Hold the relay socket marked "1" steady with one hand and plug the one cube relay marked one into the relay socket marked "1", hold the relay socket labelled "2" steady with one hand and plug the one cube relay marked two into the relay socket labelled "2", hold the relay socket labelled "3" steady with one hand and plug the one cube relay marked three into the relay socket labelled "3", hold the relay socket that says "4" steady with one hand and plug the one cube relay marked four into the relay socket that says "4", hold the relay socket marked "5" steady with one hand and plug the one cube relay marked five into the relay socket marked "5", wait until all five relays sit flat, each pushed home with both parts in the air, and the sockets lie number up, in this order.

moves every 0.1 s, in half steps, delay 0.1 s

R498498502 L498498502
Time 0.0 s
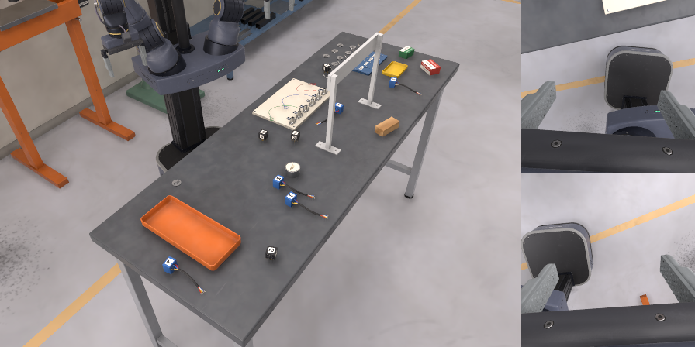C543 R384691586500600500420500440110e358628659 L516691687500600500420500440110e484627758

B502497502
B509491508
B518481517
L500500496 B527472524
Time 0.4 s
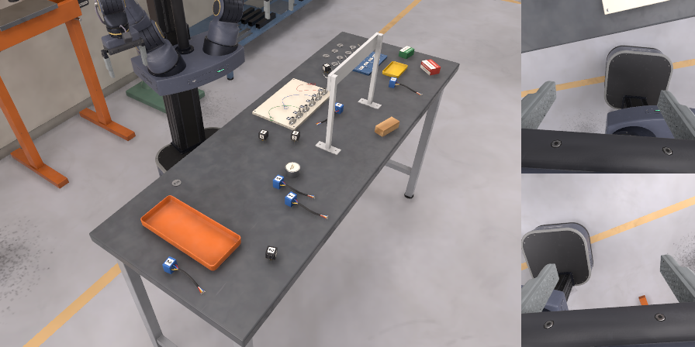C543 R386690583500600500421500439110e358628657 L516691686500600500421500439110e483627757

B534465531
L498500496 B540460536
B544455540
B546453542
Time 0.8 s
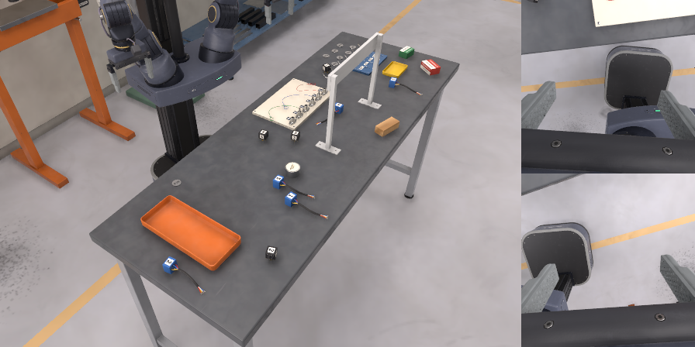C543 R396690560500600500427500432110e361628634 L516691675500600500427500432110e477627744

B545455541
B544456540
B539460535
B533466530
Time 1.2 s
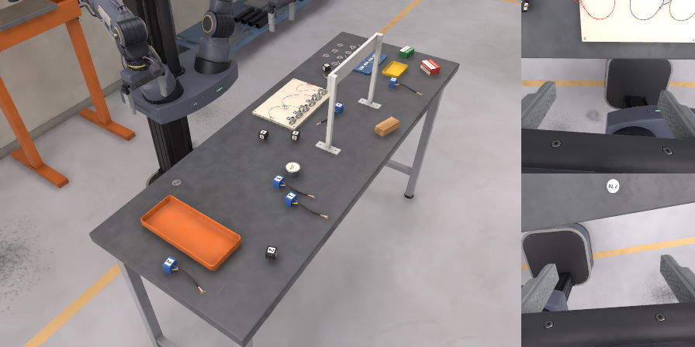C543 R411691534500600500434500425110e369628601 L517691662500600500434500425110e471627725

B526473524
R500498506 B517482516
B508491508
hold
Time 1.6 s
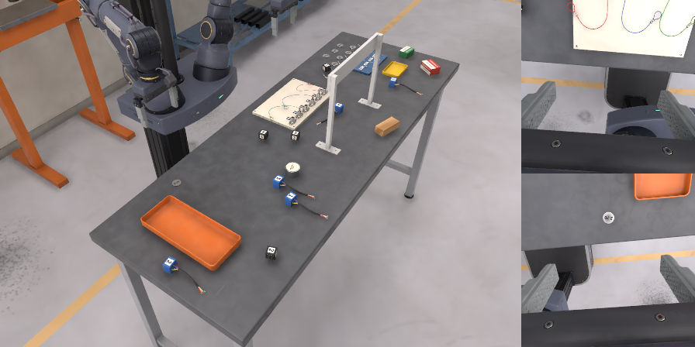C543 R422691519500600500440500420110e375628582 L519691653500600500440500420110e468627713

hold
hold
hold
hold
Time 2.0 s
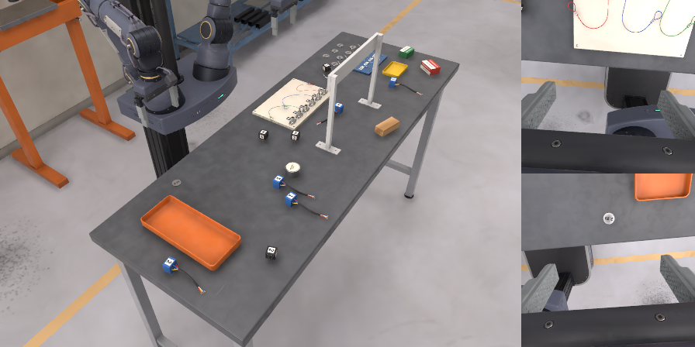C543 R422691518500600500440500420110e376628581 L519691654500600500440500420110e468627713

hold
hold
R522512497498500498460 L512510512498514502460
R546526490496500494460 L527524521498530504460
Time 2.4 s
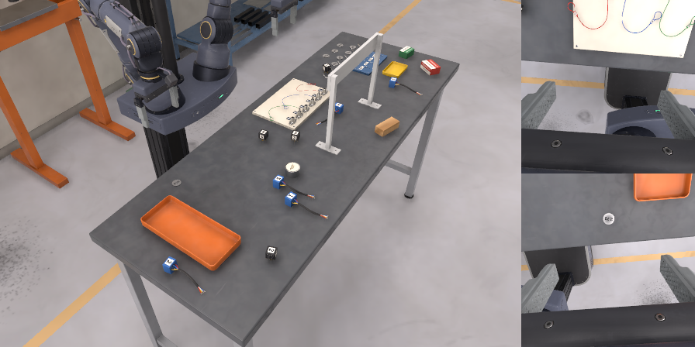C543 R423691518500600500440500420110e376628581 L519691653500600500440500420110e468627712

R569540483494502492460 L541536529496544504460
R581544481494502492500 L545542534494552504500
R587548481492500490460 L549544538494556504460
R591548479492502490465 L551546538494558504460
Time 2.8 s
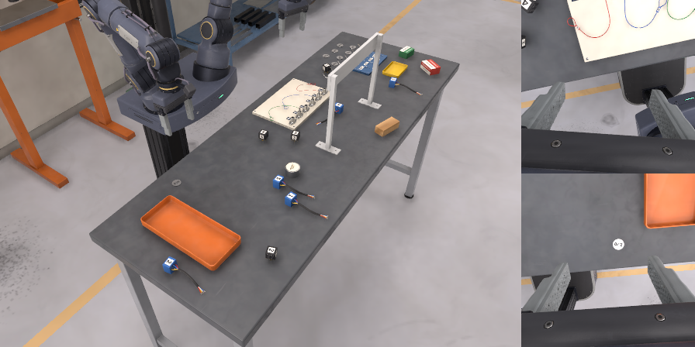C543 R438700514505600496440500420076e381630575 L528699660496600498417495445083e470627711

R589548479492502490500 L549544538492558504468
R589550479492502488500 L549546540492558504500
R587548479492502488500 L549544538492556502500
R587548479492502488500 L549544538490558502500
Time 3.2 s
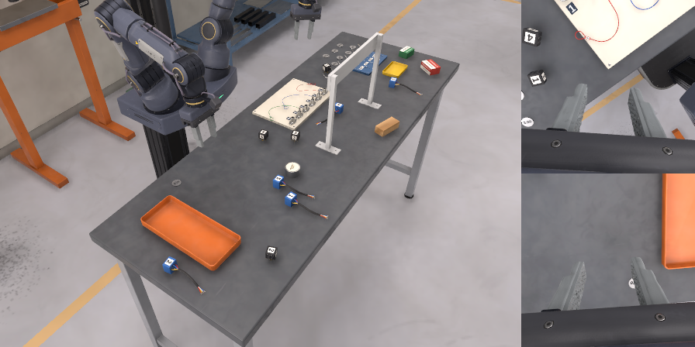C543 R457710510512599490438500421048e391634566 L539709668490599495402490484044e477628707

R587548479492500490500 L551544538490558502500
R587548479492500490500 L551546538490558500500
R589548479492502488500 L549546538488558500500
R587548479490502488500 L547544536488556500500
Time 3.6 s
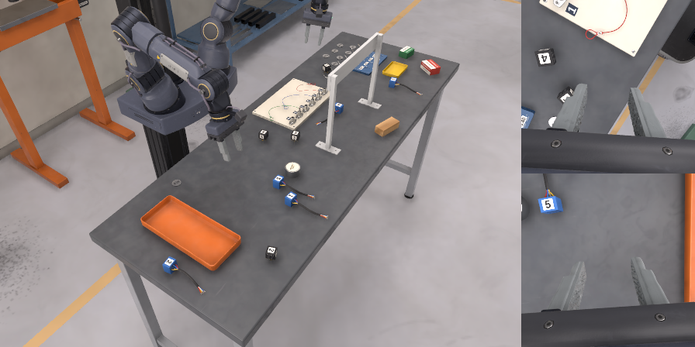C543 R477721505519597485438500422048e403640559 L550719675486599493404488527044e488632704

R587548477490502490500 L549546536488556500500
R589548477492502490500 L549546538486558501500
R587548477492502488500 L549546538486556501500
R585550477492502488500 L549546536486556499500
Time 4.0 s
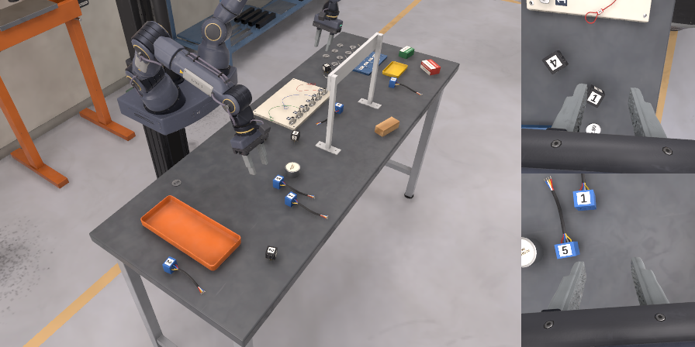C543 R496732500525595479437500423048e417649554 L561729683481598490423492564044e500640703

R575544479494500490500 L543544532486550499500
R561536482494500492500 L533536527488540498500
R542528487 L519530517492528498500
R524524491498500496500 L508526508496516500500
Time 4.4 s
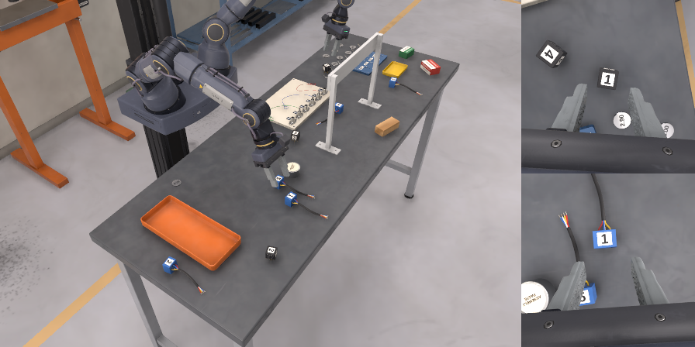C543 R511741496530592475436500423048e429660551 L570738689478597488449499586044e510650706

R510514494 L502514502498506500500
hold
L498496500500500498500
hold
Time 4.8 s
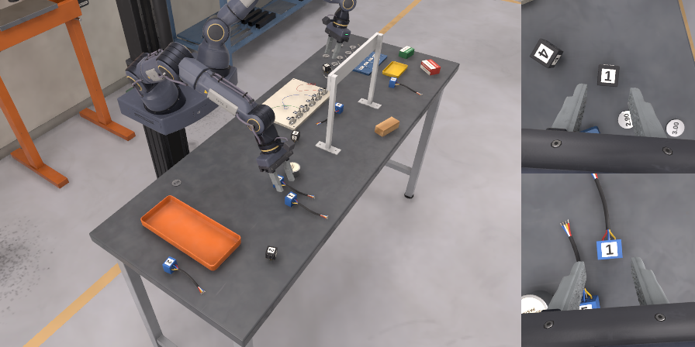C543 R514744495531591475436500423048e433664550 L571741690477596488453500588044e513653706

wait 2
R496498500 L496498500
R494496500
L496496500
hold
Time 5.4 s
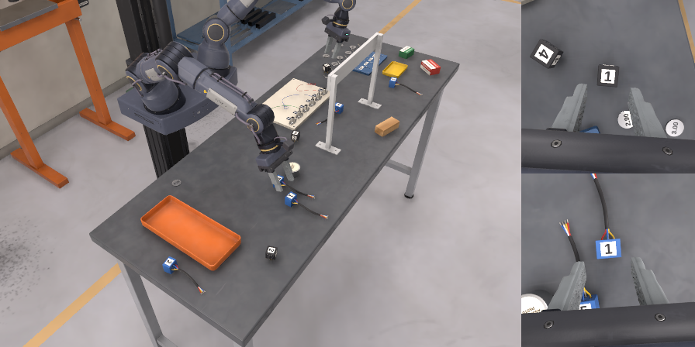C543 R513743495531591474436500423048e432664550 L571741690477597488453500588044e512652706

hold
hold
R508522494498500498500 L492524496
R515546485496500498500 L486548493500502500500
R519560481 L484560493
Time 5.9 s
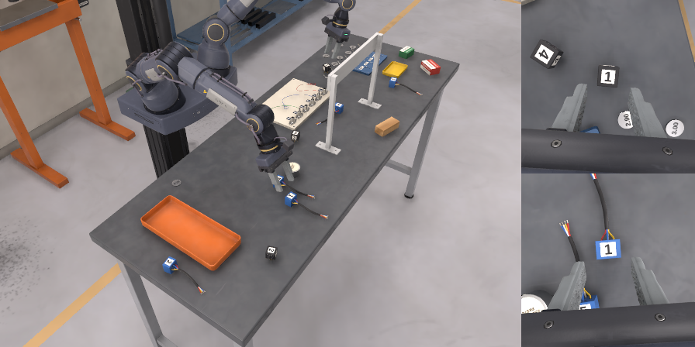C543 R514745495532591474436500423048e433665550 L570742690477597488453500588044e513652706

R517554483 L486556493
R512542488 L488542494
R508524492 L490526498
R502508496 L494510500
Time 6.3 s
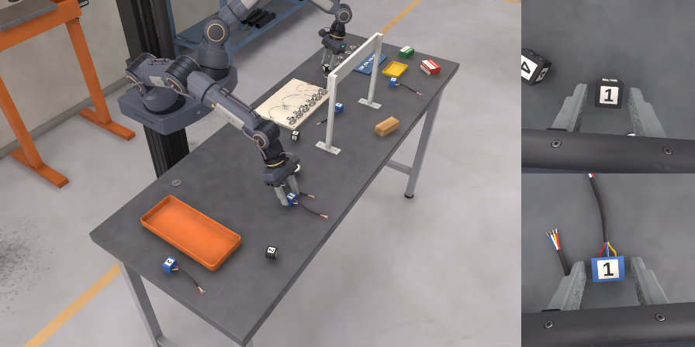C543 R518757491532591473436499423048e438675548 L568754688477597488454500589044e515655706

R498502500 L496502500
hold
R498498500500502498460 L498498500500500500460
R498498500500500498460 L498498500500500500460
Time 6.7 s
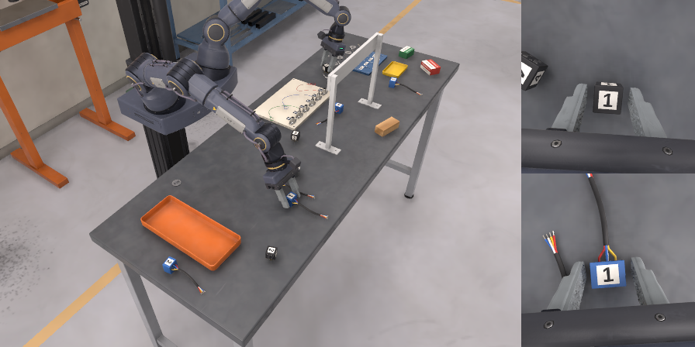C543 R519758491532591473436499423048e439676547 L567755688477597488454500589044e515656706

R498498500500500500460 L498498500500500500460
hold
R498498502500500500460
hold
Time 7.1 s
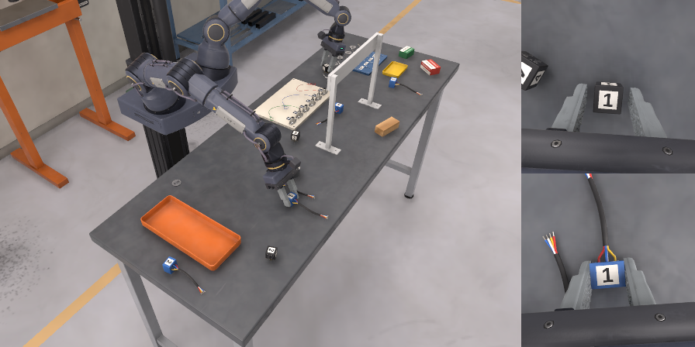C543 R519758491532591473436500423032e439676547 L567755688477596488454500589044e516656706

L498498500500500500460
L498498500500500500472
hold
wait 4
R490472508 L500474500
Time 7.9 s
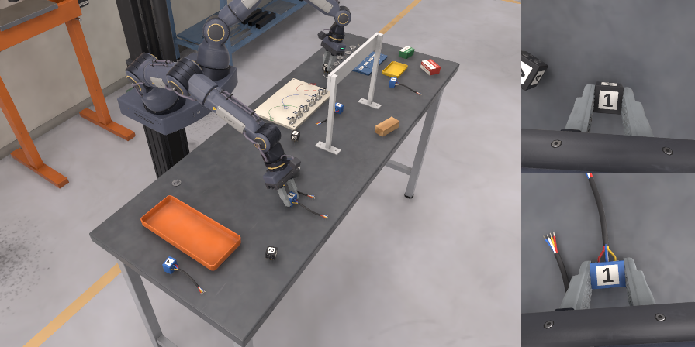C543 R519758491532591473436500423032e439676547 L567755688477596488454500589027e516656706

R485446521502502500500 L498452496498498500500
R480430547508508500500 L483442473490490502500
R477432573514514501500e473432527 L468446447484480505500
R475434589516518501500e471430531 L459452429480474505500
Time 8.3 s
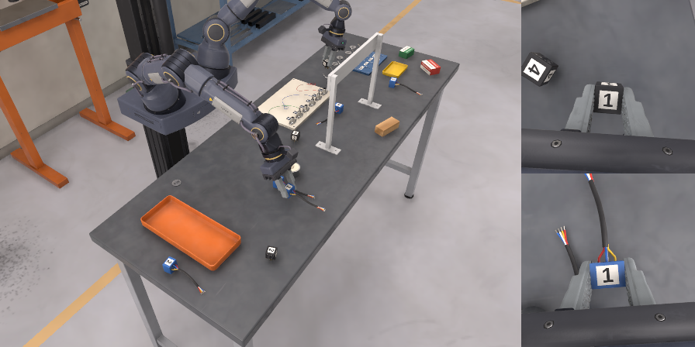C543 R516749496532591474434502425032e435667550 L566748686477596485451502587027e513652707

R475440593518520501500 L457458427478474507500
R475442597520520501500 L455462426478476509500
R477446597520520503500 L457466427478476509500
R478446599518522503500 L455466426478476509500
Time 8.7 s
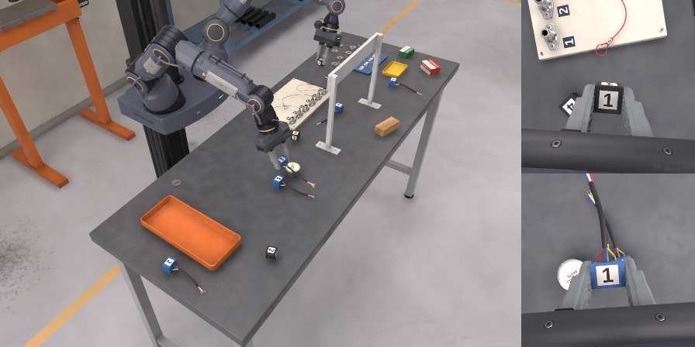C543 R512736515528594481425510435032e429652557 L558739671477591467436511576027e506646708

R478448599518522503500 L457466427478476511500
R480452601520524503500 L457466427478476511500
R484456605522526505500 L455466426478478513500
R490462604522526507500 L455468430480480513500
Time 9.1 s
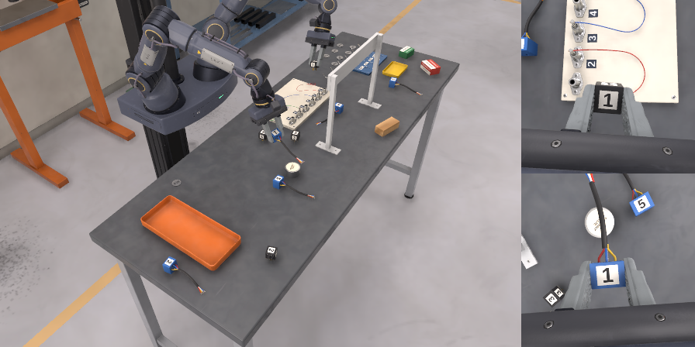C543 R507725536524597490415516450032e423642566 L549732655478583449422517561027e500641709

R498470606522526507500 L457468429479480515500
R504480604522528507500 L457468429479480515500
R508488600522530509500 L457468429479480517500
R515500596522530509500 L455468428479480517500
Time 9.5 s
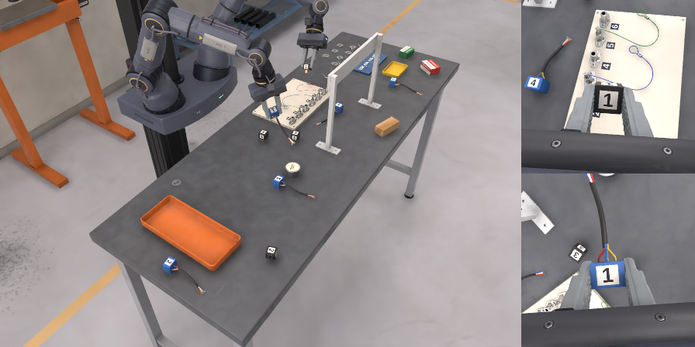C543 R507719558518598501406518471032e423638573 L540726640479572434412516546027e496639709

R523510589520528509500 L455468430479482517500
R529520587520530511500 L455468428479484519500
R533524585520530513500 L455468426479484519500
R533528583520530513500 L453470424477484521500
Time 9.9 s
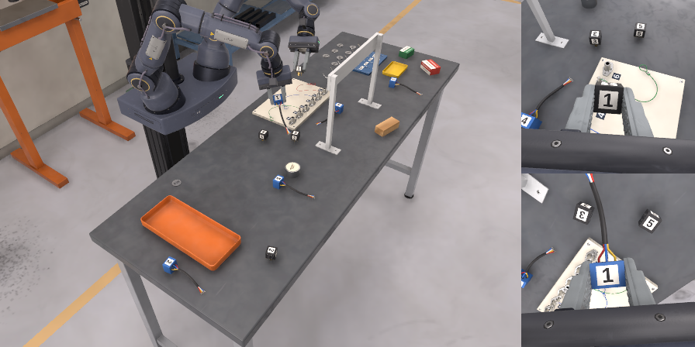C543 R512721577512598513401513495032e430639578 L531720624480558421405510531027e494637709

R533526581518528511500 L455474426479486519500
R527516573514524511500 L466490435485490515500
R520506555510516508500 L476506451492496508500
R511502530506508504500 L487510470496498502500
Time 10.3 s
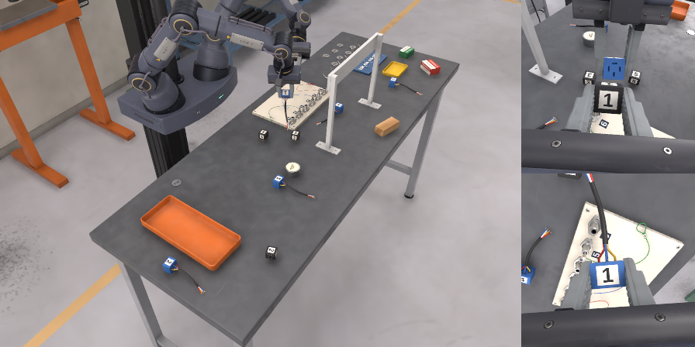C543 R519726594506597524401502516032e441644583 L523715609482544412402501521027e497639708

L494506486
L496502496
R496496500
hold
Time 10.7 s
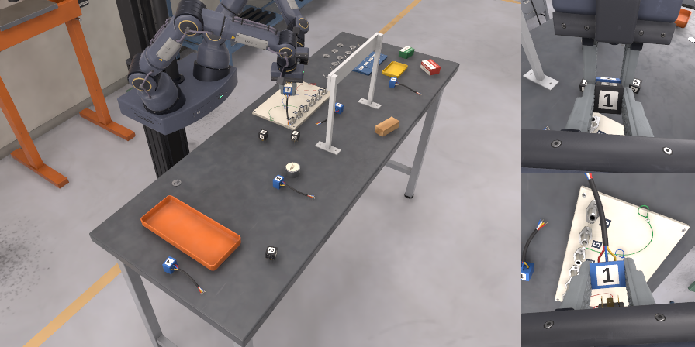C543 R520727598505596526402500520032e443646584 L522717605482542411402500520027e500640706

hold
hold
L496502498
L496508494e508504490
L496506494
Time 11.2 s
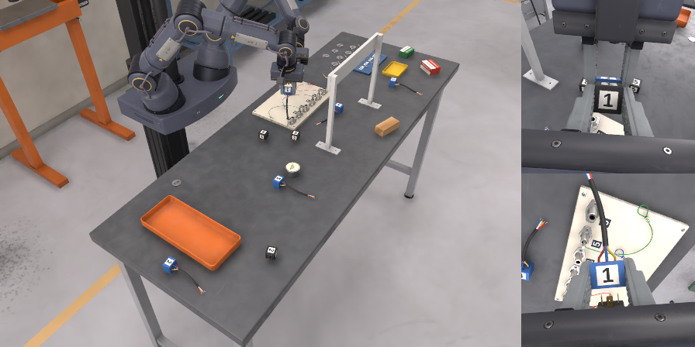C543 R520726598505596526402500520032e443645584 L522717605482542411402500520027e500641706

L496502496
L496500496500500500500
L496502494
L496504492
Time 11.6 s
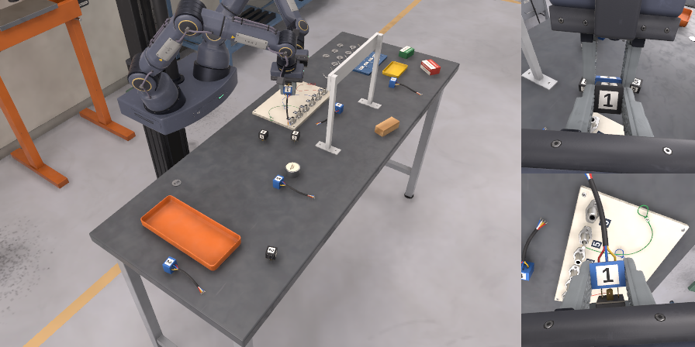C543 R520726598505596526402500520032e443645584 L521719604482542411402500520027e501641705

L496506492
L496504494
hold
hold
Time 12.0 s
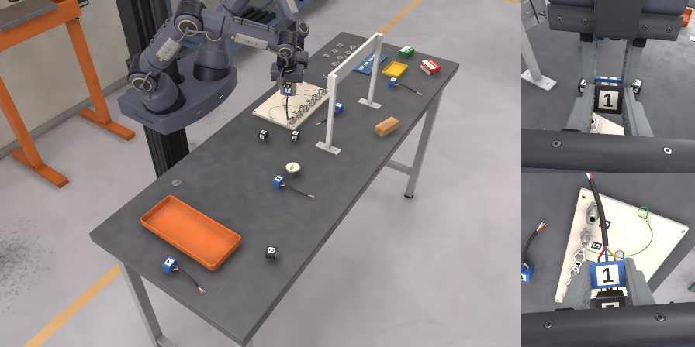C543 R520727598505597526402500520032e443646584 L521719602482542411402500520027e502642705

L496504494500498500500
L496508490498496500500
L494512488492492496500
L494512486488490494500
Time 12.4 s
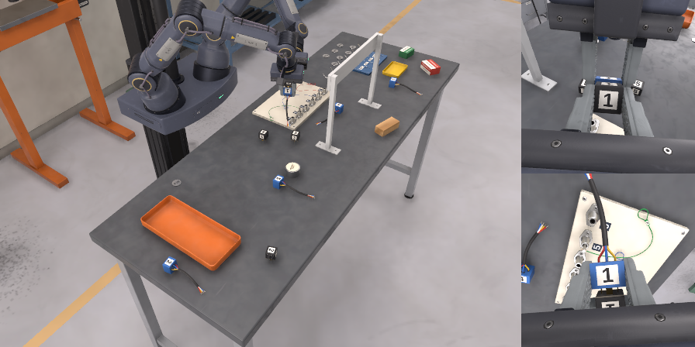C543 R520727597505597525402500520032e443646584 L521720602483540410402500518027e503643705

L494510488498498498500
L496506490512508504500
L498504488520514507500
L498504488520512507500
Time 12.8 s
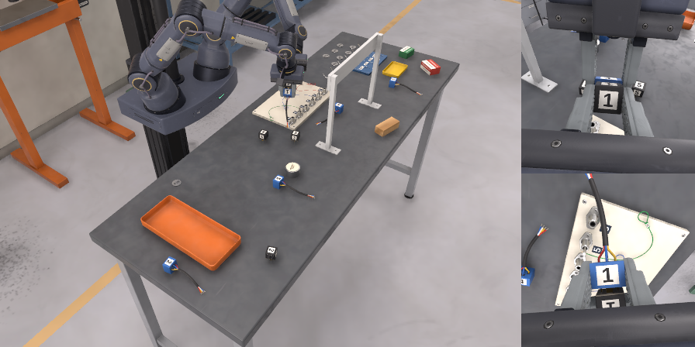C543 R520728597505597525402500520032e443646584 L521721601483541410402500519027e504644705

L496506490506502502500
L494506494488492494500
L494508496480486493500
L494506494482486493500
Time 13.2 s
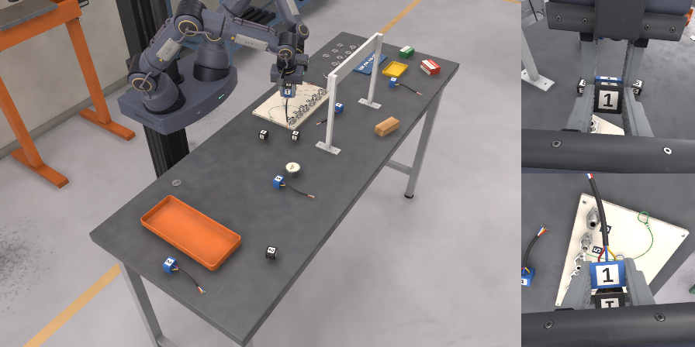C543 R520728596505597525402499520032e443646584 L521721601483540410402500519027e504643703

R501490514504500498500 L496506492498496498500
L496504490512508504500
L496504488520514507500
L496504488520512507500
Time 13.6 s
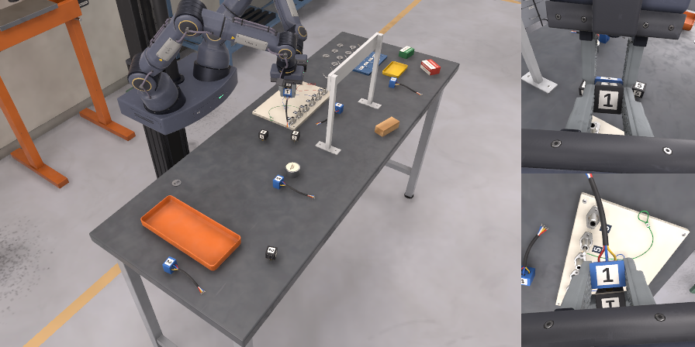C543 R520728597505597525402500521032e443646584 L521721601482540410402500519027e505645705

L496504490506502502500
L494506492490492494500
L494506494480486493500
L494506496482488493500
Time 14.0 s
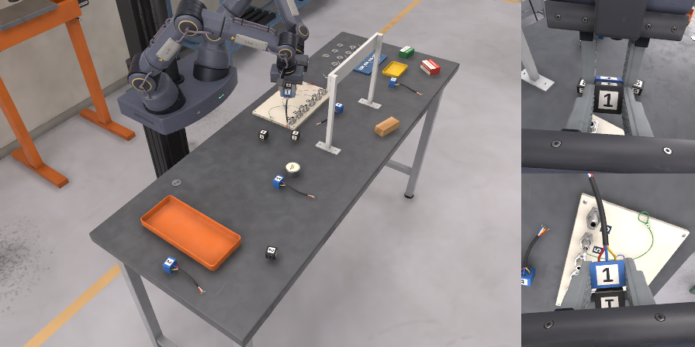C543 R520728596505597524402500521032e443646584 L521722600483541410402500519027e505644704

L494504492496496498500
R498490512 L496504490512508504500
L496502488520514507500
L498504490520512507500
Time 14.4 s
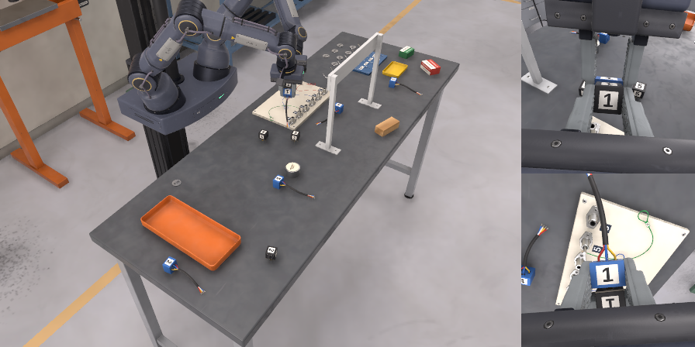C543 R520728597505597525402500521032e443646584 L521722600482540410402500519027e506645706

L496504492506502502500
L494506494490492496500
L494506494480486493500
L494504494482486493500
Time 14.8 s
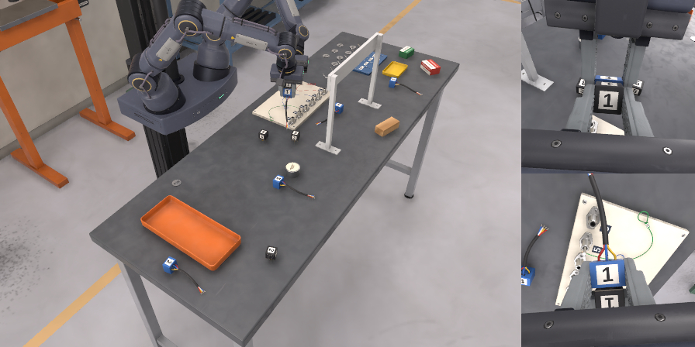C543 R520728597505597525402500521032e443646584 L521722600482540410402500519027e506645704

L496504492496496498500
L496502490512508504500
L498502488520514507500
L498502490518512507500
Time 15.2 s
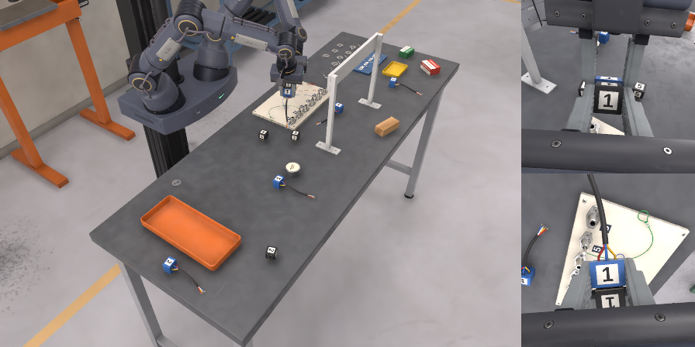C543 R520728597505597525402500521032e443646584 L521722600482540410402500519027e507646706

L496504492506502502500
L494506494490492494500
L494506494482486493500
L494504494482486493500
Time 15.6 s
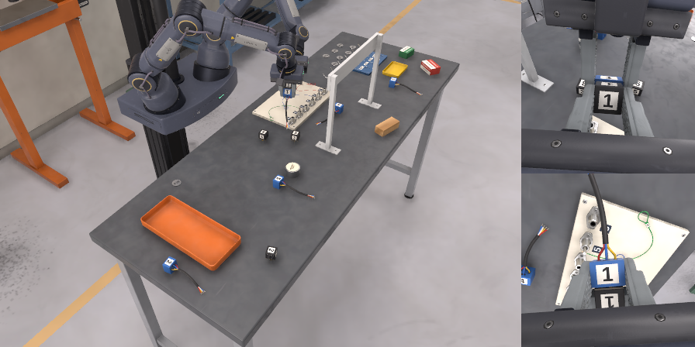C543 R520728597505597525402500521032e443646584 L520722600483539410402500519027e506645704

L496504494496496498500
L496502492510508504500
L498502488520514507500
L498502488520512507500
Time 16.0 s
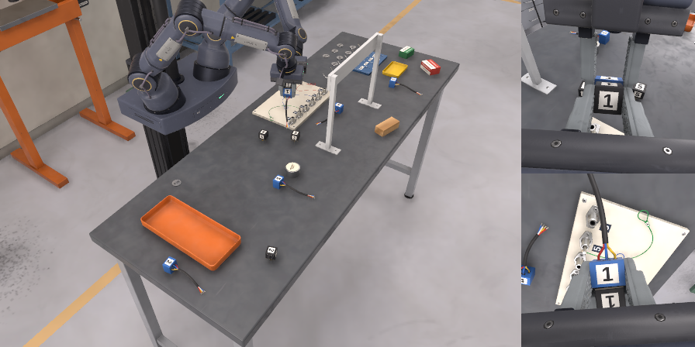C543 R520728597505597525402500521032e443646584 L521722600484538409402501518027e508647706

L496502492506502502500
L494504494490492496500
L494506496480486493500
L494504496480486493500
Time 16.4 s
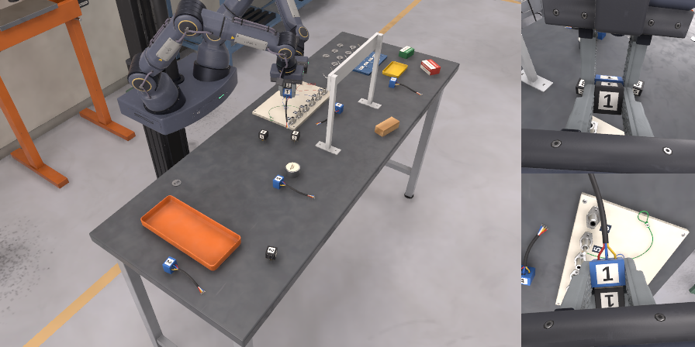C543 R520727597505597525402500520032e443646584 L520723599482539410402500519027e507646704

L496502494496496498500
L498498494510508504500
L498492500512508504500
L498490506
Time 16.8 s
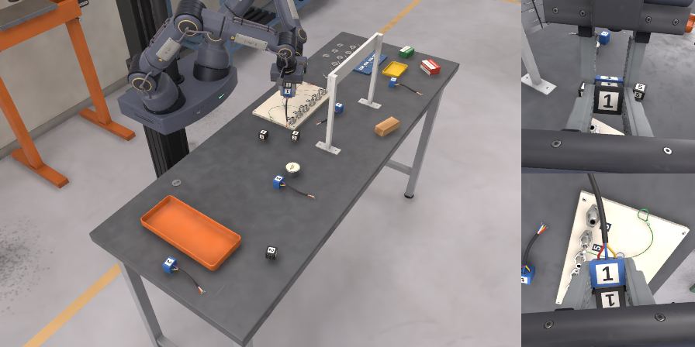C543 R520727597505597525402500521032e443646584 L521722600483538409402500519027e508648707

L498492506
hold
hold
hold
L496500496496502502500
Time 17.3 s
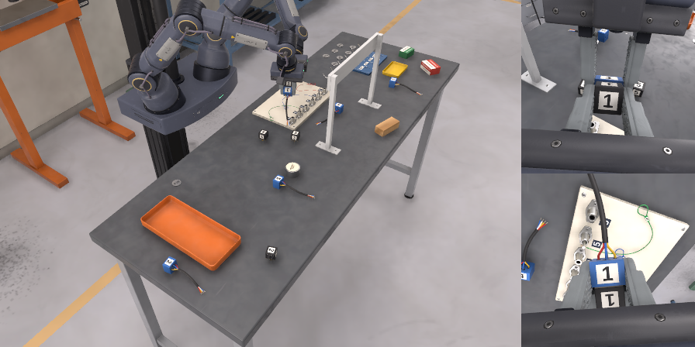C543 R520726598505596526402500521032e443645584 L521722601483540410402500519027e506646707

L496502492494504502500
L496504490488508506500
L496506490486510510500
L496504490496504504500
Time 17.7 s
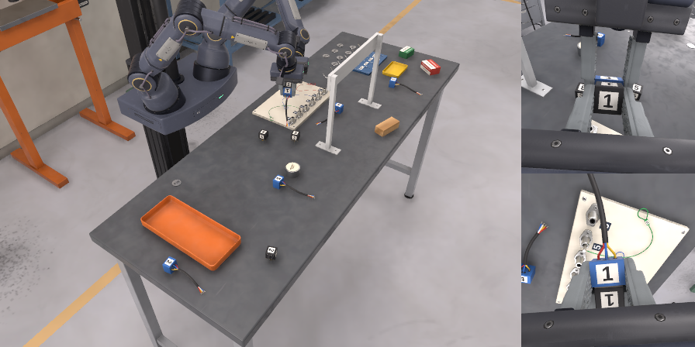C543 R520727597505597525402500521032e443645584 L521722600478534409403498522027e509648706

L494502492508492494500
L492498492515486485500
L492500492515486485500
L496502492502500498500
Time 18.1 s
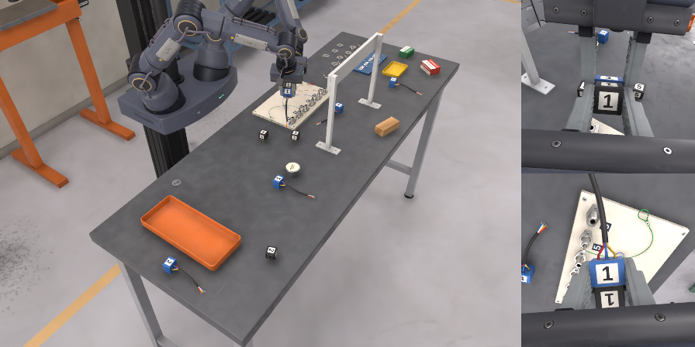C543 R520727597505597526402500520032e442645584 L520723599483538409402500519027e508648706

L498504492488512510500
L498504492492506506500
L496502492502496496500
L492502490504496496500
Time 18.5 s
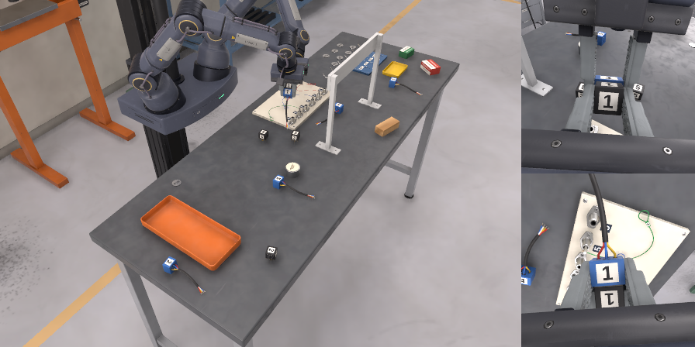C543 R520727597505597525402500520032e443646584 L521723599481537409402499520027e510649706

L494504490498500500500
L498500496
L498494504
L498490508
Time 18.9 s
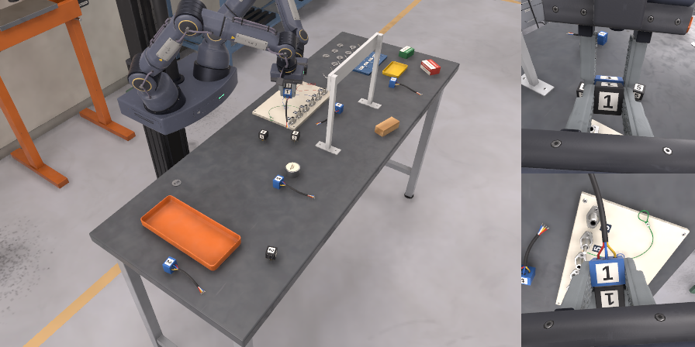C543 R520727597505597525402500521032e443646584 L521723599482537409402500519027e509649706

L498488510
hold
hold
hold
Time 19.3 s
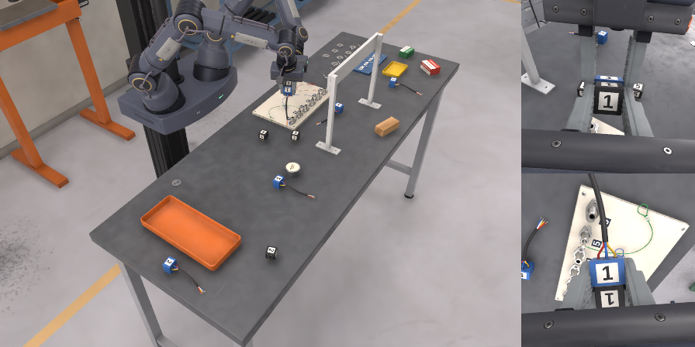C543 R520726598505596526402500520032e442645585 L521722601482537409402500519027e507647707

R496498500
R496496502 L496496502500500500517
hold
hold
hold
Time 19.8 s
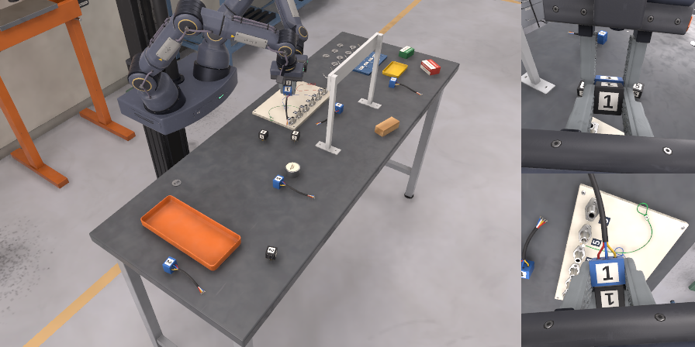C543 R520726599505596526402500520032e442645585 L521721601482538409402500519027e507647707

hold
hold
L498498504
L501490520
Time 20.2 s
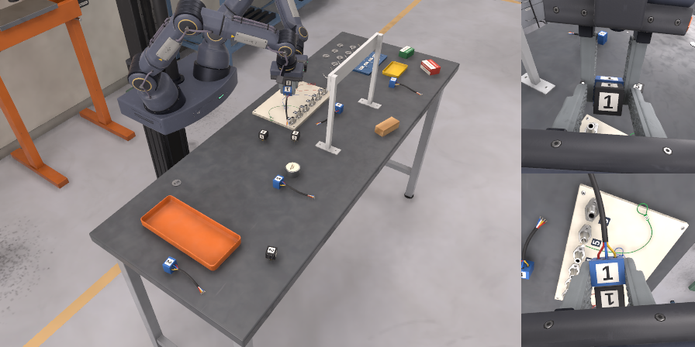C543 R520726599505596526402500520032e442645585 L521721601482537409402500519044e507647707

R494498498 L503484536
R482504487496500500500 L506486542504500498500
R465508473490500502500 L507492540512500498500
R441508466484502505500 L509506526522500495500
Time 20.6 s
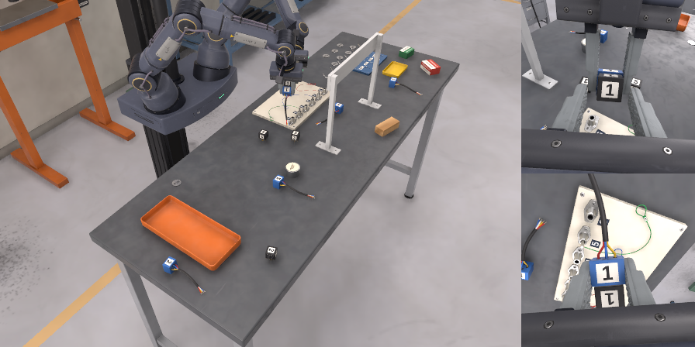C543 R519726598505597525402500520032e441644584 L522719607482538409402500519044e502643710

R419504463476502505500 L508520514532500493500
R411504463474502505500 L508528506538500493500
R409508465474502507500e446466510 L508528504538500493500
R411516465474500507500 L510528502538500493500
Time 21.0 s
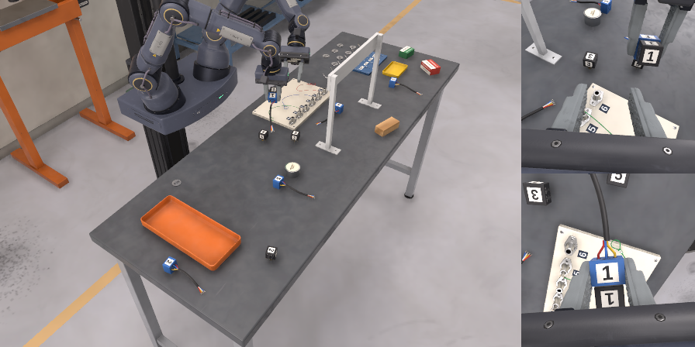C543 R504728590502599510402500522032e431637586 L524723611484557419402500519044e497639706

R413524465474500507500 L510528502538500493500
R417532467474502507500 L510528502538500493500
R419540469476502505500 L508528504538500491500
R421546471478502505500 L508528504540500491500
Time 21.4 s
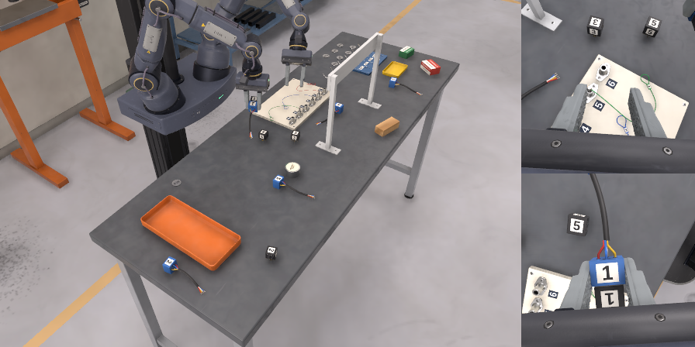C543 R486733583498600492403500523032e422631589 L527729612487577438402499519044e496636698

R423550473478502505500 L508526504540500493500
R431554474478500505500 L508526504538498493500
R435558476480500505500 L508526504536498493500
R453554484488500502500 L508522504532500493500
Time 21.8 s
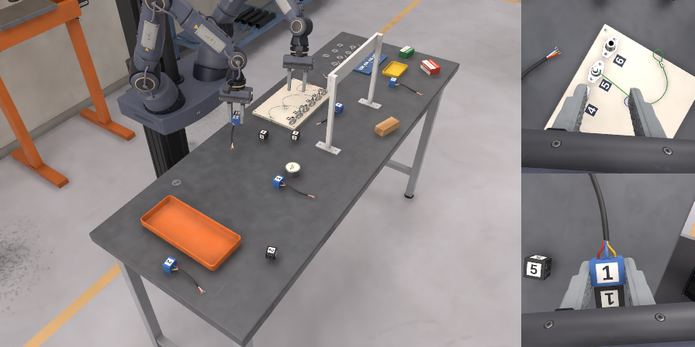C543 R471744577494597476403500523032e421630593 L529735612492592462402500519044e495635686

R474548493494500500500 L506516504526500493500
R488538498 L502510502518500495500
R494528500498500500500 L500506502512500498500
R498516500
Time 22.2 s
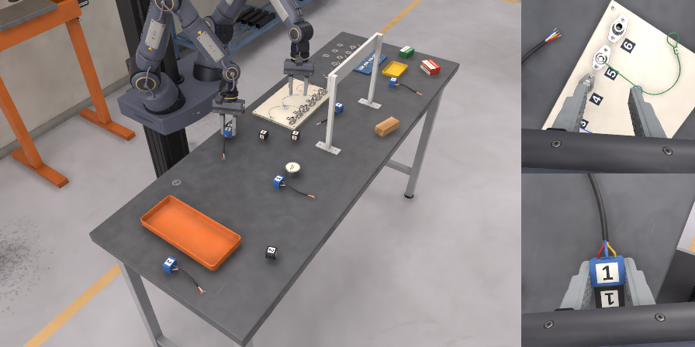C543 R464755575493595470403500523032e427632596 L531739613496598480402500519044e494636676

R500510500500502500516 L500500500502500500500
hold
R498500502500500500500
R498498502
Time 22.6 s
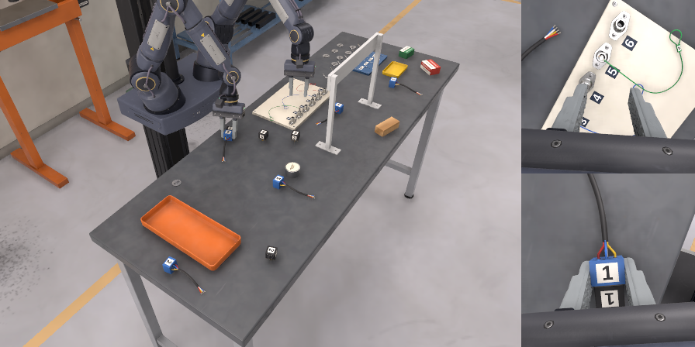C543 R464758574493595470403500524037e430634597 L531739613496598482402500519044e494637675

hold
hold
R500478506
R501454514502500500500
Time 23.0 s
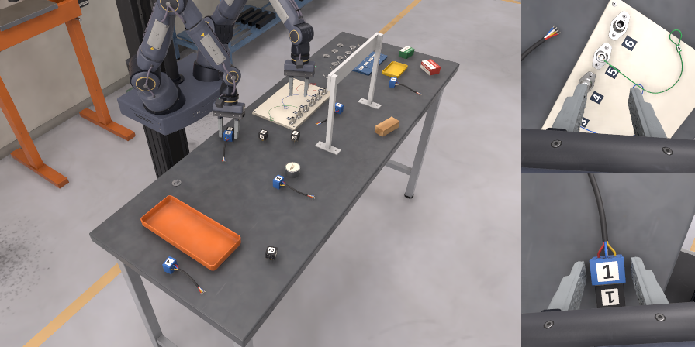C543 R464757575493595470403500524048e430634597 L531739613496598482402500519044e494637675

R495436514508500498500
R484434507518500495500
R476446495526500495500
R474466487528500495500
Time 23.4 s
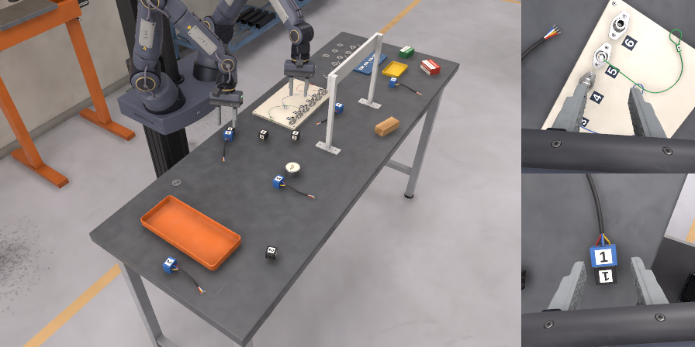C543 R463745577495597478403500524048e417628593 L531739613496598482402500519044e494637675

R476476487526500493500
R480482491520500493500
R488490494512500498500 L498498502
R496496498504500500500
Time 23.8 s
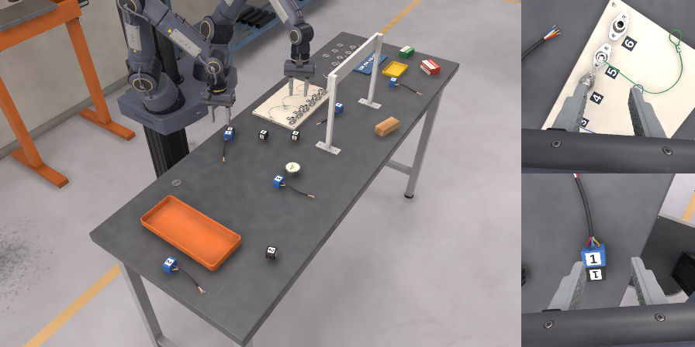C543 R458740574499600495403501524048e403627585 L531739613496598482402500519044e495637675

hold
hold
hold
B500496500
B500490500
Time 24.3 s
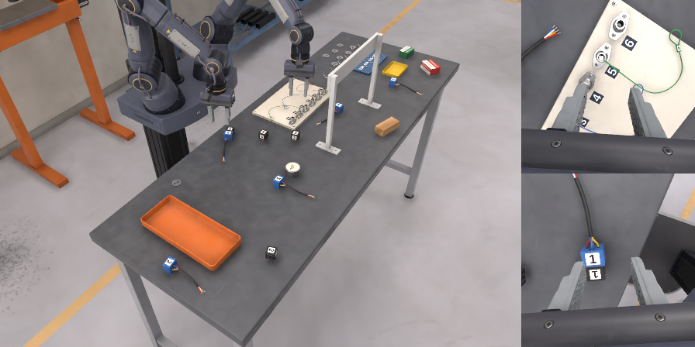C543 R458740574499600496403500524048e402627584 L531739613496598482402500519044e494637675

B500483500
B500477500
B500469500
B500463500
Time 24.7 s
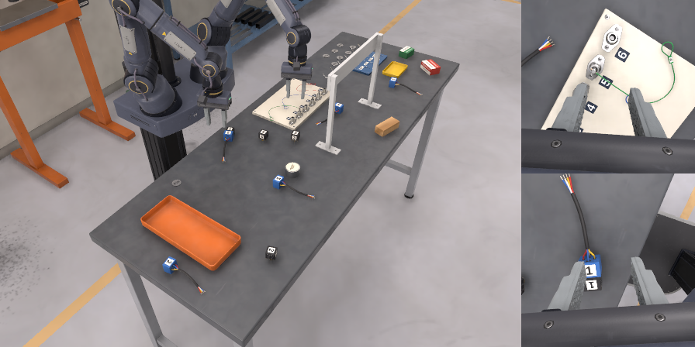C543 R455740570499600495403500524048e399627579 L528739609496598482402500519044e491637669

B500457500
B501452500
B501446501
B500441500
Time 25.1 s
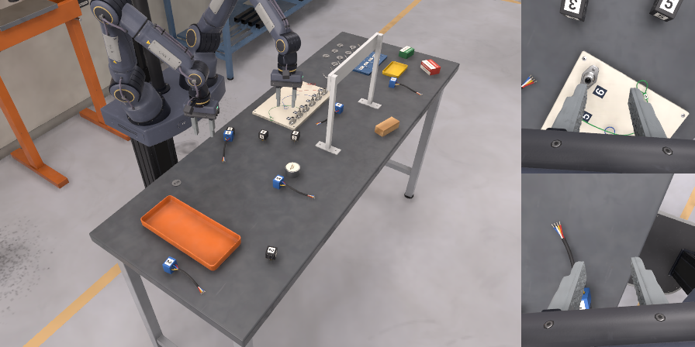C543 R444740555499600495403500524048e388627565 L516739593496598482402500519044e480637655

B500438500
B500433500
B500430500
B500428500
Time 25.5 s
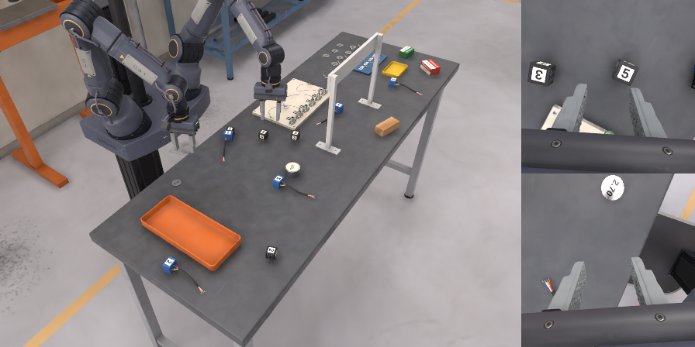C543 R428740534499600495403500524048e373627543 L501739572496598482402500519044e465637634

B501426500
B501425500
B500425500
B500427500
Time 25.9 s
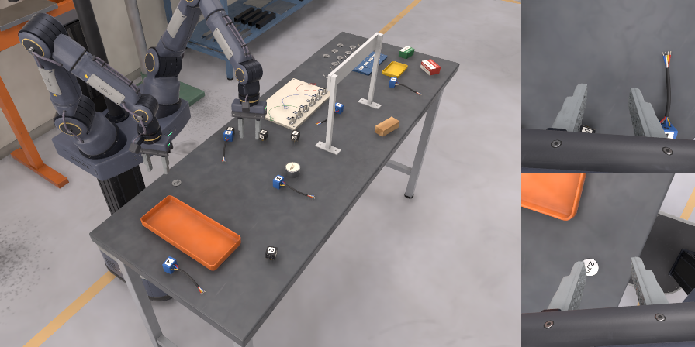C543 R410740508499600495403500524048e354627518 L482739547496598482402500519044e446637609

B500428500
B500428501
B500430501
B501433500
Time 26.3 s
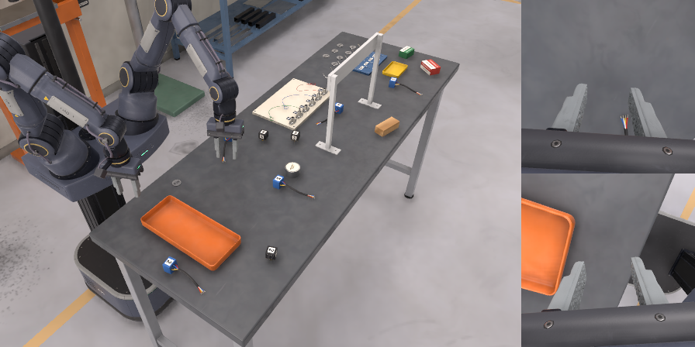C543 R392740484499600496403500524048e336627494 L464739523496598482402500519044e428637585

B501438500
B500444500
B500447500
B500454500
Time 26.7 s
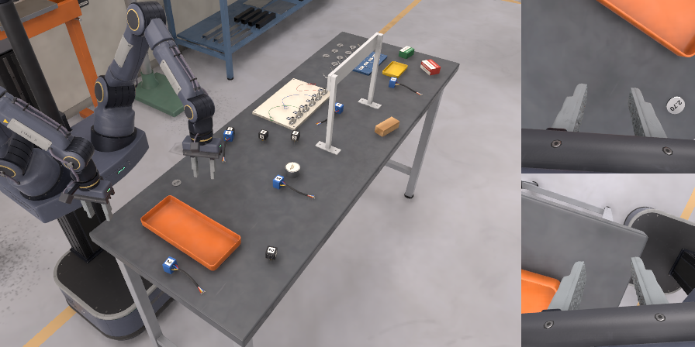C543 R376740462499600496403500524048e320627472 L448739501496598482402500519044e412637563

B500459500
B500464500
B500472500
R500498504 B500479500
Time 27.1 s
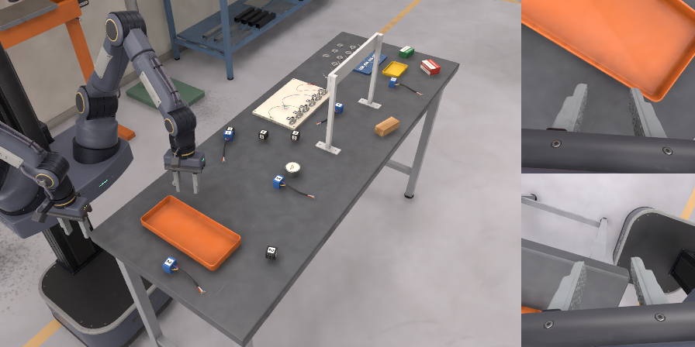C543 R365740447499600496403500524048e309627457 L437739486496598482402500519044e401637548

B500486500
B500492500
hold
hold
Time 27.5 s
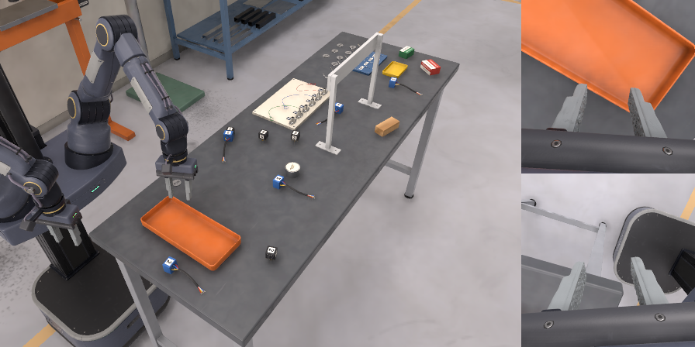C543 R361740442499600496403500524048e305627452 L433739481496598482402500519044e397637543

R502498502500498500500 L502498500500502498500
R518498499500488498500 L516498489500514492500
R540498497500476496500 L533498477499528482500
R562500492498464496500 L553502464501542474500
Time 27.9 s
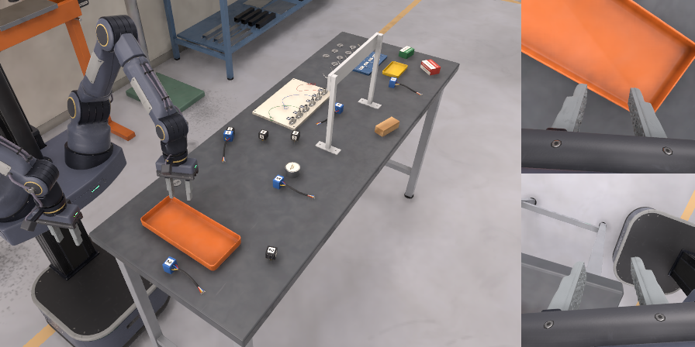C543 R363740442500600496402501520048e306627452 L435739480498598482403502523044e398637542

R578500491496456496500 L564502454503552468500
R582500489496452496500 L570502451505556464500
R584500489496452494500 L572500451507556462500
R584500491496452494500 L570500451509556462500
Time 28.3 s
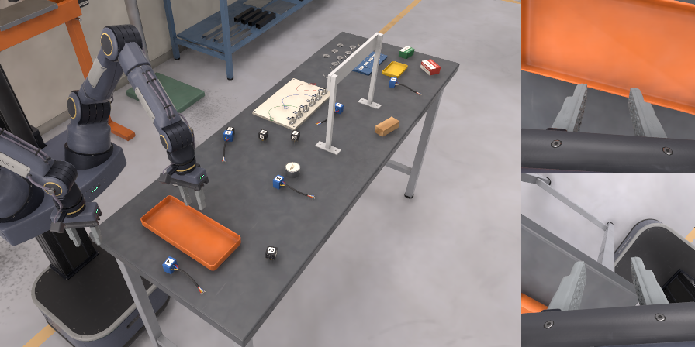C543 R378740440504600494401503490048e316630450 L448740471513598483419521555044e401641536

R584500491494452494500 L568500452513556464500
R582500491494454494500 L570500453517554463500
R582500489494454496500 L570500453519552463500
R582500489492452496500 L568500452521550463500
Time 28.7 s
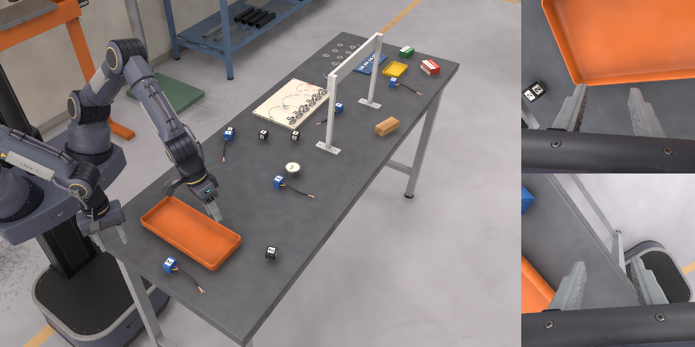C543 R396740438510599493410505456048e327636447 L463740461531593482455531584044e405648527

R584502489492452496500 L570500451523552461500
R582502491492454496500 L570500453525550463500
R582502491492454496500 L570500453527548463500
R572504491492460496500 L563502458525540467500
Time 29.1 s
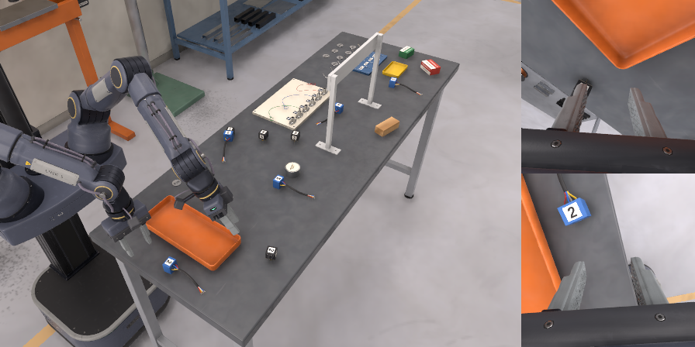C543 R414741435514599491431503428048e338643444 L479741450549586483497521598044e408657518

R560506492492466496500 L553502464523534473500
R538510495494478496500 L539504477515522481500
R522512497498488498500 L527508485510514488500
R508508498 L516506493
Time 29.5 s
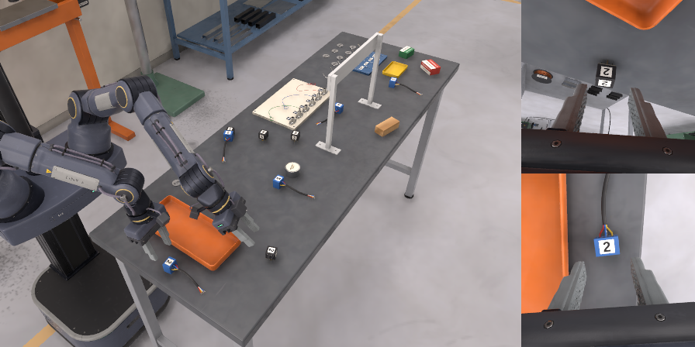C543 R427742434518598490451500413048e346650443 L490742443560578483524503597044e410667511

L504502498
hold
R498498502
R498502502 L500500500
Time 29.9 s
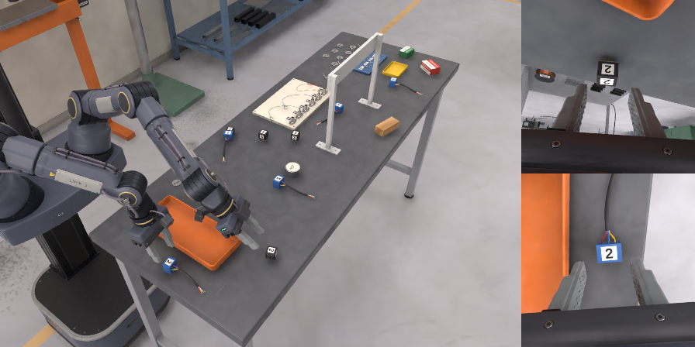C543 R428744433518598491452501412048e347652442 L493743442561577482527500596044e411669510

R502522498498500498500 L512516496500500498500
R506544494 L524534491
R508558492 L532544489500500498500
R510556494 L532542491
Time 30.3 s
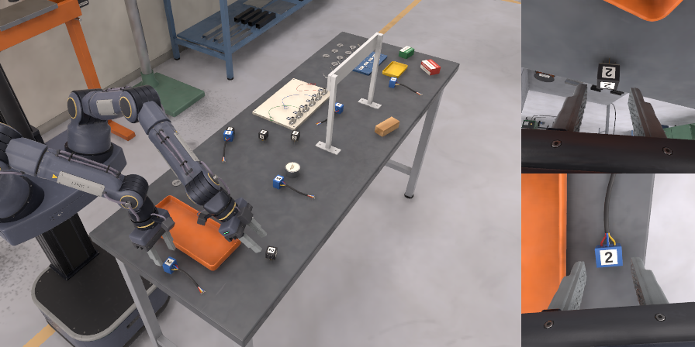C543 R429748433519598490452500412048e349654442 L495747440562577482527500596044e413674508

R506540498 L524530495
R502524498 L514518499
R500510498 L506506500
hold
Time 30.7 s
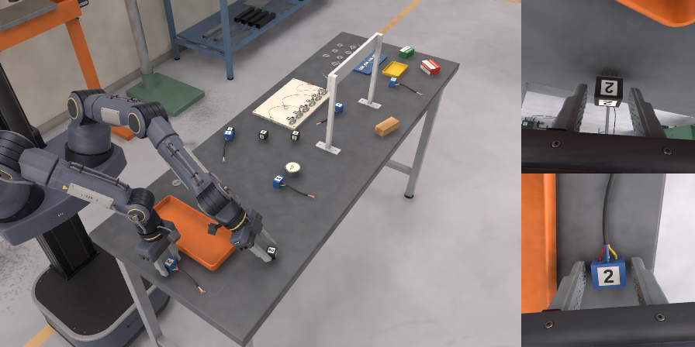C543 R431758432519598490452500412048e353659441 L501754439562576483527500596044e415685506

hold
R498498502500500500460 L498498502500500500460
R498498502500500500460 L498498502500500500460
R498498502500500500460 L496498502500500500460
hold
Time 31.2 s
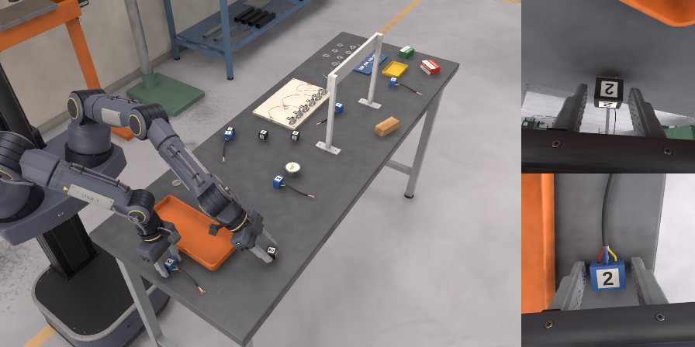C543 R431758431519598490452500412047e353659441 L501754439562576482527500596044e416686506

R498498500500500500460 L498496500500500500463
L498498500
hold
hold
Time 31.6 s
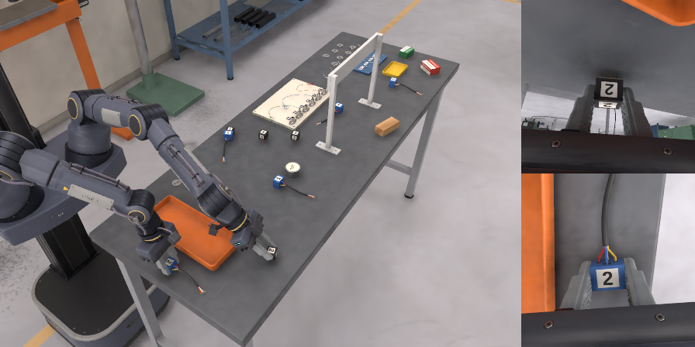C543 R431758431519598490452500412032e353659441 L501754439562577483527500596027e416686506

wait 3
R498490502 L484474507496498502500
R496480502 L470452513490494504500
R494470504 L457444522474482513500
R494468504500502498500 L447458528461470521500
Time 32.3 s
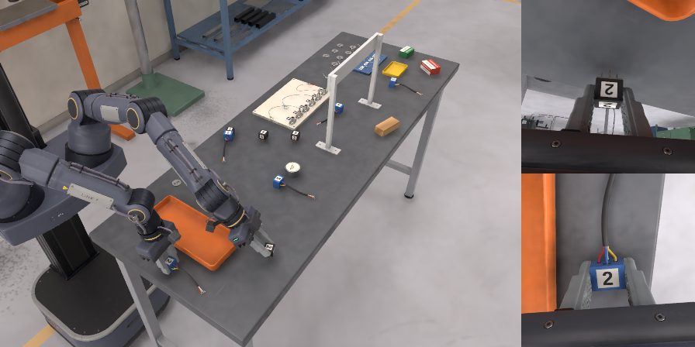C543 R431757431519598490452500412032e352658442 L499749440561577481525504597027e415678508

R496470508502506498500 L445464530453464526500
R494472512506510496500 L445470530453462528500
R495474516510512496500 L447474528453462530500
R495478516510514496500 L447474528455462532500
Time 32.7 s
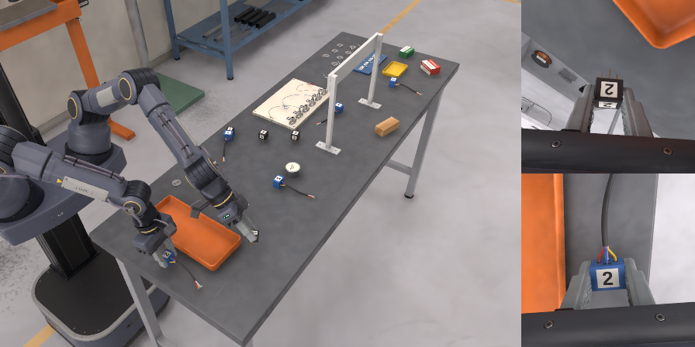C543 R430750433520597491449503414032e349655442 L488742445554579470498536593027e412661518

R497482516510514496500 L447474530457462534500
R497484518510514494500 L449476528459464535500
R495484518512516494500 L449476528459464535500
R495484516512514496500 L449476528459462537500
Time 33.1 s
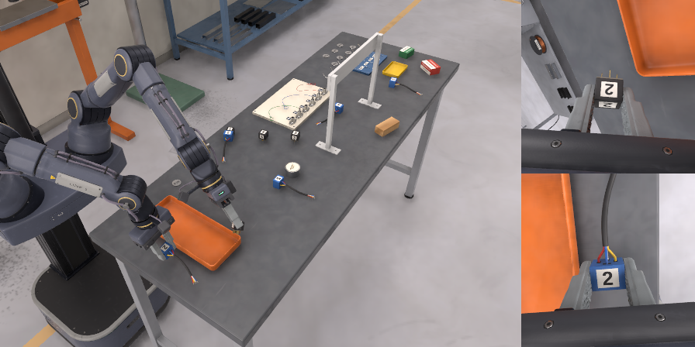C543 R429747436523597496440511420032e347652442 L477737451545579458463559572027e409651529

R497486516512514496500 L451476528461464539500
R497488516512514496500 L451478528463464541500
R497488516510514496500 L453478526465466541500
R495486516510516496500 L453478526466464543500
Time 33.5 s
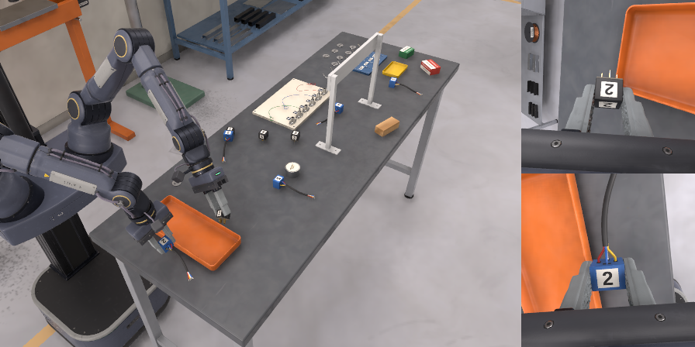C543 R429744440526596502433519428032e344650442 L467732457536577447430560539027e407644542

R495486516512516498500 L455480526466466545500
R497486516512514498500 L455480524466466545500
R497488516512514496500e492498488 L457480522470468547500
R497488516512514496500 L457480522470468549500
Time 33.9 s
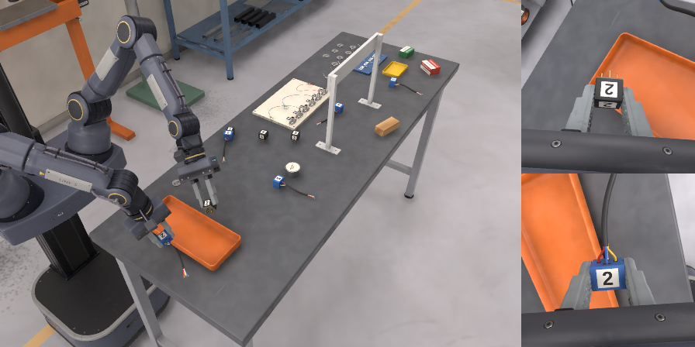C543 R428741443529596506426526438032e342648442 L458728462527572436408539505027e407642556

R495488514512514498500 L461480519472468549500
R497488516512514498500 L463482519472470551500
R497488518512514498500 L463484517472472553500
R497488518512514498500 L463484519474472555500e504516550
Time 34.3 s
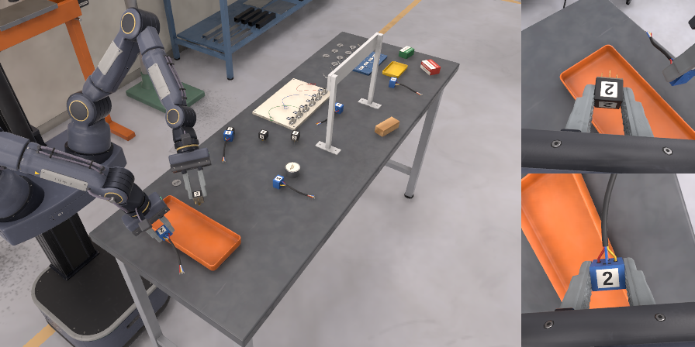C543 R428740446531594511421532448032e340647440 L450725466519567428402507480027e408643568

R495488516512514498500 L465484517476474555500e502514544
R495488514512514498500 L467484515476474555500
R497488514514514497500 L468486513478476557500
R497490516514514497500 L468486513478478557500
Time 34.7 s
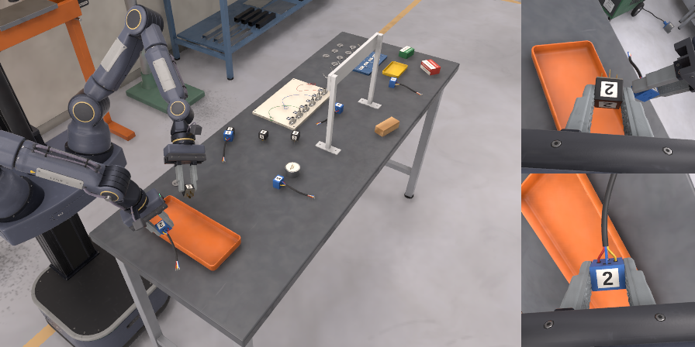C543 R428737450535592516416538461032e338646440 L443721470509557418417459462027e408646578

R495490516512514500500 L470486513480478557500
R495488516512514500500 L470488513480478561500
R495486516514512499500 L474490511482482561500
R497488514514512499500 L474490511482484561500
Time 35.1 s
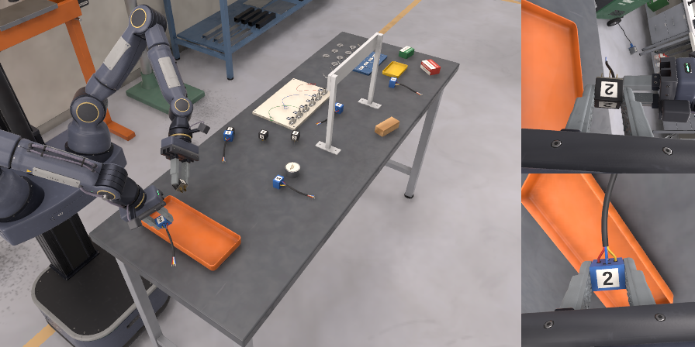C543 R427735453537590521413542473032e336645440 L437719473501546411449424460027e409650586

R497488514514514499500 L476490509484484561500
R495488518514514499500 L476490509486486563500
R495488516512512500500 L478490509486488563500
R495488516512512500500 L478492509486490565500
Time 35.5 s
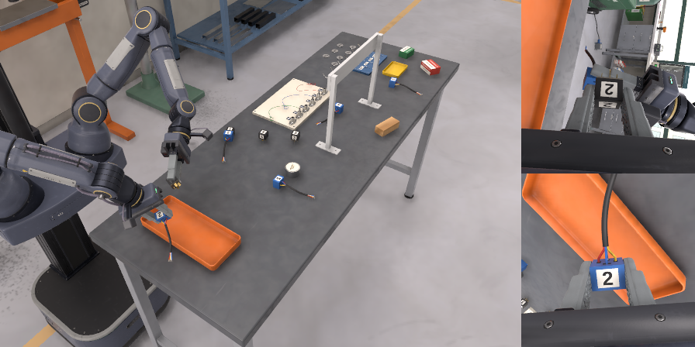C543 R427733457540588526411544486032e334644439 L432717475494534406494406466027e410653590

R497488516514514499500 L478492509488492564500
R497488516514514499500 L478492507488494564500
R495488516514512499500 L478492507488494564500
R495488516514512501500 L478492507490496564500
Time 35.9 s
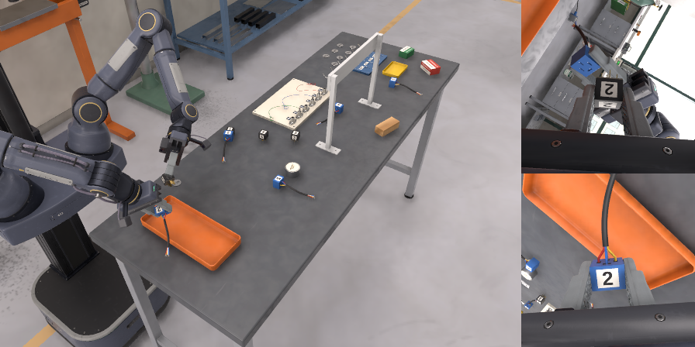C543 R426731460543585530411545499032e333643439 L428715477487521403540411476027e411656592

R495486516514512501500 L478492507490500564500
R495486516514512501500 L480494505492502562500
R497488514512510500500 L482498503494502556500
R497488514510510500500 L484500497494502548500
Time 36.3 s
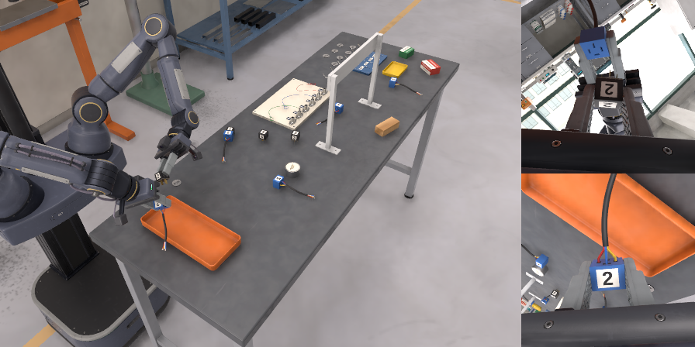C543 R426728464545582535411543512032e331642438 L424714478481506402577438481027e414661593

R494490512506506500500 L492506486497502528500
R496492510 L497514478498502512500
L499512480
R498498502 L500506490
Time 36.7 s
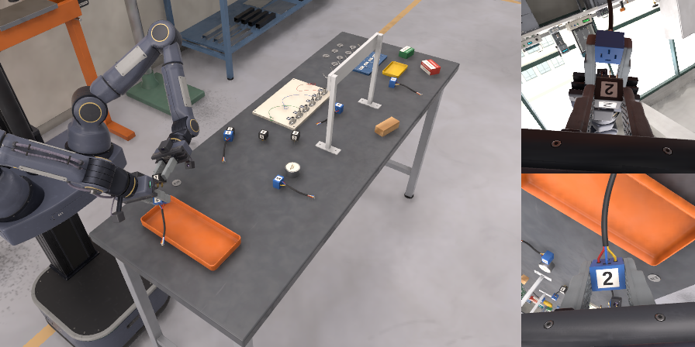C543 R425726466546581537411543518032e330641439 L423716476479499402589458482027e419666591

hold
hold
L496498500500500500500
hold
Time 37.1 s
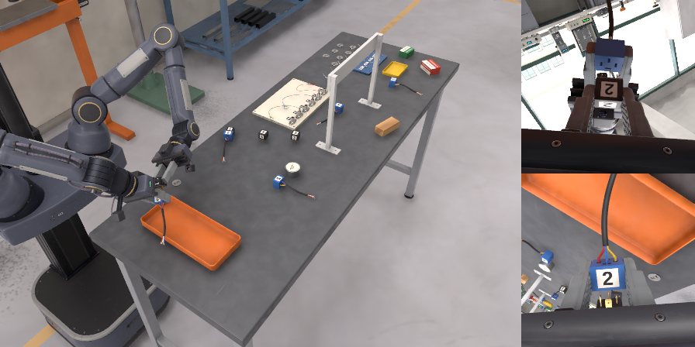C543 R426726467546581537411543518032e330641439 L423717475479499402589458482027e420668591

hold
hold
hold
L496498498
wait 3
L498506496500498500500
L500512492498498500500
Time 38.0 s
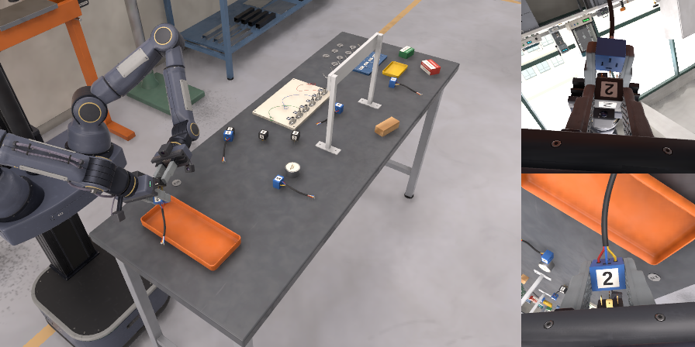C543 R426726467546581537411543518032e330641439 L423717474479499402589458482027e420668591

L500510494
L498504496
L496500496
L498502494
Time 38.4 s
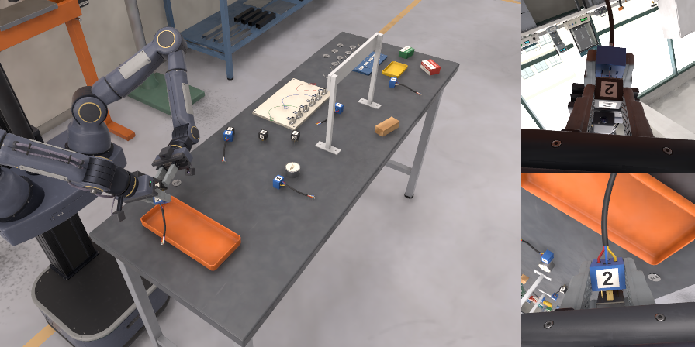C543 R426726467546581537411543518032e330641439 L423719473480498402589458483027e422670590

L500504492
L500506492
L498504494
hold
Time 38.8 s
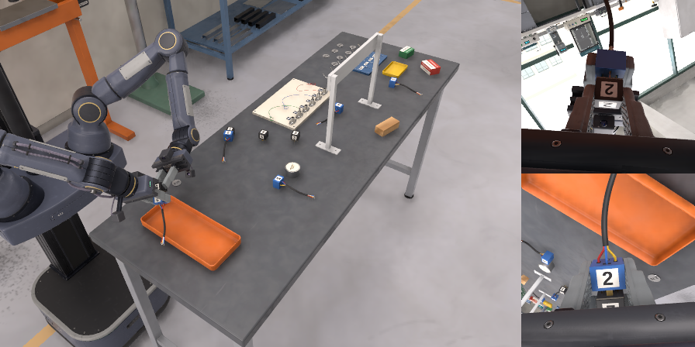C543 R425727466546581537411543518032e330641439 L423720472480498402589458483027e423672589

hold
L498502492
L500506488498500498500
L499510486490498496500
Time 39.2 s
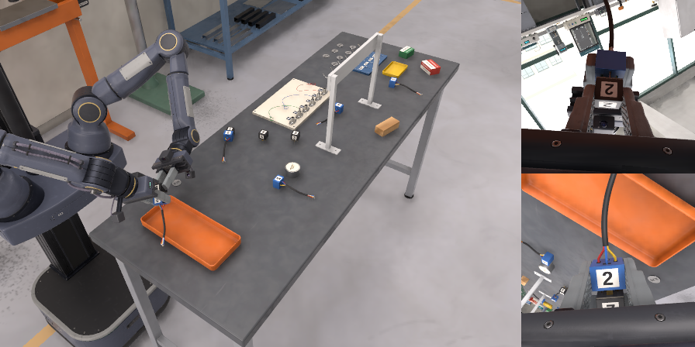C543 R425727466546581536411543518032e330641439 L423720471480497402589458483027e423672589

L500512488486496495500
R496492512 L500508488498498498500
L500504490516500503500
L500500488526502505500
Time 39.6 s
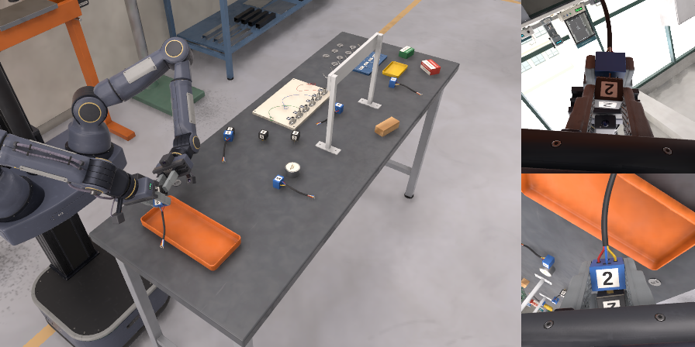C543 R426727465546581535411543518032e330641439 L423721470480492402588456485027e426679589

L502502488526502505500
L502504490508500502500
L500508494488496496500
L500508496480494493500
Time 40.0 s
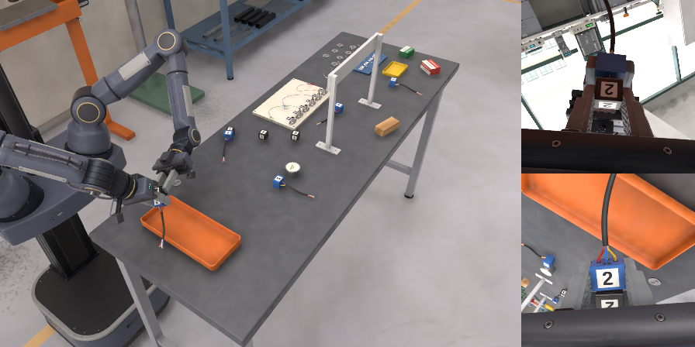C543 R425727464546581535411543518032e330641439 L423721470479500402589459480027e423670586

L498508494480494493500
L498504492498496498500
L500502490516500503500
L500500488526504505500
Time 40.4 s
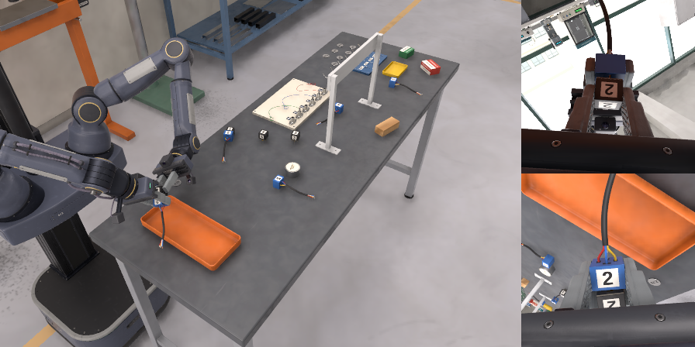C543 R426727465546581536411543518032e330641439 L423721470481493402589456486027e426679589

L500500488524504505500
L500502490508500502500
L498506494488496496500
L498508496478494493500
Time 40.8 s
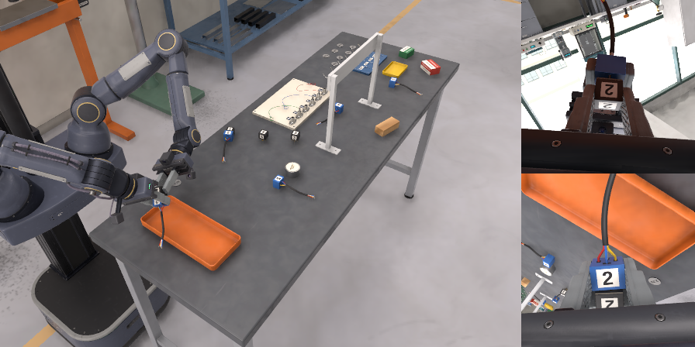C543 R425727465546581535411543518032e330641439 L423721469479501402589459480027e424670586

R499492514504498500500 L498506494480494493500
L498502492498498498500
L500500490514502503500
L500500488524504505500
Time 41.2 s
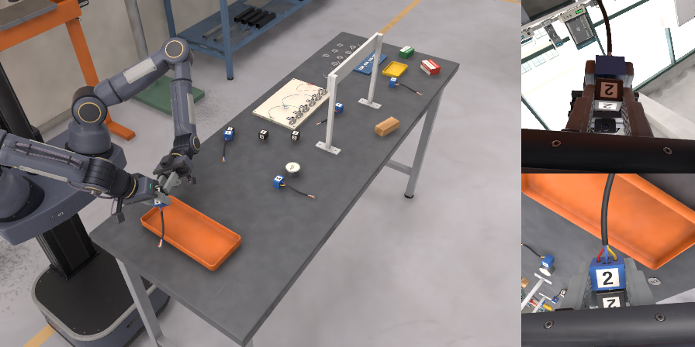C543 R426727465546581536411542518032e330641439 L424722470480493402588456485027e427679589

L500500488524502505500
L498502492508500502500
L498504494488496496500
L498506494478494493500
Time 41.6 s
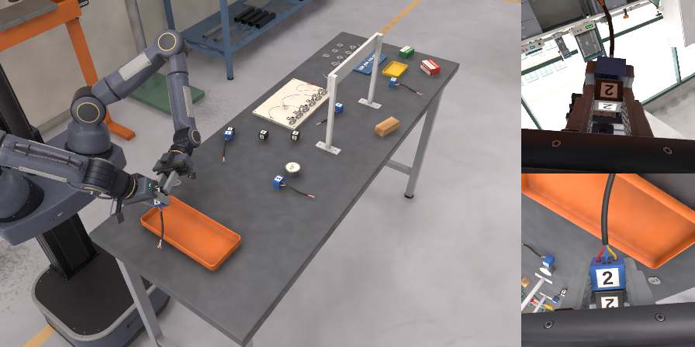C543 R425727465546581536411542519032e330641439 L424722469478503402589460479027e424671586

L498504494478494493500
L498502492496498498500
L498498492514502503500
L498498490524504505500
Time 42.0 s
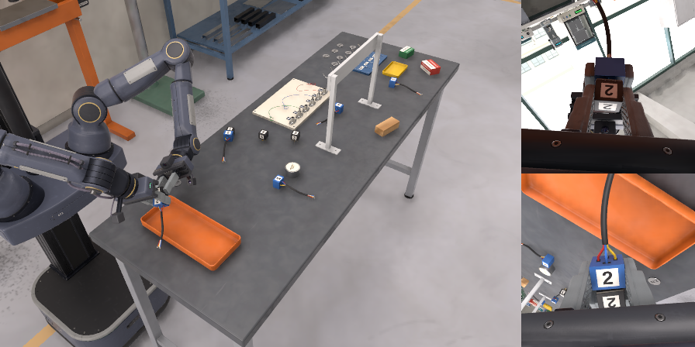C543 R426727465546581536411542518032e330641439 L424722469481493402589456486027e427680588

L498498488524504505500
L498502490508500502500
L498504494488496496500
L498504496476494493500
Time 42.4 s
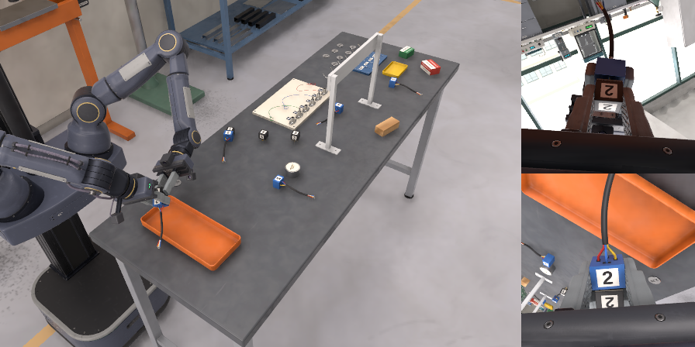C543 R425727465546581536411542518032e330641439 L424722468479501402589459480027e424671586

L496504496478496493500
L496502492496498498500
L498498490514502503500
L498498490524504505500
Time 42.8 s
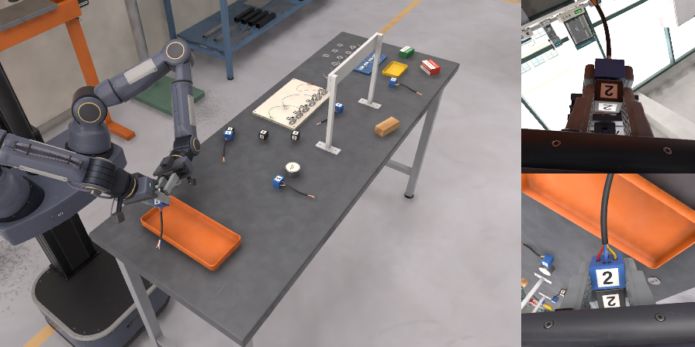C543 R425727465546581536411542518032e330641439 L424723469481493402589456486027e427680588

L498498490524504505500
L498500492508500502500
L498502492488498496500
L498504494478496493500
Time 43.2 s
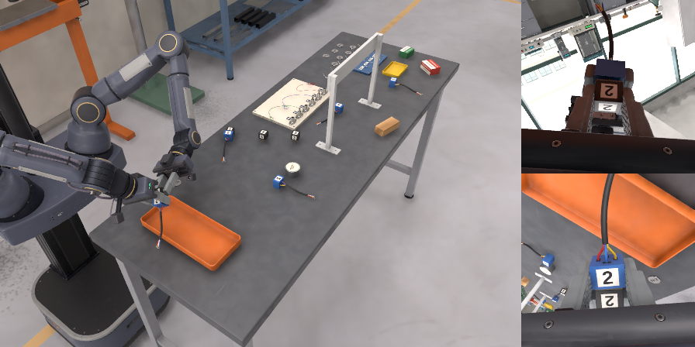C543 R425727465546581536411542518032e330641439 L424722468479501402589459480027e424671585

L496504496478494493500
L496502494494498498500
L498498492514502503500
L498498488526504505500
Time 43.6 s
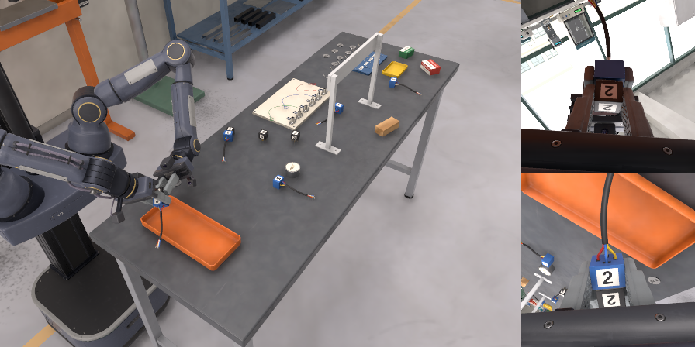C543 R426727465546581536411542518032e330641439 L424723469481491402588455487027e427681588

L498498490524504505500
L498500492506500502500
L498502494488498498500
L496504494478496495500
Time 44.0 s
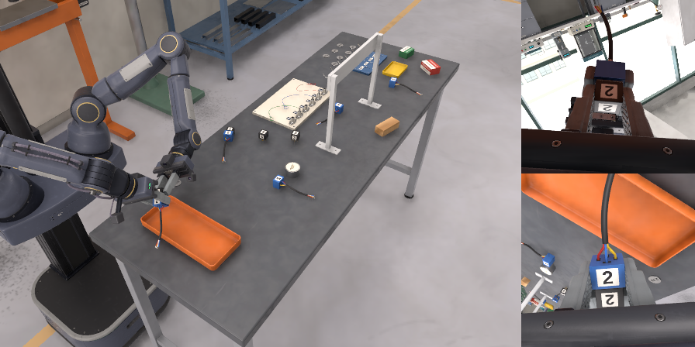C543 R425727465546581536411542518032e330641439 L424723468479501402589459481027e425672585

L496504494480494493500e520568513
L496500492500498498500
L498498490518504503500
L496500490512502504500
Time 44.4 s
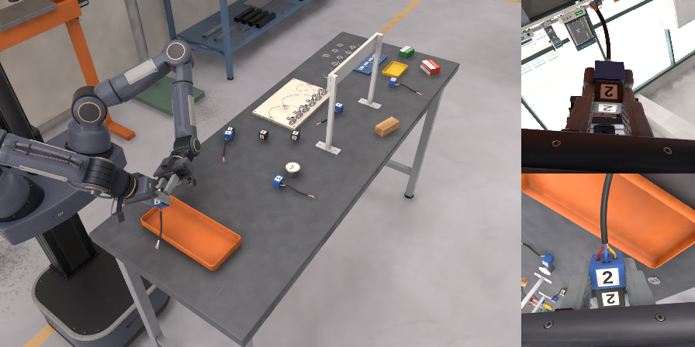C543 R426727465546581536411542518032e330641439 L424723468480494402589456485027e427681588

L496504490498498498500
L498504490496498498500
L498502490502500500500
L496496498
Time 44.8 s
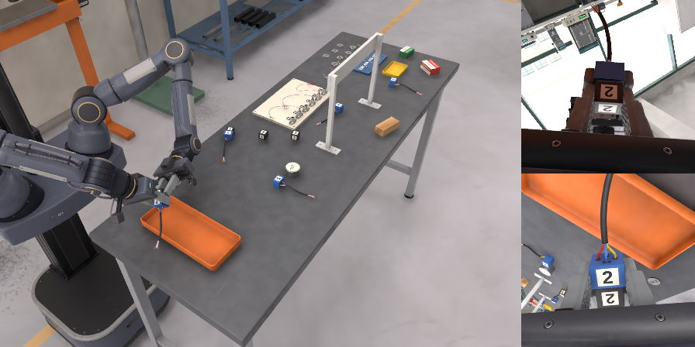C543 R425727465546581536411542518032e330641439 L424723468480495402589457484027e427679587

L494490506504500500500
L494488510
L492490506
L494492502
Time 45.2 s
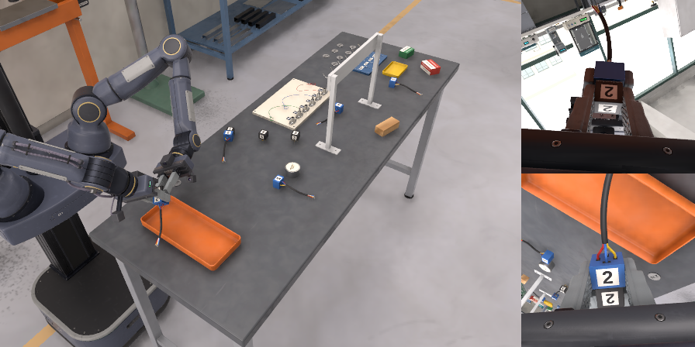C543 R425726467546580538411542518032e330641439 L424722469480497402589457483027e426676588

hold
L494494500
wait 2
L494498494496502500500
L496502486494504500500
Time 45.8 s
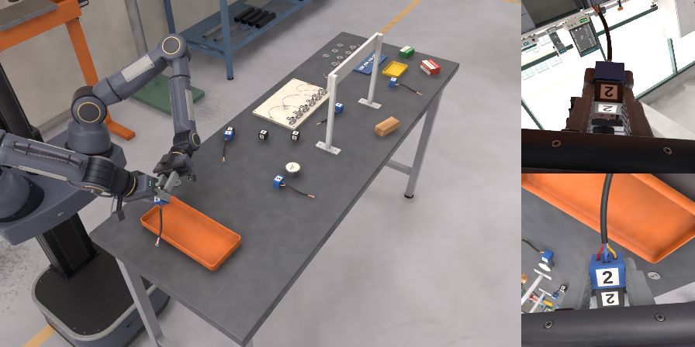C543 R425726467546580538411542518032e330641439 L424722469480498402589457483027e425675588

L495502484490506500500
L496502486488506502500
L496502488
L496500490502500500500
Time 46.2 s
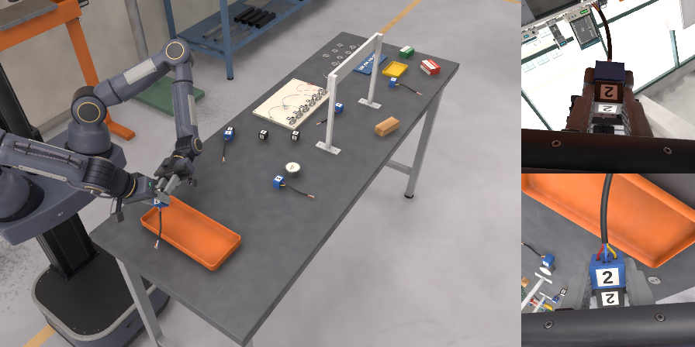C543 R425727465546581536411542518032e330641439 L424723468478492403589457483027e428680586

L494496496508496498500
L492492504508496498500
L494490510
L494490510
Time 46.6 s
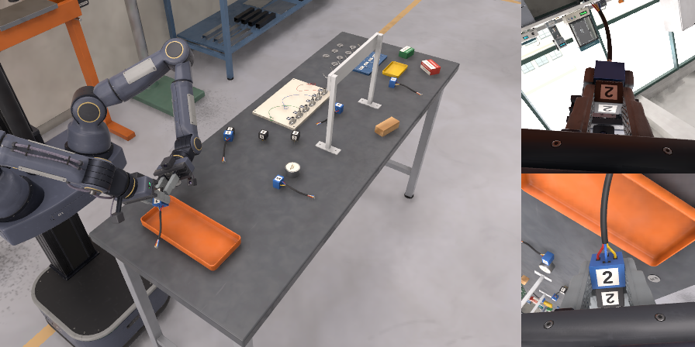C543 R425726465546581537411542518032e330641438 L424723468479494403589457483027e427678587

L494492506
R498502498
hold
hold
L496498494498502500500
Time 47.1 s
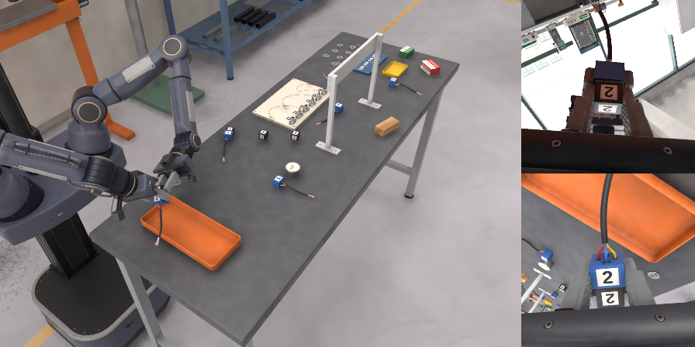C543 R425726467546580538411542518032e330641439 L424722470480495402589457483027e426677588

L496502488494504500500
L496502486490506502500
L496502488486506503500
L496502488494504500500
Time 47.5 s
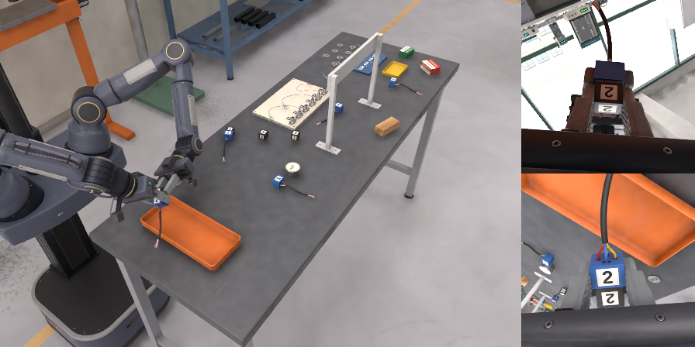C543 R425726465546581536411542518032e330641439 L424723468477491403589457483027e427679587

L496502490502500498500
L494496498508496498500
L494492506
L494490510
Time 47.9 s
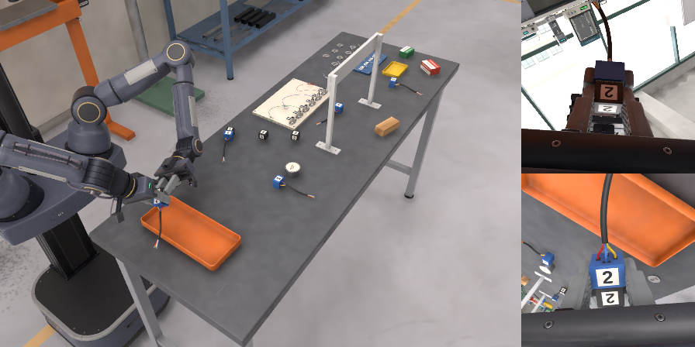C543 R425726466546581537411542518032e330641439 L424723468478492403589457483027e428681587

L496490510502500500500
L496492508
hold
hold
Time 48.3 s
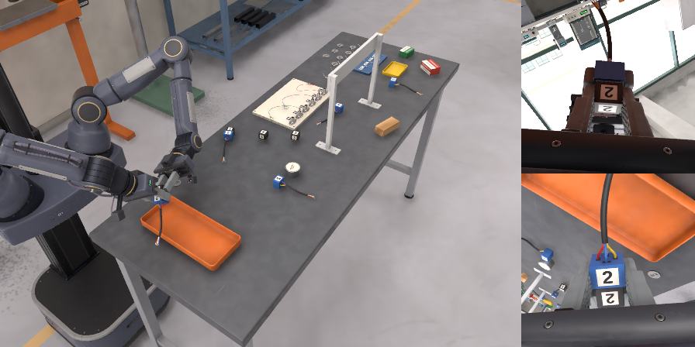C543 R425726467546580538411542518032e330641439 L424722470478493403589457483027e426677588

R498500498
R498498502500500500500 L496496504500500500517
hold
hold
hold
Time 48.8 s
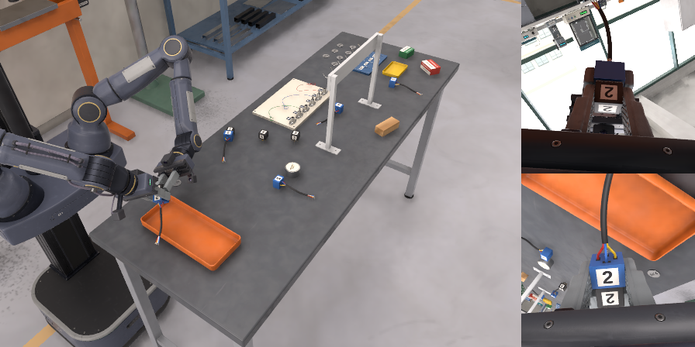C543 R425726467546580538411542518032e330641439 L424721470479494403589457483034e426677588

hold
hold
L500498502
L503500520
R494498500498498498500 L505502538
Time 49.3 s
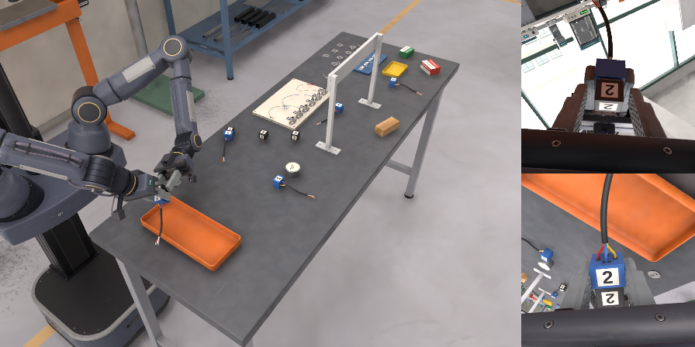C543 R425726467546580538411542518032e330641439 L424721470478493403589457483044e426677588

R484504493490492500500 L505502536
R468508487482484503500 L503500522
R448510492470472507500 L503500518
R432508502460460511500 L503498520
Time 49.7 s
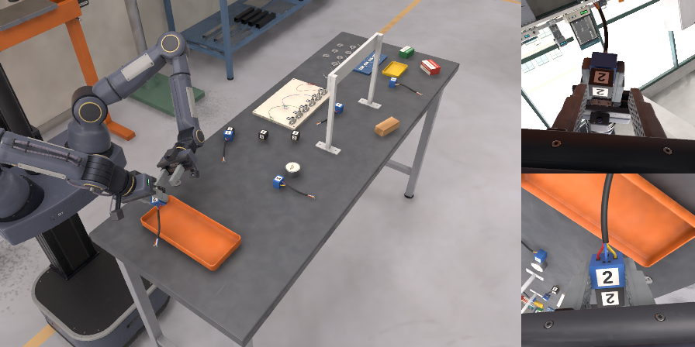C543 R422727466543583535410543510032e329640440 L425722477478494403589457483044e423675592

R422514509457452516500 L509492516
R422526509459452517500 L514488505
R420546507461450519500 L516486493
R422560509465450521500 L514486488
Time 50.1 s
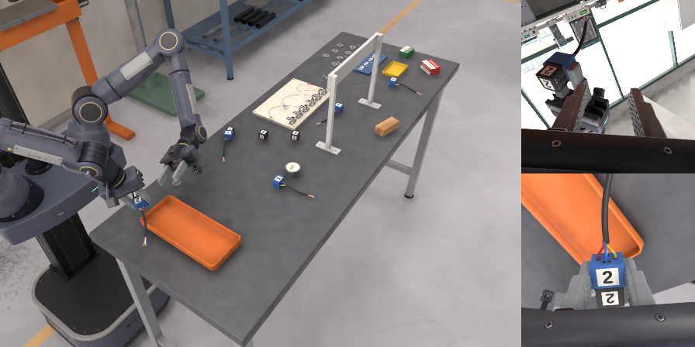C543 R408731467526595520410531469032e326635447 L428721480478493403589457483044e422673593

R422574509469450523500 L511484484
R430578509473454521500 L509484486
R446576506481466517500 L510486488
R468564503490480510500e542524506 L508490490
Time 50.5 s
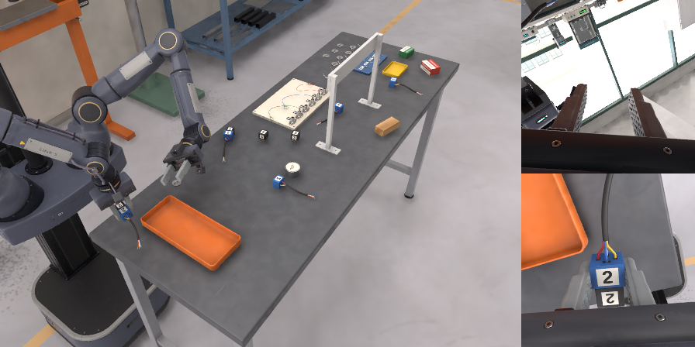C543 R392746469506600503425506434032e331636452 L431718477478493403589457483044e422672591

R486546501496492504500 L504492492
R494534500 L502494494
R498518500
R498510500500500500516
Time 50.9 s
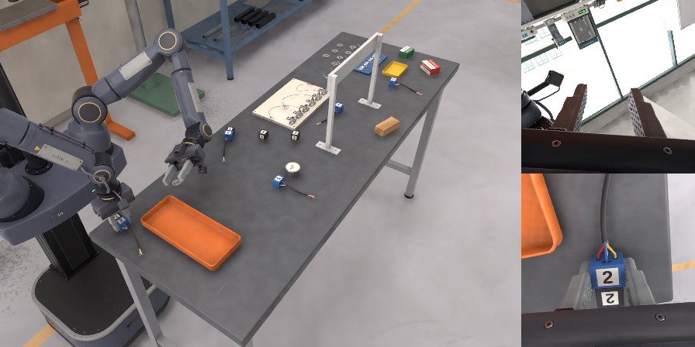C543 R389757469501600498431500428032e338639454 L432717475478494403589457483044e423671590

R498504500
hold
hold
hold
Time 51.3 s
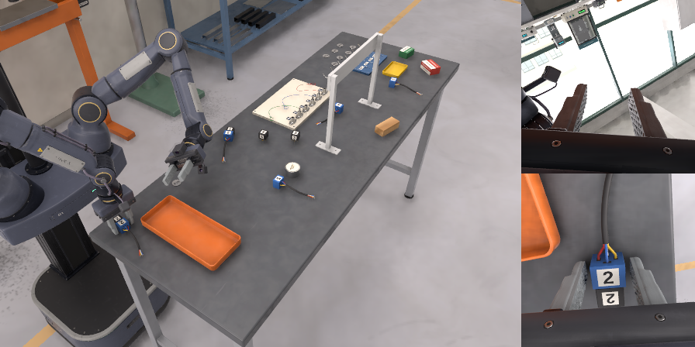C543 R388758469501600498431499428048e339640454 L432717475478493403589457483044e423671590

hold
R498472502
R494446500500498500500
R479438485500484500500
R463448467500470500500
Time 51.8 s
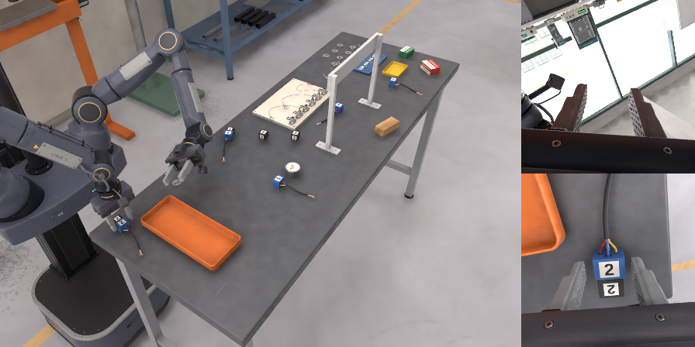C543 R388753470502600498431500427048e336638454 L433717475478493403589457483044e423671590

R452462456500464500500
R450474454500462502500
R452482456500462502500
R454486456500462502500
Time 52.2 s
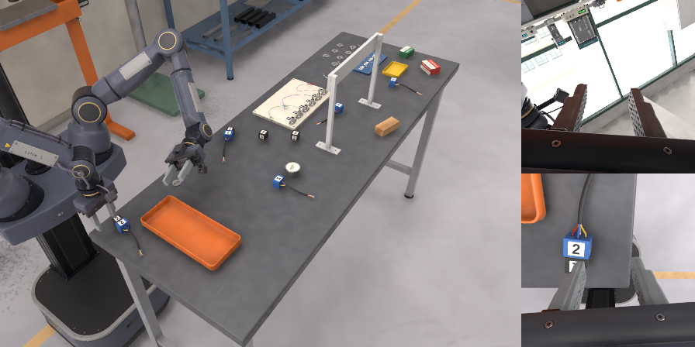C543 R380744461502600498451499413048e322633447 L432717475478493403589457483044e423671590

R450488454500460502500
R452490456500462502500
R452490454500462502500
R452490454500462502500
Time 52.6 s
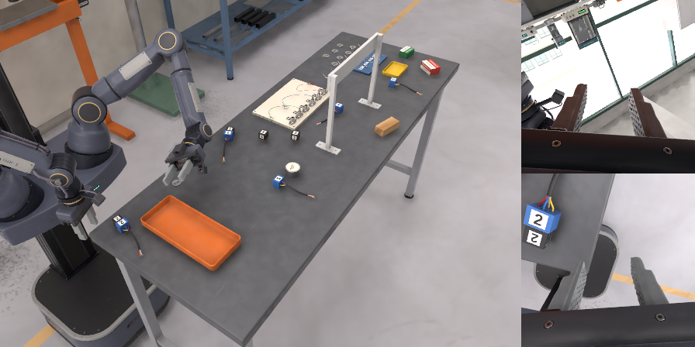C543 R370742452501600499478499403048e311632443 L432717475478493403589457483044e423671590

R461492463500468500500
R469492473500474500500
R481494485500486500500
R492498494
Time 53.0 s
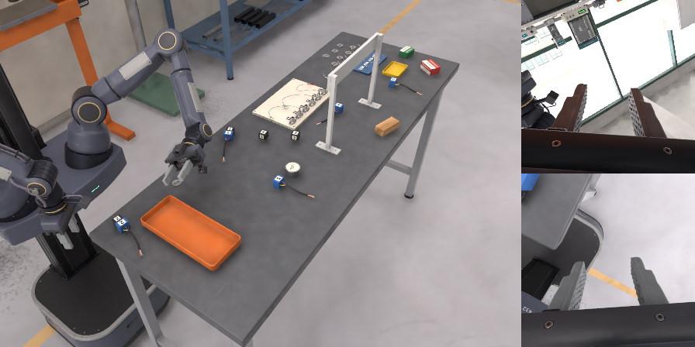C543 R362740444501600499502499400048e302631441 L432717475478493403589457483044e423671590

hold
hold
hold
B500502500
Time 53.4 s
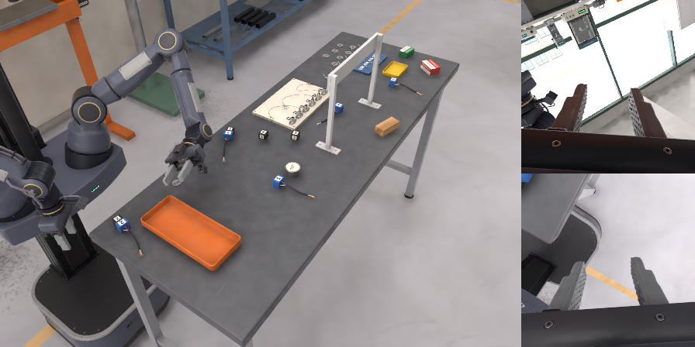C543 R361740443501600499504499400048e301631441 L432717475478493403589457483044e423671590

B500507500
B500512500
B500518500
B500523500
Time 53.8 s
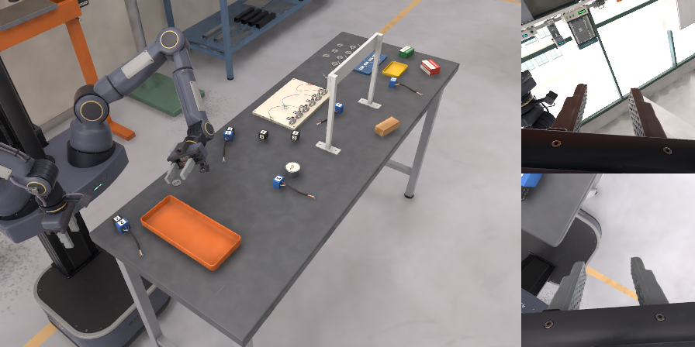C543 R363740445501600499503499400048e303631443 L434716477478494403589457483044e424671592

B500528500
B500532500
B500537500
B500541500
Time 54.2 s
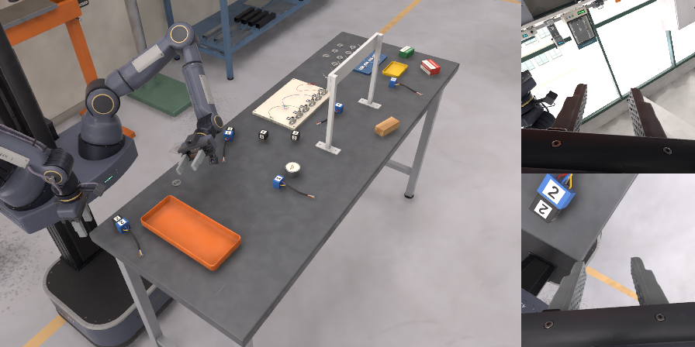C543 R371740456501600499503499400048e309631452 L442717488478494403589457483044e431671601

B500546500
B500550501
B500555501
B500558500
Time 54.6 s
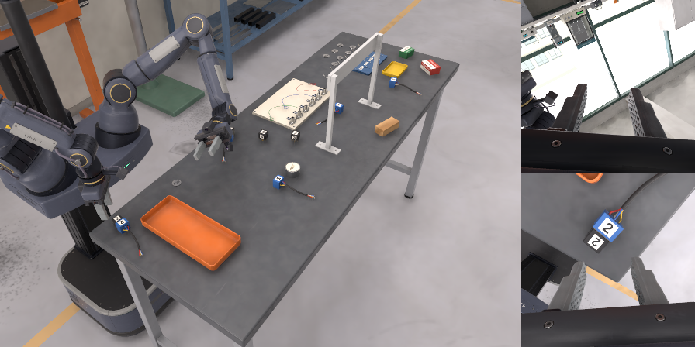C543 R383740472501600499504499400048e321631468 L454716504479494403589457483044e442671616

B500561500
B500564500
B500568500
B500570500
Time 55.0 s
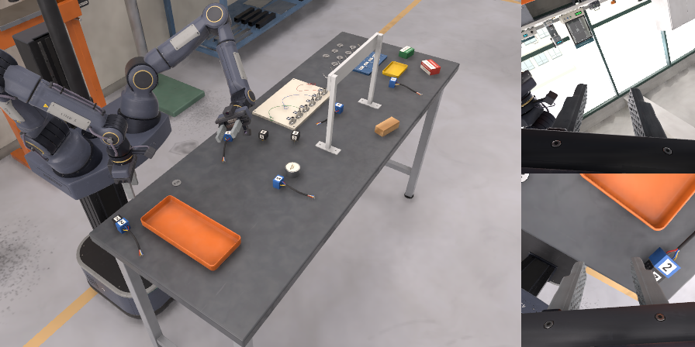C543 R398740493501600499504499400048e336631488 L469716525479494403589457483044e457671637

B500572501
B500574501
B500576500
B500575500
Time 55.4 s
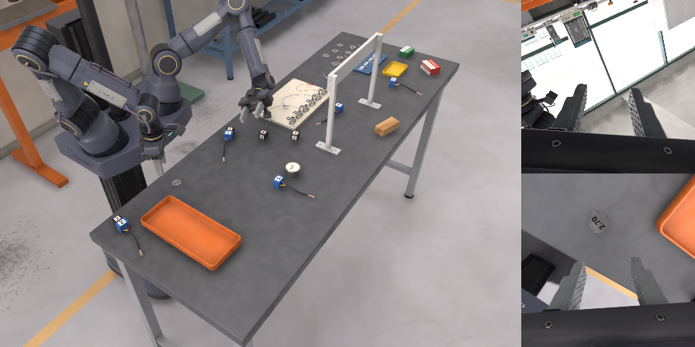C543 R417740518501600499504499400048e354631513 L488717550479493403589457483044e476671662

B500577500
B500576500
B500577500
B500577501
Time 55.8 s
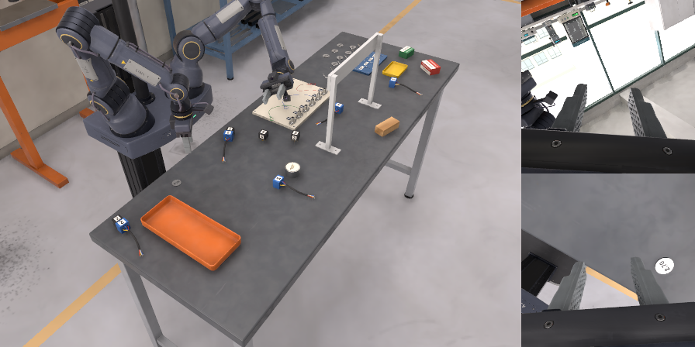C543 R436740544501600499504499400048e373631538 L507717576479493403589457483044e495671687

B500577501
B500575500
B500573500
B500572500
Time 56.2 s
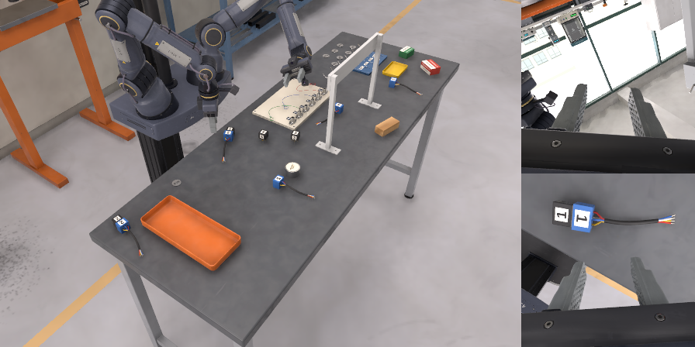C543 R453740567501600499504499400048e392631565 L524717599479493402589457484044e514671713

B500568500
B500567500
B500564501
B500560501
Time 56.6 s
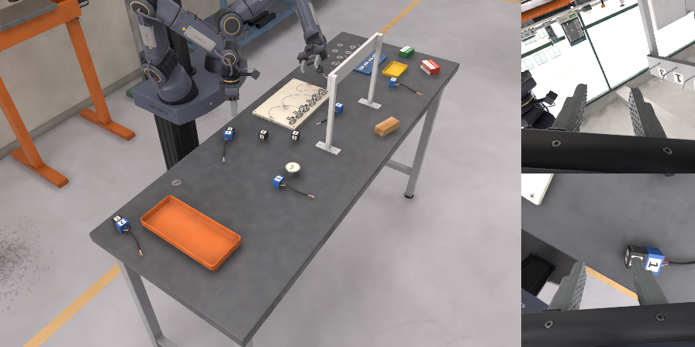C543 R473740594501600499504499400048e410631589 L543717626479493402589457484044e531671737

B500556500
B500554500
B500551500
B500545500
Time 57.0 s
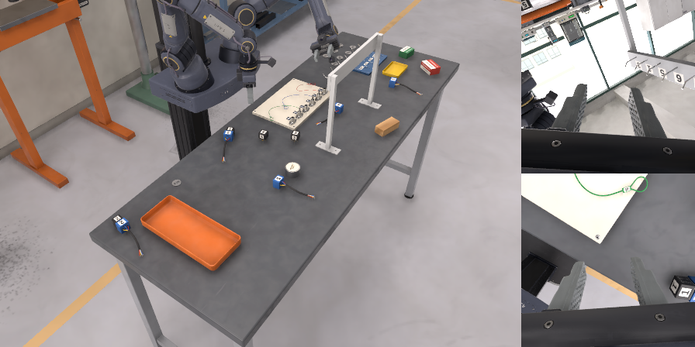C543 R487740613501600499504499400048e425631608 L557717645479493402589457484044e546671757

B500542500
B500536500
B500533500
B500527500
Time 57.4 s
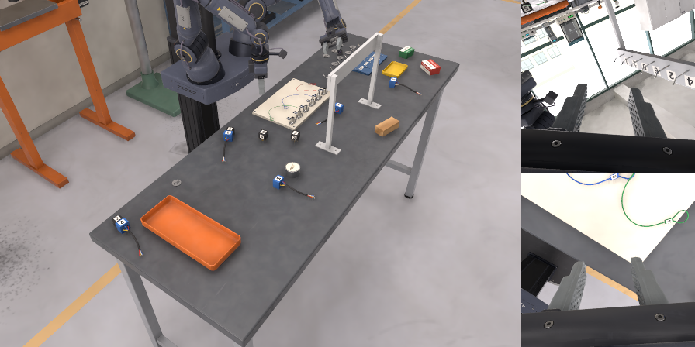C543 R497740627501600499504499400048e435631623 L567717659479493402589457484044e556671772

B500522500
B500517500
B500512500
B500506500
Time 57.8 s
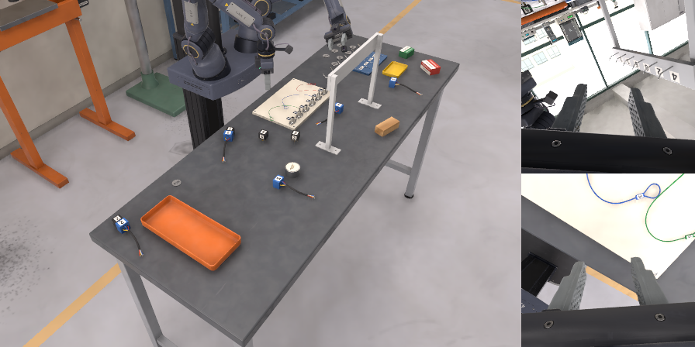C543 R502740634501600499504499400048e441631631 L573717666479493402589457484044e562671780

hold
hold
hold
hold
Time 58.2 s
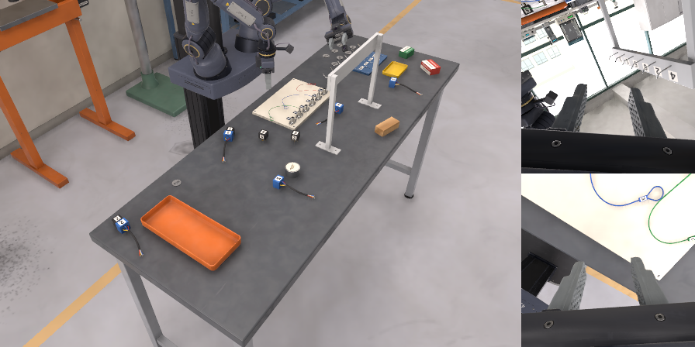C543 R502740634501600499504499400048e442631632 L573716667479494402589457484044e563671781

R503498486500492500496 L512504498510498488504
R509498470500482500500 L526512495519498473500
R514500451500474500500 L540518491527500459500
R520498441500470500500 L550524488532500451500
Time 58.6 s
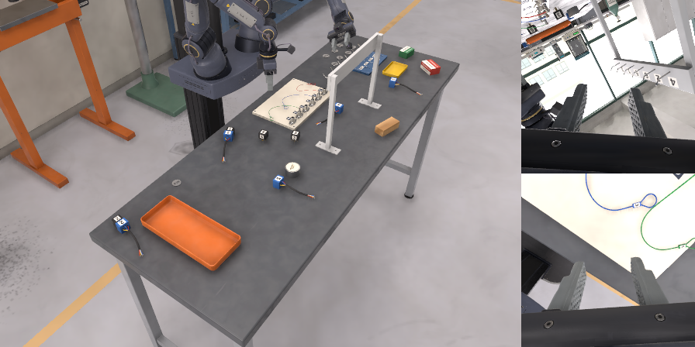C543 R504740630501600500512499401048e442631631 L577718666480505402583448480044e562668779

R522498435500468500500 L556526486536502449500
R522498433498466498500 L556526486538506449500
R522498435498466500500 L556526488538510449500
R522496435498466500500 L556526490538512449500
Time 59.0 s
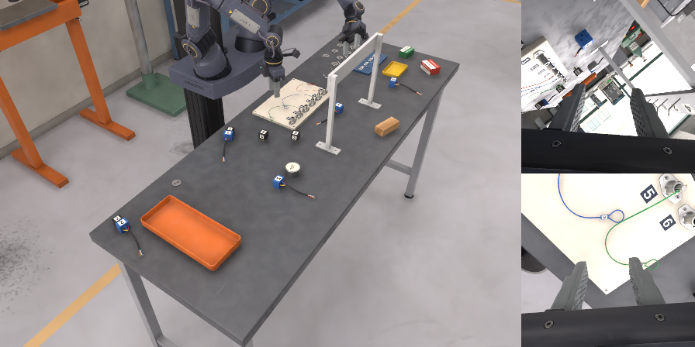C543 R509740616501600500536499407044e445634626 L589724663484537408558429461048e560659770

R520498437500468500500 L556526492538514453500
R520498435500468500500 L556524492538516453500
R522498435500466500500 L556524492540520455500
R522498437498466500500 L556524492540522457500
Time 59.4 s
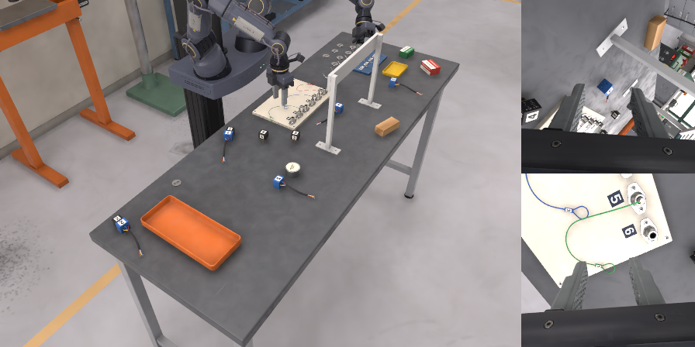C543 R514739603500600500557500418044e448639620 L601730661492564424527428436048e558653757

R522498437498466500500 L556522492543524458500
R522498437500468498500 L556524494543526462500
R522498437500468498500 L556522496543528464500
R522498435500466500500 L556522496545530466500
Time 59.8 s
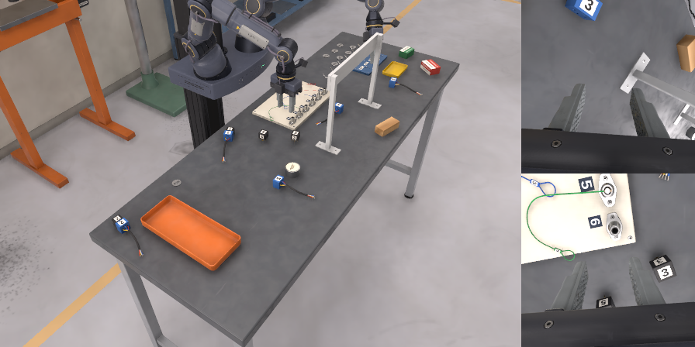C543 R519739589501600500575499434044e452644614 L614735660502585448494448415048e558653741

R522498437500466500500 L556522496545532468500
R522500437498468500500 L556522496547532470500
R520502445498470500500 L550520496543528476500
R514504455500476500500 L542518496535524483500
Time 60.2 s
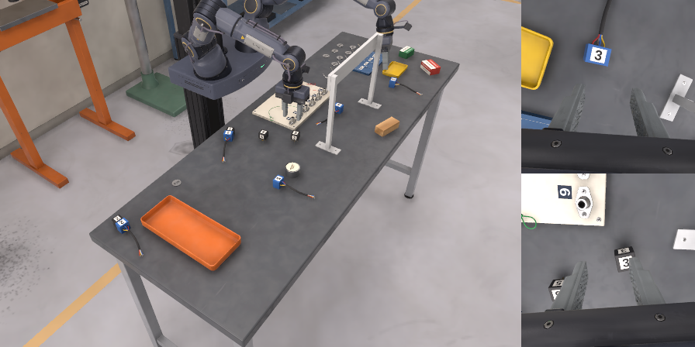C543 R524739576500600500589500455044e456652608 L626740659513596476465482408048e559661723

R509508474500486500500 L528520499524516489500
R506512488498492498500 L518520499516510493500
R502508498 L508512502
R498502500500500500500
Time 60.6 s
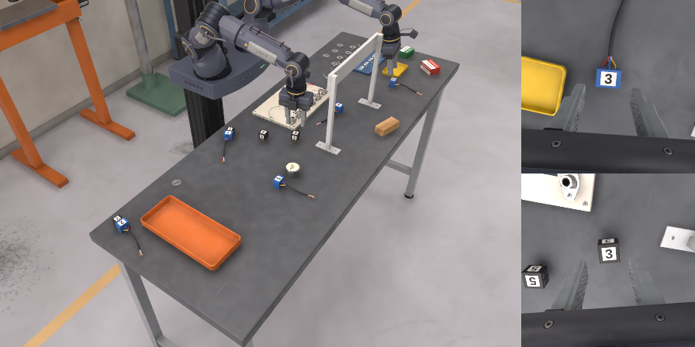C543 R526741570501600500593499464044e459657604 L632744658518598491454500411048e560671712

hold
L498500502
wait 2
R500498504 L498500504
L500500506
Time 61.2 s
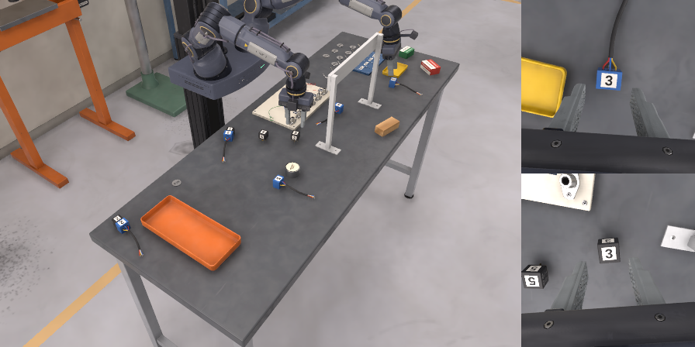C543 R526741570500600500593500464044e459657604 L632744658518598491455500411048e560672711

R500498504
hold
hold
hold
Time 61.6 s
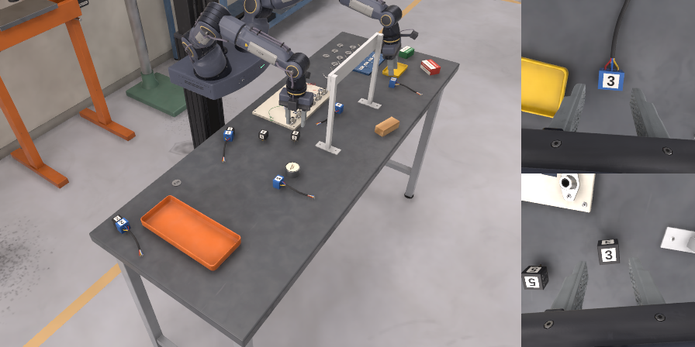C543 R526741570500600500593500463044e459657604 L632744658518598491455500411048e561672712

R498522500 L500520498500502498500
R500544498500498500500 L502544492
R500556498 L506558492
R500552500 L508554494
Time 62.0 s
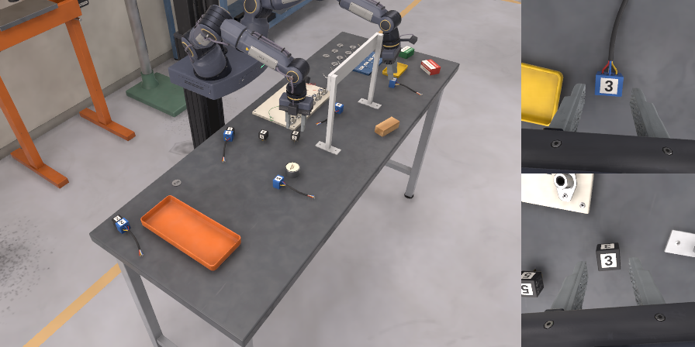C543 R526748570500600500593500464044e460659603 L633750657519598491454500411048e561675711

R496540502 L506540498
R496524502 L504524500
R498512502 L500512502
hold
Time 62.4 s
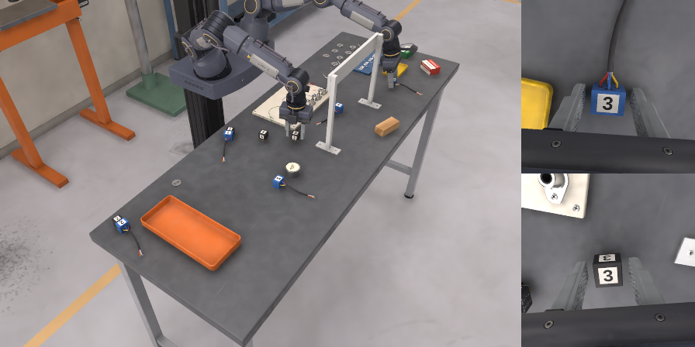C543 R526756570500600500593500464044e462663601 L634758656519598491454500411048e563681709

hold
R498498502500500500460 L498496502498500500460
R498498502500500500460 L498498502498500500460
R498498500500500500460 L498498502500500500460
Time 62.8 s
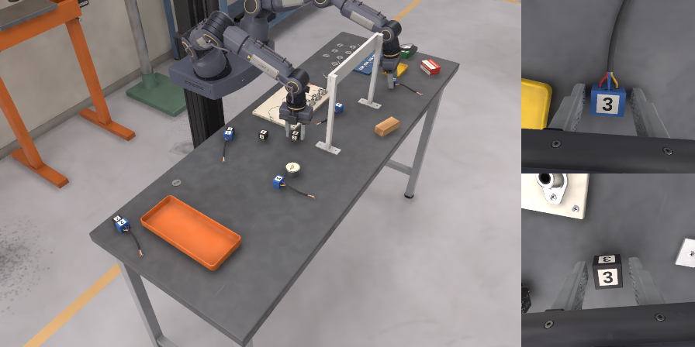C543 R526756570500600500593500464043e462663601 L634758656519598490454500411048e563681709

R498498500500500500464
L498498502500500500460
hold
hold
hold
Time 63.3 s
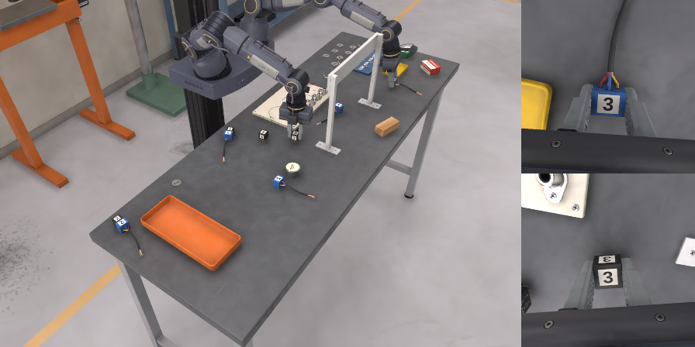C543 R526756570500600500593500464027e462663601 L634758656519598490454500411032e563682709

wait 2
R500472506 L492474504
R503448514502502496500 L480448505500496502500
R508436544509512484500 L448436500496484508500
R515440572519522471500 L416446493495474514500
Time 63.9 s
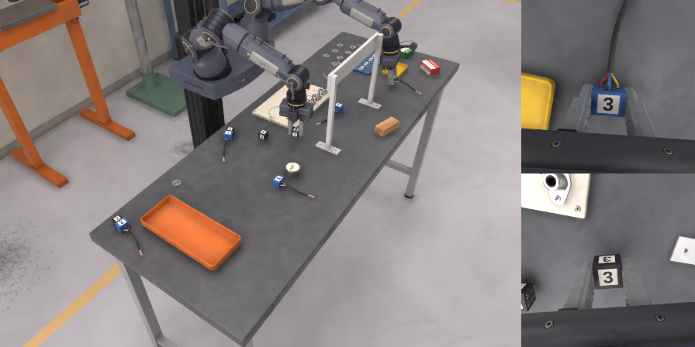C543 R526751571501600501593499464027e460661602 L633753656519598490455500411032e562677710

R521442591525526463500 L397452488495466518500
R523450595527526463500 L395460488497464518500
R526454601531528463500 L391464486497462520500
R524456599533526463500 L393468486499464520500
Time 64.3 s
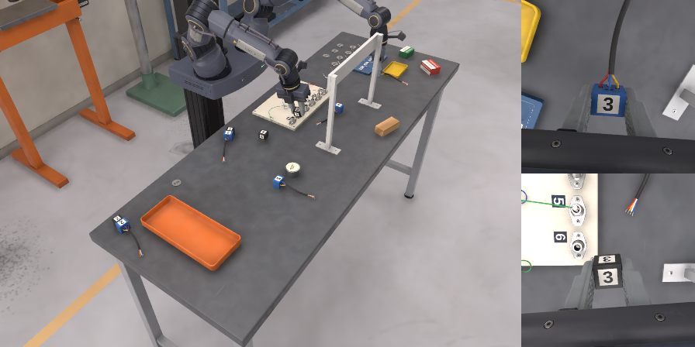C543 R530739588526596514583485447027e448651606 L614743654510599490477492403032e554661712

R524454601537526463500 L391468486499462522500
R524454599539524465500 L391468486501462520500
R524454599539522467500 L393468488501464520500
R526454601541520467500 L391470486503464520500
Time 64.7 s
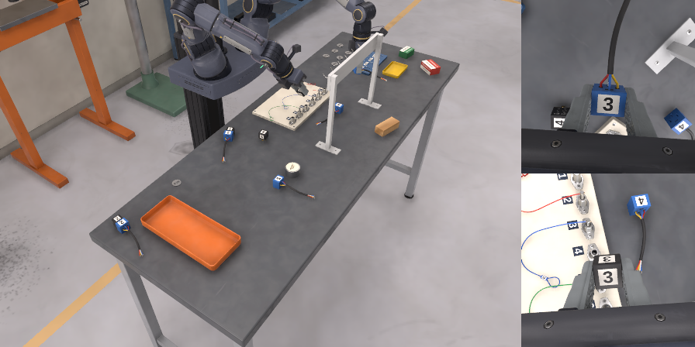C543 R535730609553580529567481428027e437647608 L591737651498599490505490401032e545650713

R526456599543518468500 L395470486503464520500
R525458595543516470500 L397470486505464520500
R525464587539514475500 L405472487505468518500
R525472571529510479500 L420476489504474514500
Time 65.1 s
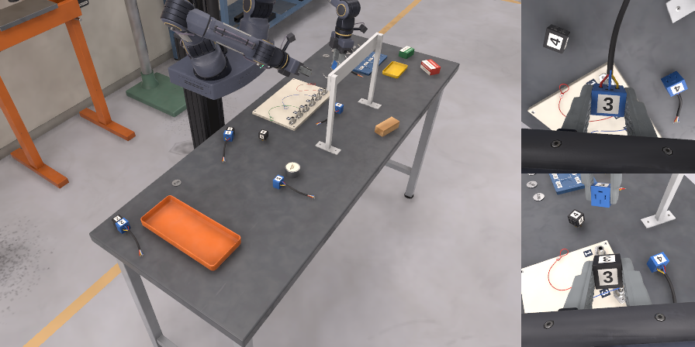C543 R541721629573555540553492416027e429652604 L569731647487599490533495406032e536643714

R526490549518506487500 L440480490502480510500
R523504527 L460484493500488506500
R517506515502500498500 L480492499500496504500
R508504508
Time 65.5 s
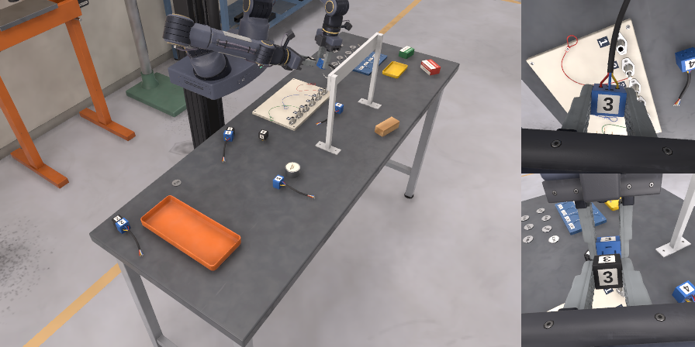C543 R546719640580542543548499412027e430662596 L555726645481598490547500412032e531640715

R504500506 L498498502
hold
R498498502 L500498502
hold
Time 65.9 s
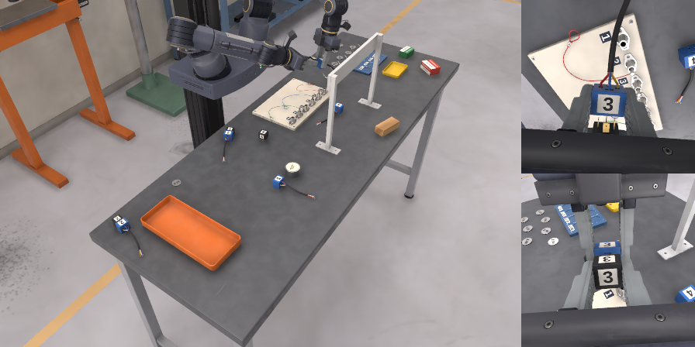C543 R548719641580541544548499412027e432663596 L554726645480598490547500412032e531640715

hold
hold
R504502504500500502500
R508506508500502504500
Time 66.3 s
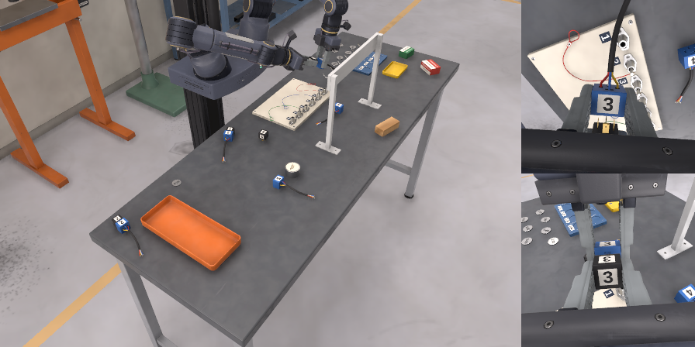C543 R547719641580542544548499412027e432663596 L554726645480598490547500412032e531640715

R508506508
R506504508
R508504508
R508504508
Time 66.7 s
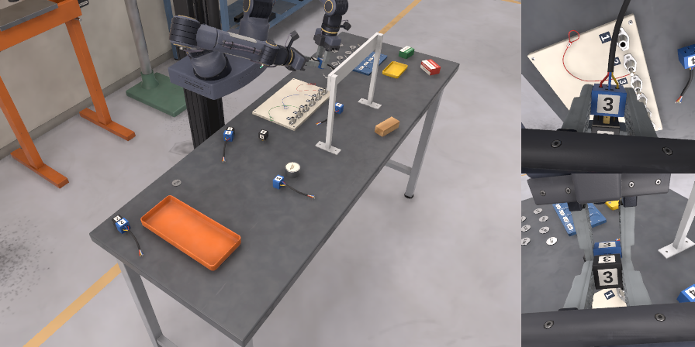C543 R549721642579543543547500412027e434663596 L555726645480598490547500412032e531640715

R506502506
hold
hold
hold
R506502506
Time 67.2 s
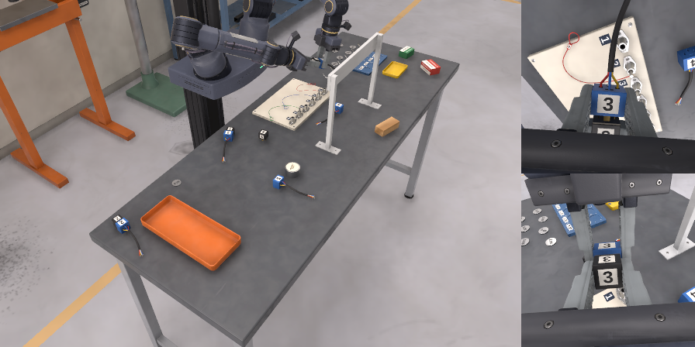C543 R550721642579543543547500412027e436663596 L555726645481598490547500412032e531640715

R510504508500500496500
R512508510506494492500
R512508510510490490500
R510506508502498498500
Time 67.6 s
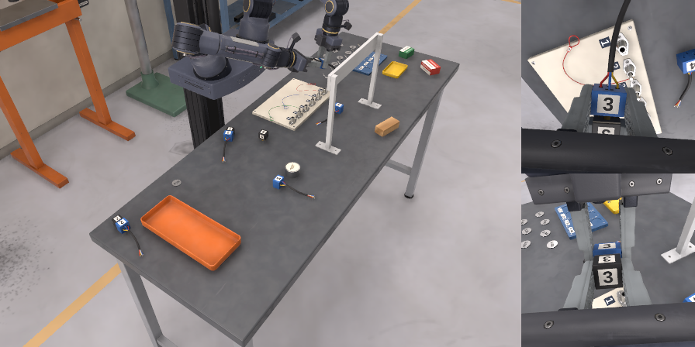C543 R551722643580539546550501413027e436667593 L556727646482598490547500412032e531640715

R508502510490508508500
R508500512484516513500
R508502512486516510500
R508504508496504502500
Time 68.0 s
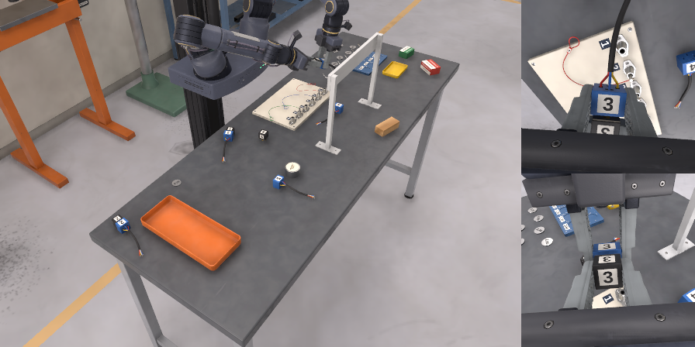C543 R552722643580545539544498410027e438662596 L556727646482598491547500412032e531640715

R508504504508490494500
R506504504516484487500
R506504504516484487500
R506504508504496496500
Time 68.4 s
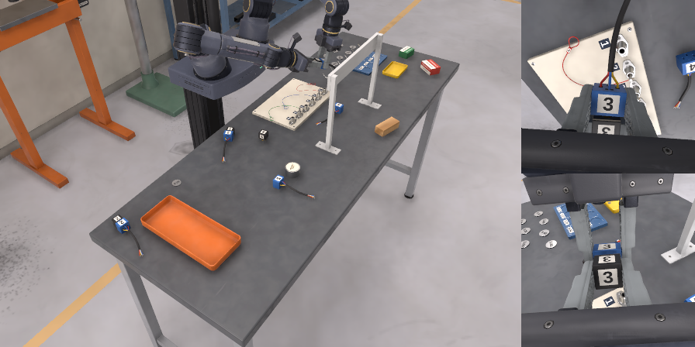C543 R552722643580541545549500413027e438667593 L556727646482598491548500412032e531640715

R508502510490510506500
R508500512484516513500
R508500510484516513500
R506502508496504502500
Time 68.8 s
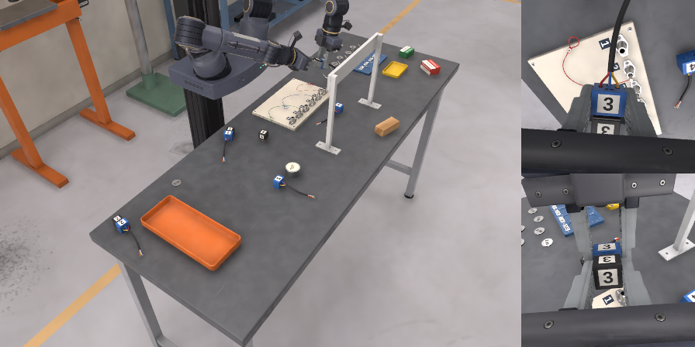C543 R552722644580545539545499411027e439663596 L556727646482598490547500412032e531640715

R506504506508490492500
R506506502516484487500
R508504504514484488500
R508502508502496498500
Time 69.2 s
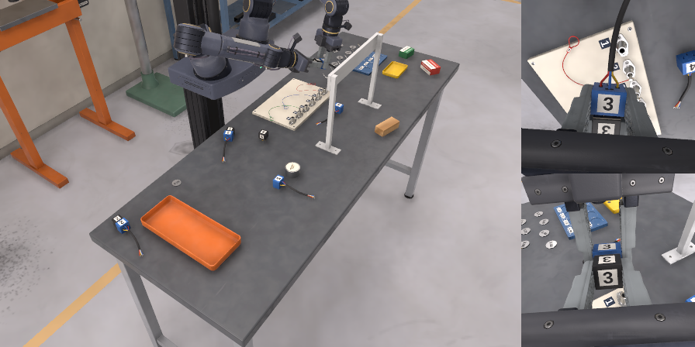C543 R552723643580539546550501413027e438668593 L556727645482598491548501412032e531640714

R506500512492510506500
R506500512484516513500
R506502510484516511500
R508502508496504502500
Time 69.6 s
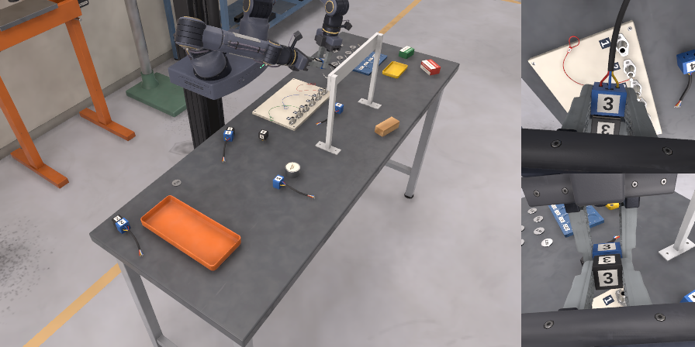C543 R553723644580545539545498410027e439663596 L556727646481598490547500412032e531640715

R508504506508490494500
R506504502516484487500
R506502504516484487500
R506502508504496496500
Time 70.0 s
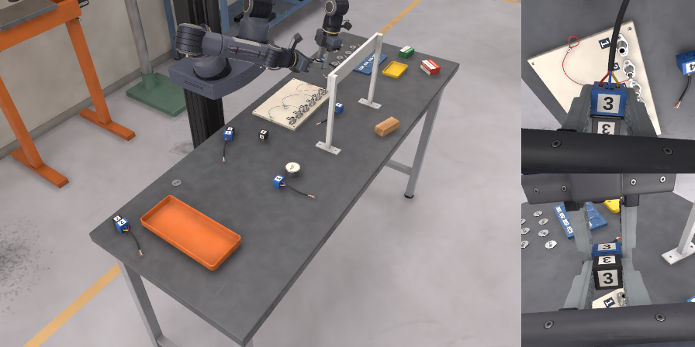C543 R553723643580539546550501413027e438668593 L556727645482598491548501412032e531640714

R506500510490510506500
R506500512484516513500
R506500510484514511500
R508502508496504502500
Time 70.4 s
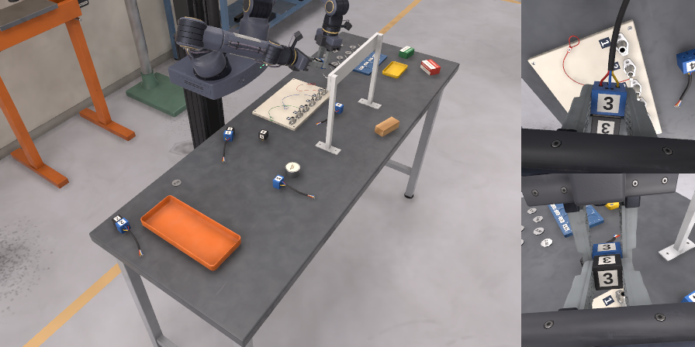C543 R553723644580545539545499410027e440664595 L556727646481598490547500412032e531640715

R508502506508492494500
R506502504514484488500
R506502504514484488500
R506502508504496496500
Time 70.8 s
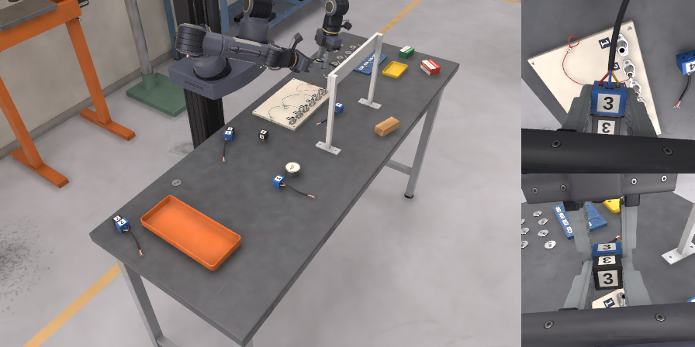C543 R553723644580539546550501413027e439668593 L556727645482598491548501412032e531640715

R506500510492508506500
R506500512484516513500
R506500510484516511500
R506500508496504502500
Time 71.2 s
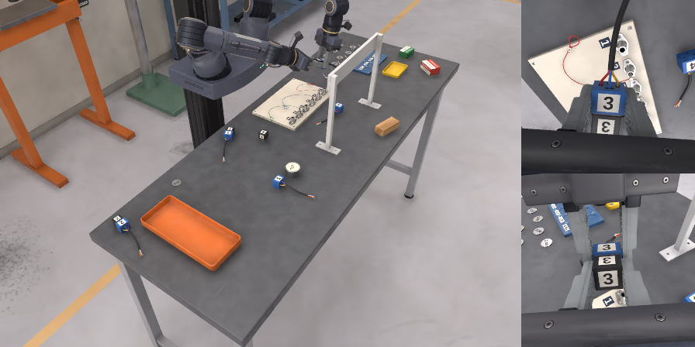C543 R553723644580545539544498410027e440664595 L556727646481598490547500412032e531640715

R506502506508490492500
R506502504514484488500
R506502504516484487500
R506500508504496496500
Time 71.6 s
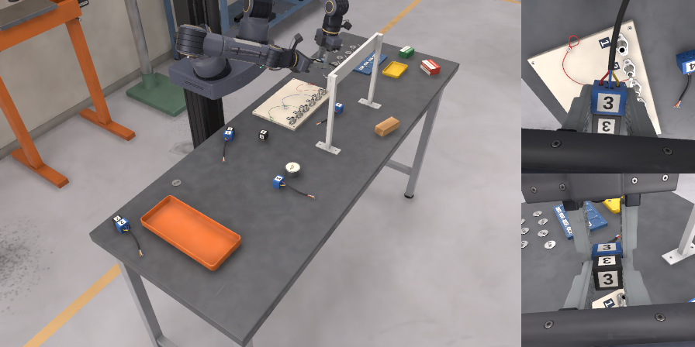C543 R554723644580539546550501413027e439669593 L556727645482598491548501412032e531640715

R506500510492510506500
R506498512484516513500
R506500510484514511500
R506500508496504502500
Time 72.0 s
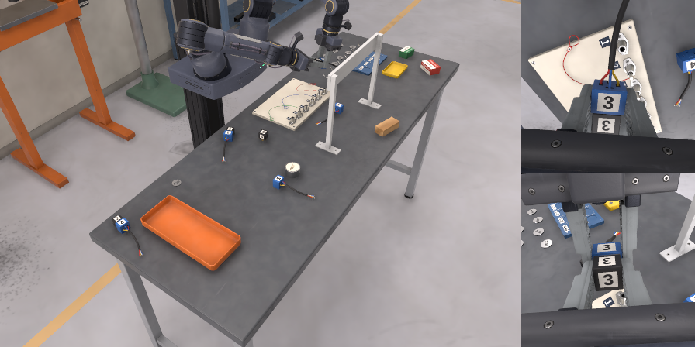C543 R554723644580545540545499411027e440665595 L556727646481598490547500412032e531640715

R506502506506492494500
R506502504514486488500
R506502504514486488500
R506500508500500498500
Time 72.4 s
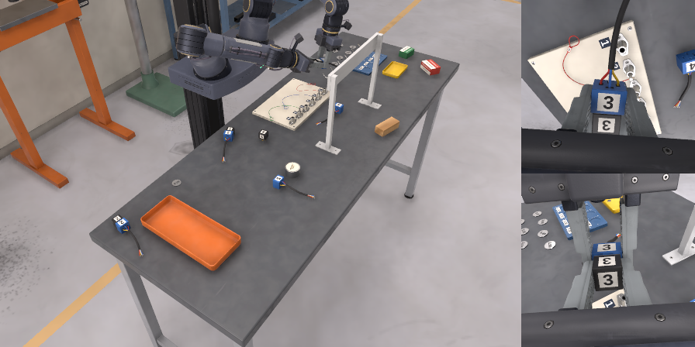C543 R554724644580539546550501413027e440669593 L556727645482598491548501412032e531640715

R506500510488512508500
R508500512492506506500
R510502508502496498500
R510504506
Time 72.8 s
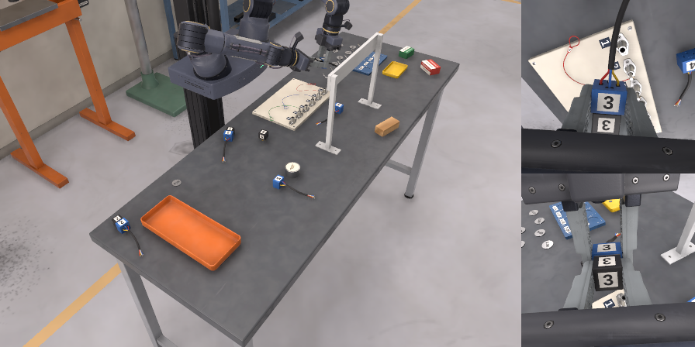C543 R554724645580542543547500412027e440667594 L556727646481598490547500412032e531640715

R508502506500502500500
R500496506
R492494502
R492492498
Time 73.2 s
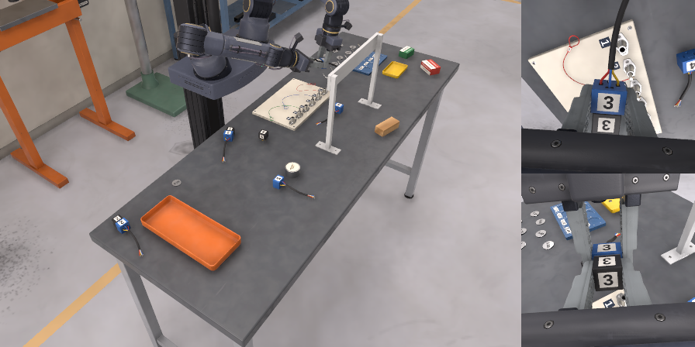C543 R554723644580541543547500412027e440668593 L556726645481598490547500412032e531640715

R492492498
hold
hold
hold
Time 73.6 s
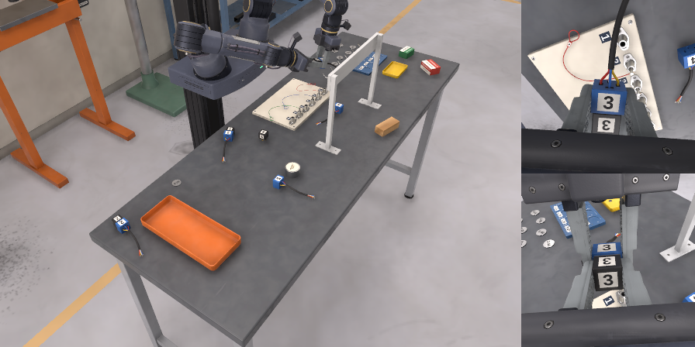C543 R552723643580542543547500412027e438666594 L555726645480598490547500412032e531640715

L498500504
R498498504500500500517
R498498504 L498500504
L498500504500500498500
hold
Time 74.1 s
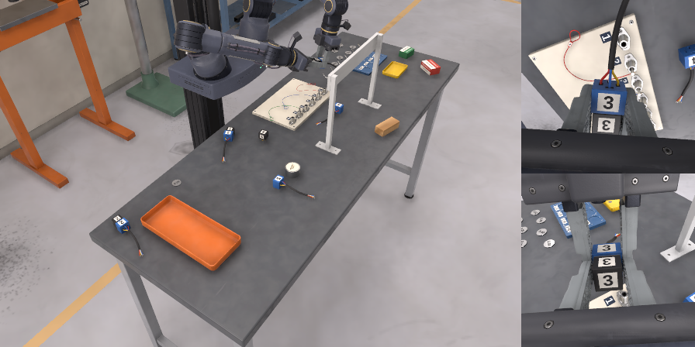C543 R552723644580542543547500412032e438666594 L554726645480597490547500412032e531639715

R496498500
R482490495
R467482485 L502498504500502500500
R459482479498500502500 L520506509498512498500
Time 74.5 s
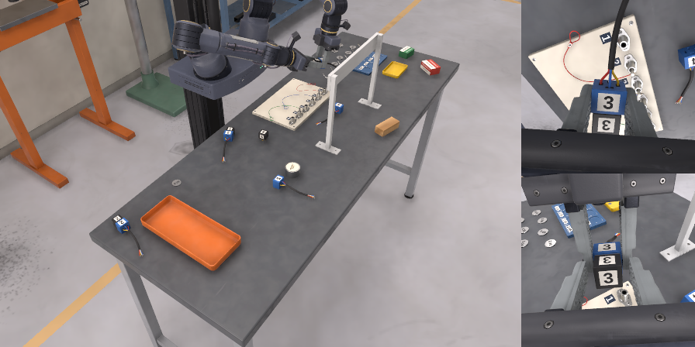C543 R550721643580542543547500412044e437666594 L554726645481598490547500412032e530639715

R463488477496500506500 L543518516496522494500
R469506473489500518500 L567528522494536488500
R473524465483500531500 L577532525493550482500
R477530463479500537500 L581534525493556482500
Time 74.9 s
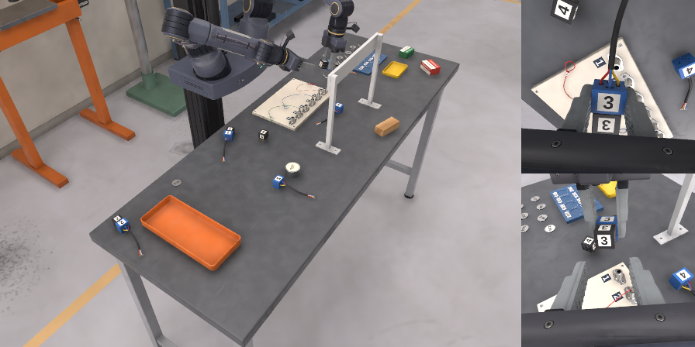C543 R543721637576551540547499412044e429657599 L565730648485598491528495404032e535641715

R479532461479500539500 L581534523495558482500
R479532461479500541500 L579534523497558482500
R479534461479500541500 L577534521497558480500
R481532461477500539500 L577534521497556482500
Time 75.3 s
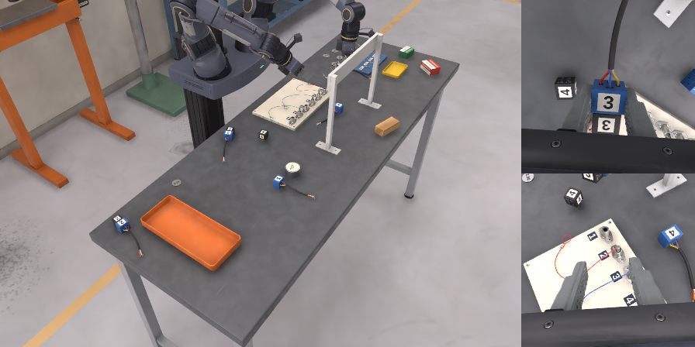C543 R538728628558576531547500412044e437643613 L582738653494600492485491402032e543647716

R481532461477500539500 L579536521499558482500
R479532461477500541500 L579540521501558482500
R479530463479502539500 L573544519501554484500
R483524469481502533500 L555546516502542488500
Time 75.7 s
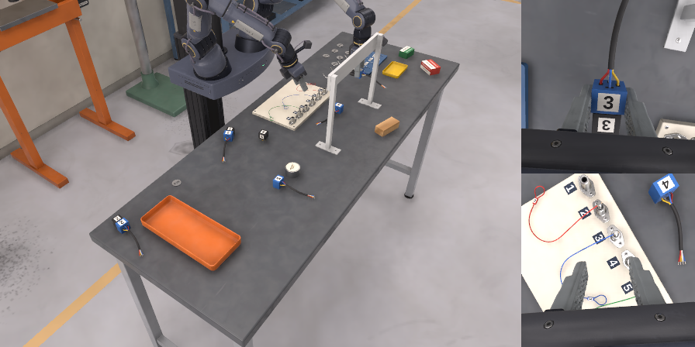C543 R534735620533593518547500412044e448639619 L598747657503600493445496417032e550654716

R485520475485500527500 L536548511502528490500
R489512484491500518500 L514536505502512494500
R492508490494500512500 L502528502
L498516502
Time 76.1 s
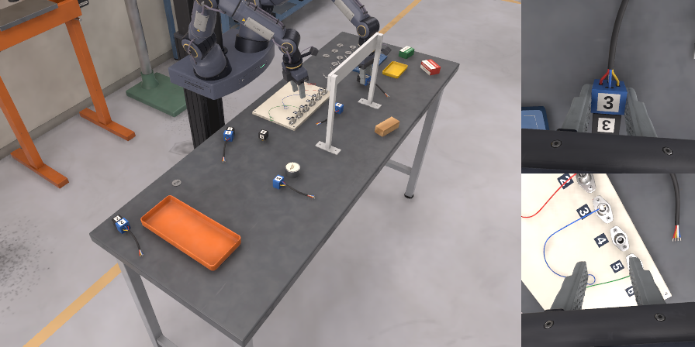C543 R532739614517598509546500411044e456640621 L605756659508599493431500427032e555660716

R498500500 L498510502500500500516
L498504502
hold
R498500502
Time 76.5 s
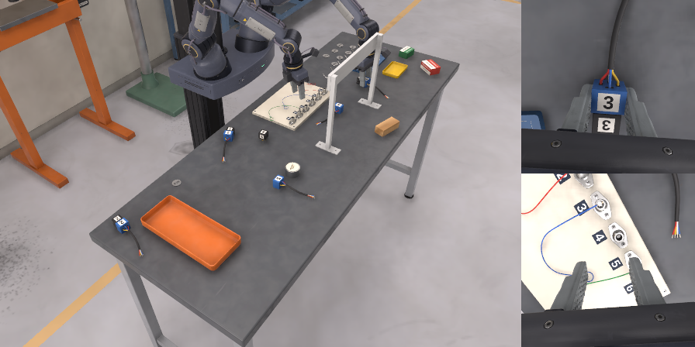C543 R531739614515598508547500412044e457640621 L605758659508599493431500428033e556662715

hold
hold
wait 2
L496474504
L490452508
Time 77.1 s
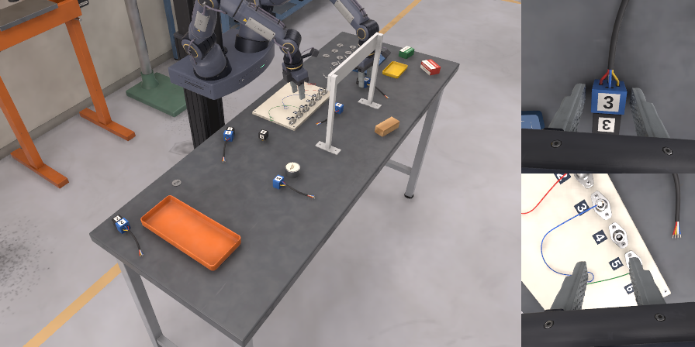C543 R531740614515598508547500412044e457640621 L605758659508599493431500427048e556662715

L471438517
L449440528502500502500
L429448537504500504500
L419466541506500506500
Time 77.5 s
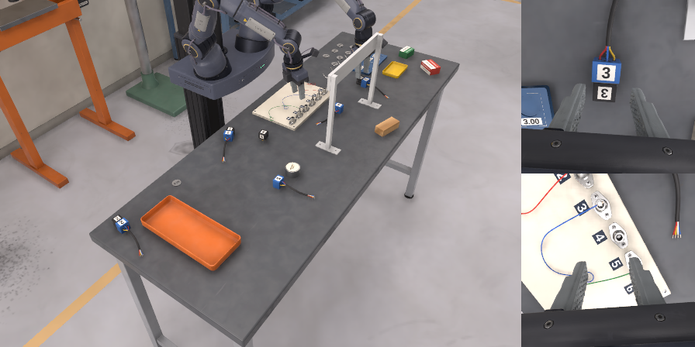C543 R531740614515598508547500412044e457640621 L600747662507600493431500427048e551652720

L415478541506500506500e469458537
L413482541506500506500e469462537
L425484537504500506500e473468531
L443488528502500506500e479476521
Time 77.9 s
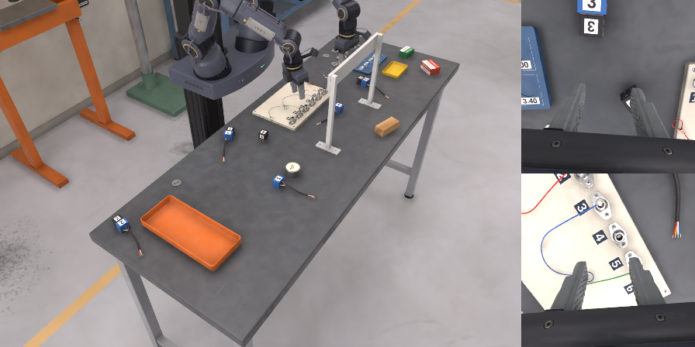C543 R531740614515598508547500412044e457640621 L582741670504600497431501428048e543642728

L469494515502500504500e490490508
hold
hold
hold
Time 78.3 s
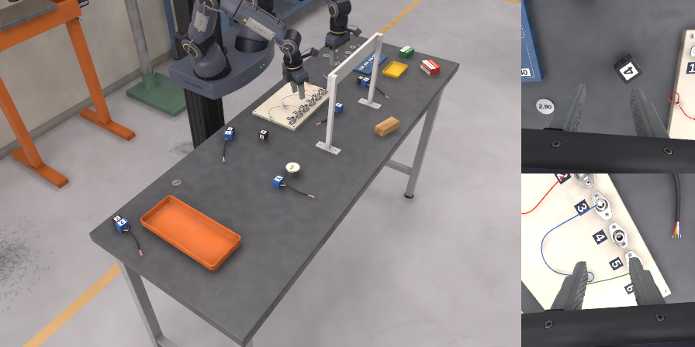C543 R531740614515598508547500412044e457640621 L575740674501600499431500427048e540639731

L498498502
B498495503
B495486508
B492475514
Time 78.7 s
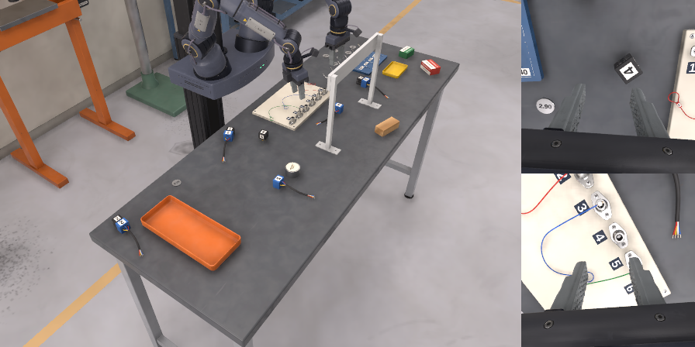C543 R531740614515599508547500412044e457640621 L575740674501600499431500427048e539639731

B490466518
B487458523
B484449529
B483444532
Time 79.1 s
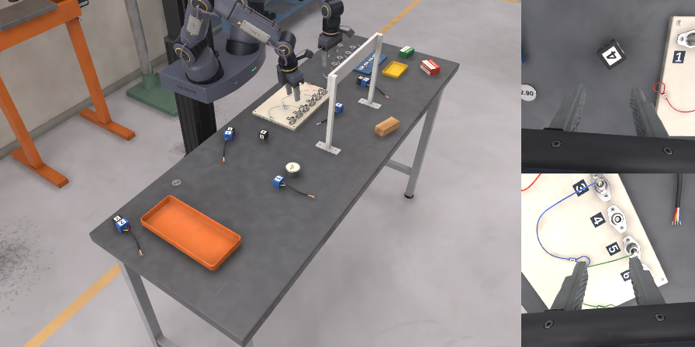C543 R525740610515599509552500414044e450640613 L565740672501600499435500424048e527639727

B482437535
B481436535
B480433537
B480433537
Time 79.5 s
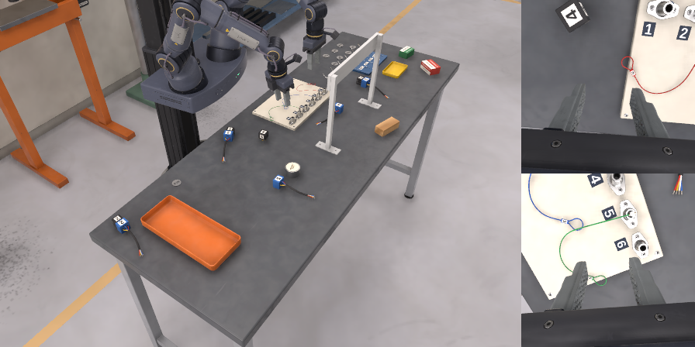C543 R515740601514598510560500420044e440640597 L548740667501600499443500418048e505639718

B481434537
B481438535
B483445531
B485450528
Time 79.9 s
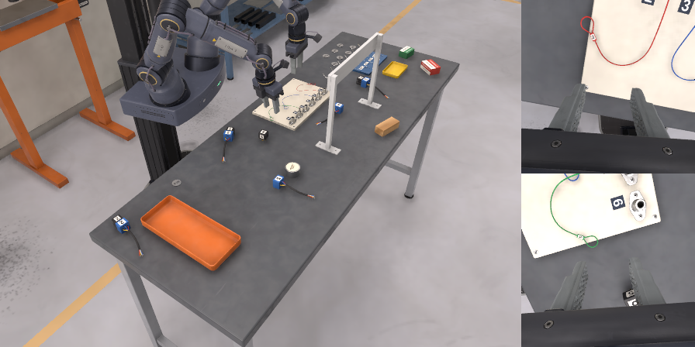C543 R504740590513598512568500427044e430640578 L531740659502600499452500412048e482639706

B487457524
B490467518
B493477513
B496487507
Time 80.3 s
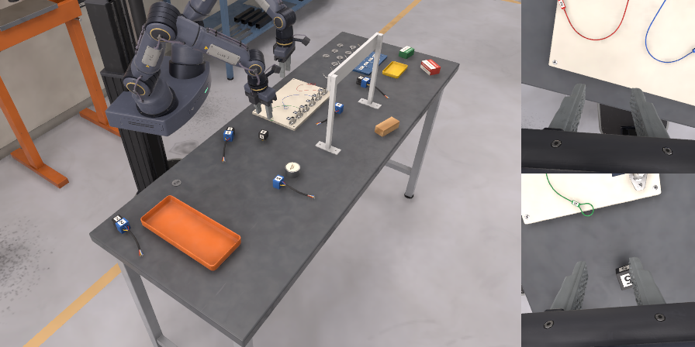C543 R498740583512598513573500432044e425640566 L519740653502600500458500409048e468639697

hold
hold
hold
hold
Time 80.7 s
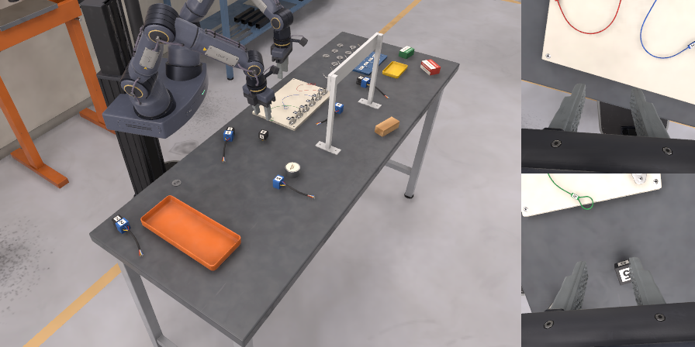C543 R497740582512598513574500433044e424640563 L518740653501600499460500408048e465639695

hold
hold
hold
R524492513502504496517 L518498507500496496496
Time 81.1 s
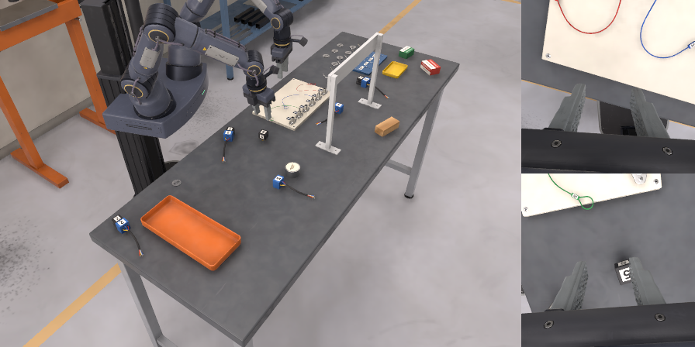C543 R497740582512598513574500433044e424640563 L518740653502600500460500409048e465639695

R553486526506510490500 L539498515500490494500
R577480537509512486500 L561498522500486492500
R594476543509514484500 L573498523500484490500
R606478544511516482500 L579498525498482488500
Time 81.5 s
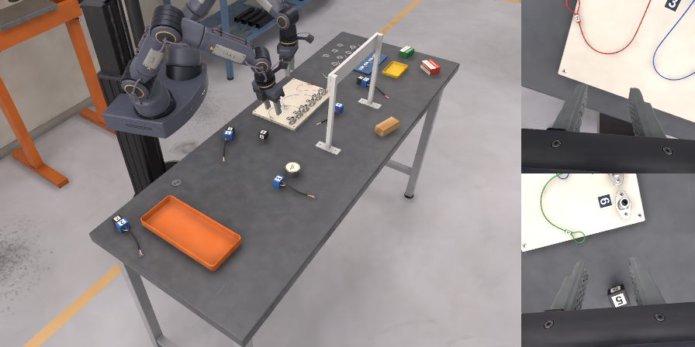C543 R509737587520597516569498428049e429642565 L527740656506600500467502406044e467640695

R606486544511516482500 L579498523498482488500
R604496544513516482500 L577496523498482488500
R604504544513516482500 L579496523498482488500
R602516542513516482500 L577496523497484486500
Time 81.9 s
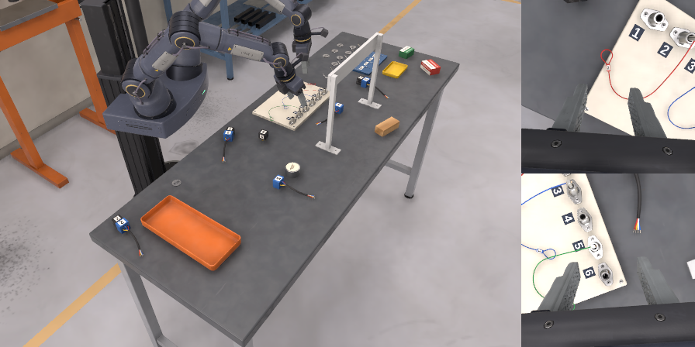C543 R532735597534592522560497420061e440649569 L544739661514599499480502402044e473645694

R602524542513516482500 L579498523497482486500
R600532542513514484500 L579498523496482488500
R595534539513514484500 L575500521496484490500
R577534533512510488500 L559506516498488490500
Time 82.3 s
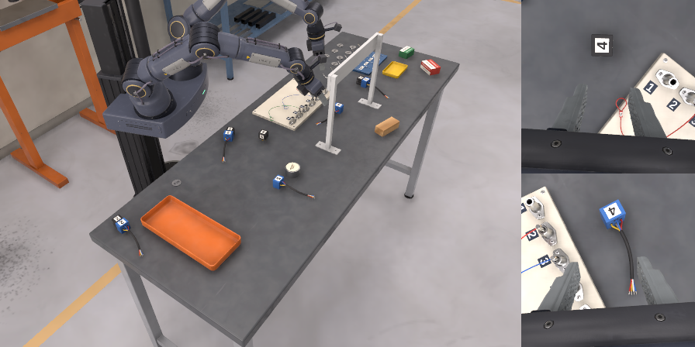C543 R554740606546585526550499414061e453661575 L562739666522597499493501400044e479652692

R555530524508506490500 L540512511498492492500
R528518513504504494500 L520510505
R508506504
hold
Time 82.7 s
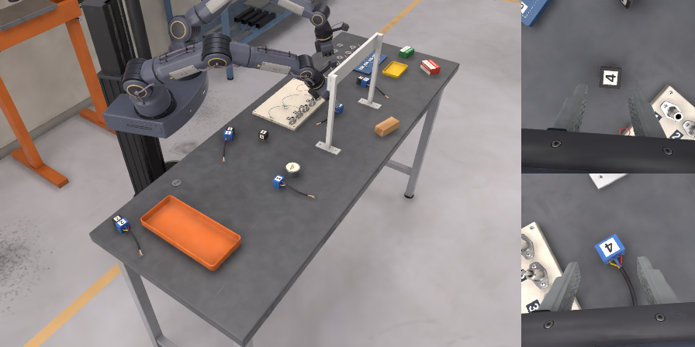C543 R564746610552581528546500411061e461672579 L569742668526597499497500400044e484657692

L498496498
hold
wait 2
R496496498
R496496496 L496496498
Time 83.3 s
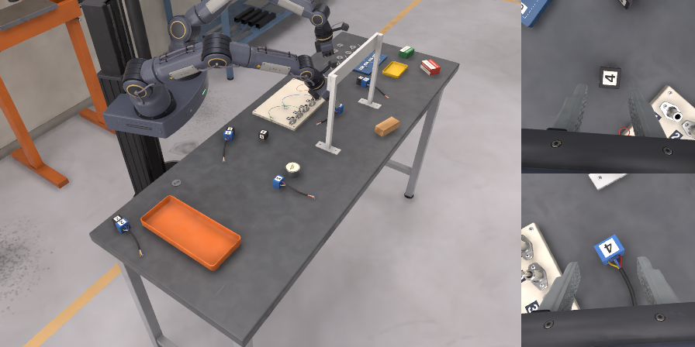C543 R564746610552581528546500411061e461672579 L569741668526596499497500400044e484657691

hold
hold
hold
R510518506 L504522498
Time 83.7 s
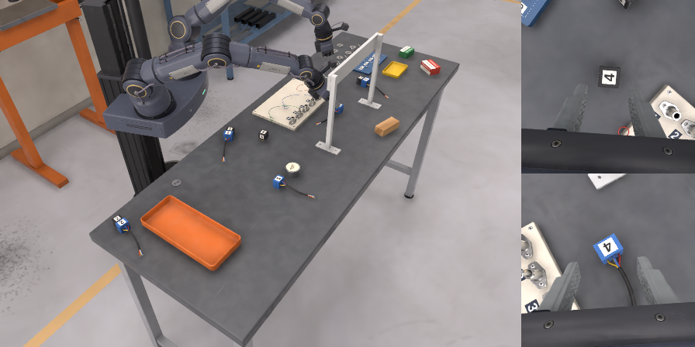C543 R564746610552581528546500411061e461672579 L569741667526596499497500400044e484657691

R520538511 L510546498500498500500
R527548515500498500500 L514558497
R527542515 L512552500
R518532511500500498500 L508538500
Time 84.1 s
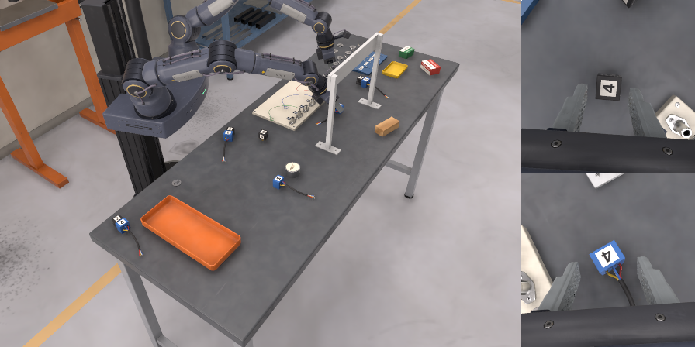C543 R569753612552581528547500412061e464679582 L572751667526597499498500400044e487662690

R512520508 L504524500
R504508504 L500510500
hold
hold
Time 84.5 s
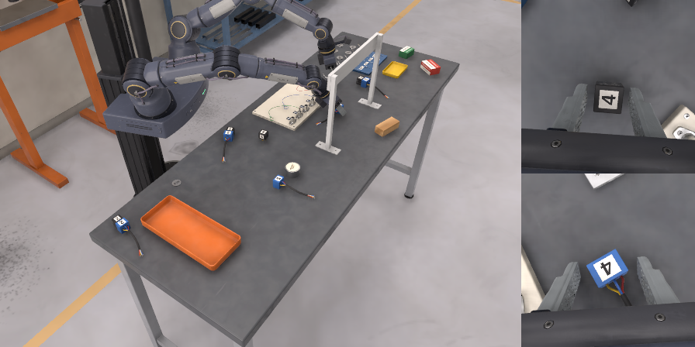C543 R572758614552580528547500412061e467686585 L573755667526597499498500400044e489666689

R498498498500500500460 L498498498500500500460
R498498498500500500460 L498498498500500500460
R498498500500500500460 L498498498500500500460
hold
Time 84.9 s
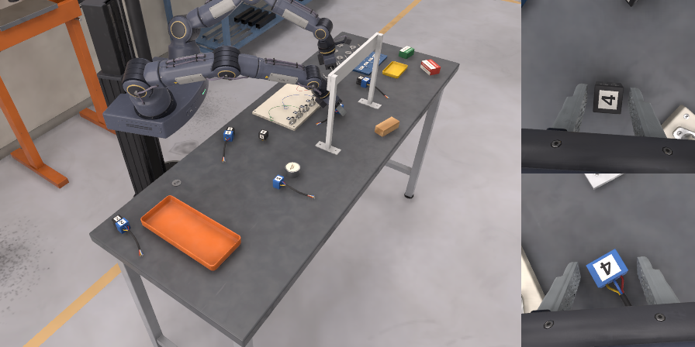C543 R572758614552580528547500412061e467686585 L573756667526597499498500400044e489666689

R496498500500500500460 L498496500500500500462
R496498500500500500460
L498498500
hold
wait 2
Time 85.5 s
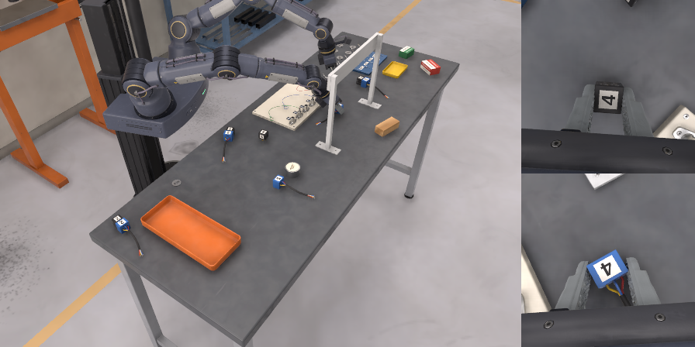C543 R572757614552581528547500412038e467686585 L573755667526597499498500400027e489667689

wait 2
R488474494
R473452485
R453450460
R436470438
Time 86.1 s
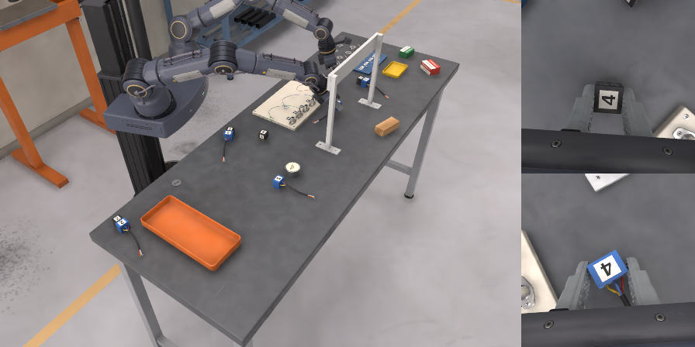C543 R568752612553580528547500412038e465680583 L573755667526597499498500400027e489667689

R427482425
R423490423
R425496425
R425498425
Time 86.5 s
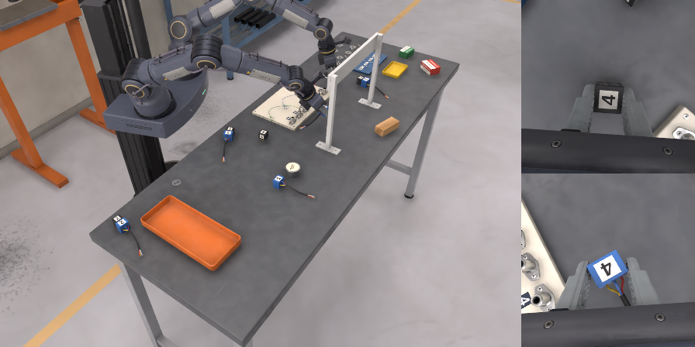C543 R555749598553580528547500412038e455667569 L573755667526597499498500400027e489667689

R427500425
R425502421
R427506425502500500500
R431510428
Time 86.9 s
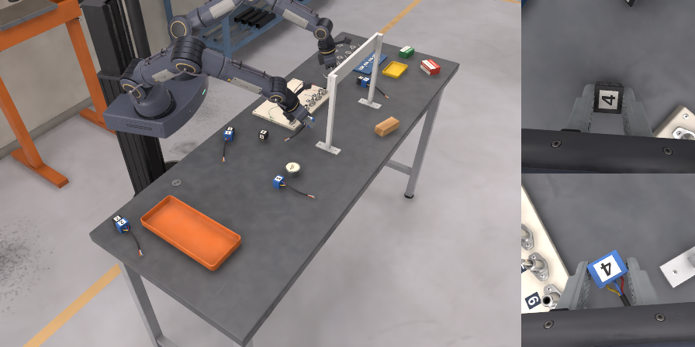C543 R538749580553580528547500412038e442661555 L573755667526597499498500400027e489667689

R442518440500500500500
R461524463
R481528483
R494526494
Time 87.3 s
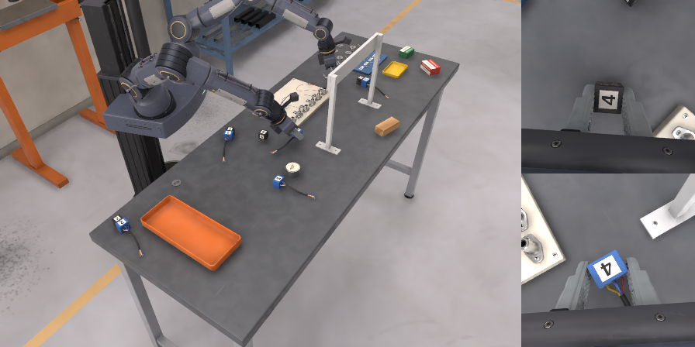C543 R528753569553580528547500412038e433661545 L573755667526597499498500400027e489667689

R498518500
R498510500500500500516
R498504500
hold
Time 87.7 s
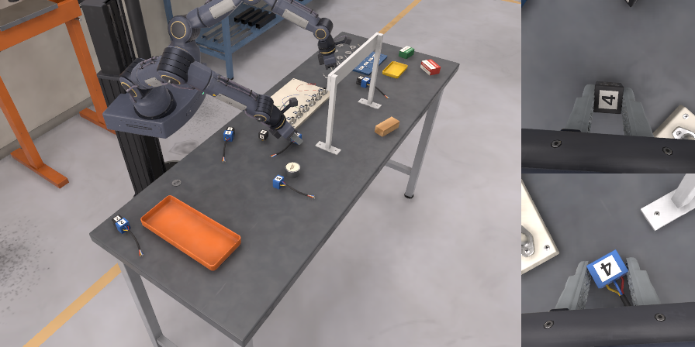C543 R527757569553580528547500412038e433664544 L573755667526597499498500400027e489667689

hold
hold
hold
R498498502498498500500
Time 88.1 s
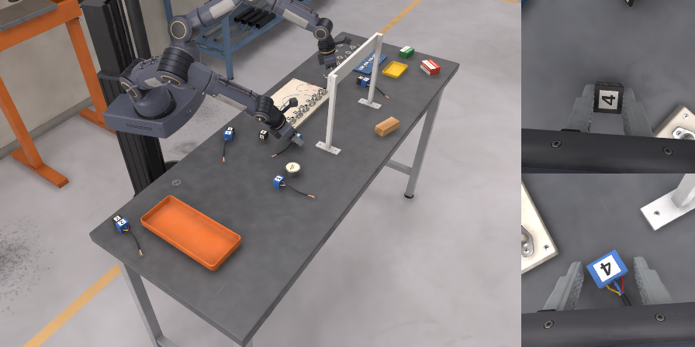C543 R528757569553580528547500412054e433664544 L573755667526597499498500400027e489667689

R498498502496488506500
R496496500492478512500
R496496500491470516500
R496498502489468516500
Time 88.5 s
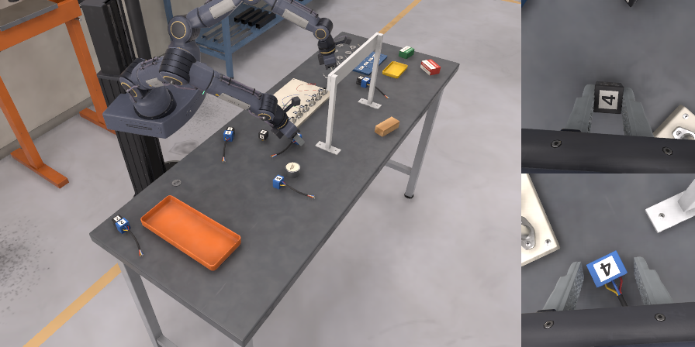C543 R527757568545584530556500417054e435665544 L573755667526597499498500400027e489667689

R498498502487468516500
R496498500485470515500
R496500500486470512500
R496500500488474510500
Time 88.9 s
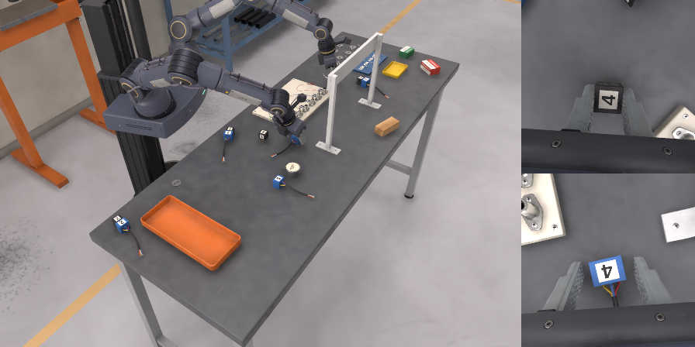C543 R527757568528591530574500432054e440667547 L573755667526597499498500400027e489667689

R498500500492484506500
hold
hold
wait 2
R498498502
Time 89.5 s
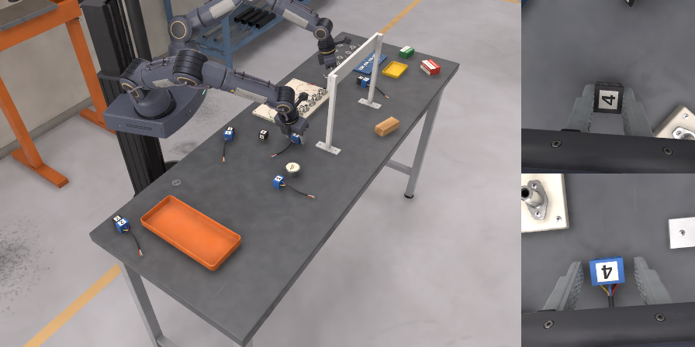C543 R527757569521594528580500440054e443669549 L573755667526597499498500400027e489667689

hold
hold
R498500502
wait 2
R498502500498498500500
R498504500498496500460
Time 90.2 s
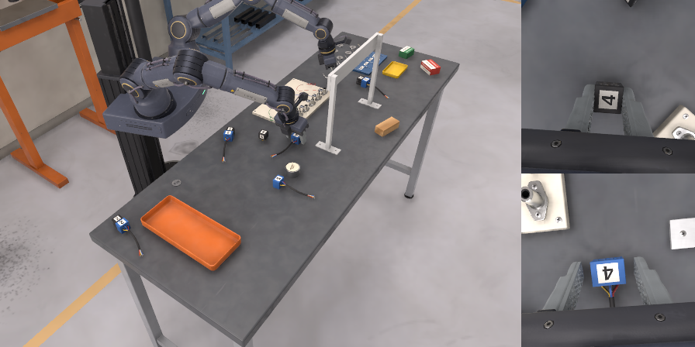C543 R527757569521594528580500440054e443669550 L573755667526597499498500400027e489667689

R498504500500496500460
R498500500500498500460
hold
R498498500500500500460
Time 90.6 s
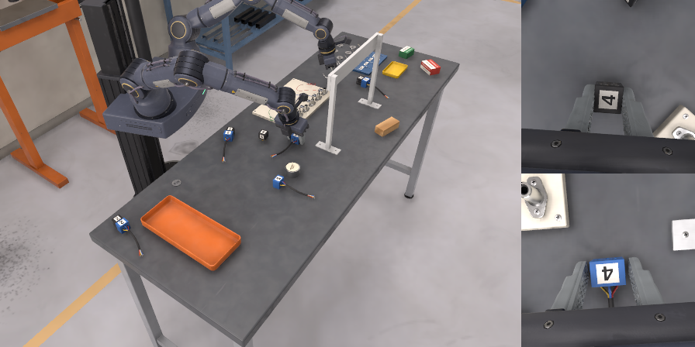C543 R527758569520594528581500442036e444670549 L573755667526597499498500400027e489667689

R498498500500500500468
hold
hold
R496490500 L492472498498498500500
R494478500 L482446493494494502500
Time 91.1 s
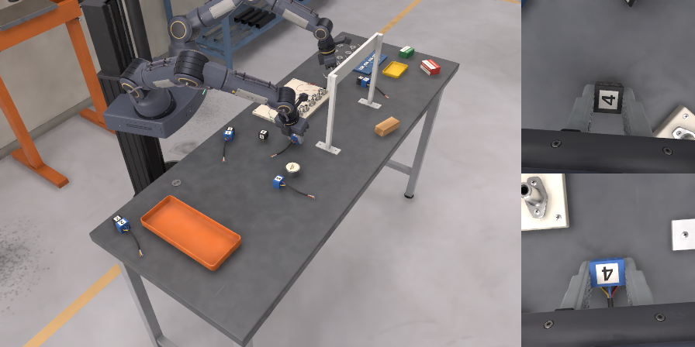C543 R527758569520594528581500442032e444669550 L573755667526597499498500400027e489667689

R492468498502500498500 L459436467482478509500
R490466494 L440448440471462517500
R484468491500496496500 L433458424467454523500
R478470491500494494500 L433464422465452529500
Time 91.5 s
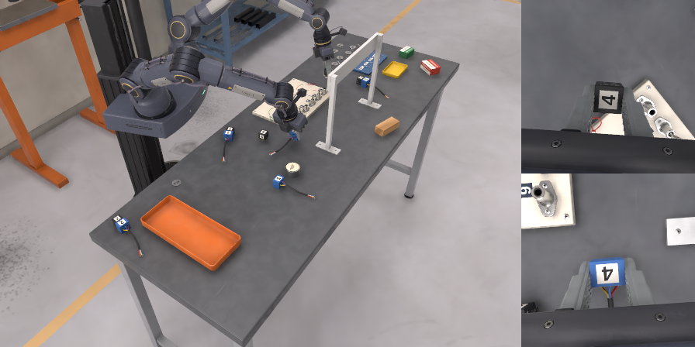C543 R525752568521593529581499442032e441666549 L564743658519598489519485403027e484659690

R474476491500492492500 L433470424465454531500
R472480491502492490500 L433472424467452531500
R468480491502492488500 L431474422469452535500
R468480489500492488500 L435474422471454537500
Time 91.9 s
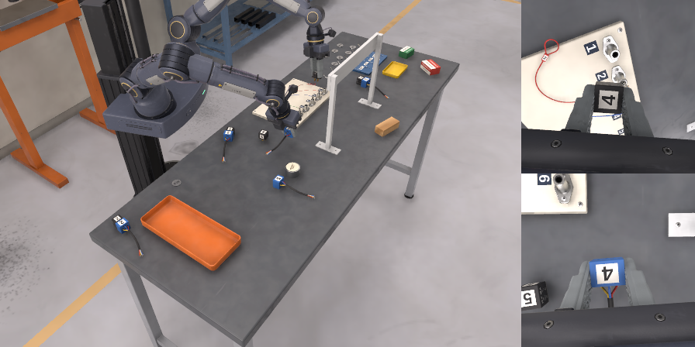C543 R520747565526592530584494446032e434662546 L550737642505595470555472421027e481654690

R468482489500490488500 L435478424473456539500
R468484489500490490500 L435480426475456541500
R466486489500490490500 L435482426478458545500
R466486491500490488500 L433482424478458547500
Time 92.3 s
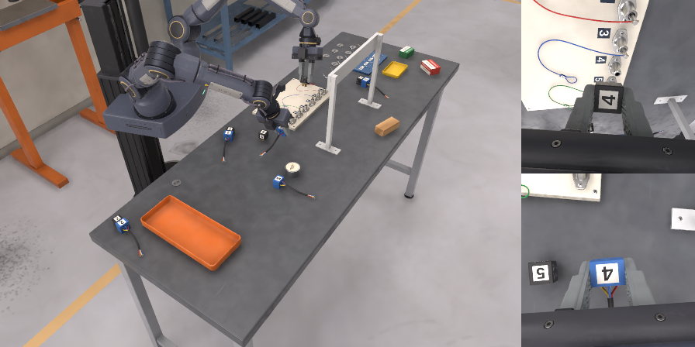C543 R513744563531590532587487453032e425658542 L537733625491587452584481449027e479652690

R466486491500490488500 L433486424480460549500
R468486491500490488500 L437488428482462549500
R468486491500490488500 L435492424484464553500
R466486489500492488500 L435494426486466553500
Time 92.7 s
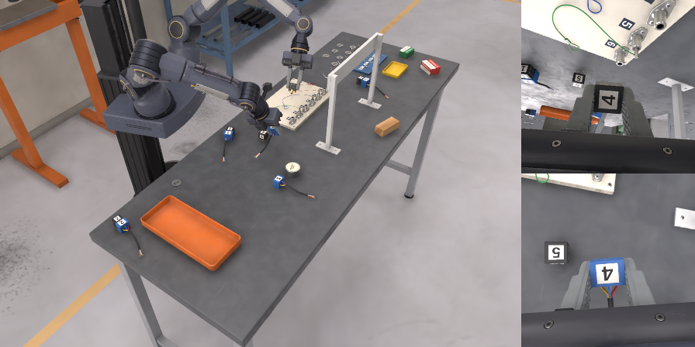C543 R507742561536587534589480458032e416655540 L525731611480575438596505474027e479652688

R466486491500492488500 L435496428486470555500
R468486491499490486500 L437496428486470557500
R468486491497490486500 L437500428488472558500
R466486489497492486500 L435500426490476558500
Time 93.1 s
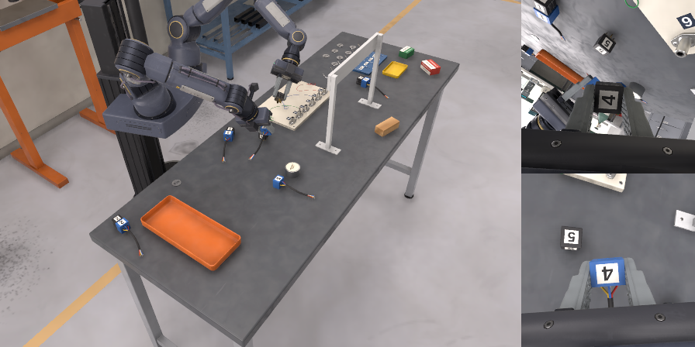C543 R500739558542583536589470465032e407653537 L510730593467555423588547497027e481655685

R466486493498492488500 L435500426492480560500
R468486493498492488500 L437500426492482560500
R470486495498492488500 L443500430494484554500
R474488497498492490500 L454500438496488544500
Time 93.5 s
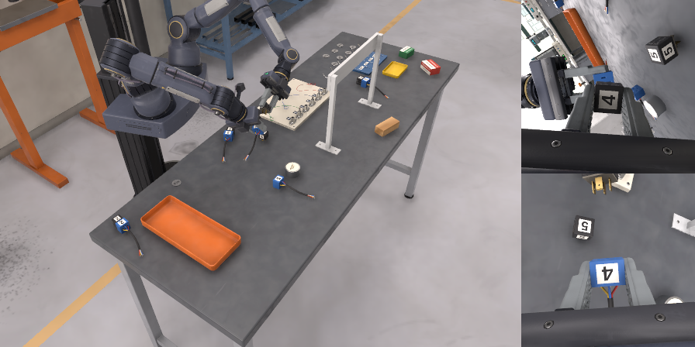C543 R493736556548580537587461471032e397652536 L497731577459535415559580504027e485662679

R484492503 L468502451497494526500
R494496508500498498500 L483504463
R500496508 L493502478
L498498490
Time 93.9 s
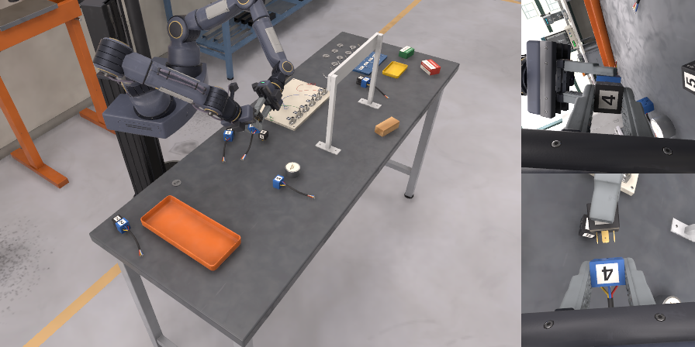C543 R491735557550578538587458474032e393651536 L491731566458526413545589505027e487668673

hold
L498498502
hold
R498498502
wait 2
L498498504
L498498506
L500498506
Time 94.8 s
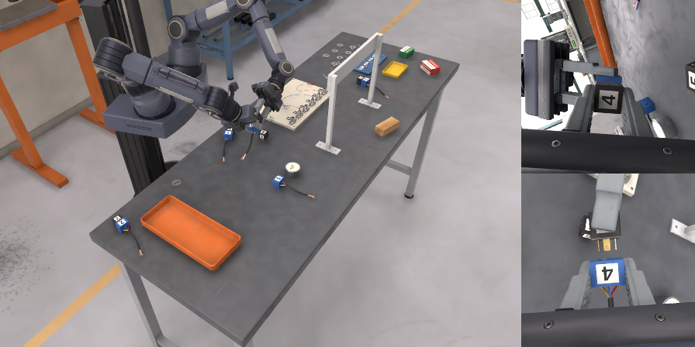C543 R490735557550578538587458474032e393651536 L491731566458527413546589505027e487669672

hold
hold
hold
L496502496500502502500
L494504490
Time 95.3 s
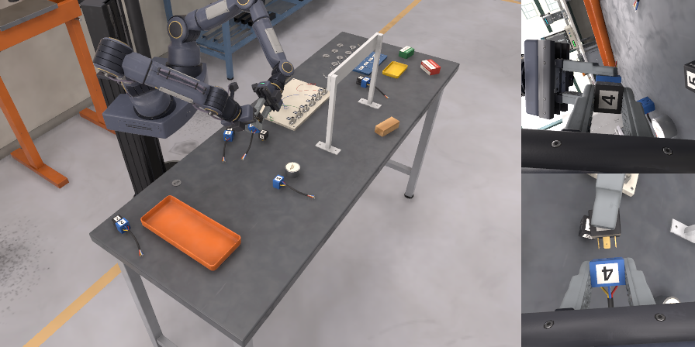C543 R490735557550578538587458474032e393651536 L491731566458527413546589505027e487668672

L494502490
L496498494500500500500
L498498498
L498500498
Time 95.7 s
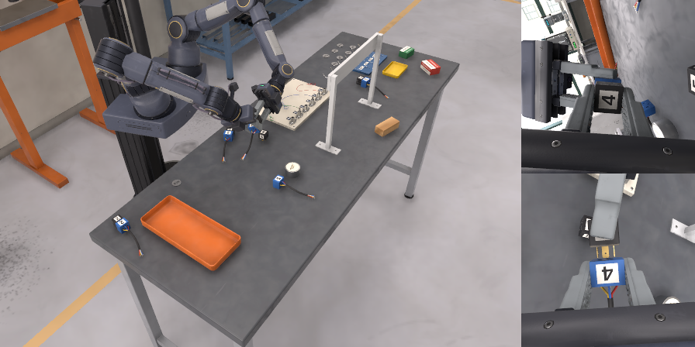C543 R491735557550578538587458474032e393651536 L490732564457526414545589505027e487670670

L496500494
L496500490
hold
hold
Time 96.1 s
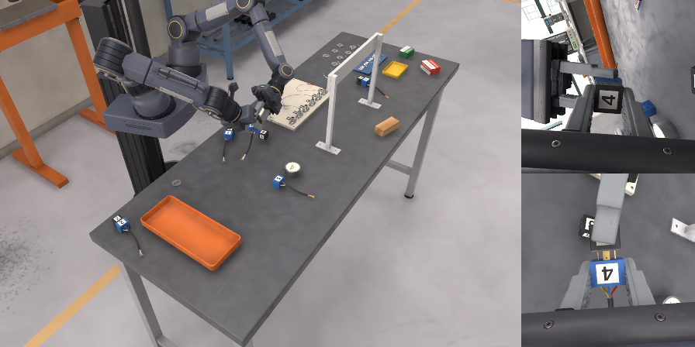C543 R490735556550578538587458474032e392651536 L490732562457527414545589505027e487670669

hold
L496500494
L494500488498498500500
L493502484488496500500
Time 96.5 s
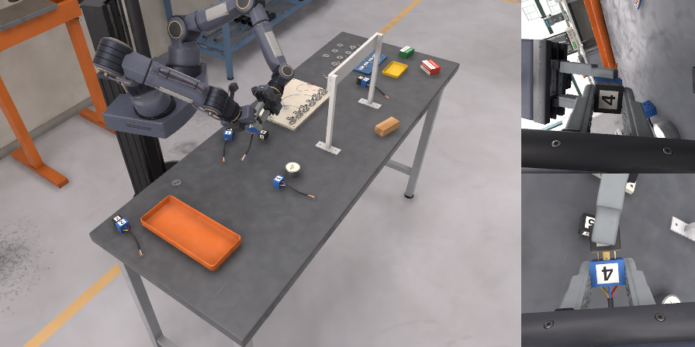C543 R490735556550578537587458474032e393651536 L490732562457526414545589505027e487671669

L491504484482494503500
L494502486496498500500
L494498490514504497500
L494496488524508495500
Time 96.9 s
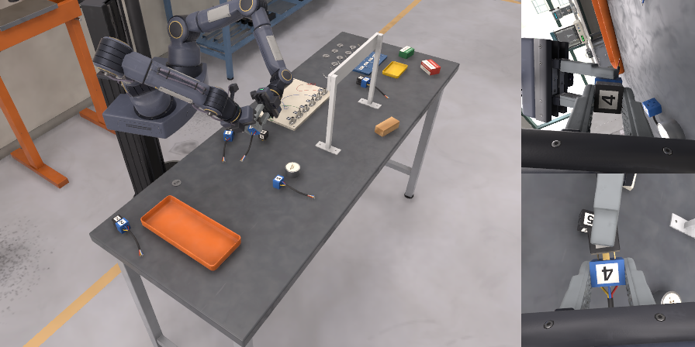C543 R490735555550579536587457473032e392651536 L490733561458522412544590501027e489674670

L494498488522508497500
L494500490506500500500
L494502492486494503500
L494504492476490503500
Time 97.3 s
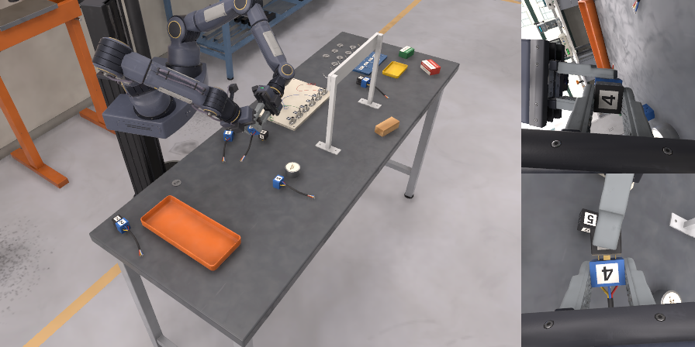C543 R490735555550579536587458473032e392651536 L490733560455530416545589508027e485670666

L494502492478490503500
L492500490494496500500
L494498490512504498500
L494496490524508495500
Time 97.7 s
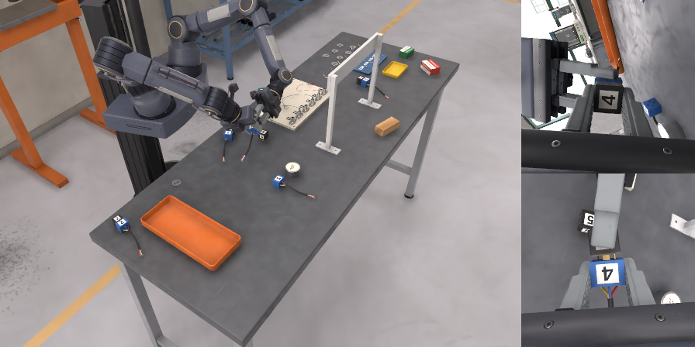C543 R490735555550579536587457473032e392651536 L490733560458522412544590501027e488674670

L494498490524508495500
L494500490506502500500
L494502490486494503500
L494502492476490505500
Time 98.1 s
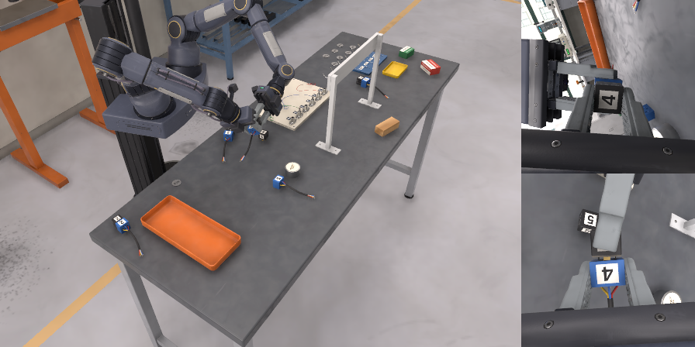C543 R490735555550579536587458473032e392651536 L490733560455530416546589507027e485670665

L494502492476490503500
L492500490494498500500
L494498490512504498500
L494496490524508495500
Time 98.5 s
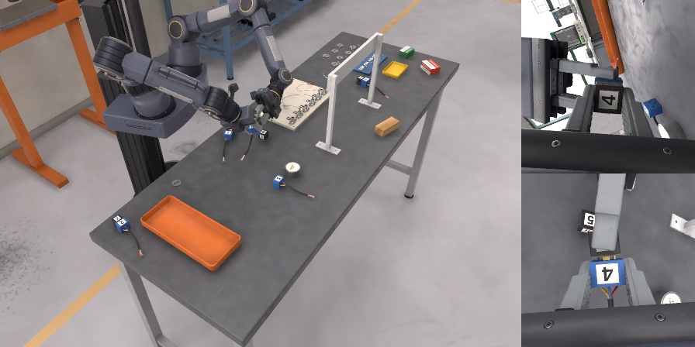C543 R490735555550579536586458473032e392651536 L490733560457522412544590501027e489675669

L494498490522508495500
L494500490506502500500
L494502492488494502500
L494502492476490503500
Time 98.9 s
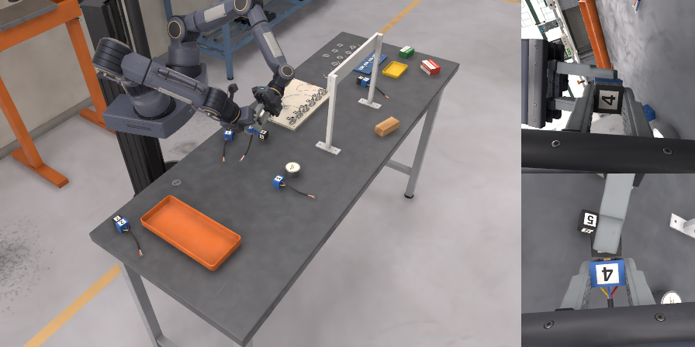C543 R490735555550579537587458473032e392651536 L490733559455530416545589507027e485670665

L492502492476490503500
L492500490494496500500
L494498490514504497500
L494496490524508495500
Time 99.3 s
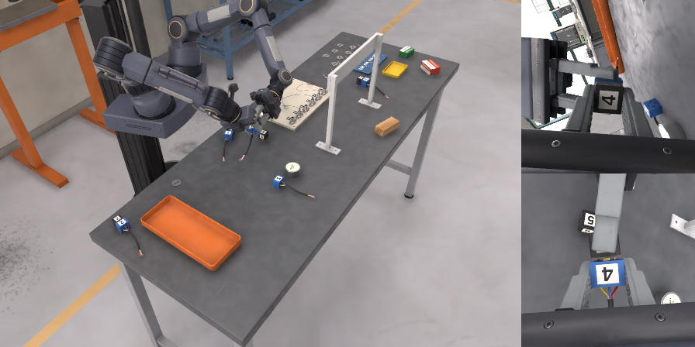C543 R490735555550579537587458473032e392651536 L490733559458521412544590501027e489675669

L494498490524508497500
L494500492506502500500
L494502492488494502500
L494502492476490503500
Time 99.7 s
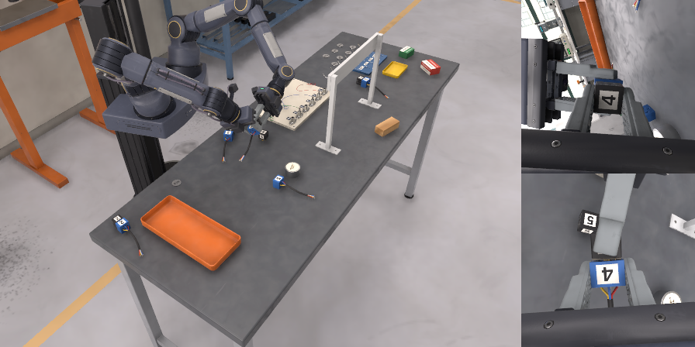C543 R490735555550578537586457473032e392651536 L490733559455531416546589508027e485671665

L494502492476490503500
L492500490494498500500
L494498490514504497500
L494496490524508495500
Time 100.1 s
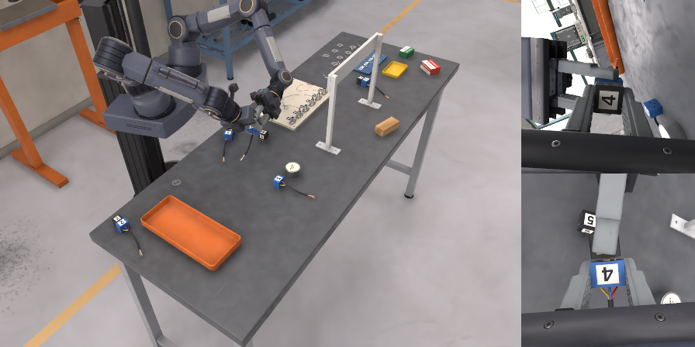C543 R490735555550579536587458473032e392651536 L490733559457522412544590501027e489675669

L494498490522508495500
L494500492506502500500
L494502492488494502500
L494502492476490505500
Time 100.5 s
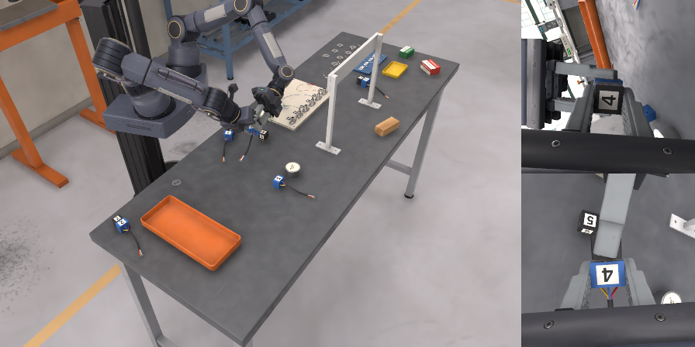C543 R490735555550578537586458473032e392651536 L490733558455531417546588508027e485671665

L494502492476490505500
L494500492494498500500
L494498492514504497500
L492496490524508495500
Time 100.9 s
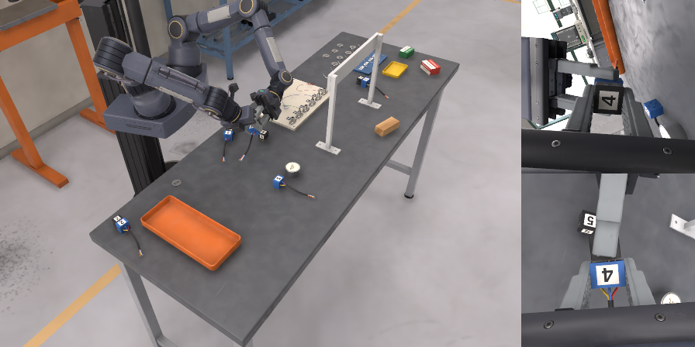C543 R490735555550579537586458473032e392651536 L490733558457521412544590500027e489676669

L494496490522508495500
L494500492506502500500
L494502492488494502500
L494502494478490503500
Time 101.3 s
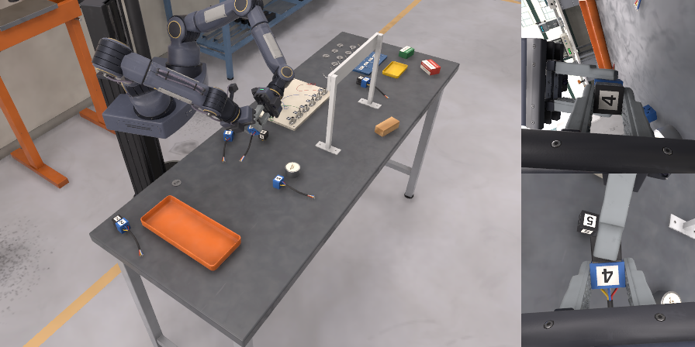C543 R490735555550578537586457473032e392651536 L489733558455529416545589507027e485671664

L494502494478492503500
L494500490498500500500
L494498490518506497500
L494498490512502498500
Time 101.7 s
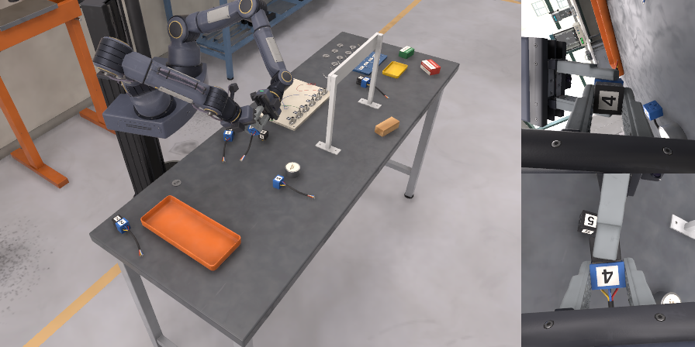C543 R490735555550579537587457473032e392651536 L490733558456523413544590501027e488675668

L492500490496496500500
L494502490
L494500490500500498500
L494498498
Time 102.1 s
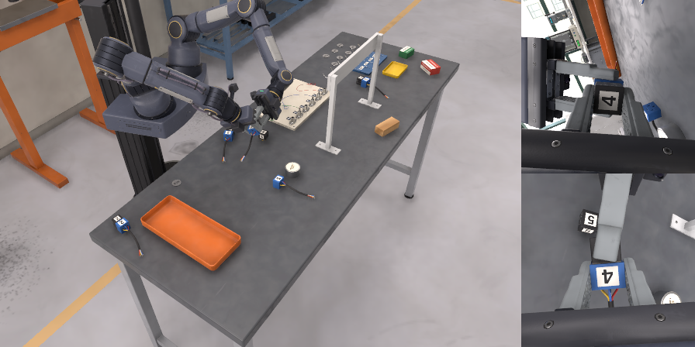C543 R490735555550579536587458474032e392651536 L489733557456524413544590502027e487674667

L496496508
L498496512502500500500
L498496512
hold
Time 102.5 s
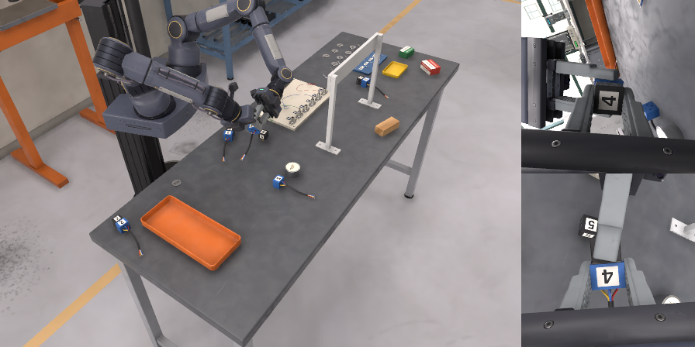C543 R490735557550578538587458473032e392651536 L490733559457525414545589504027e487673667

hold
hold
R498498502500500500500 L498498504
R496500504 L498500506500500498517
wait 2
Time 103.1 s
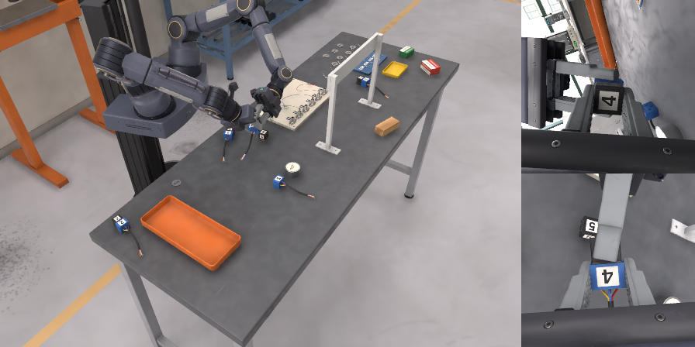C543 R490735557550578538587457474032e392651536 L489733559457526414545589504027e487672668

hold
L500498502
hold
L500496506
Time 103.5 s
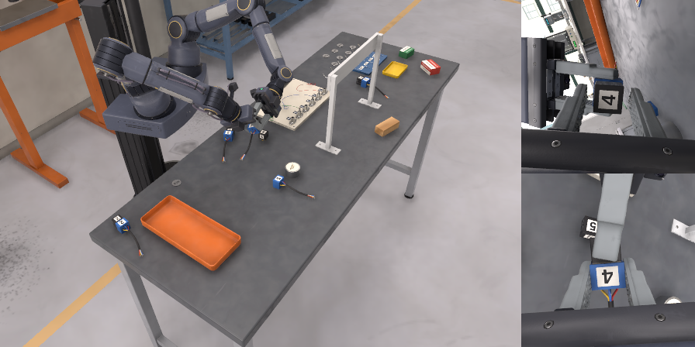C543 R490735557550578538587458473032e392651536 L490733560457526413545589504044e487672668

L507492522
L517488539
R496498494 L522488553502502494500
R494502486500500502500 L522490563503504484500
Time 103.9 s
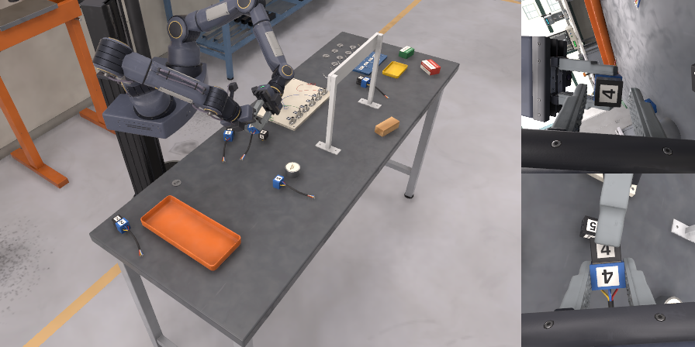C543 R490735557550578538587458474032e392651536 L492732564457526413545589504044e487671671

R487510480500500508500 L525498579505510466500
R485516481499500516500 L527506593508518448500
R483518485499500520500 L526510597512522442500
R482518487499498520500 L526510599512526442500
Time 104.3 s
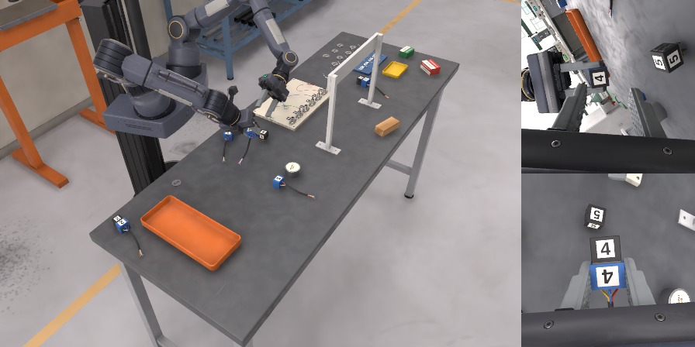C543 R488737553545581538589463474032e393652535 L497732579459539418565576504044e485662680

R482518487497498520500 L524512597514528443500
R484518487497500520500 L526512599514532443500
R484518487499500520500 L523510595514536445500
R482518489499498520500 L523510595516538449500
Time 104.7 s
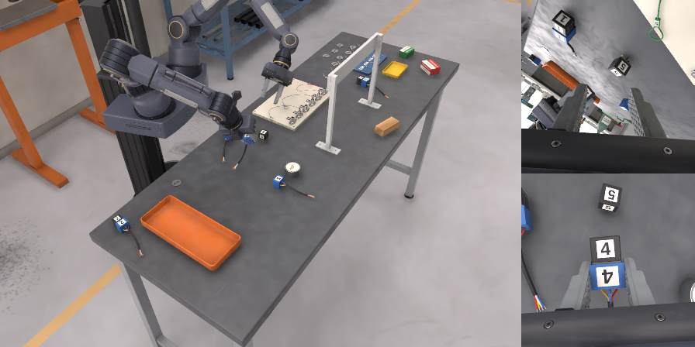C543 R485742550532587537594476475032e398652536 L503734600466563430590542493044e479652687

R482520489497498520500 L523510595518540451500
R482522487497498520500 L526510597520542453500
R484526489499500520500 L526510597520544455500
R486528491499500518500 L526508597522546457500
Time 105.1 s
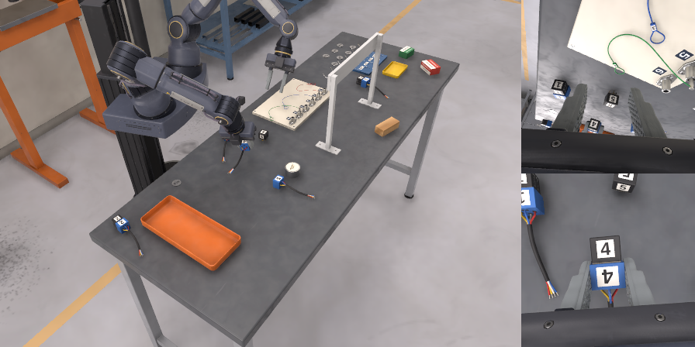C543 R481746547518591537597490476032e403654535 L508737620474581448595511470044e473645692

R490530494498500512500 L524508597525548461500
R494530496498498506500 L523506595525548465500e485488519
R494528498 L521506581521542473500e491492516
R498520502 L516504563517534481500
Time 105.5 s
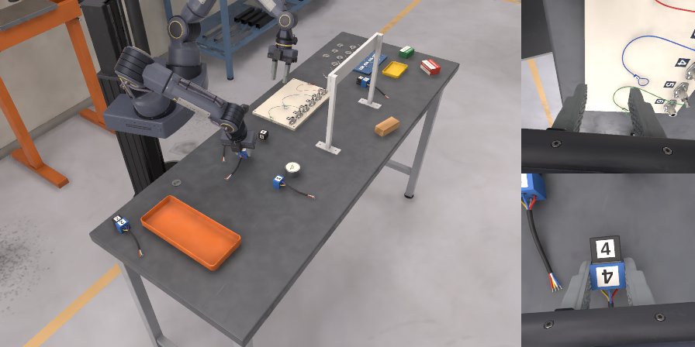C543 R479753545509593536597500476032e407658534 L514739640486594470579492439044e468641696

R498514502 L510504548514526488500
R498510502 L507502532510516492500
R498508502 L503500518506508494500
R498506502500500500516 L500498506
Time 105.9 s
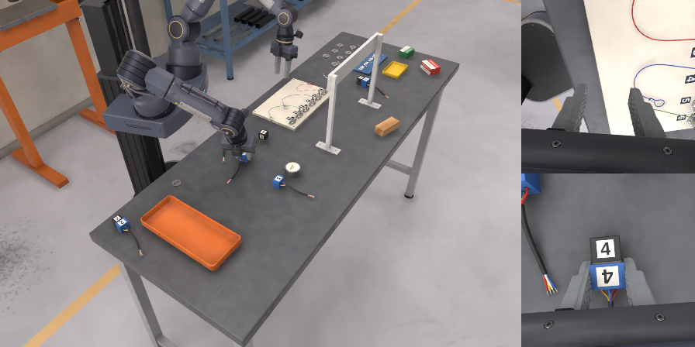C543 R479757545509593536597500477032e408660533 L516740650490598481565491425044e466640697

hold
R500500500
hold
hold
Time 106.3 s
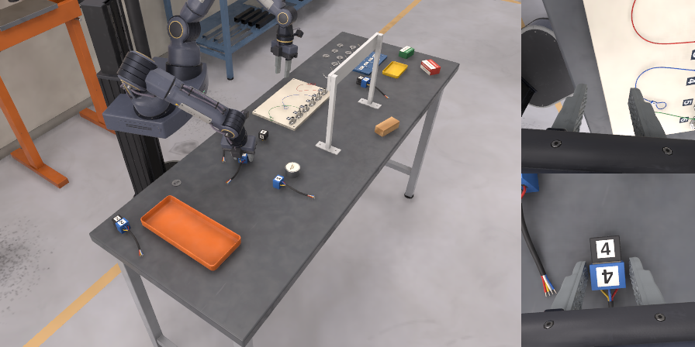C543 R479758545509593536597500477048e409661532 L517740651492598483564492423044e466639697

R498498502
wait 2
R496476494 L493498484500508498500
R495454484500504500500 L489498464502518494500
R505448472498522508500 L482498443502526492500
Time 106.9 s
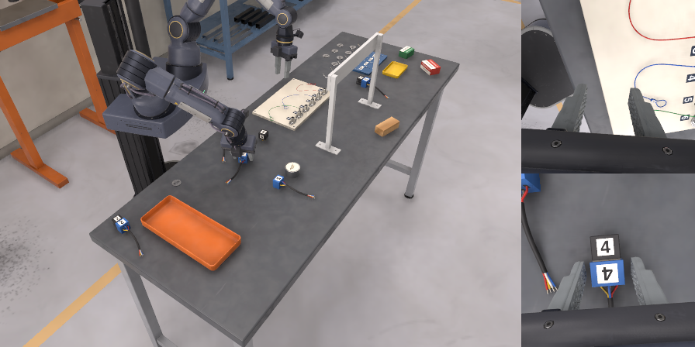C543 R479755544509593536597500476048e408660532 L516740649492598483560491421044e466639697

R519456463497542516500 L480498431502530492500
R527470463495552520500 L479498425502532494500
R531478465493556522500 L477498421504534494500
R531486469493556520500 L477498423504534494500
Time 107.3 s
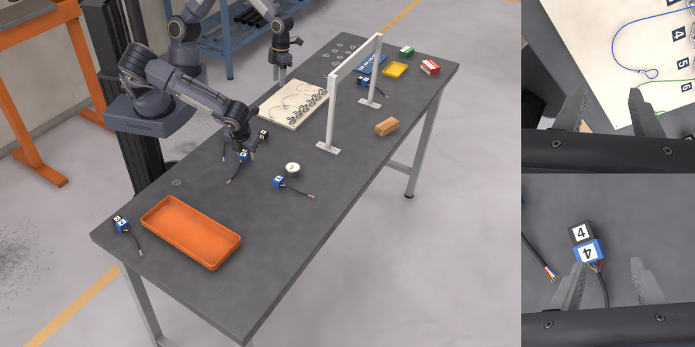C543 R483747536508595530585509448048e410656536 L512739634494599486541490409044e467640689

R531488471493556518500e534508509 L479498425502534492500
R529492471493556518500 L479498425502534494500
R531492471493558516500 L477498423504534494500
R531492471491558514500 L477498423504534494500
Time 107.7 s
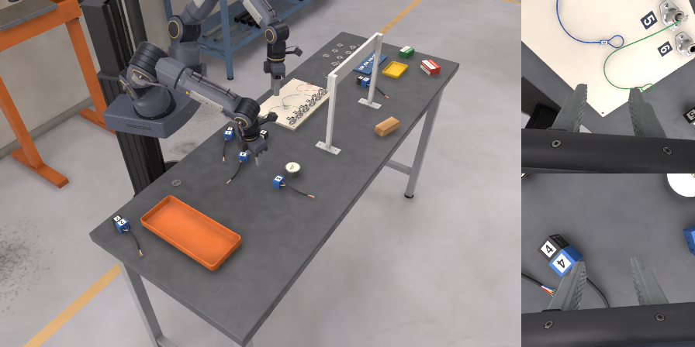C543 R490745529506597523555516418048e417657538 L508739617495599490516491402044e468643679

R531492471491558514500 L477498425504534494500
R531494473490558512500 L479498425502532496500
R533494471490560512500 L479498423504534496500
R531494471490558510500 L479498427504534496500
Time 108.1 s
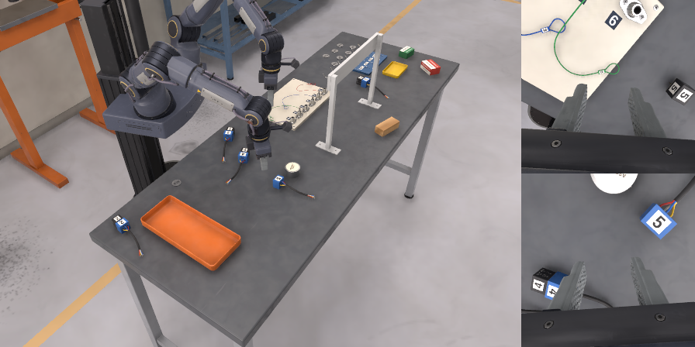C543 R497744523504599514513514402048e425659542 L504739600497600494492494401044e468648667

R531494473490558508500 L477498425504534496500
R529494473490558508500 L477500425504532496500
R529494473490558506500 L477502425504532496500
R527496475490552504500 L482502433502530496500
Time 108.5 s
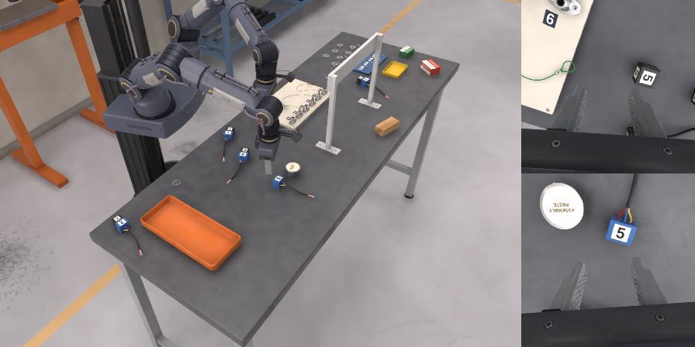C543 R503743516502600507470507405048e433662545 L499739584499600498467498406044e467655654

R523498479490542504500 L486504448502524498500
R516506487494530502500 L489508466502516498500
R508512494496518500500 L491512480500510500500
R502508498498508500500 L496508494500504500500
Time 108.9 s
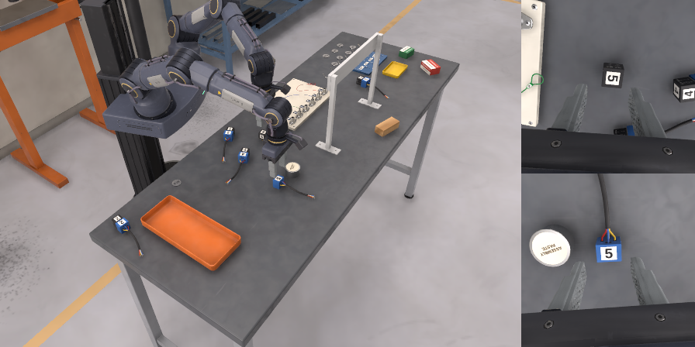C543 R508744512500600501445501416048e440667547 L497741573500600500453500412044e465663644

hold
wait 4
R498498504
hold
R498496504
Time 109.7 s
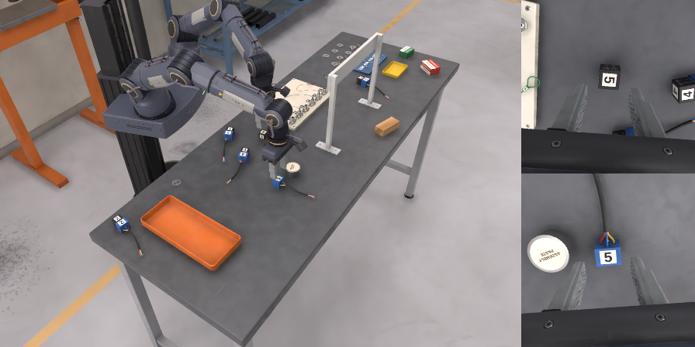C543 R508745512500600501443501418048e441668547 L497742573500600500452500412044e465664643

hold
hold
R498520502498500498500 L498522500
R500542500 L498546500
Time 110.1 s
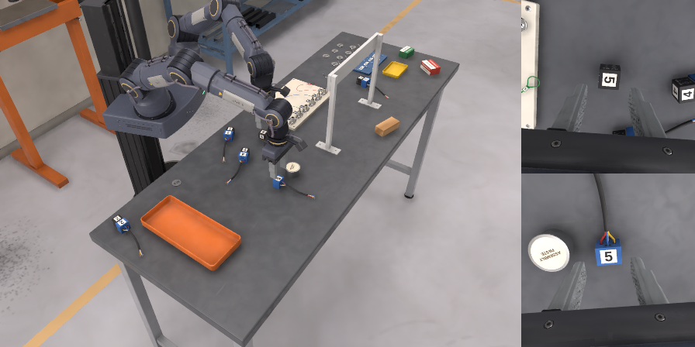C543 R508745512500600501444501417048e441668547 L497742573500600500452500412044e465664643

R500554500 L500558500
R500550502 L500552502
R498538502 L498540502
R498524502 L498524502
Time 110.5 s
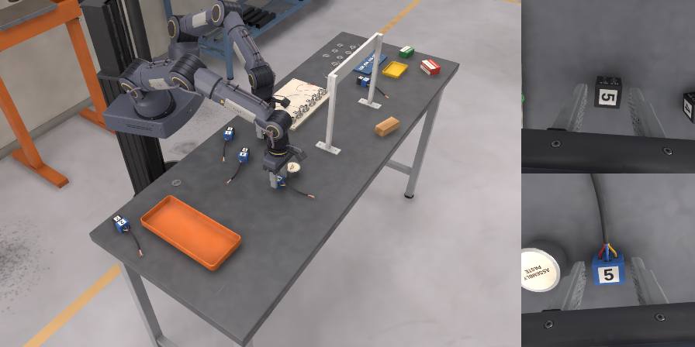C543 R509756512501600500444500417048e442671546 L497754573500600500452500412044e466669640

R498510502 L498512502498500500500
R498502502
hold
R498498502500500500460 L498496502500500498460
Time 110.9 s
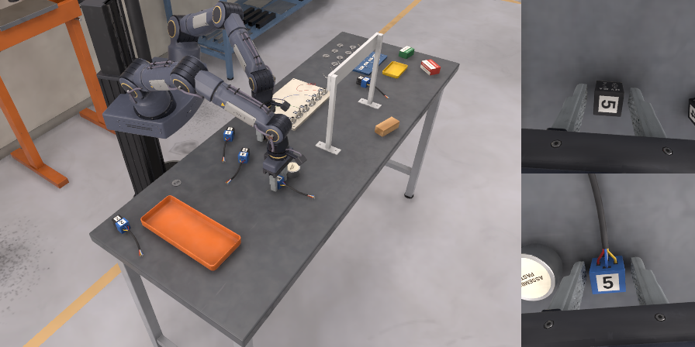C543 R509759512501600500443500418048e442673546 L497756573500600500452500412044e467670640

R498498502500500500460 L498498502500500498460
R498498502500500500460 L498498502500500500460
hold
R500496504498500500460 L500498502500500500463
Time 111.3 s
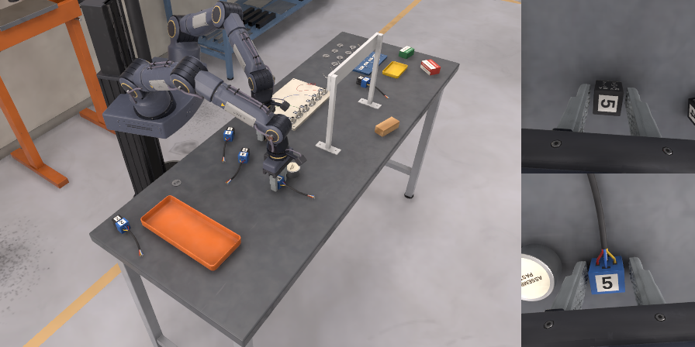C543 R509759511501600500443500418037e442673546 L497756573500600500452500412030e466670640

R498496504498500500468
hold
R498498502
hold
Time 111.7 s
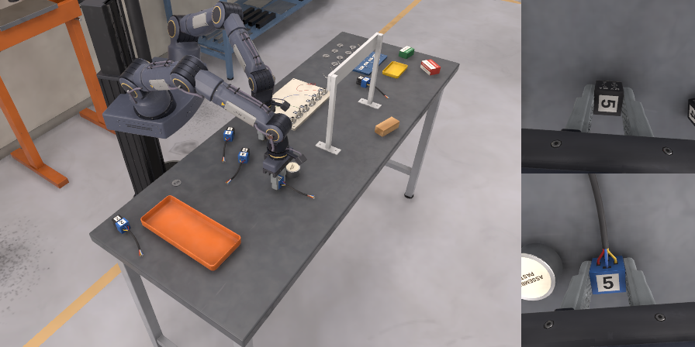C543 R509759512501600499443500418032e442673546 L497756572501600500452500412027e466670640

hold
hold
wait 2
R498472504 L498476504
R492444508502504500500 L496454504496500500500
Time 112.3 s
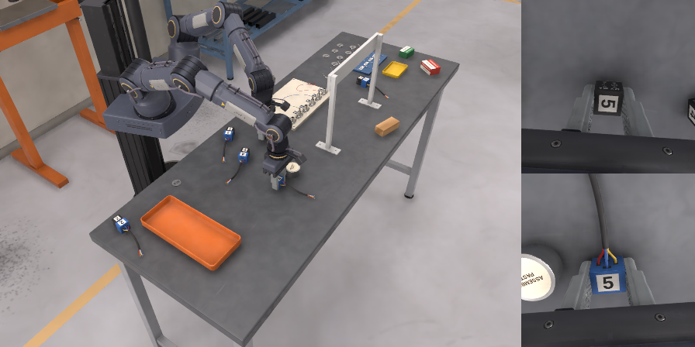C543 R509759512501600499443500418032e442673546 L497756572500600500452500412027e466670640

R477428531508522498500 L486440504478496507500
R462428555514540497500 L476442505460492513500e529440583
R451432574518552497500 L470448505451490518500
R445442578522556499500 L468458503449490518500
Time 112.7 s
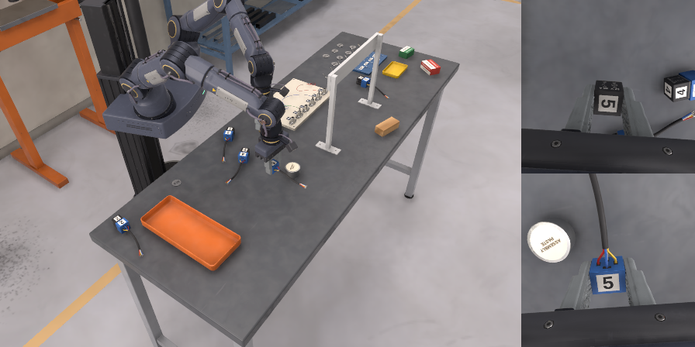C543 R503745519503600506428506430032e436662548 L494744573495598481456481412027e468660650

R443456578524558503500 L468464503449492520500
R443466578524558505500e442450512 L468466503449492520500
R443476580524558507500 L468466505447492522500
R441486582524558509500 L468464505447492522500
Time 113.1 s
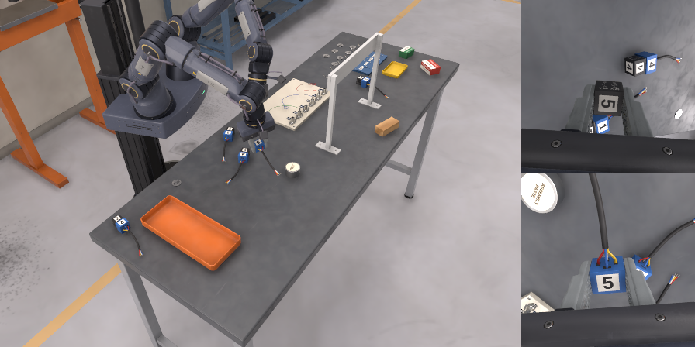C543 R492736535507598520406513467032e423648551 L487737573485583446467444424027e476654670

R443496582526556511500 L470466505449494522500
R447504578524554511500 L470466501451494522500
R450508570522550511500 L470472497455496522500
R460506561518540511500 L476478493465498517500
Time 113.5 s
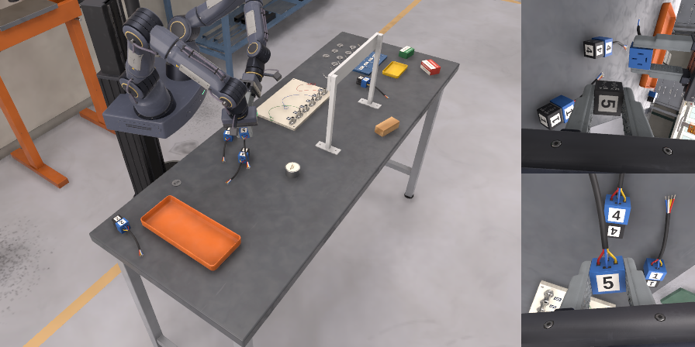C543 R480736552511594534401508510032e413640555 L481730573477555420481417448027e487663690

R472502549514528509500 L481492485478498511500
R483496537510516506500 L487504478
R491496520 L491508482
R496498508502502500500 L496504490
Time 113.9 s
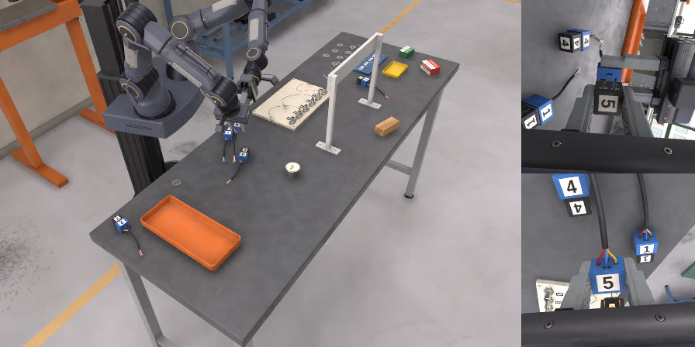C543 R475736561512591540404500528032e408637557 L477729570475543413487410459027e494676694

L498500498
L498500500
hold
hold
L496502496
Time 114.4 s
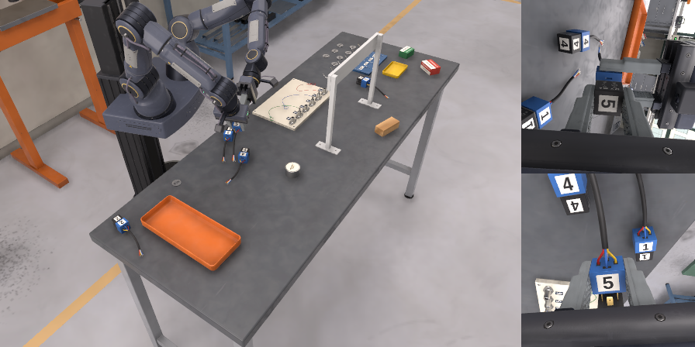C543 R475737561512590541404500528032e408637558 L477730569475543413487410459027e494676693

L494504490498498500500
L494504488
L494504492
L496504492
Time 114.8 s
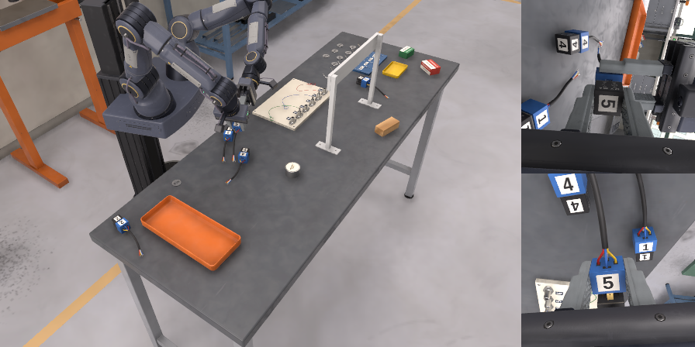C543 R475737561512590541404500528032e408637558 L476731567476542413487409460027e494678691

L496504492
L496502494
hold
hold
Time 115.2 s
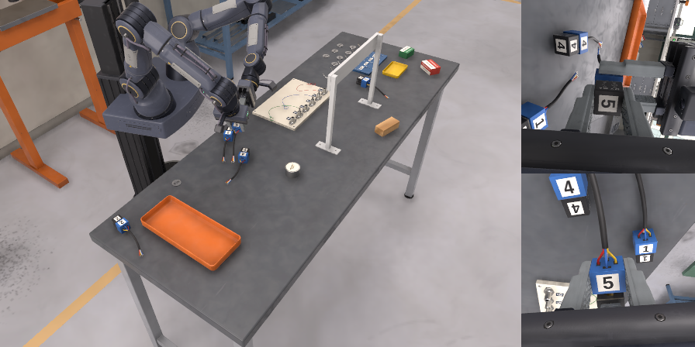C543 R475737561512591540404500529032e408637557 L476731565476542413487409460027e494678690

L496502494502500500500
L494506488500498500500
L492508486492492498500
L492508486486488499500
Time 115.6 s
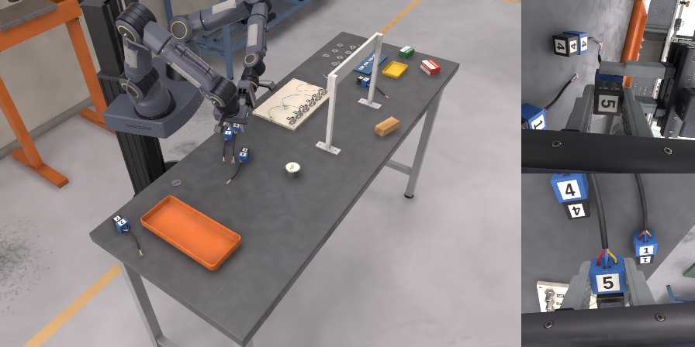C543 R475737560512591540404501529032e408637557 L476732564477542412488409460027e494678689

L494506488498498500500
L496504490512510502500
L496502488520516501500
L494504490518514501500
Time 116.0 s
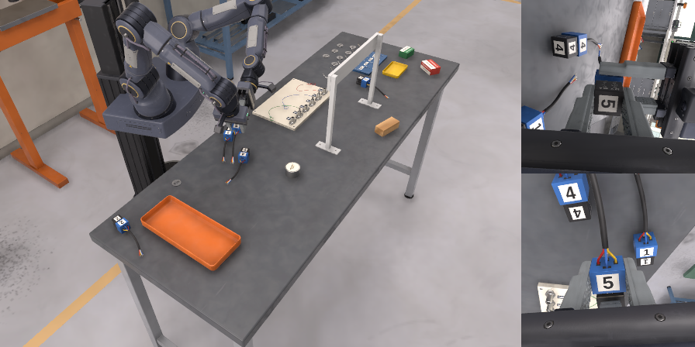C543 R475737560512591539404501529032e408637557 L476732563476543413487410459027e495679688

L494504490504502500500
L492506492490490498500
L492506494480484497500
L492506494482486497500
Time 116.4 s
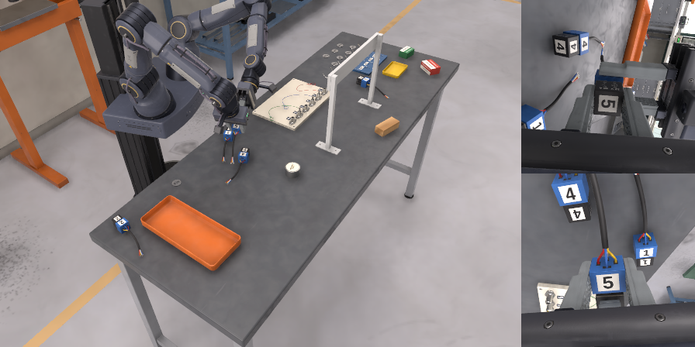C543 R475737559512591539404501529032e408637557 L476732563476543413487410459027e493677686

L494504492496496500500
L494502490512510502500
L496502488520516503500
L496502490518516501500
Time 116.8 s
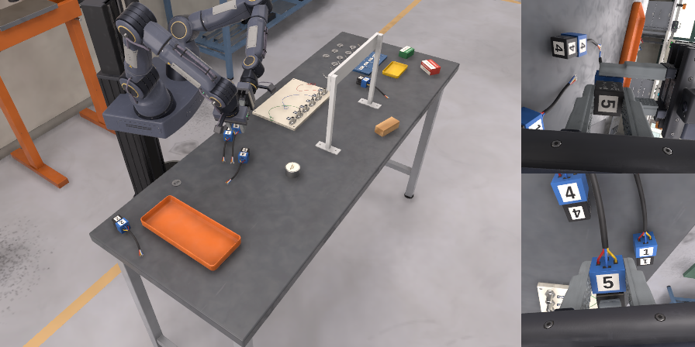C543 R475737560512591539404500529032e408637557 L476732563476543413487410459027e495679688

L494504492504504500500
L492506492490490498500
L492506494482484499500
L492506494482486499500
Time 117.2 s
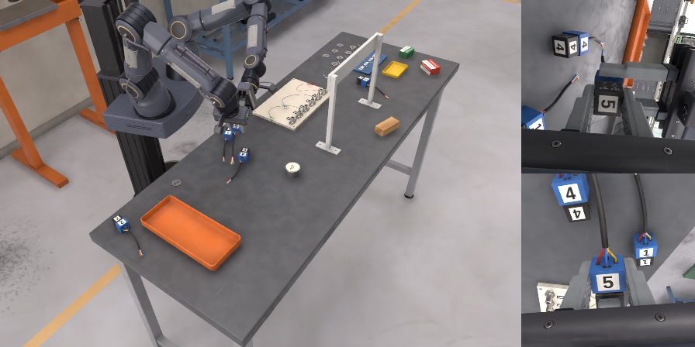C543 R475737560512591539404501529032e408637557 L476733563476542413487409459027e494677686

L494504492496496498500
L494502490512508500500
L494502490520516501500
L494502490518516503500
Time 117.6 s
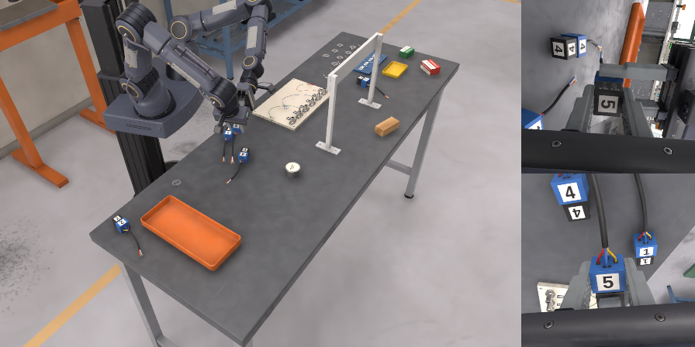C543 R475737560513591540404501529032e408637557 L476733563477543413487410459027e495679687

L494504492504504502500
L492506494490492498500
L492506494482486497500
L492504494482484497500
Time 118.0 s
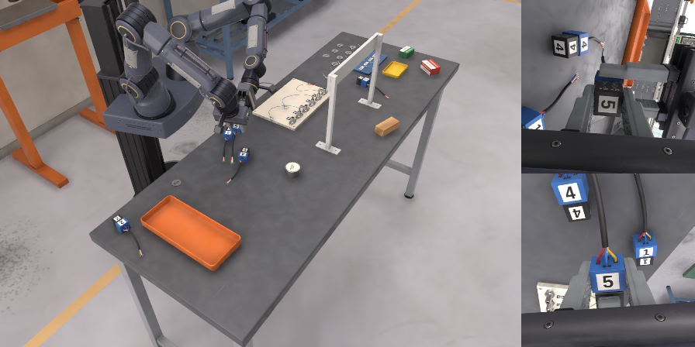C543 R475737560512591539404501529032e408637557 L475733562476542413488409460027e494677686

L494504492496496500500
L494502492512510502500
L496502490520516501500
L494502490518514501500
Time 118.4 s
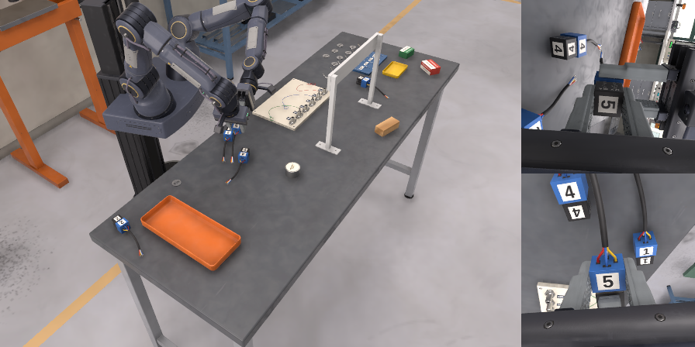C543 R475737560513591540404500529032e408637557 L475733562476542413487409459027e495680687

L494504492504504500500
L492504494490492498500
L492506494482486499500
L492504494482486499500
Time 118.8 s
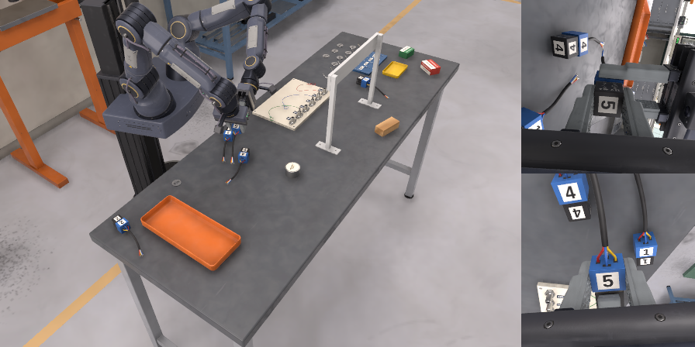C543 R475737560512591539404501529032e408637557 L475733562476542413487409460027e494677685

L494504494496496500500
L496502492512510502500
R500492512 L494502490520516501500
L496502490518516501500
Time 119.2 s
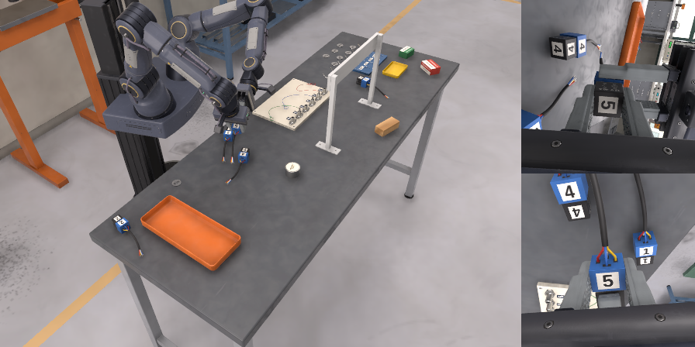C543 R475737560513591540404500529032e408637557 L475733562476542413488409460027e495680686

L494504492504504500500
L494504494490492498500
L492506496482484497500
L492504496482484497500
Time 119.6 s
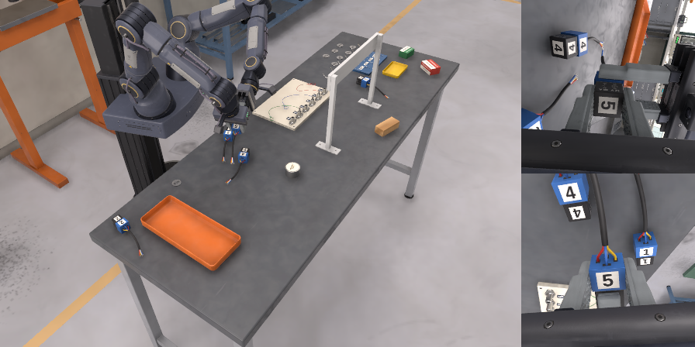C543 R475737560512591539404501529032e408637557 L475733561476542412487409460027e494678685

L494504494496496500500
L496502492512510502500
L496502490520516501500
L496502492520516501500
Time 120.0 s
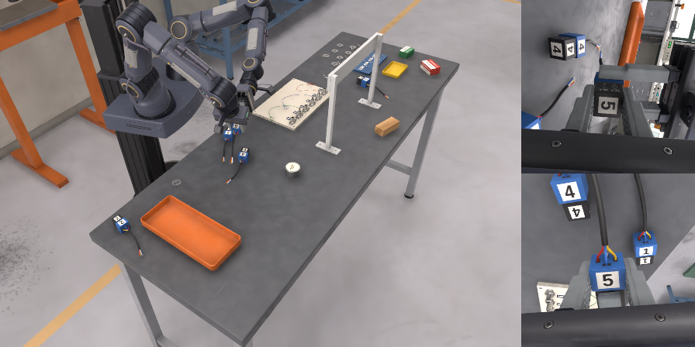C543 R475737560513591540404500529032e408637557 L475733561476542412487409460027e495681686

L494504494506504500500
L494504494490492498500
L494506496482484499500
L494504496482486499500
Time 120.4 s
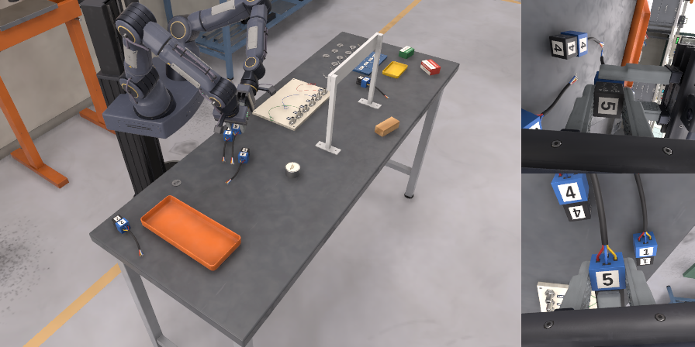C543 R475737560512591539404501528032e408637557 L475733561476542412488409460027e494678684

L494504494500500500500
L496502492516512501500
L494502490510506500500
L494506490496496498500
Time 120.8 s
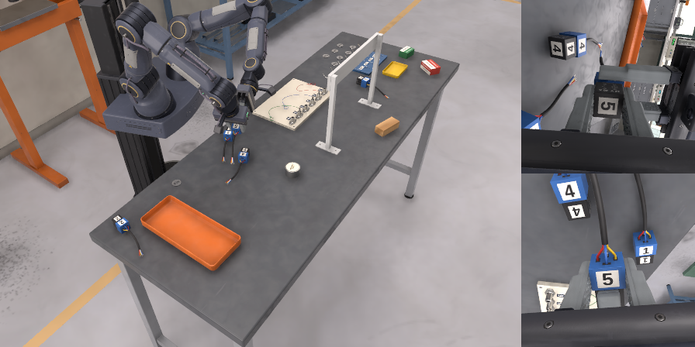C543 R475737560513591540404501529032e408637557 L475733561475542413488409460027e494679685

L494506492496496498500
L494504492502500500500
L496500500504502500500
L498496510
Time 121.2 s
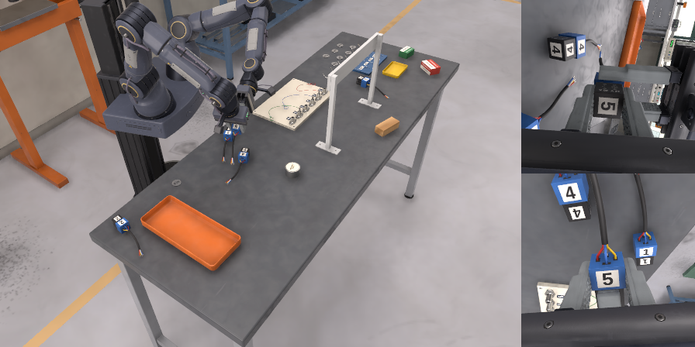C543 R475737560512591540404500529032e408637557 L475734561476541412488409461027e494680685

L498494512
L498494510
hold
hold
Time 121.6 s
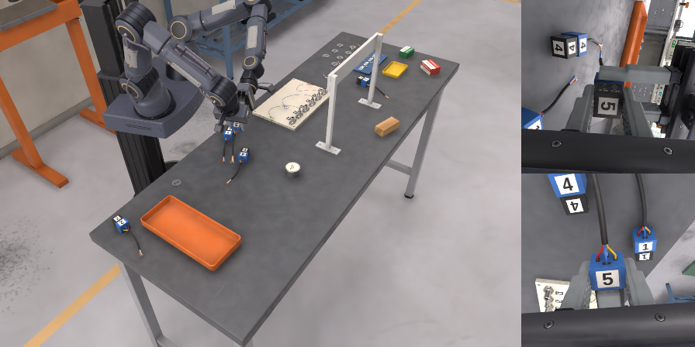C543 R475736561512590541404500529032e408636558 L475733562477542412488409460027e494678686

L498498504
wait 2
L496500498496502502500
L494504490492500502500
L494506488488500504500
L494506488486500504500
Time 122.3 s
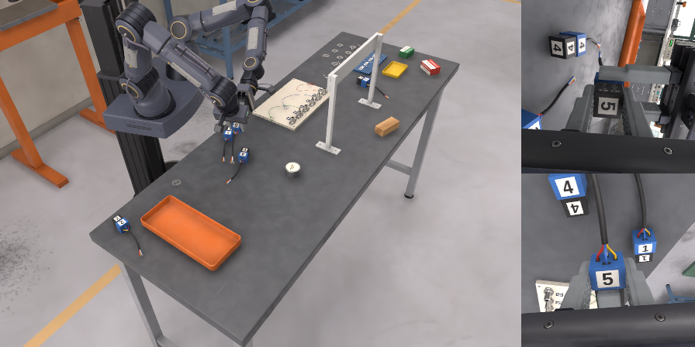C543 R475737561512591540404500529032e408637558 L475733561476540411488408462027e495681686

L494504490494500502500
L494502492502500498500
L494498498508500498500
L498496506508500498500
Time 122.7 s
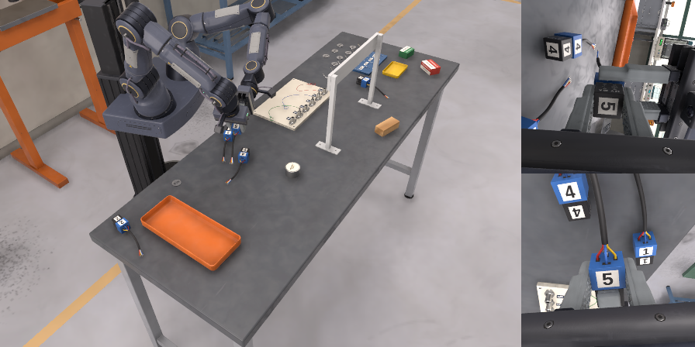C543 R475737560512591540404500529032e408637557 L475734561476536410490407466027e497687687

L500494510
L500494512
L500496510
hold
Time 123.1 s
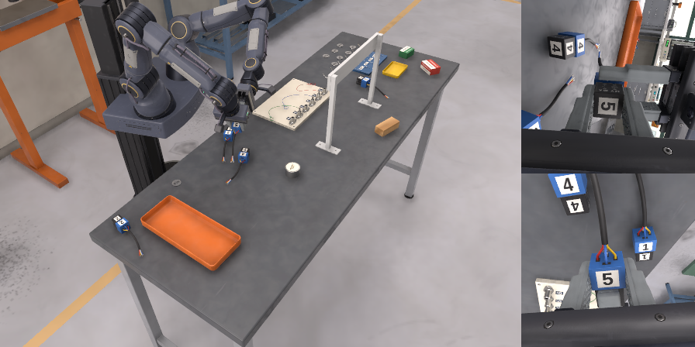C543 R475736561513590541404500528032e408637558 L475733562476539411489408463027e495682687

hold
L498498502498502500500
L496500496496502502500
L496502494490508506500
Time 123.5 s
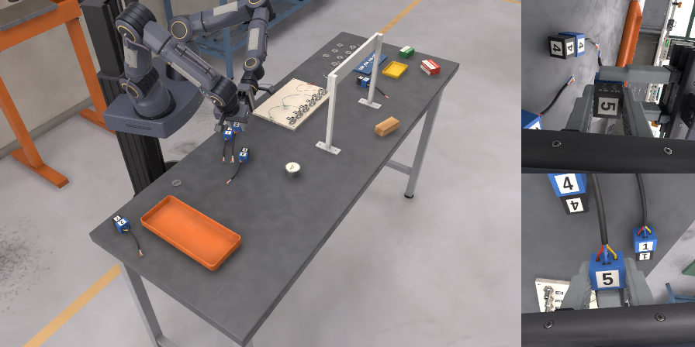C543 R475736561512591541404500529032e408636558 L475733562476538411489408463027e496682688

L496502492488512508500
L496502494496504502500
L494500496508492494500
L492500496514486490500
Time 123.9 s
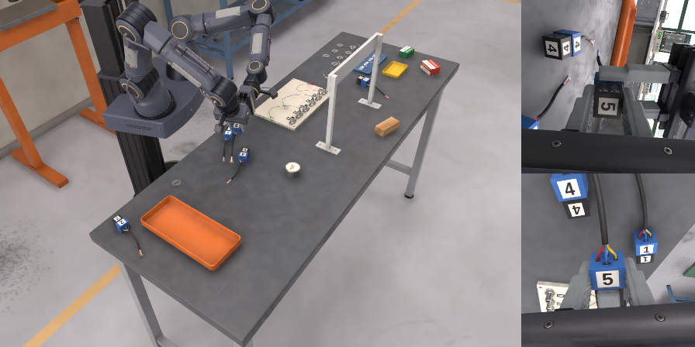C543 R475737560512591540404500529032e408636558 L475733561473535410490406467027e497689688

L494500496514486490500
L496502496500500500500
L498502494488512508500
L498502496492508506500
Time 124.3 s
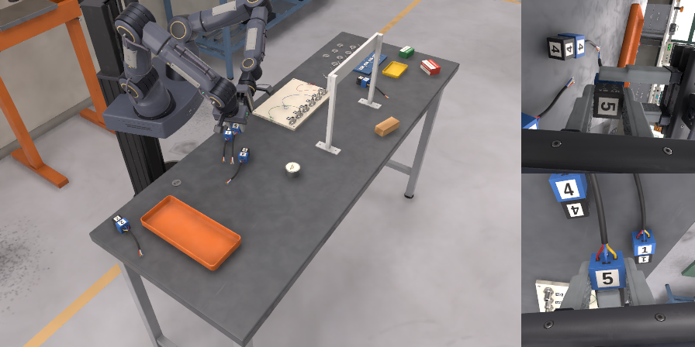C543 R474737560512591540404500529032e408637557 L475733561477539411489408463027e495680686

L494500494504496498500
L490502492504496496500
L492502492500500500500
L498500502498502502500
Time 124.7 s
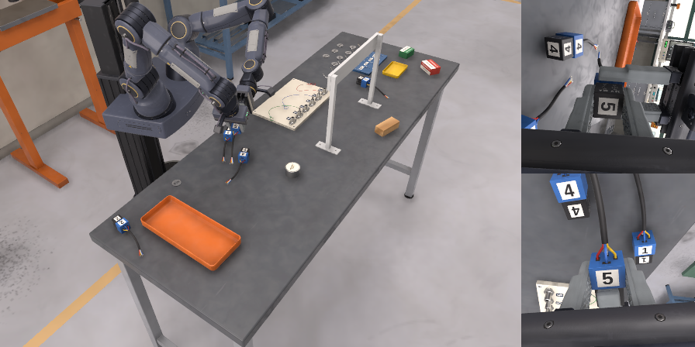C543 R474737560513591540404501528032e408637557 L475734560477538410489407464027e496683686

L500496510
L501494514498502500500
L501492514
hold
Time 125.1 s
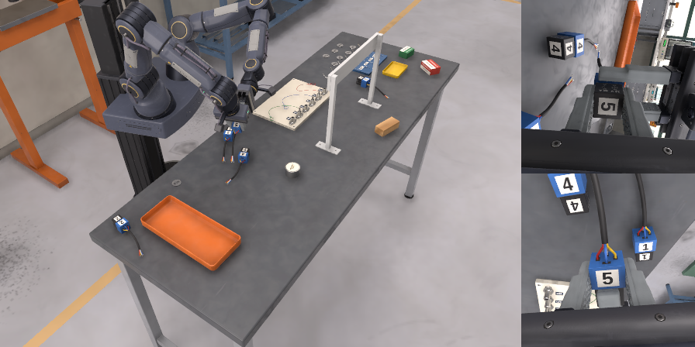C543 R475736562512591541404500529032e408636558 L475733562476537410489407464027e496684688

hold
hold
R498498500 L498498506
R498498502 L498500506500500500517
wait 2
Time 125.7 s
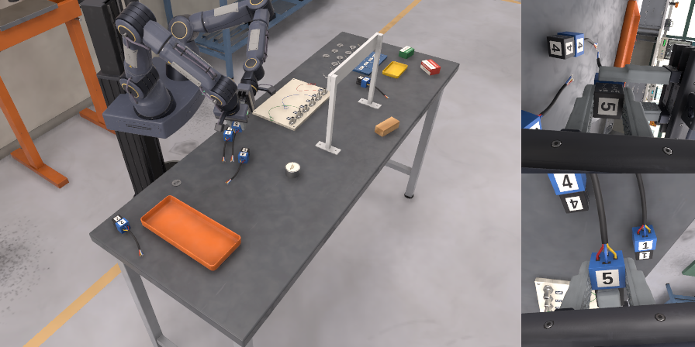C543 R475736562512590541404500528032e408636558 L475733563476537410489407464027e496684688

hold
R498496500
hold
L500496504
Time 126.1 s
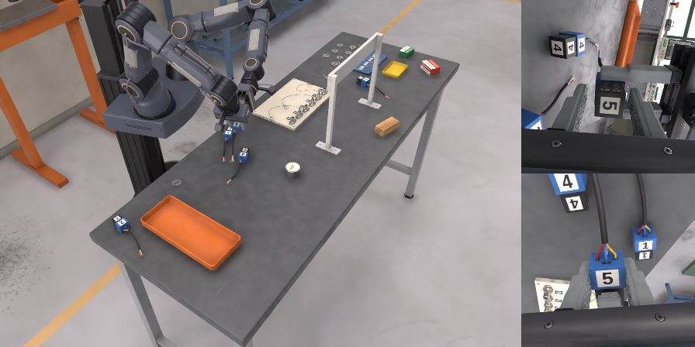C543 R475736562512590541404500528032e408636558 L475733563476537410489407464044e496684689

L505490520
L509484540500500498500
R500488496498496498500 L512482554502500496500
R504478494494490498500 L512486560508502492500
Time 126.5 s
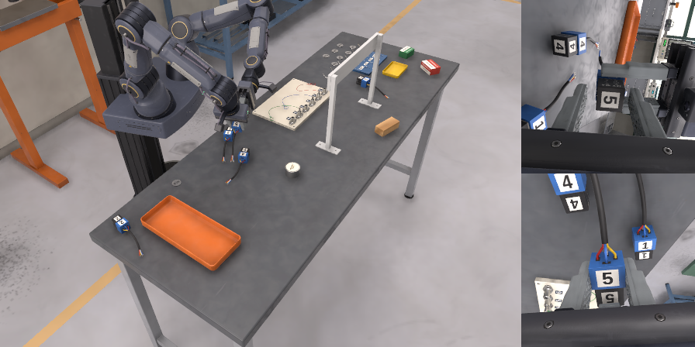C543 R475736562512590541404500528032e408636558 L476732567476538410489407464044e496682693

R518474507486478497500 L515498576517508479500
R533478529480468495500 L519508593527514467500
R546490542476460493500 L522514605535520461500
R548506544474456495500 L522516607539522459500e439404522
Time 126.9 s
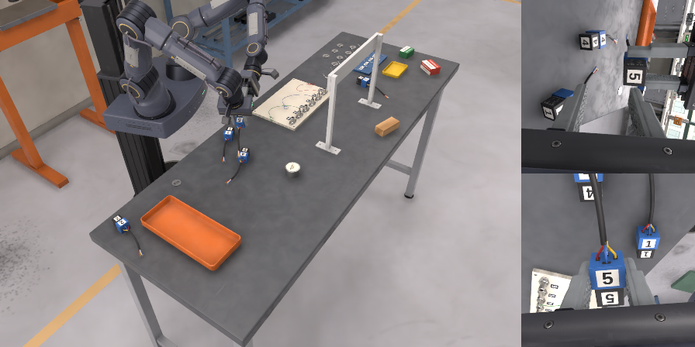C543 R479732563509593534401505514032e409635560 L480731582478551416474415455044e490668702

R546520542474456497500 L522518603539524461500e441422516
R546526542476456499500 L524518605541526463500
R546536542478456501500 L522516605541530465500
R541544539480458501500 L520516603541532469500
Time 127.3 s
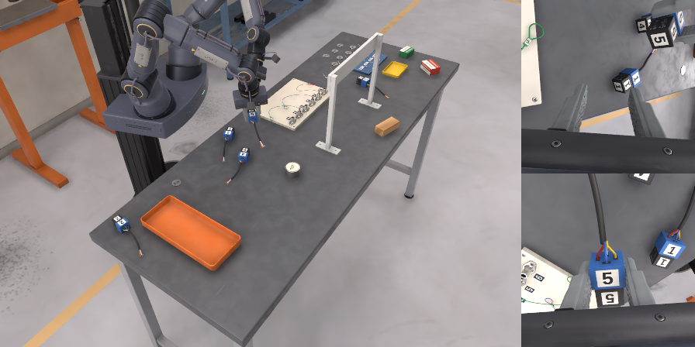C543 R489735572503598519402506480032e420638564 L485735604484576437444441442044e477650706

R531560529484468501500 L520516603541532471500
R521570519490478500500 L522514601541532473500
R508566510494490500500 L517510587535528479500
R502554504498496500500 L515508570529524485500
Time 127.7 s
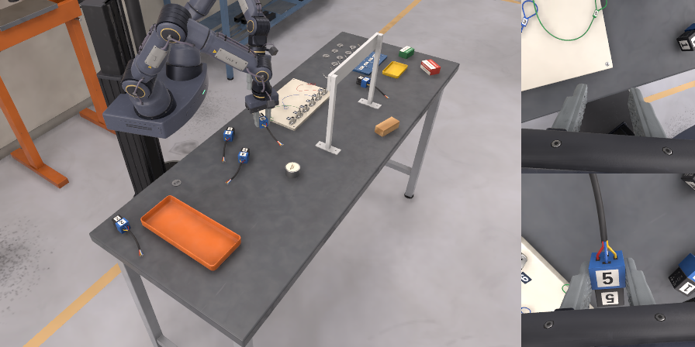C543 R496748579498600507410501457032e434644568 L490738626491593465421472445044e468642708

R498538502 L510506550522518491500
R498524500 L505502532516512493500
R498514500 L503500516
R498508500500500500516
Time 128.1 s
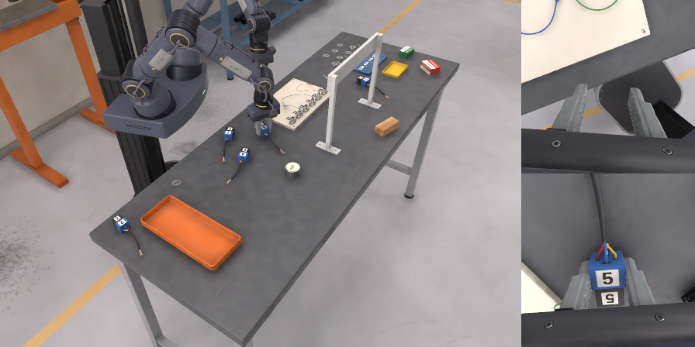C543 R497757579498600506411501455032e439648569 L492740637495598482413487453044e466640708

R498504500
hold
hold
hold
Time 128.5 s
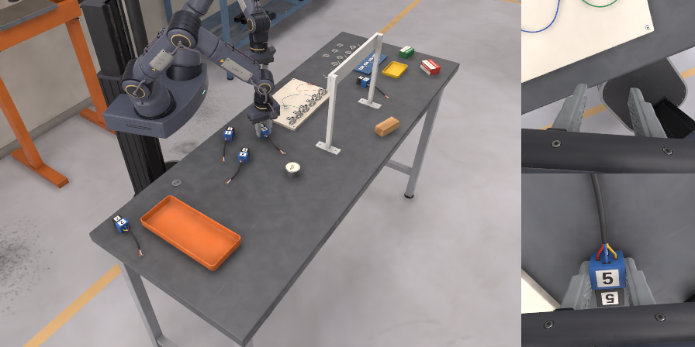C543 R497759579498600506411501455035e439648569 L493740638496598483413488453044e465640707

hold
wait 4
L496500500
R500500500 L496500498
hold
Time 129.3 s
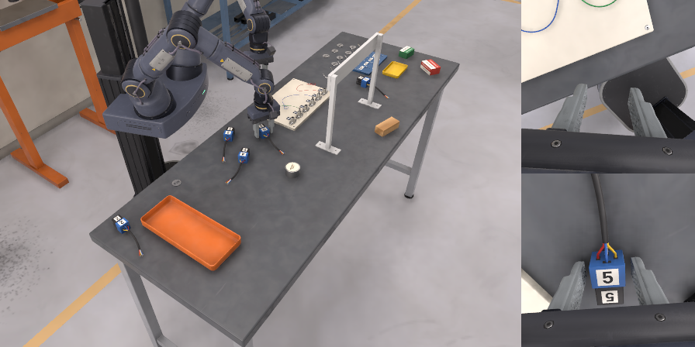C543 R497758579498600506411501455048e439648569 L492740638496598483413488453044e465640707

hold
R498498500
R498494500
R498478498
R500458498
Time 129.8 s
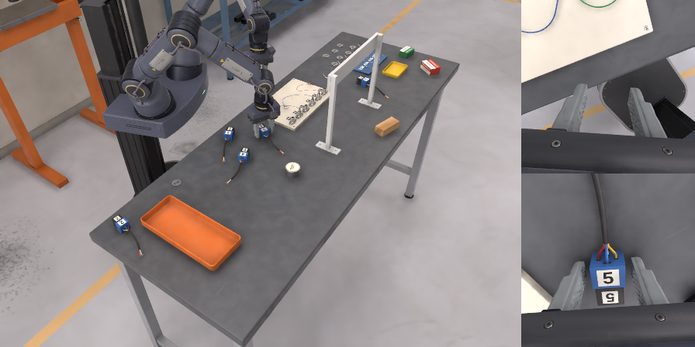C543 R497758579498600506411501455048e439649569 L492740638496598483413488453044e466640707

R500436498
R500424498e468476495
R498420500
R498422498
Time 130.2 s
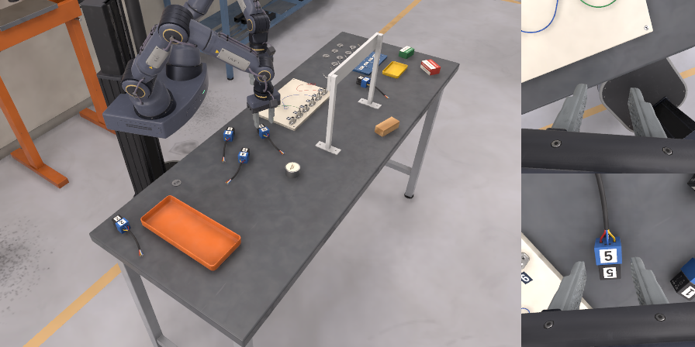C543 R497744578498600506411501455048e434644568 L492740638496598483413488453044e466640707

R498432500
R500448502
R500468502
hold
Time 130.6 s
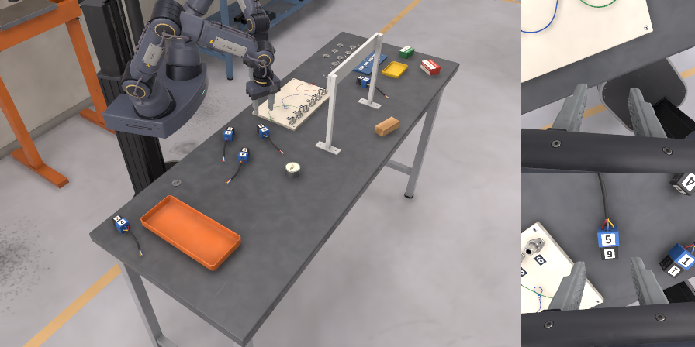C543 R497731578498600506411501455048e428640569 L492740638496598483413488453044e466640707

hold
hold
hold
hold
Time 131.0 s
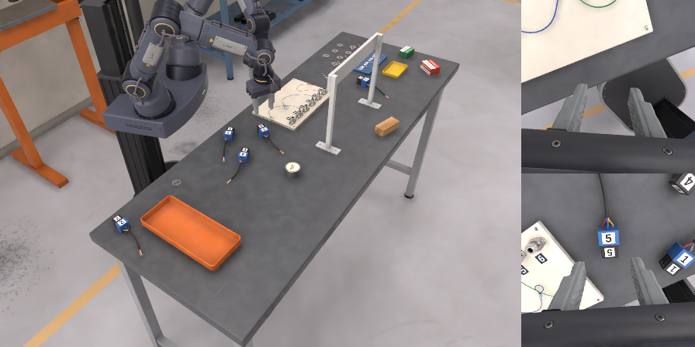C543 R497731578498600506411501455048e428639569 L492740638496598483413488453044e466640707

hold
hold
hold
hold
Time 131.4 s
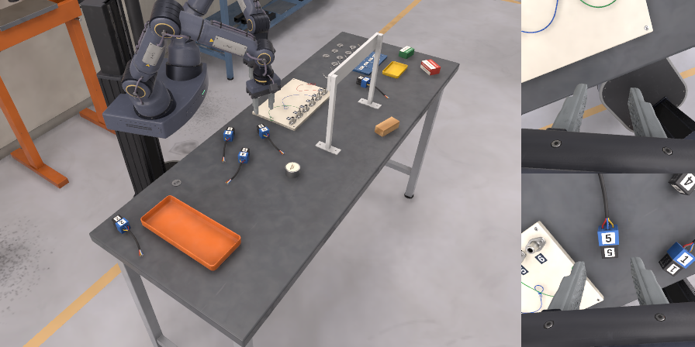C543 R497731578498600506411501455048e428639569 L492740638496598483413488453044e466640707

hold
hold
hold
hold
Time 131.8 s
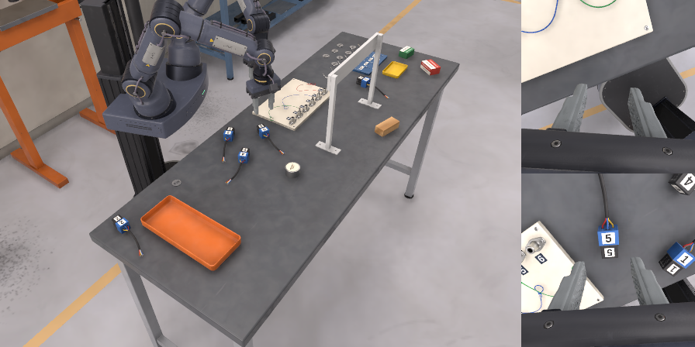C543 R497731578498600506411501455048e428639569 L492740638496598483413488453044e466640707

hold
hold
hold
hold
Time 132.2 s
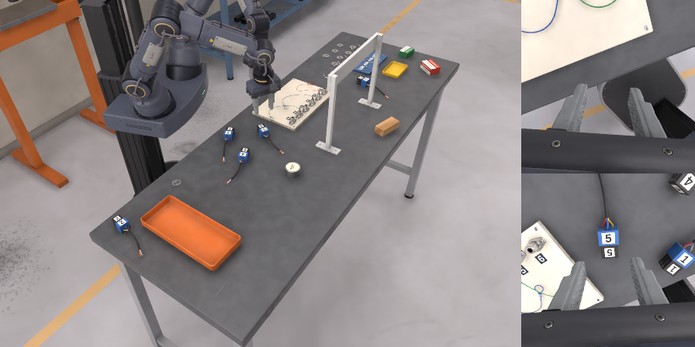C543 R497731578498600506411501455048e428639569 L492740638496598483413488453044e466640707

done
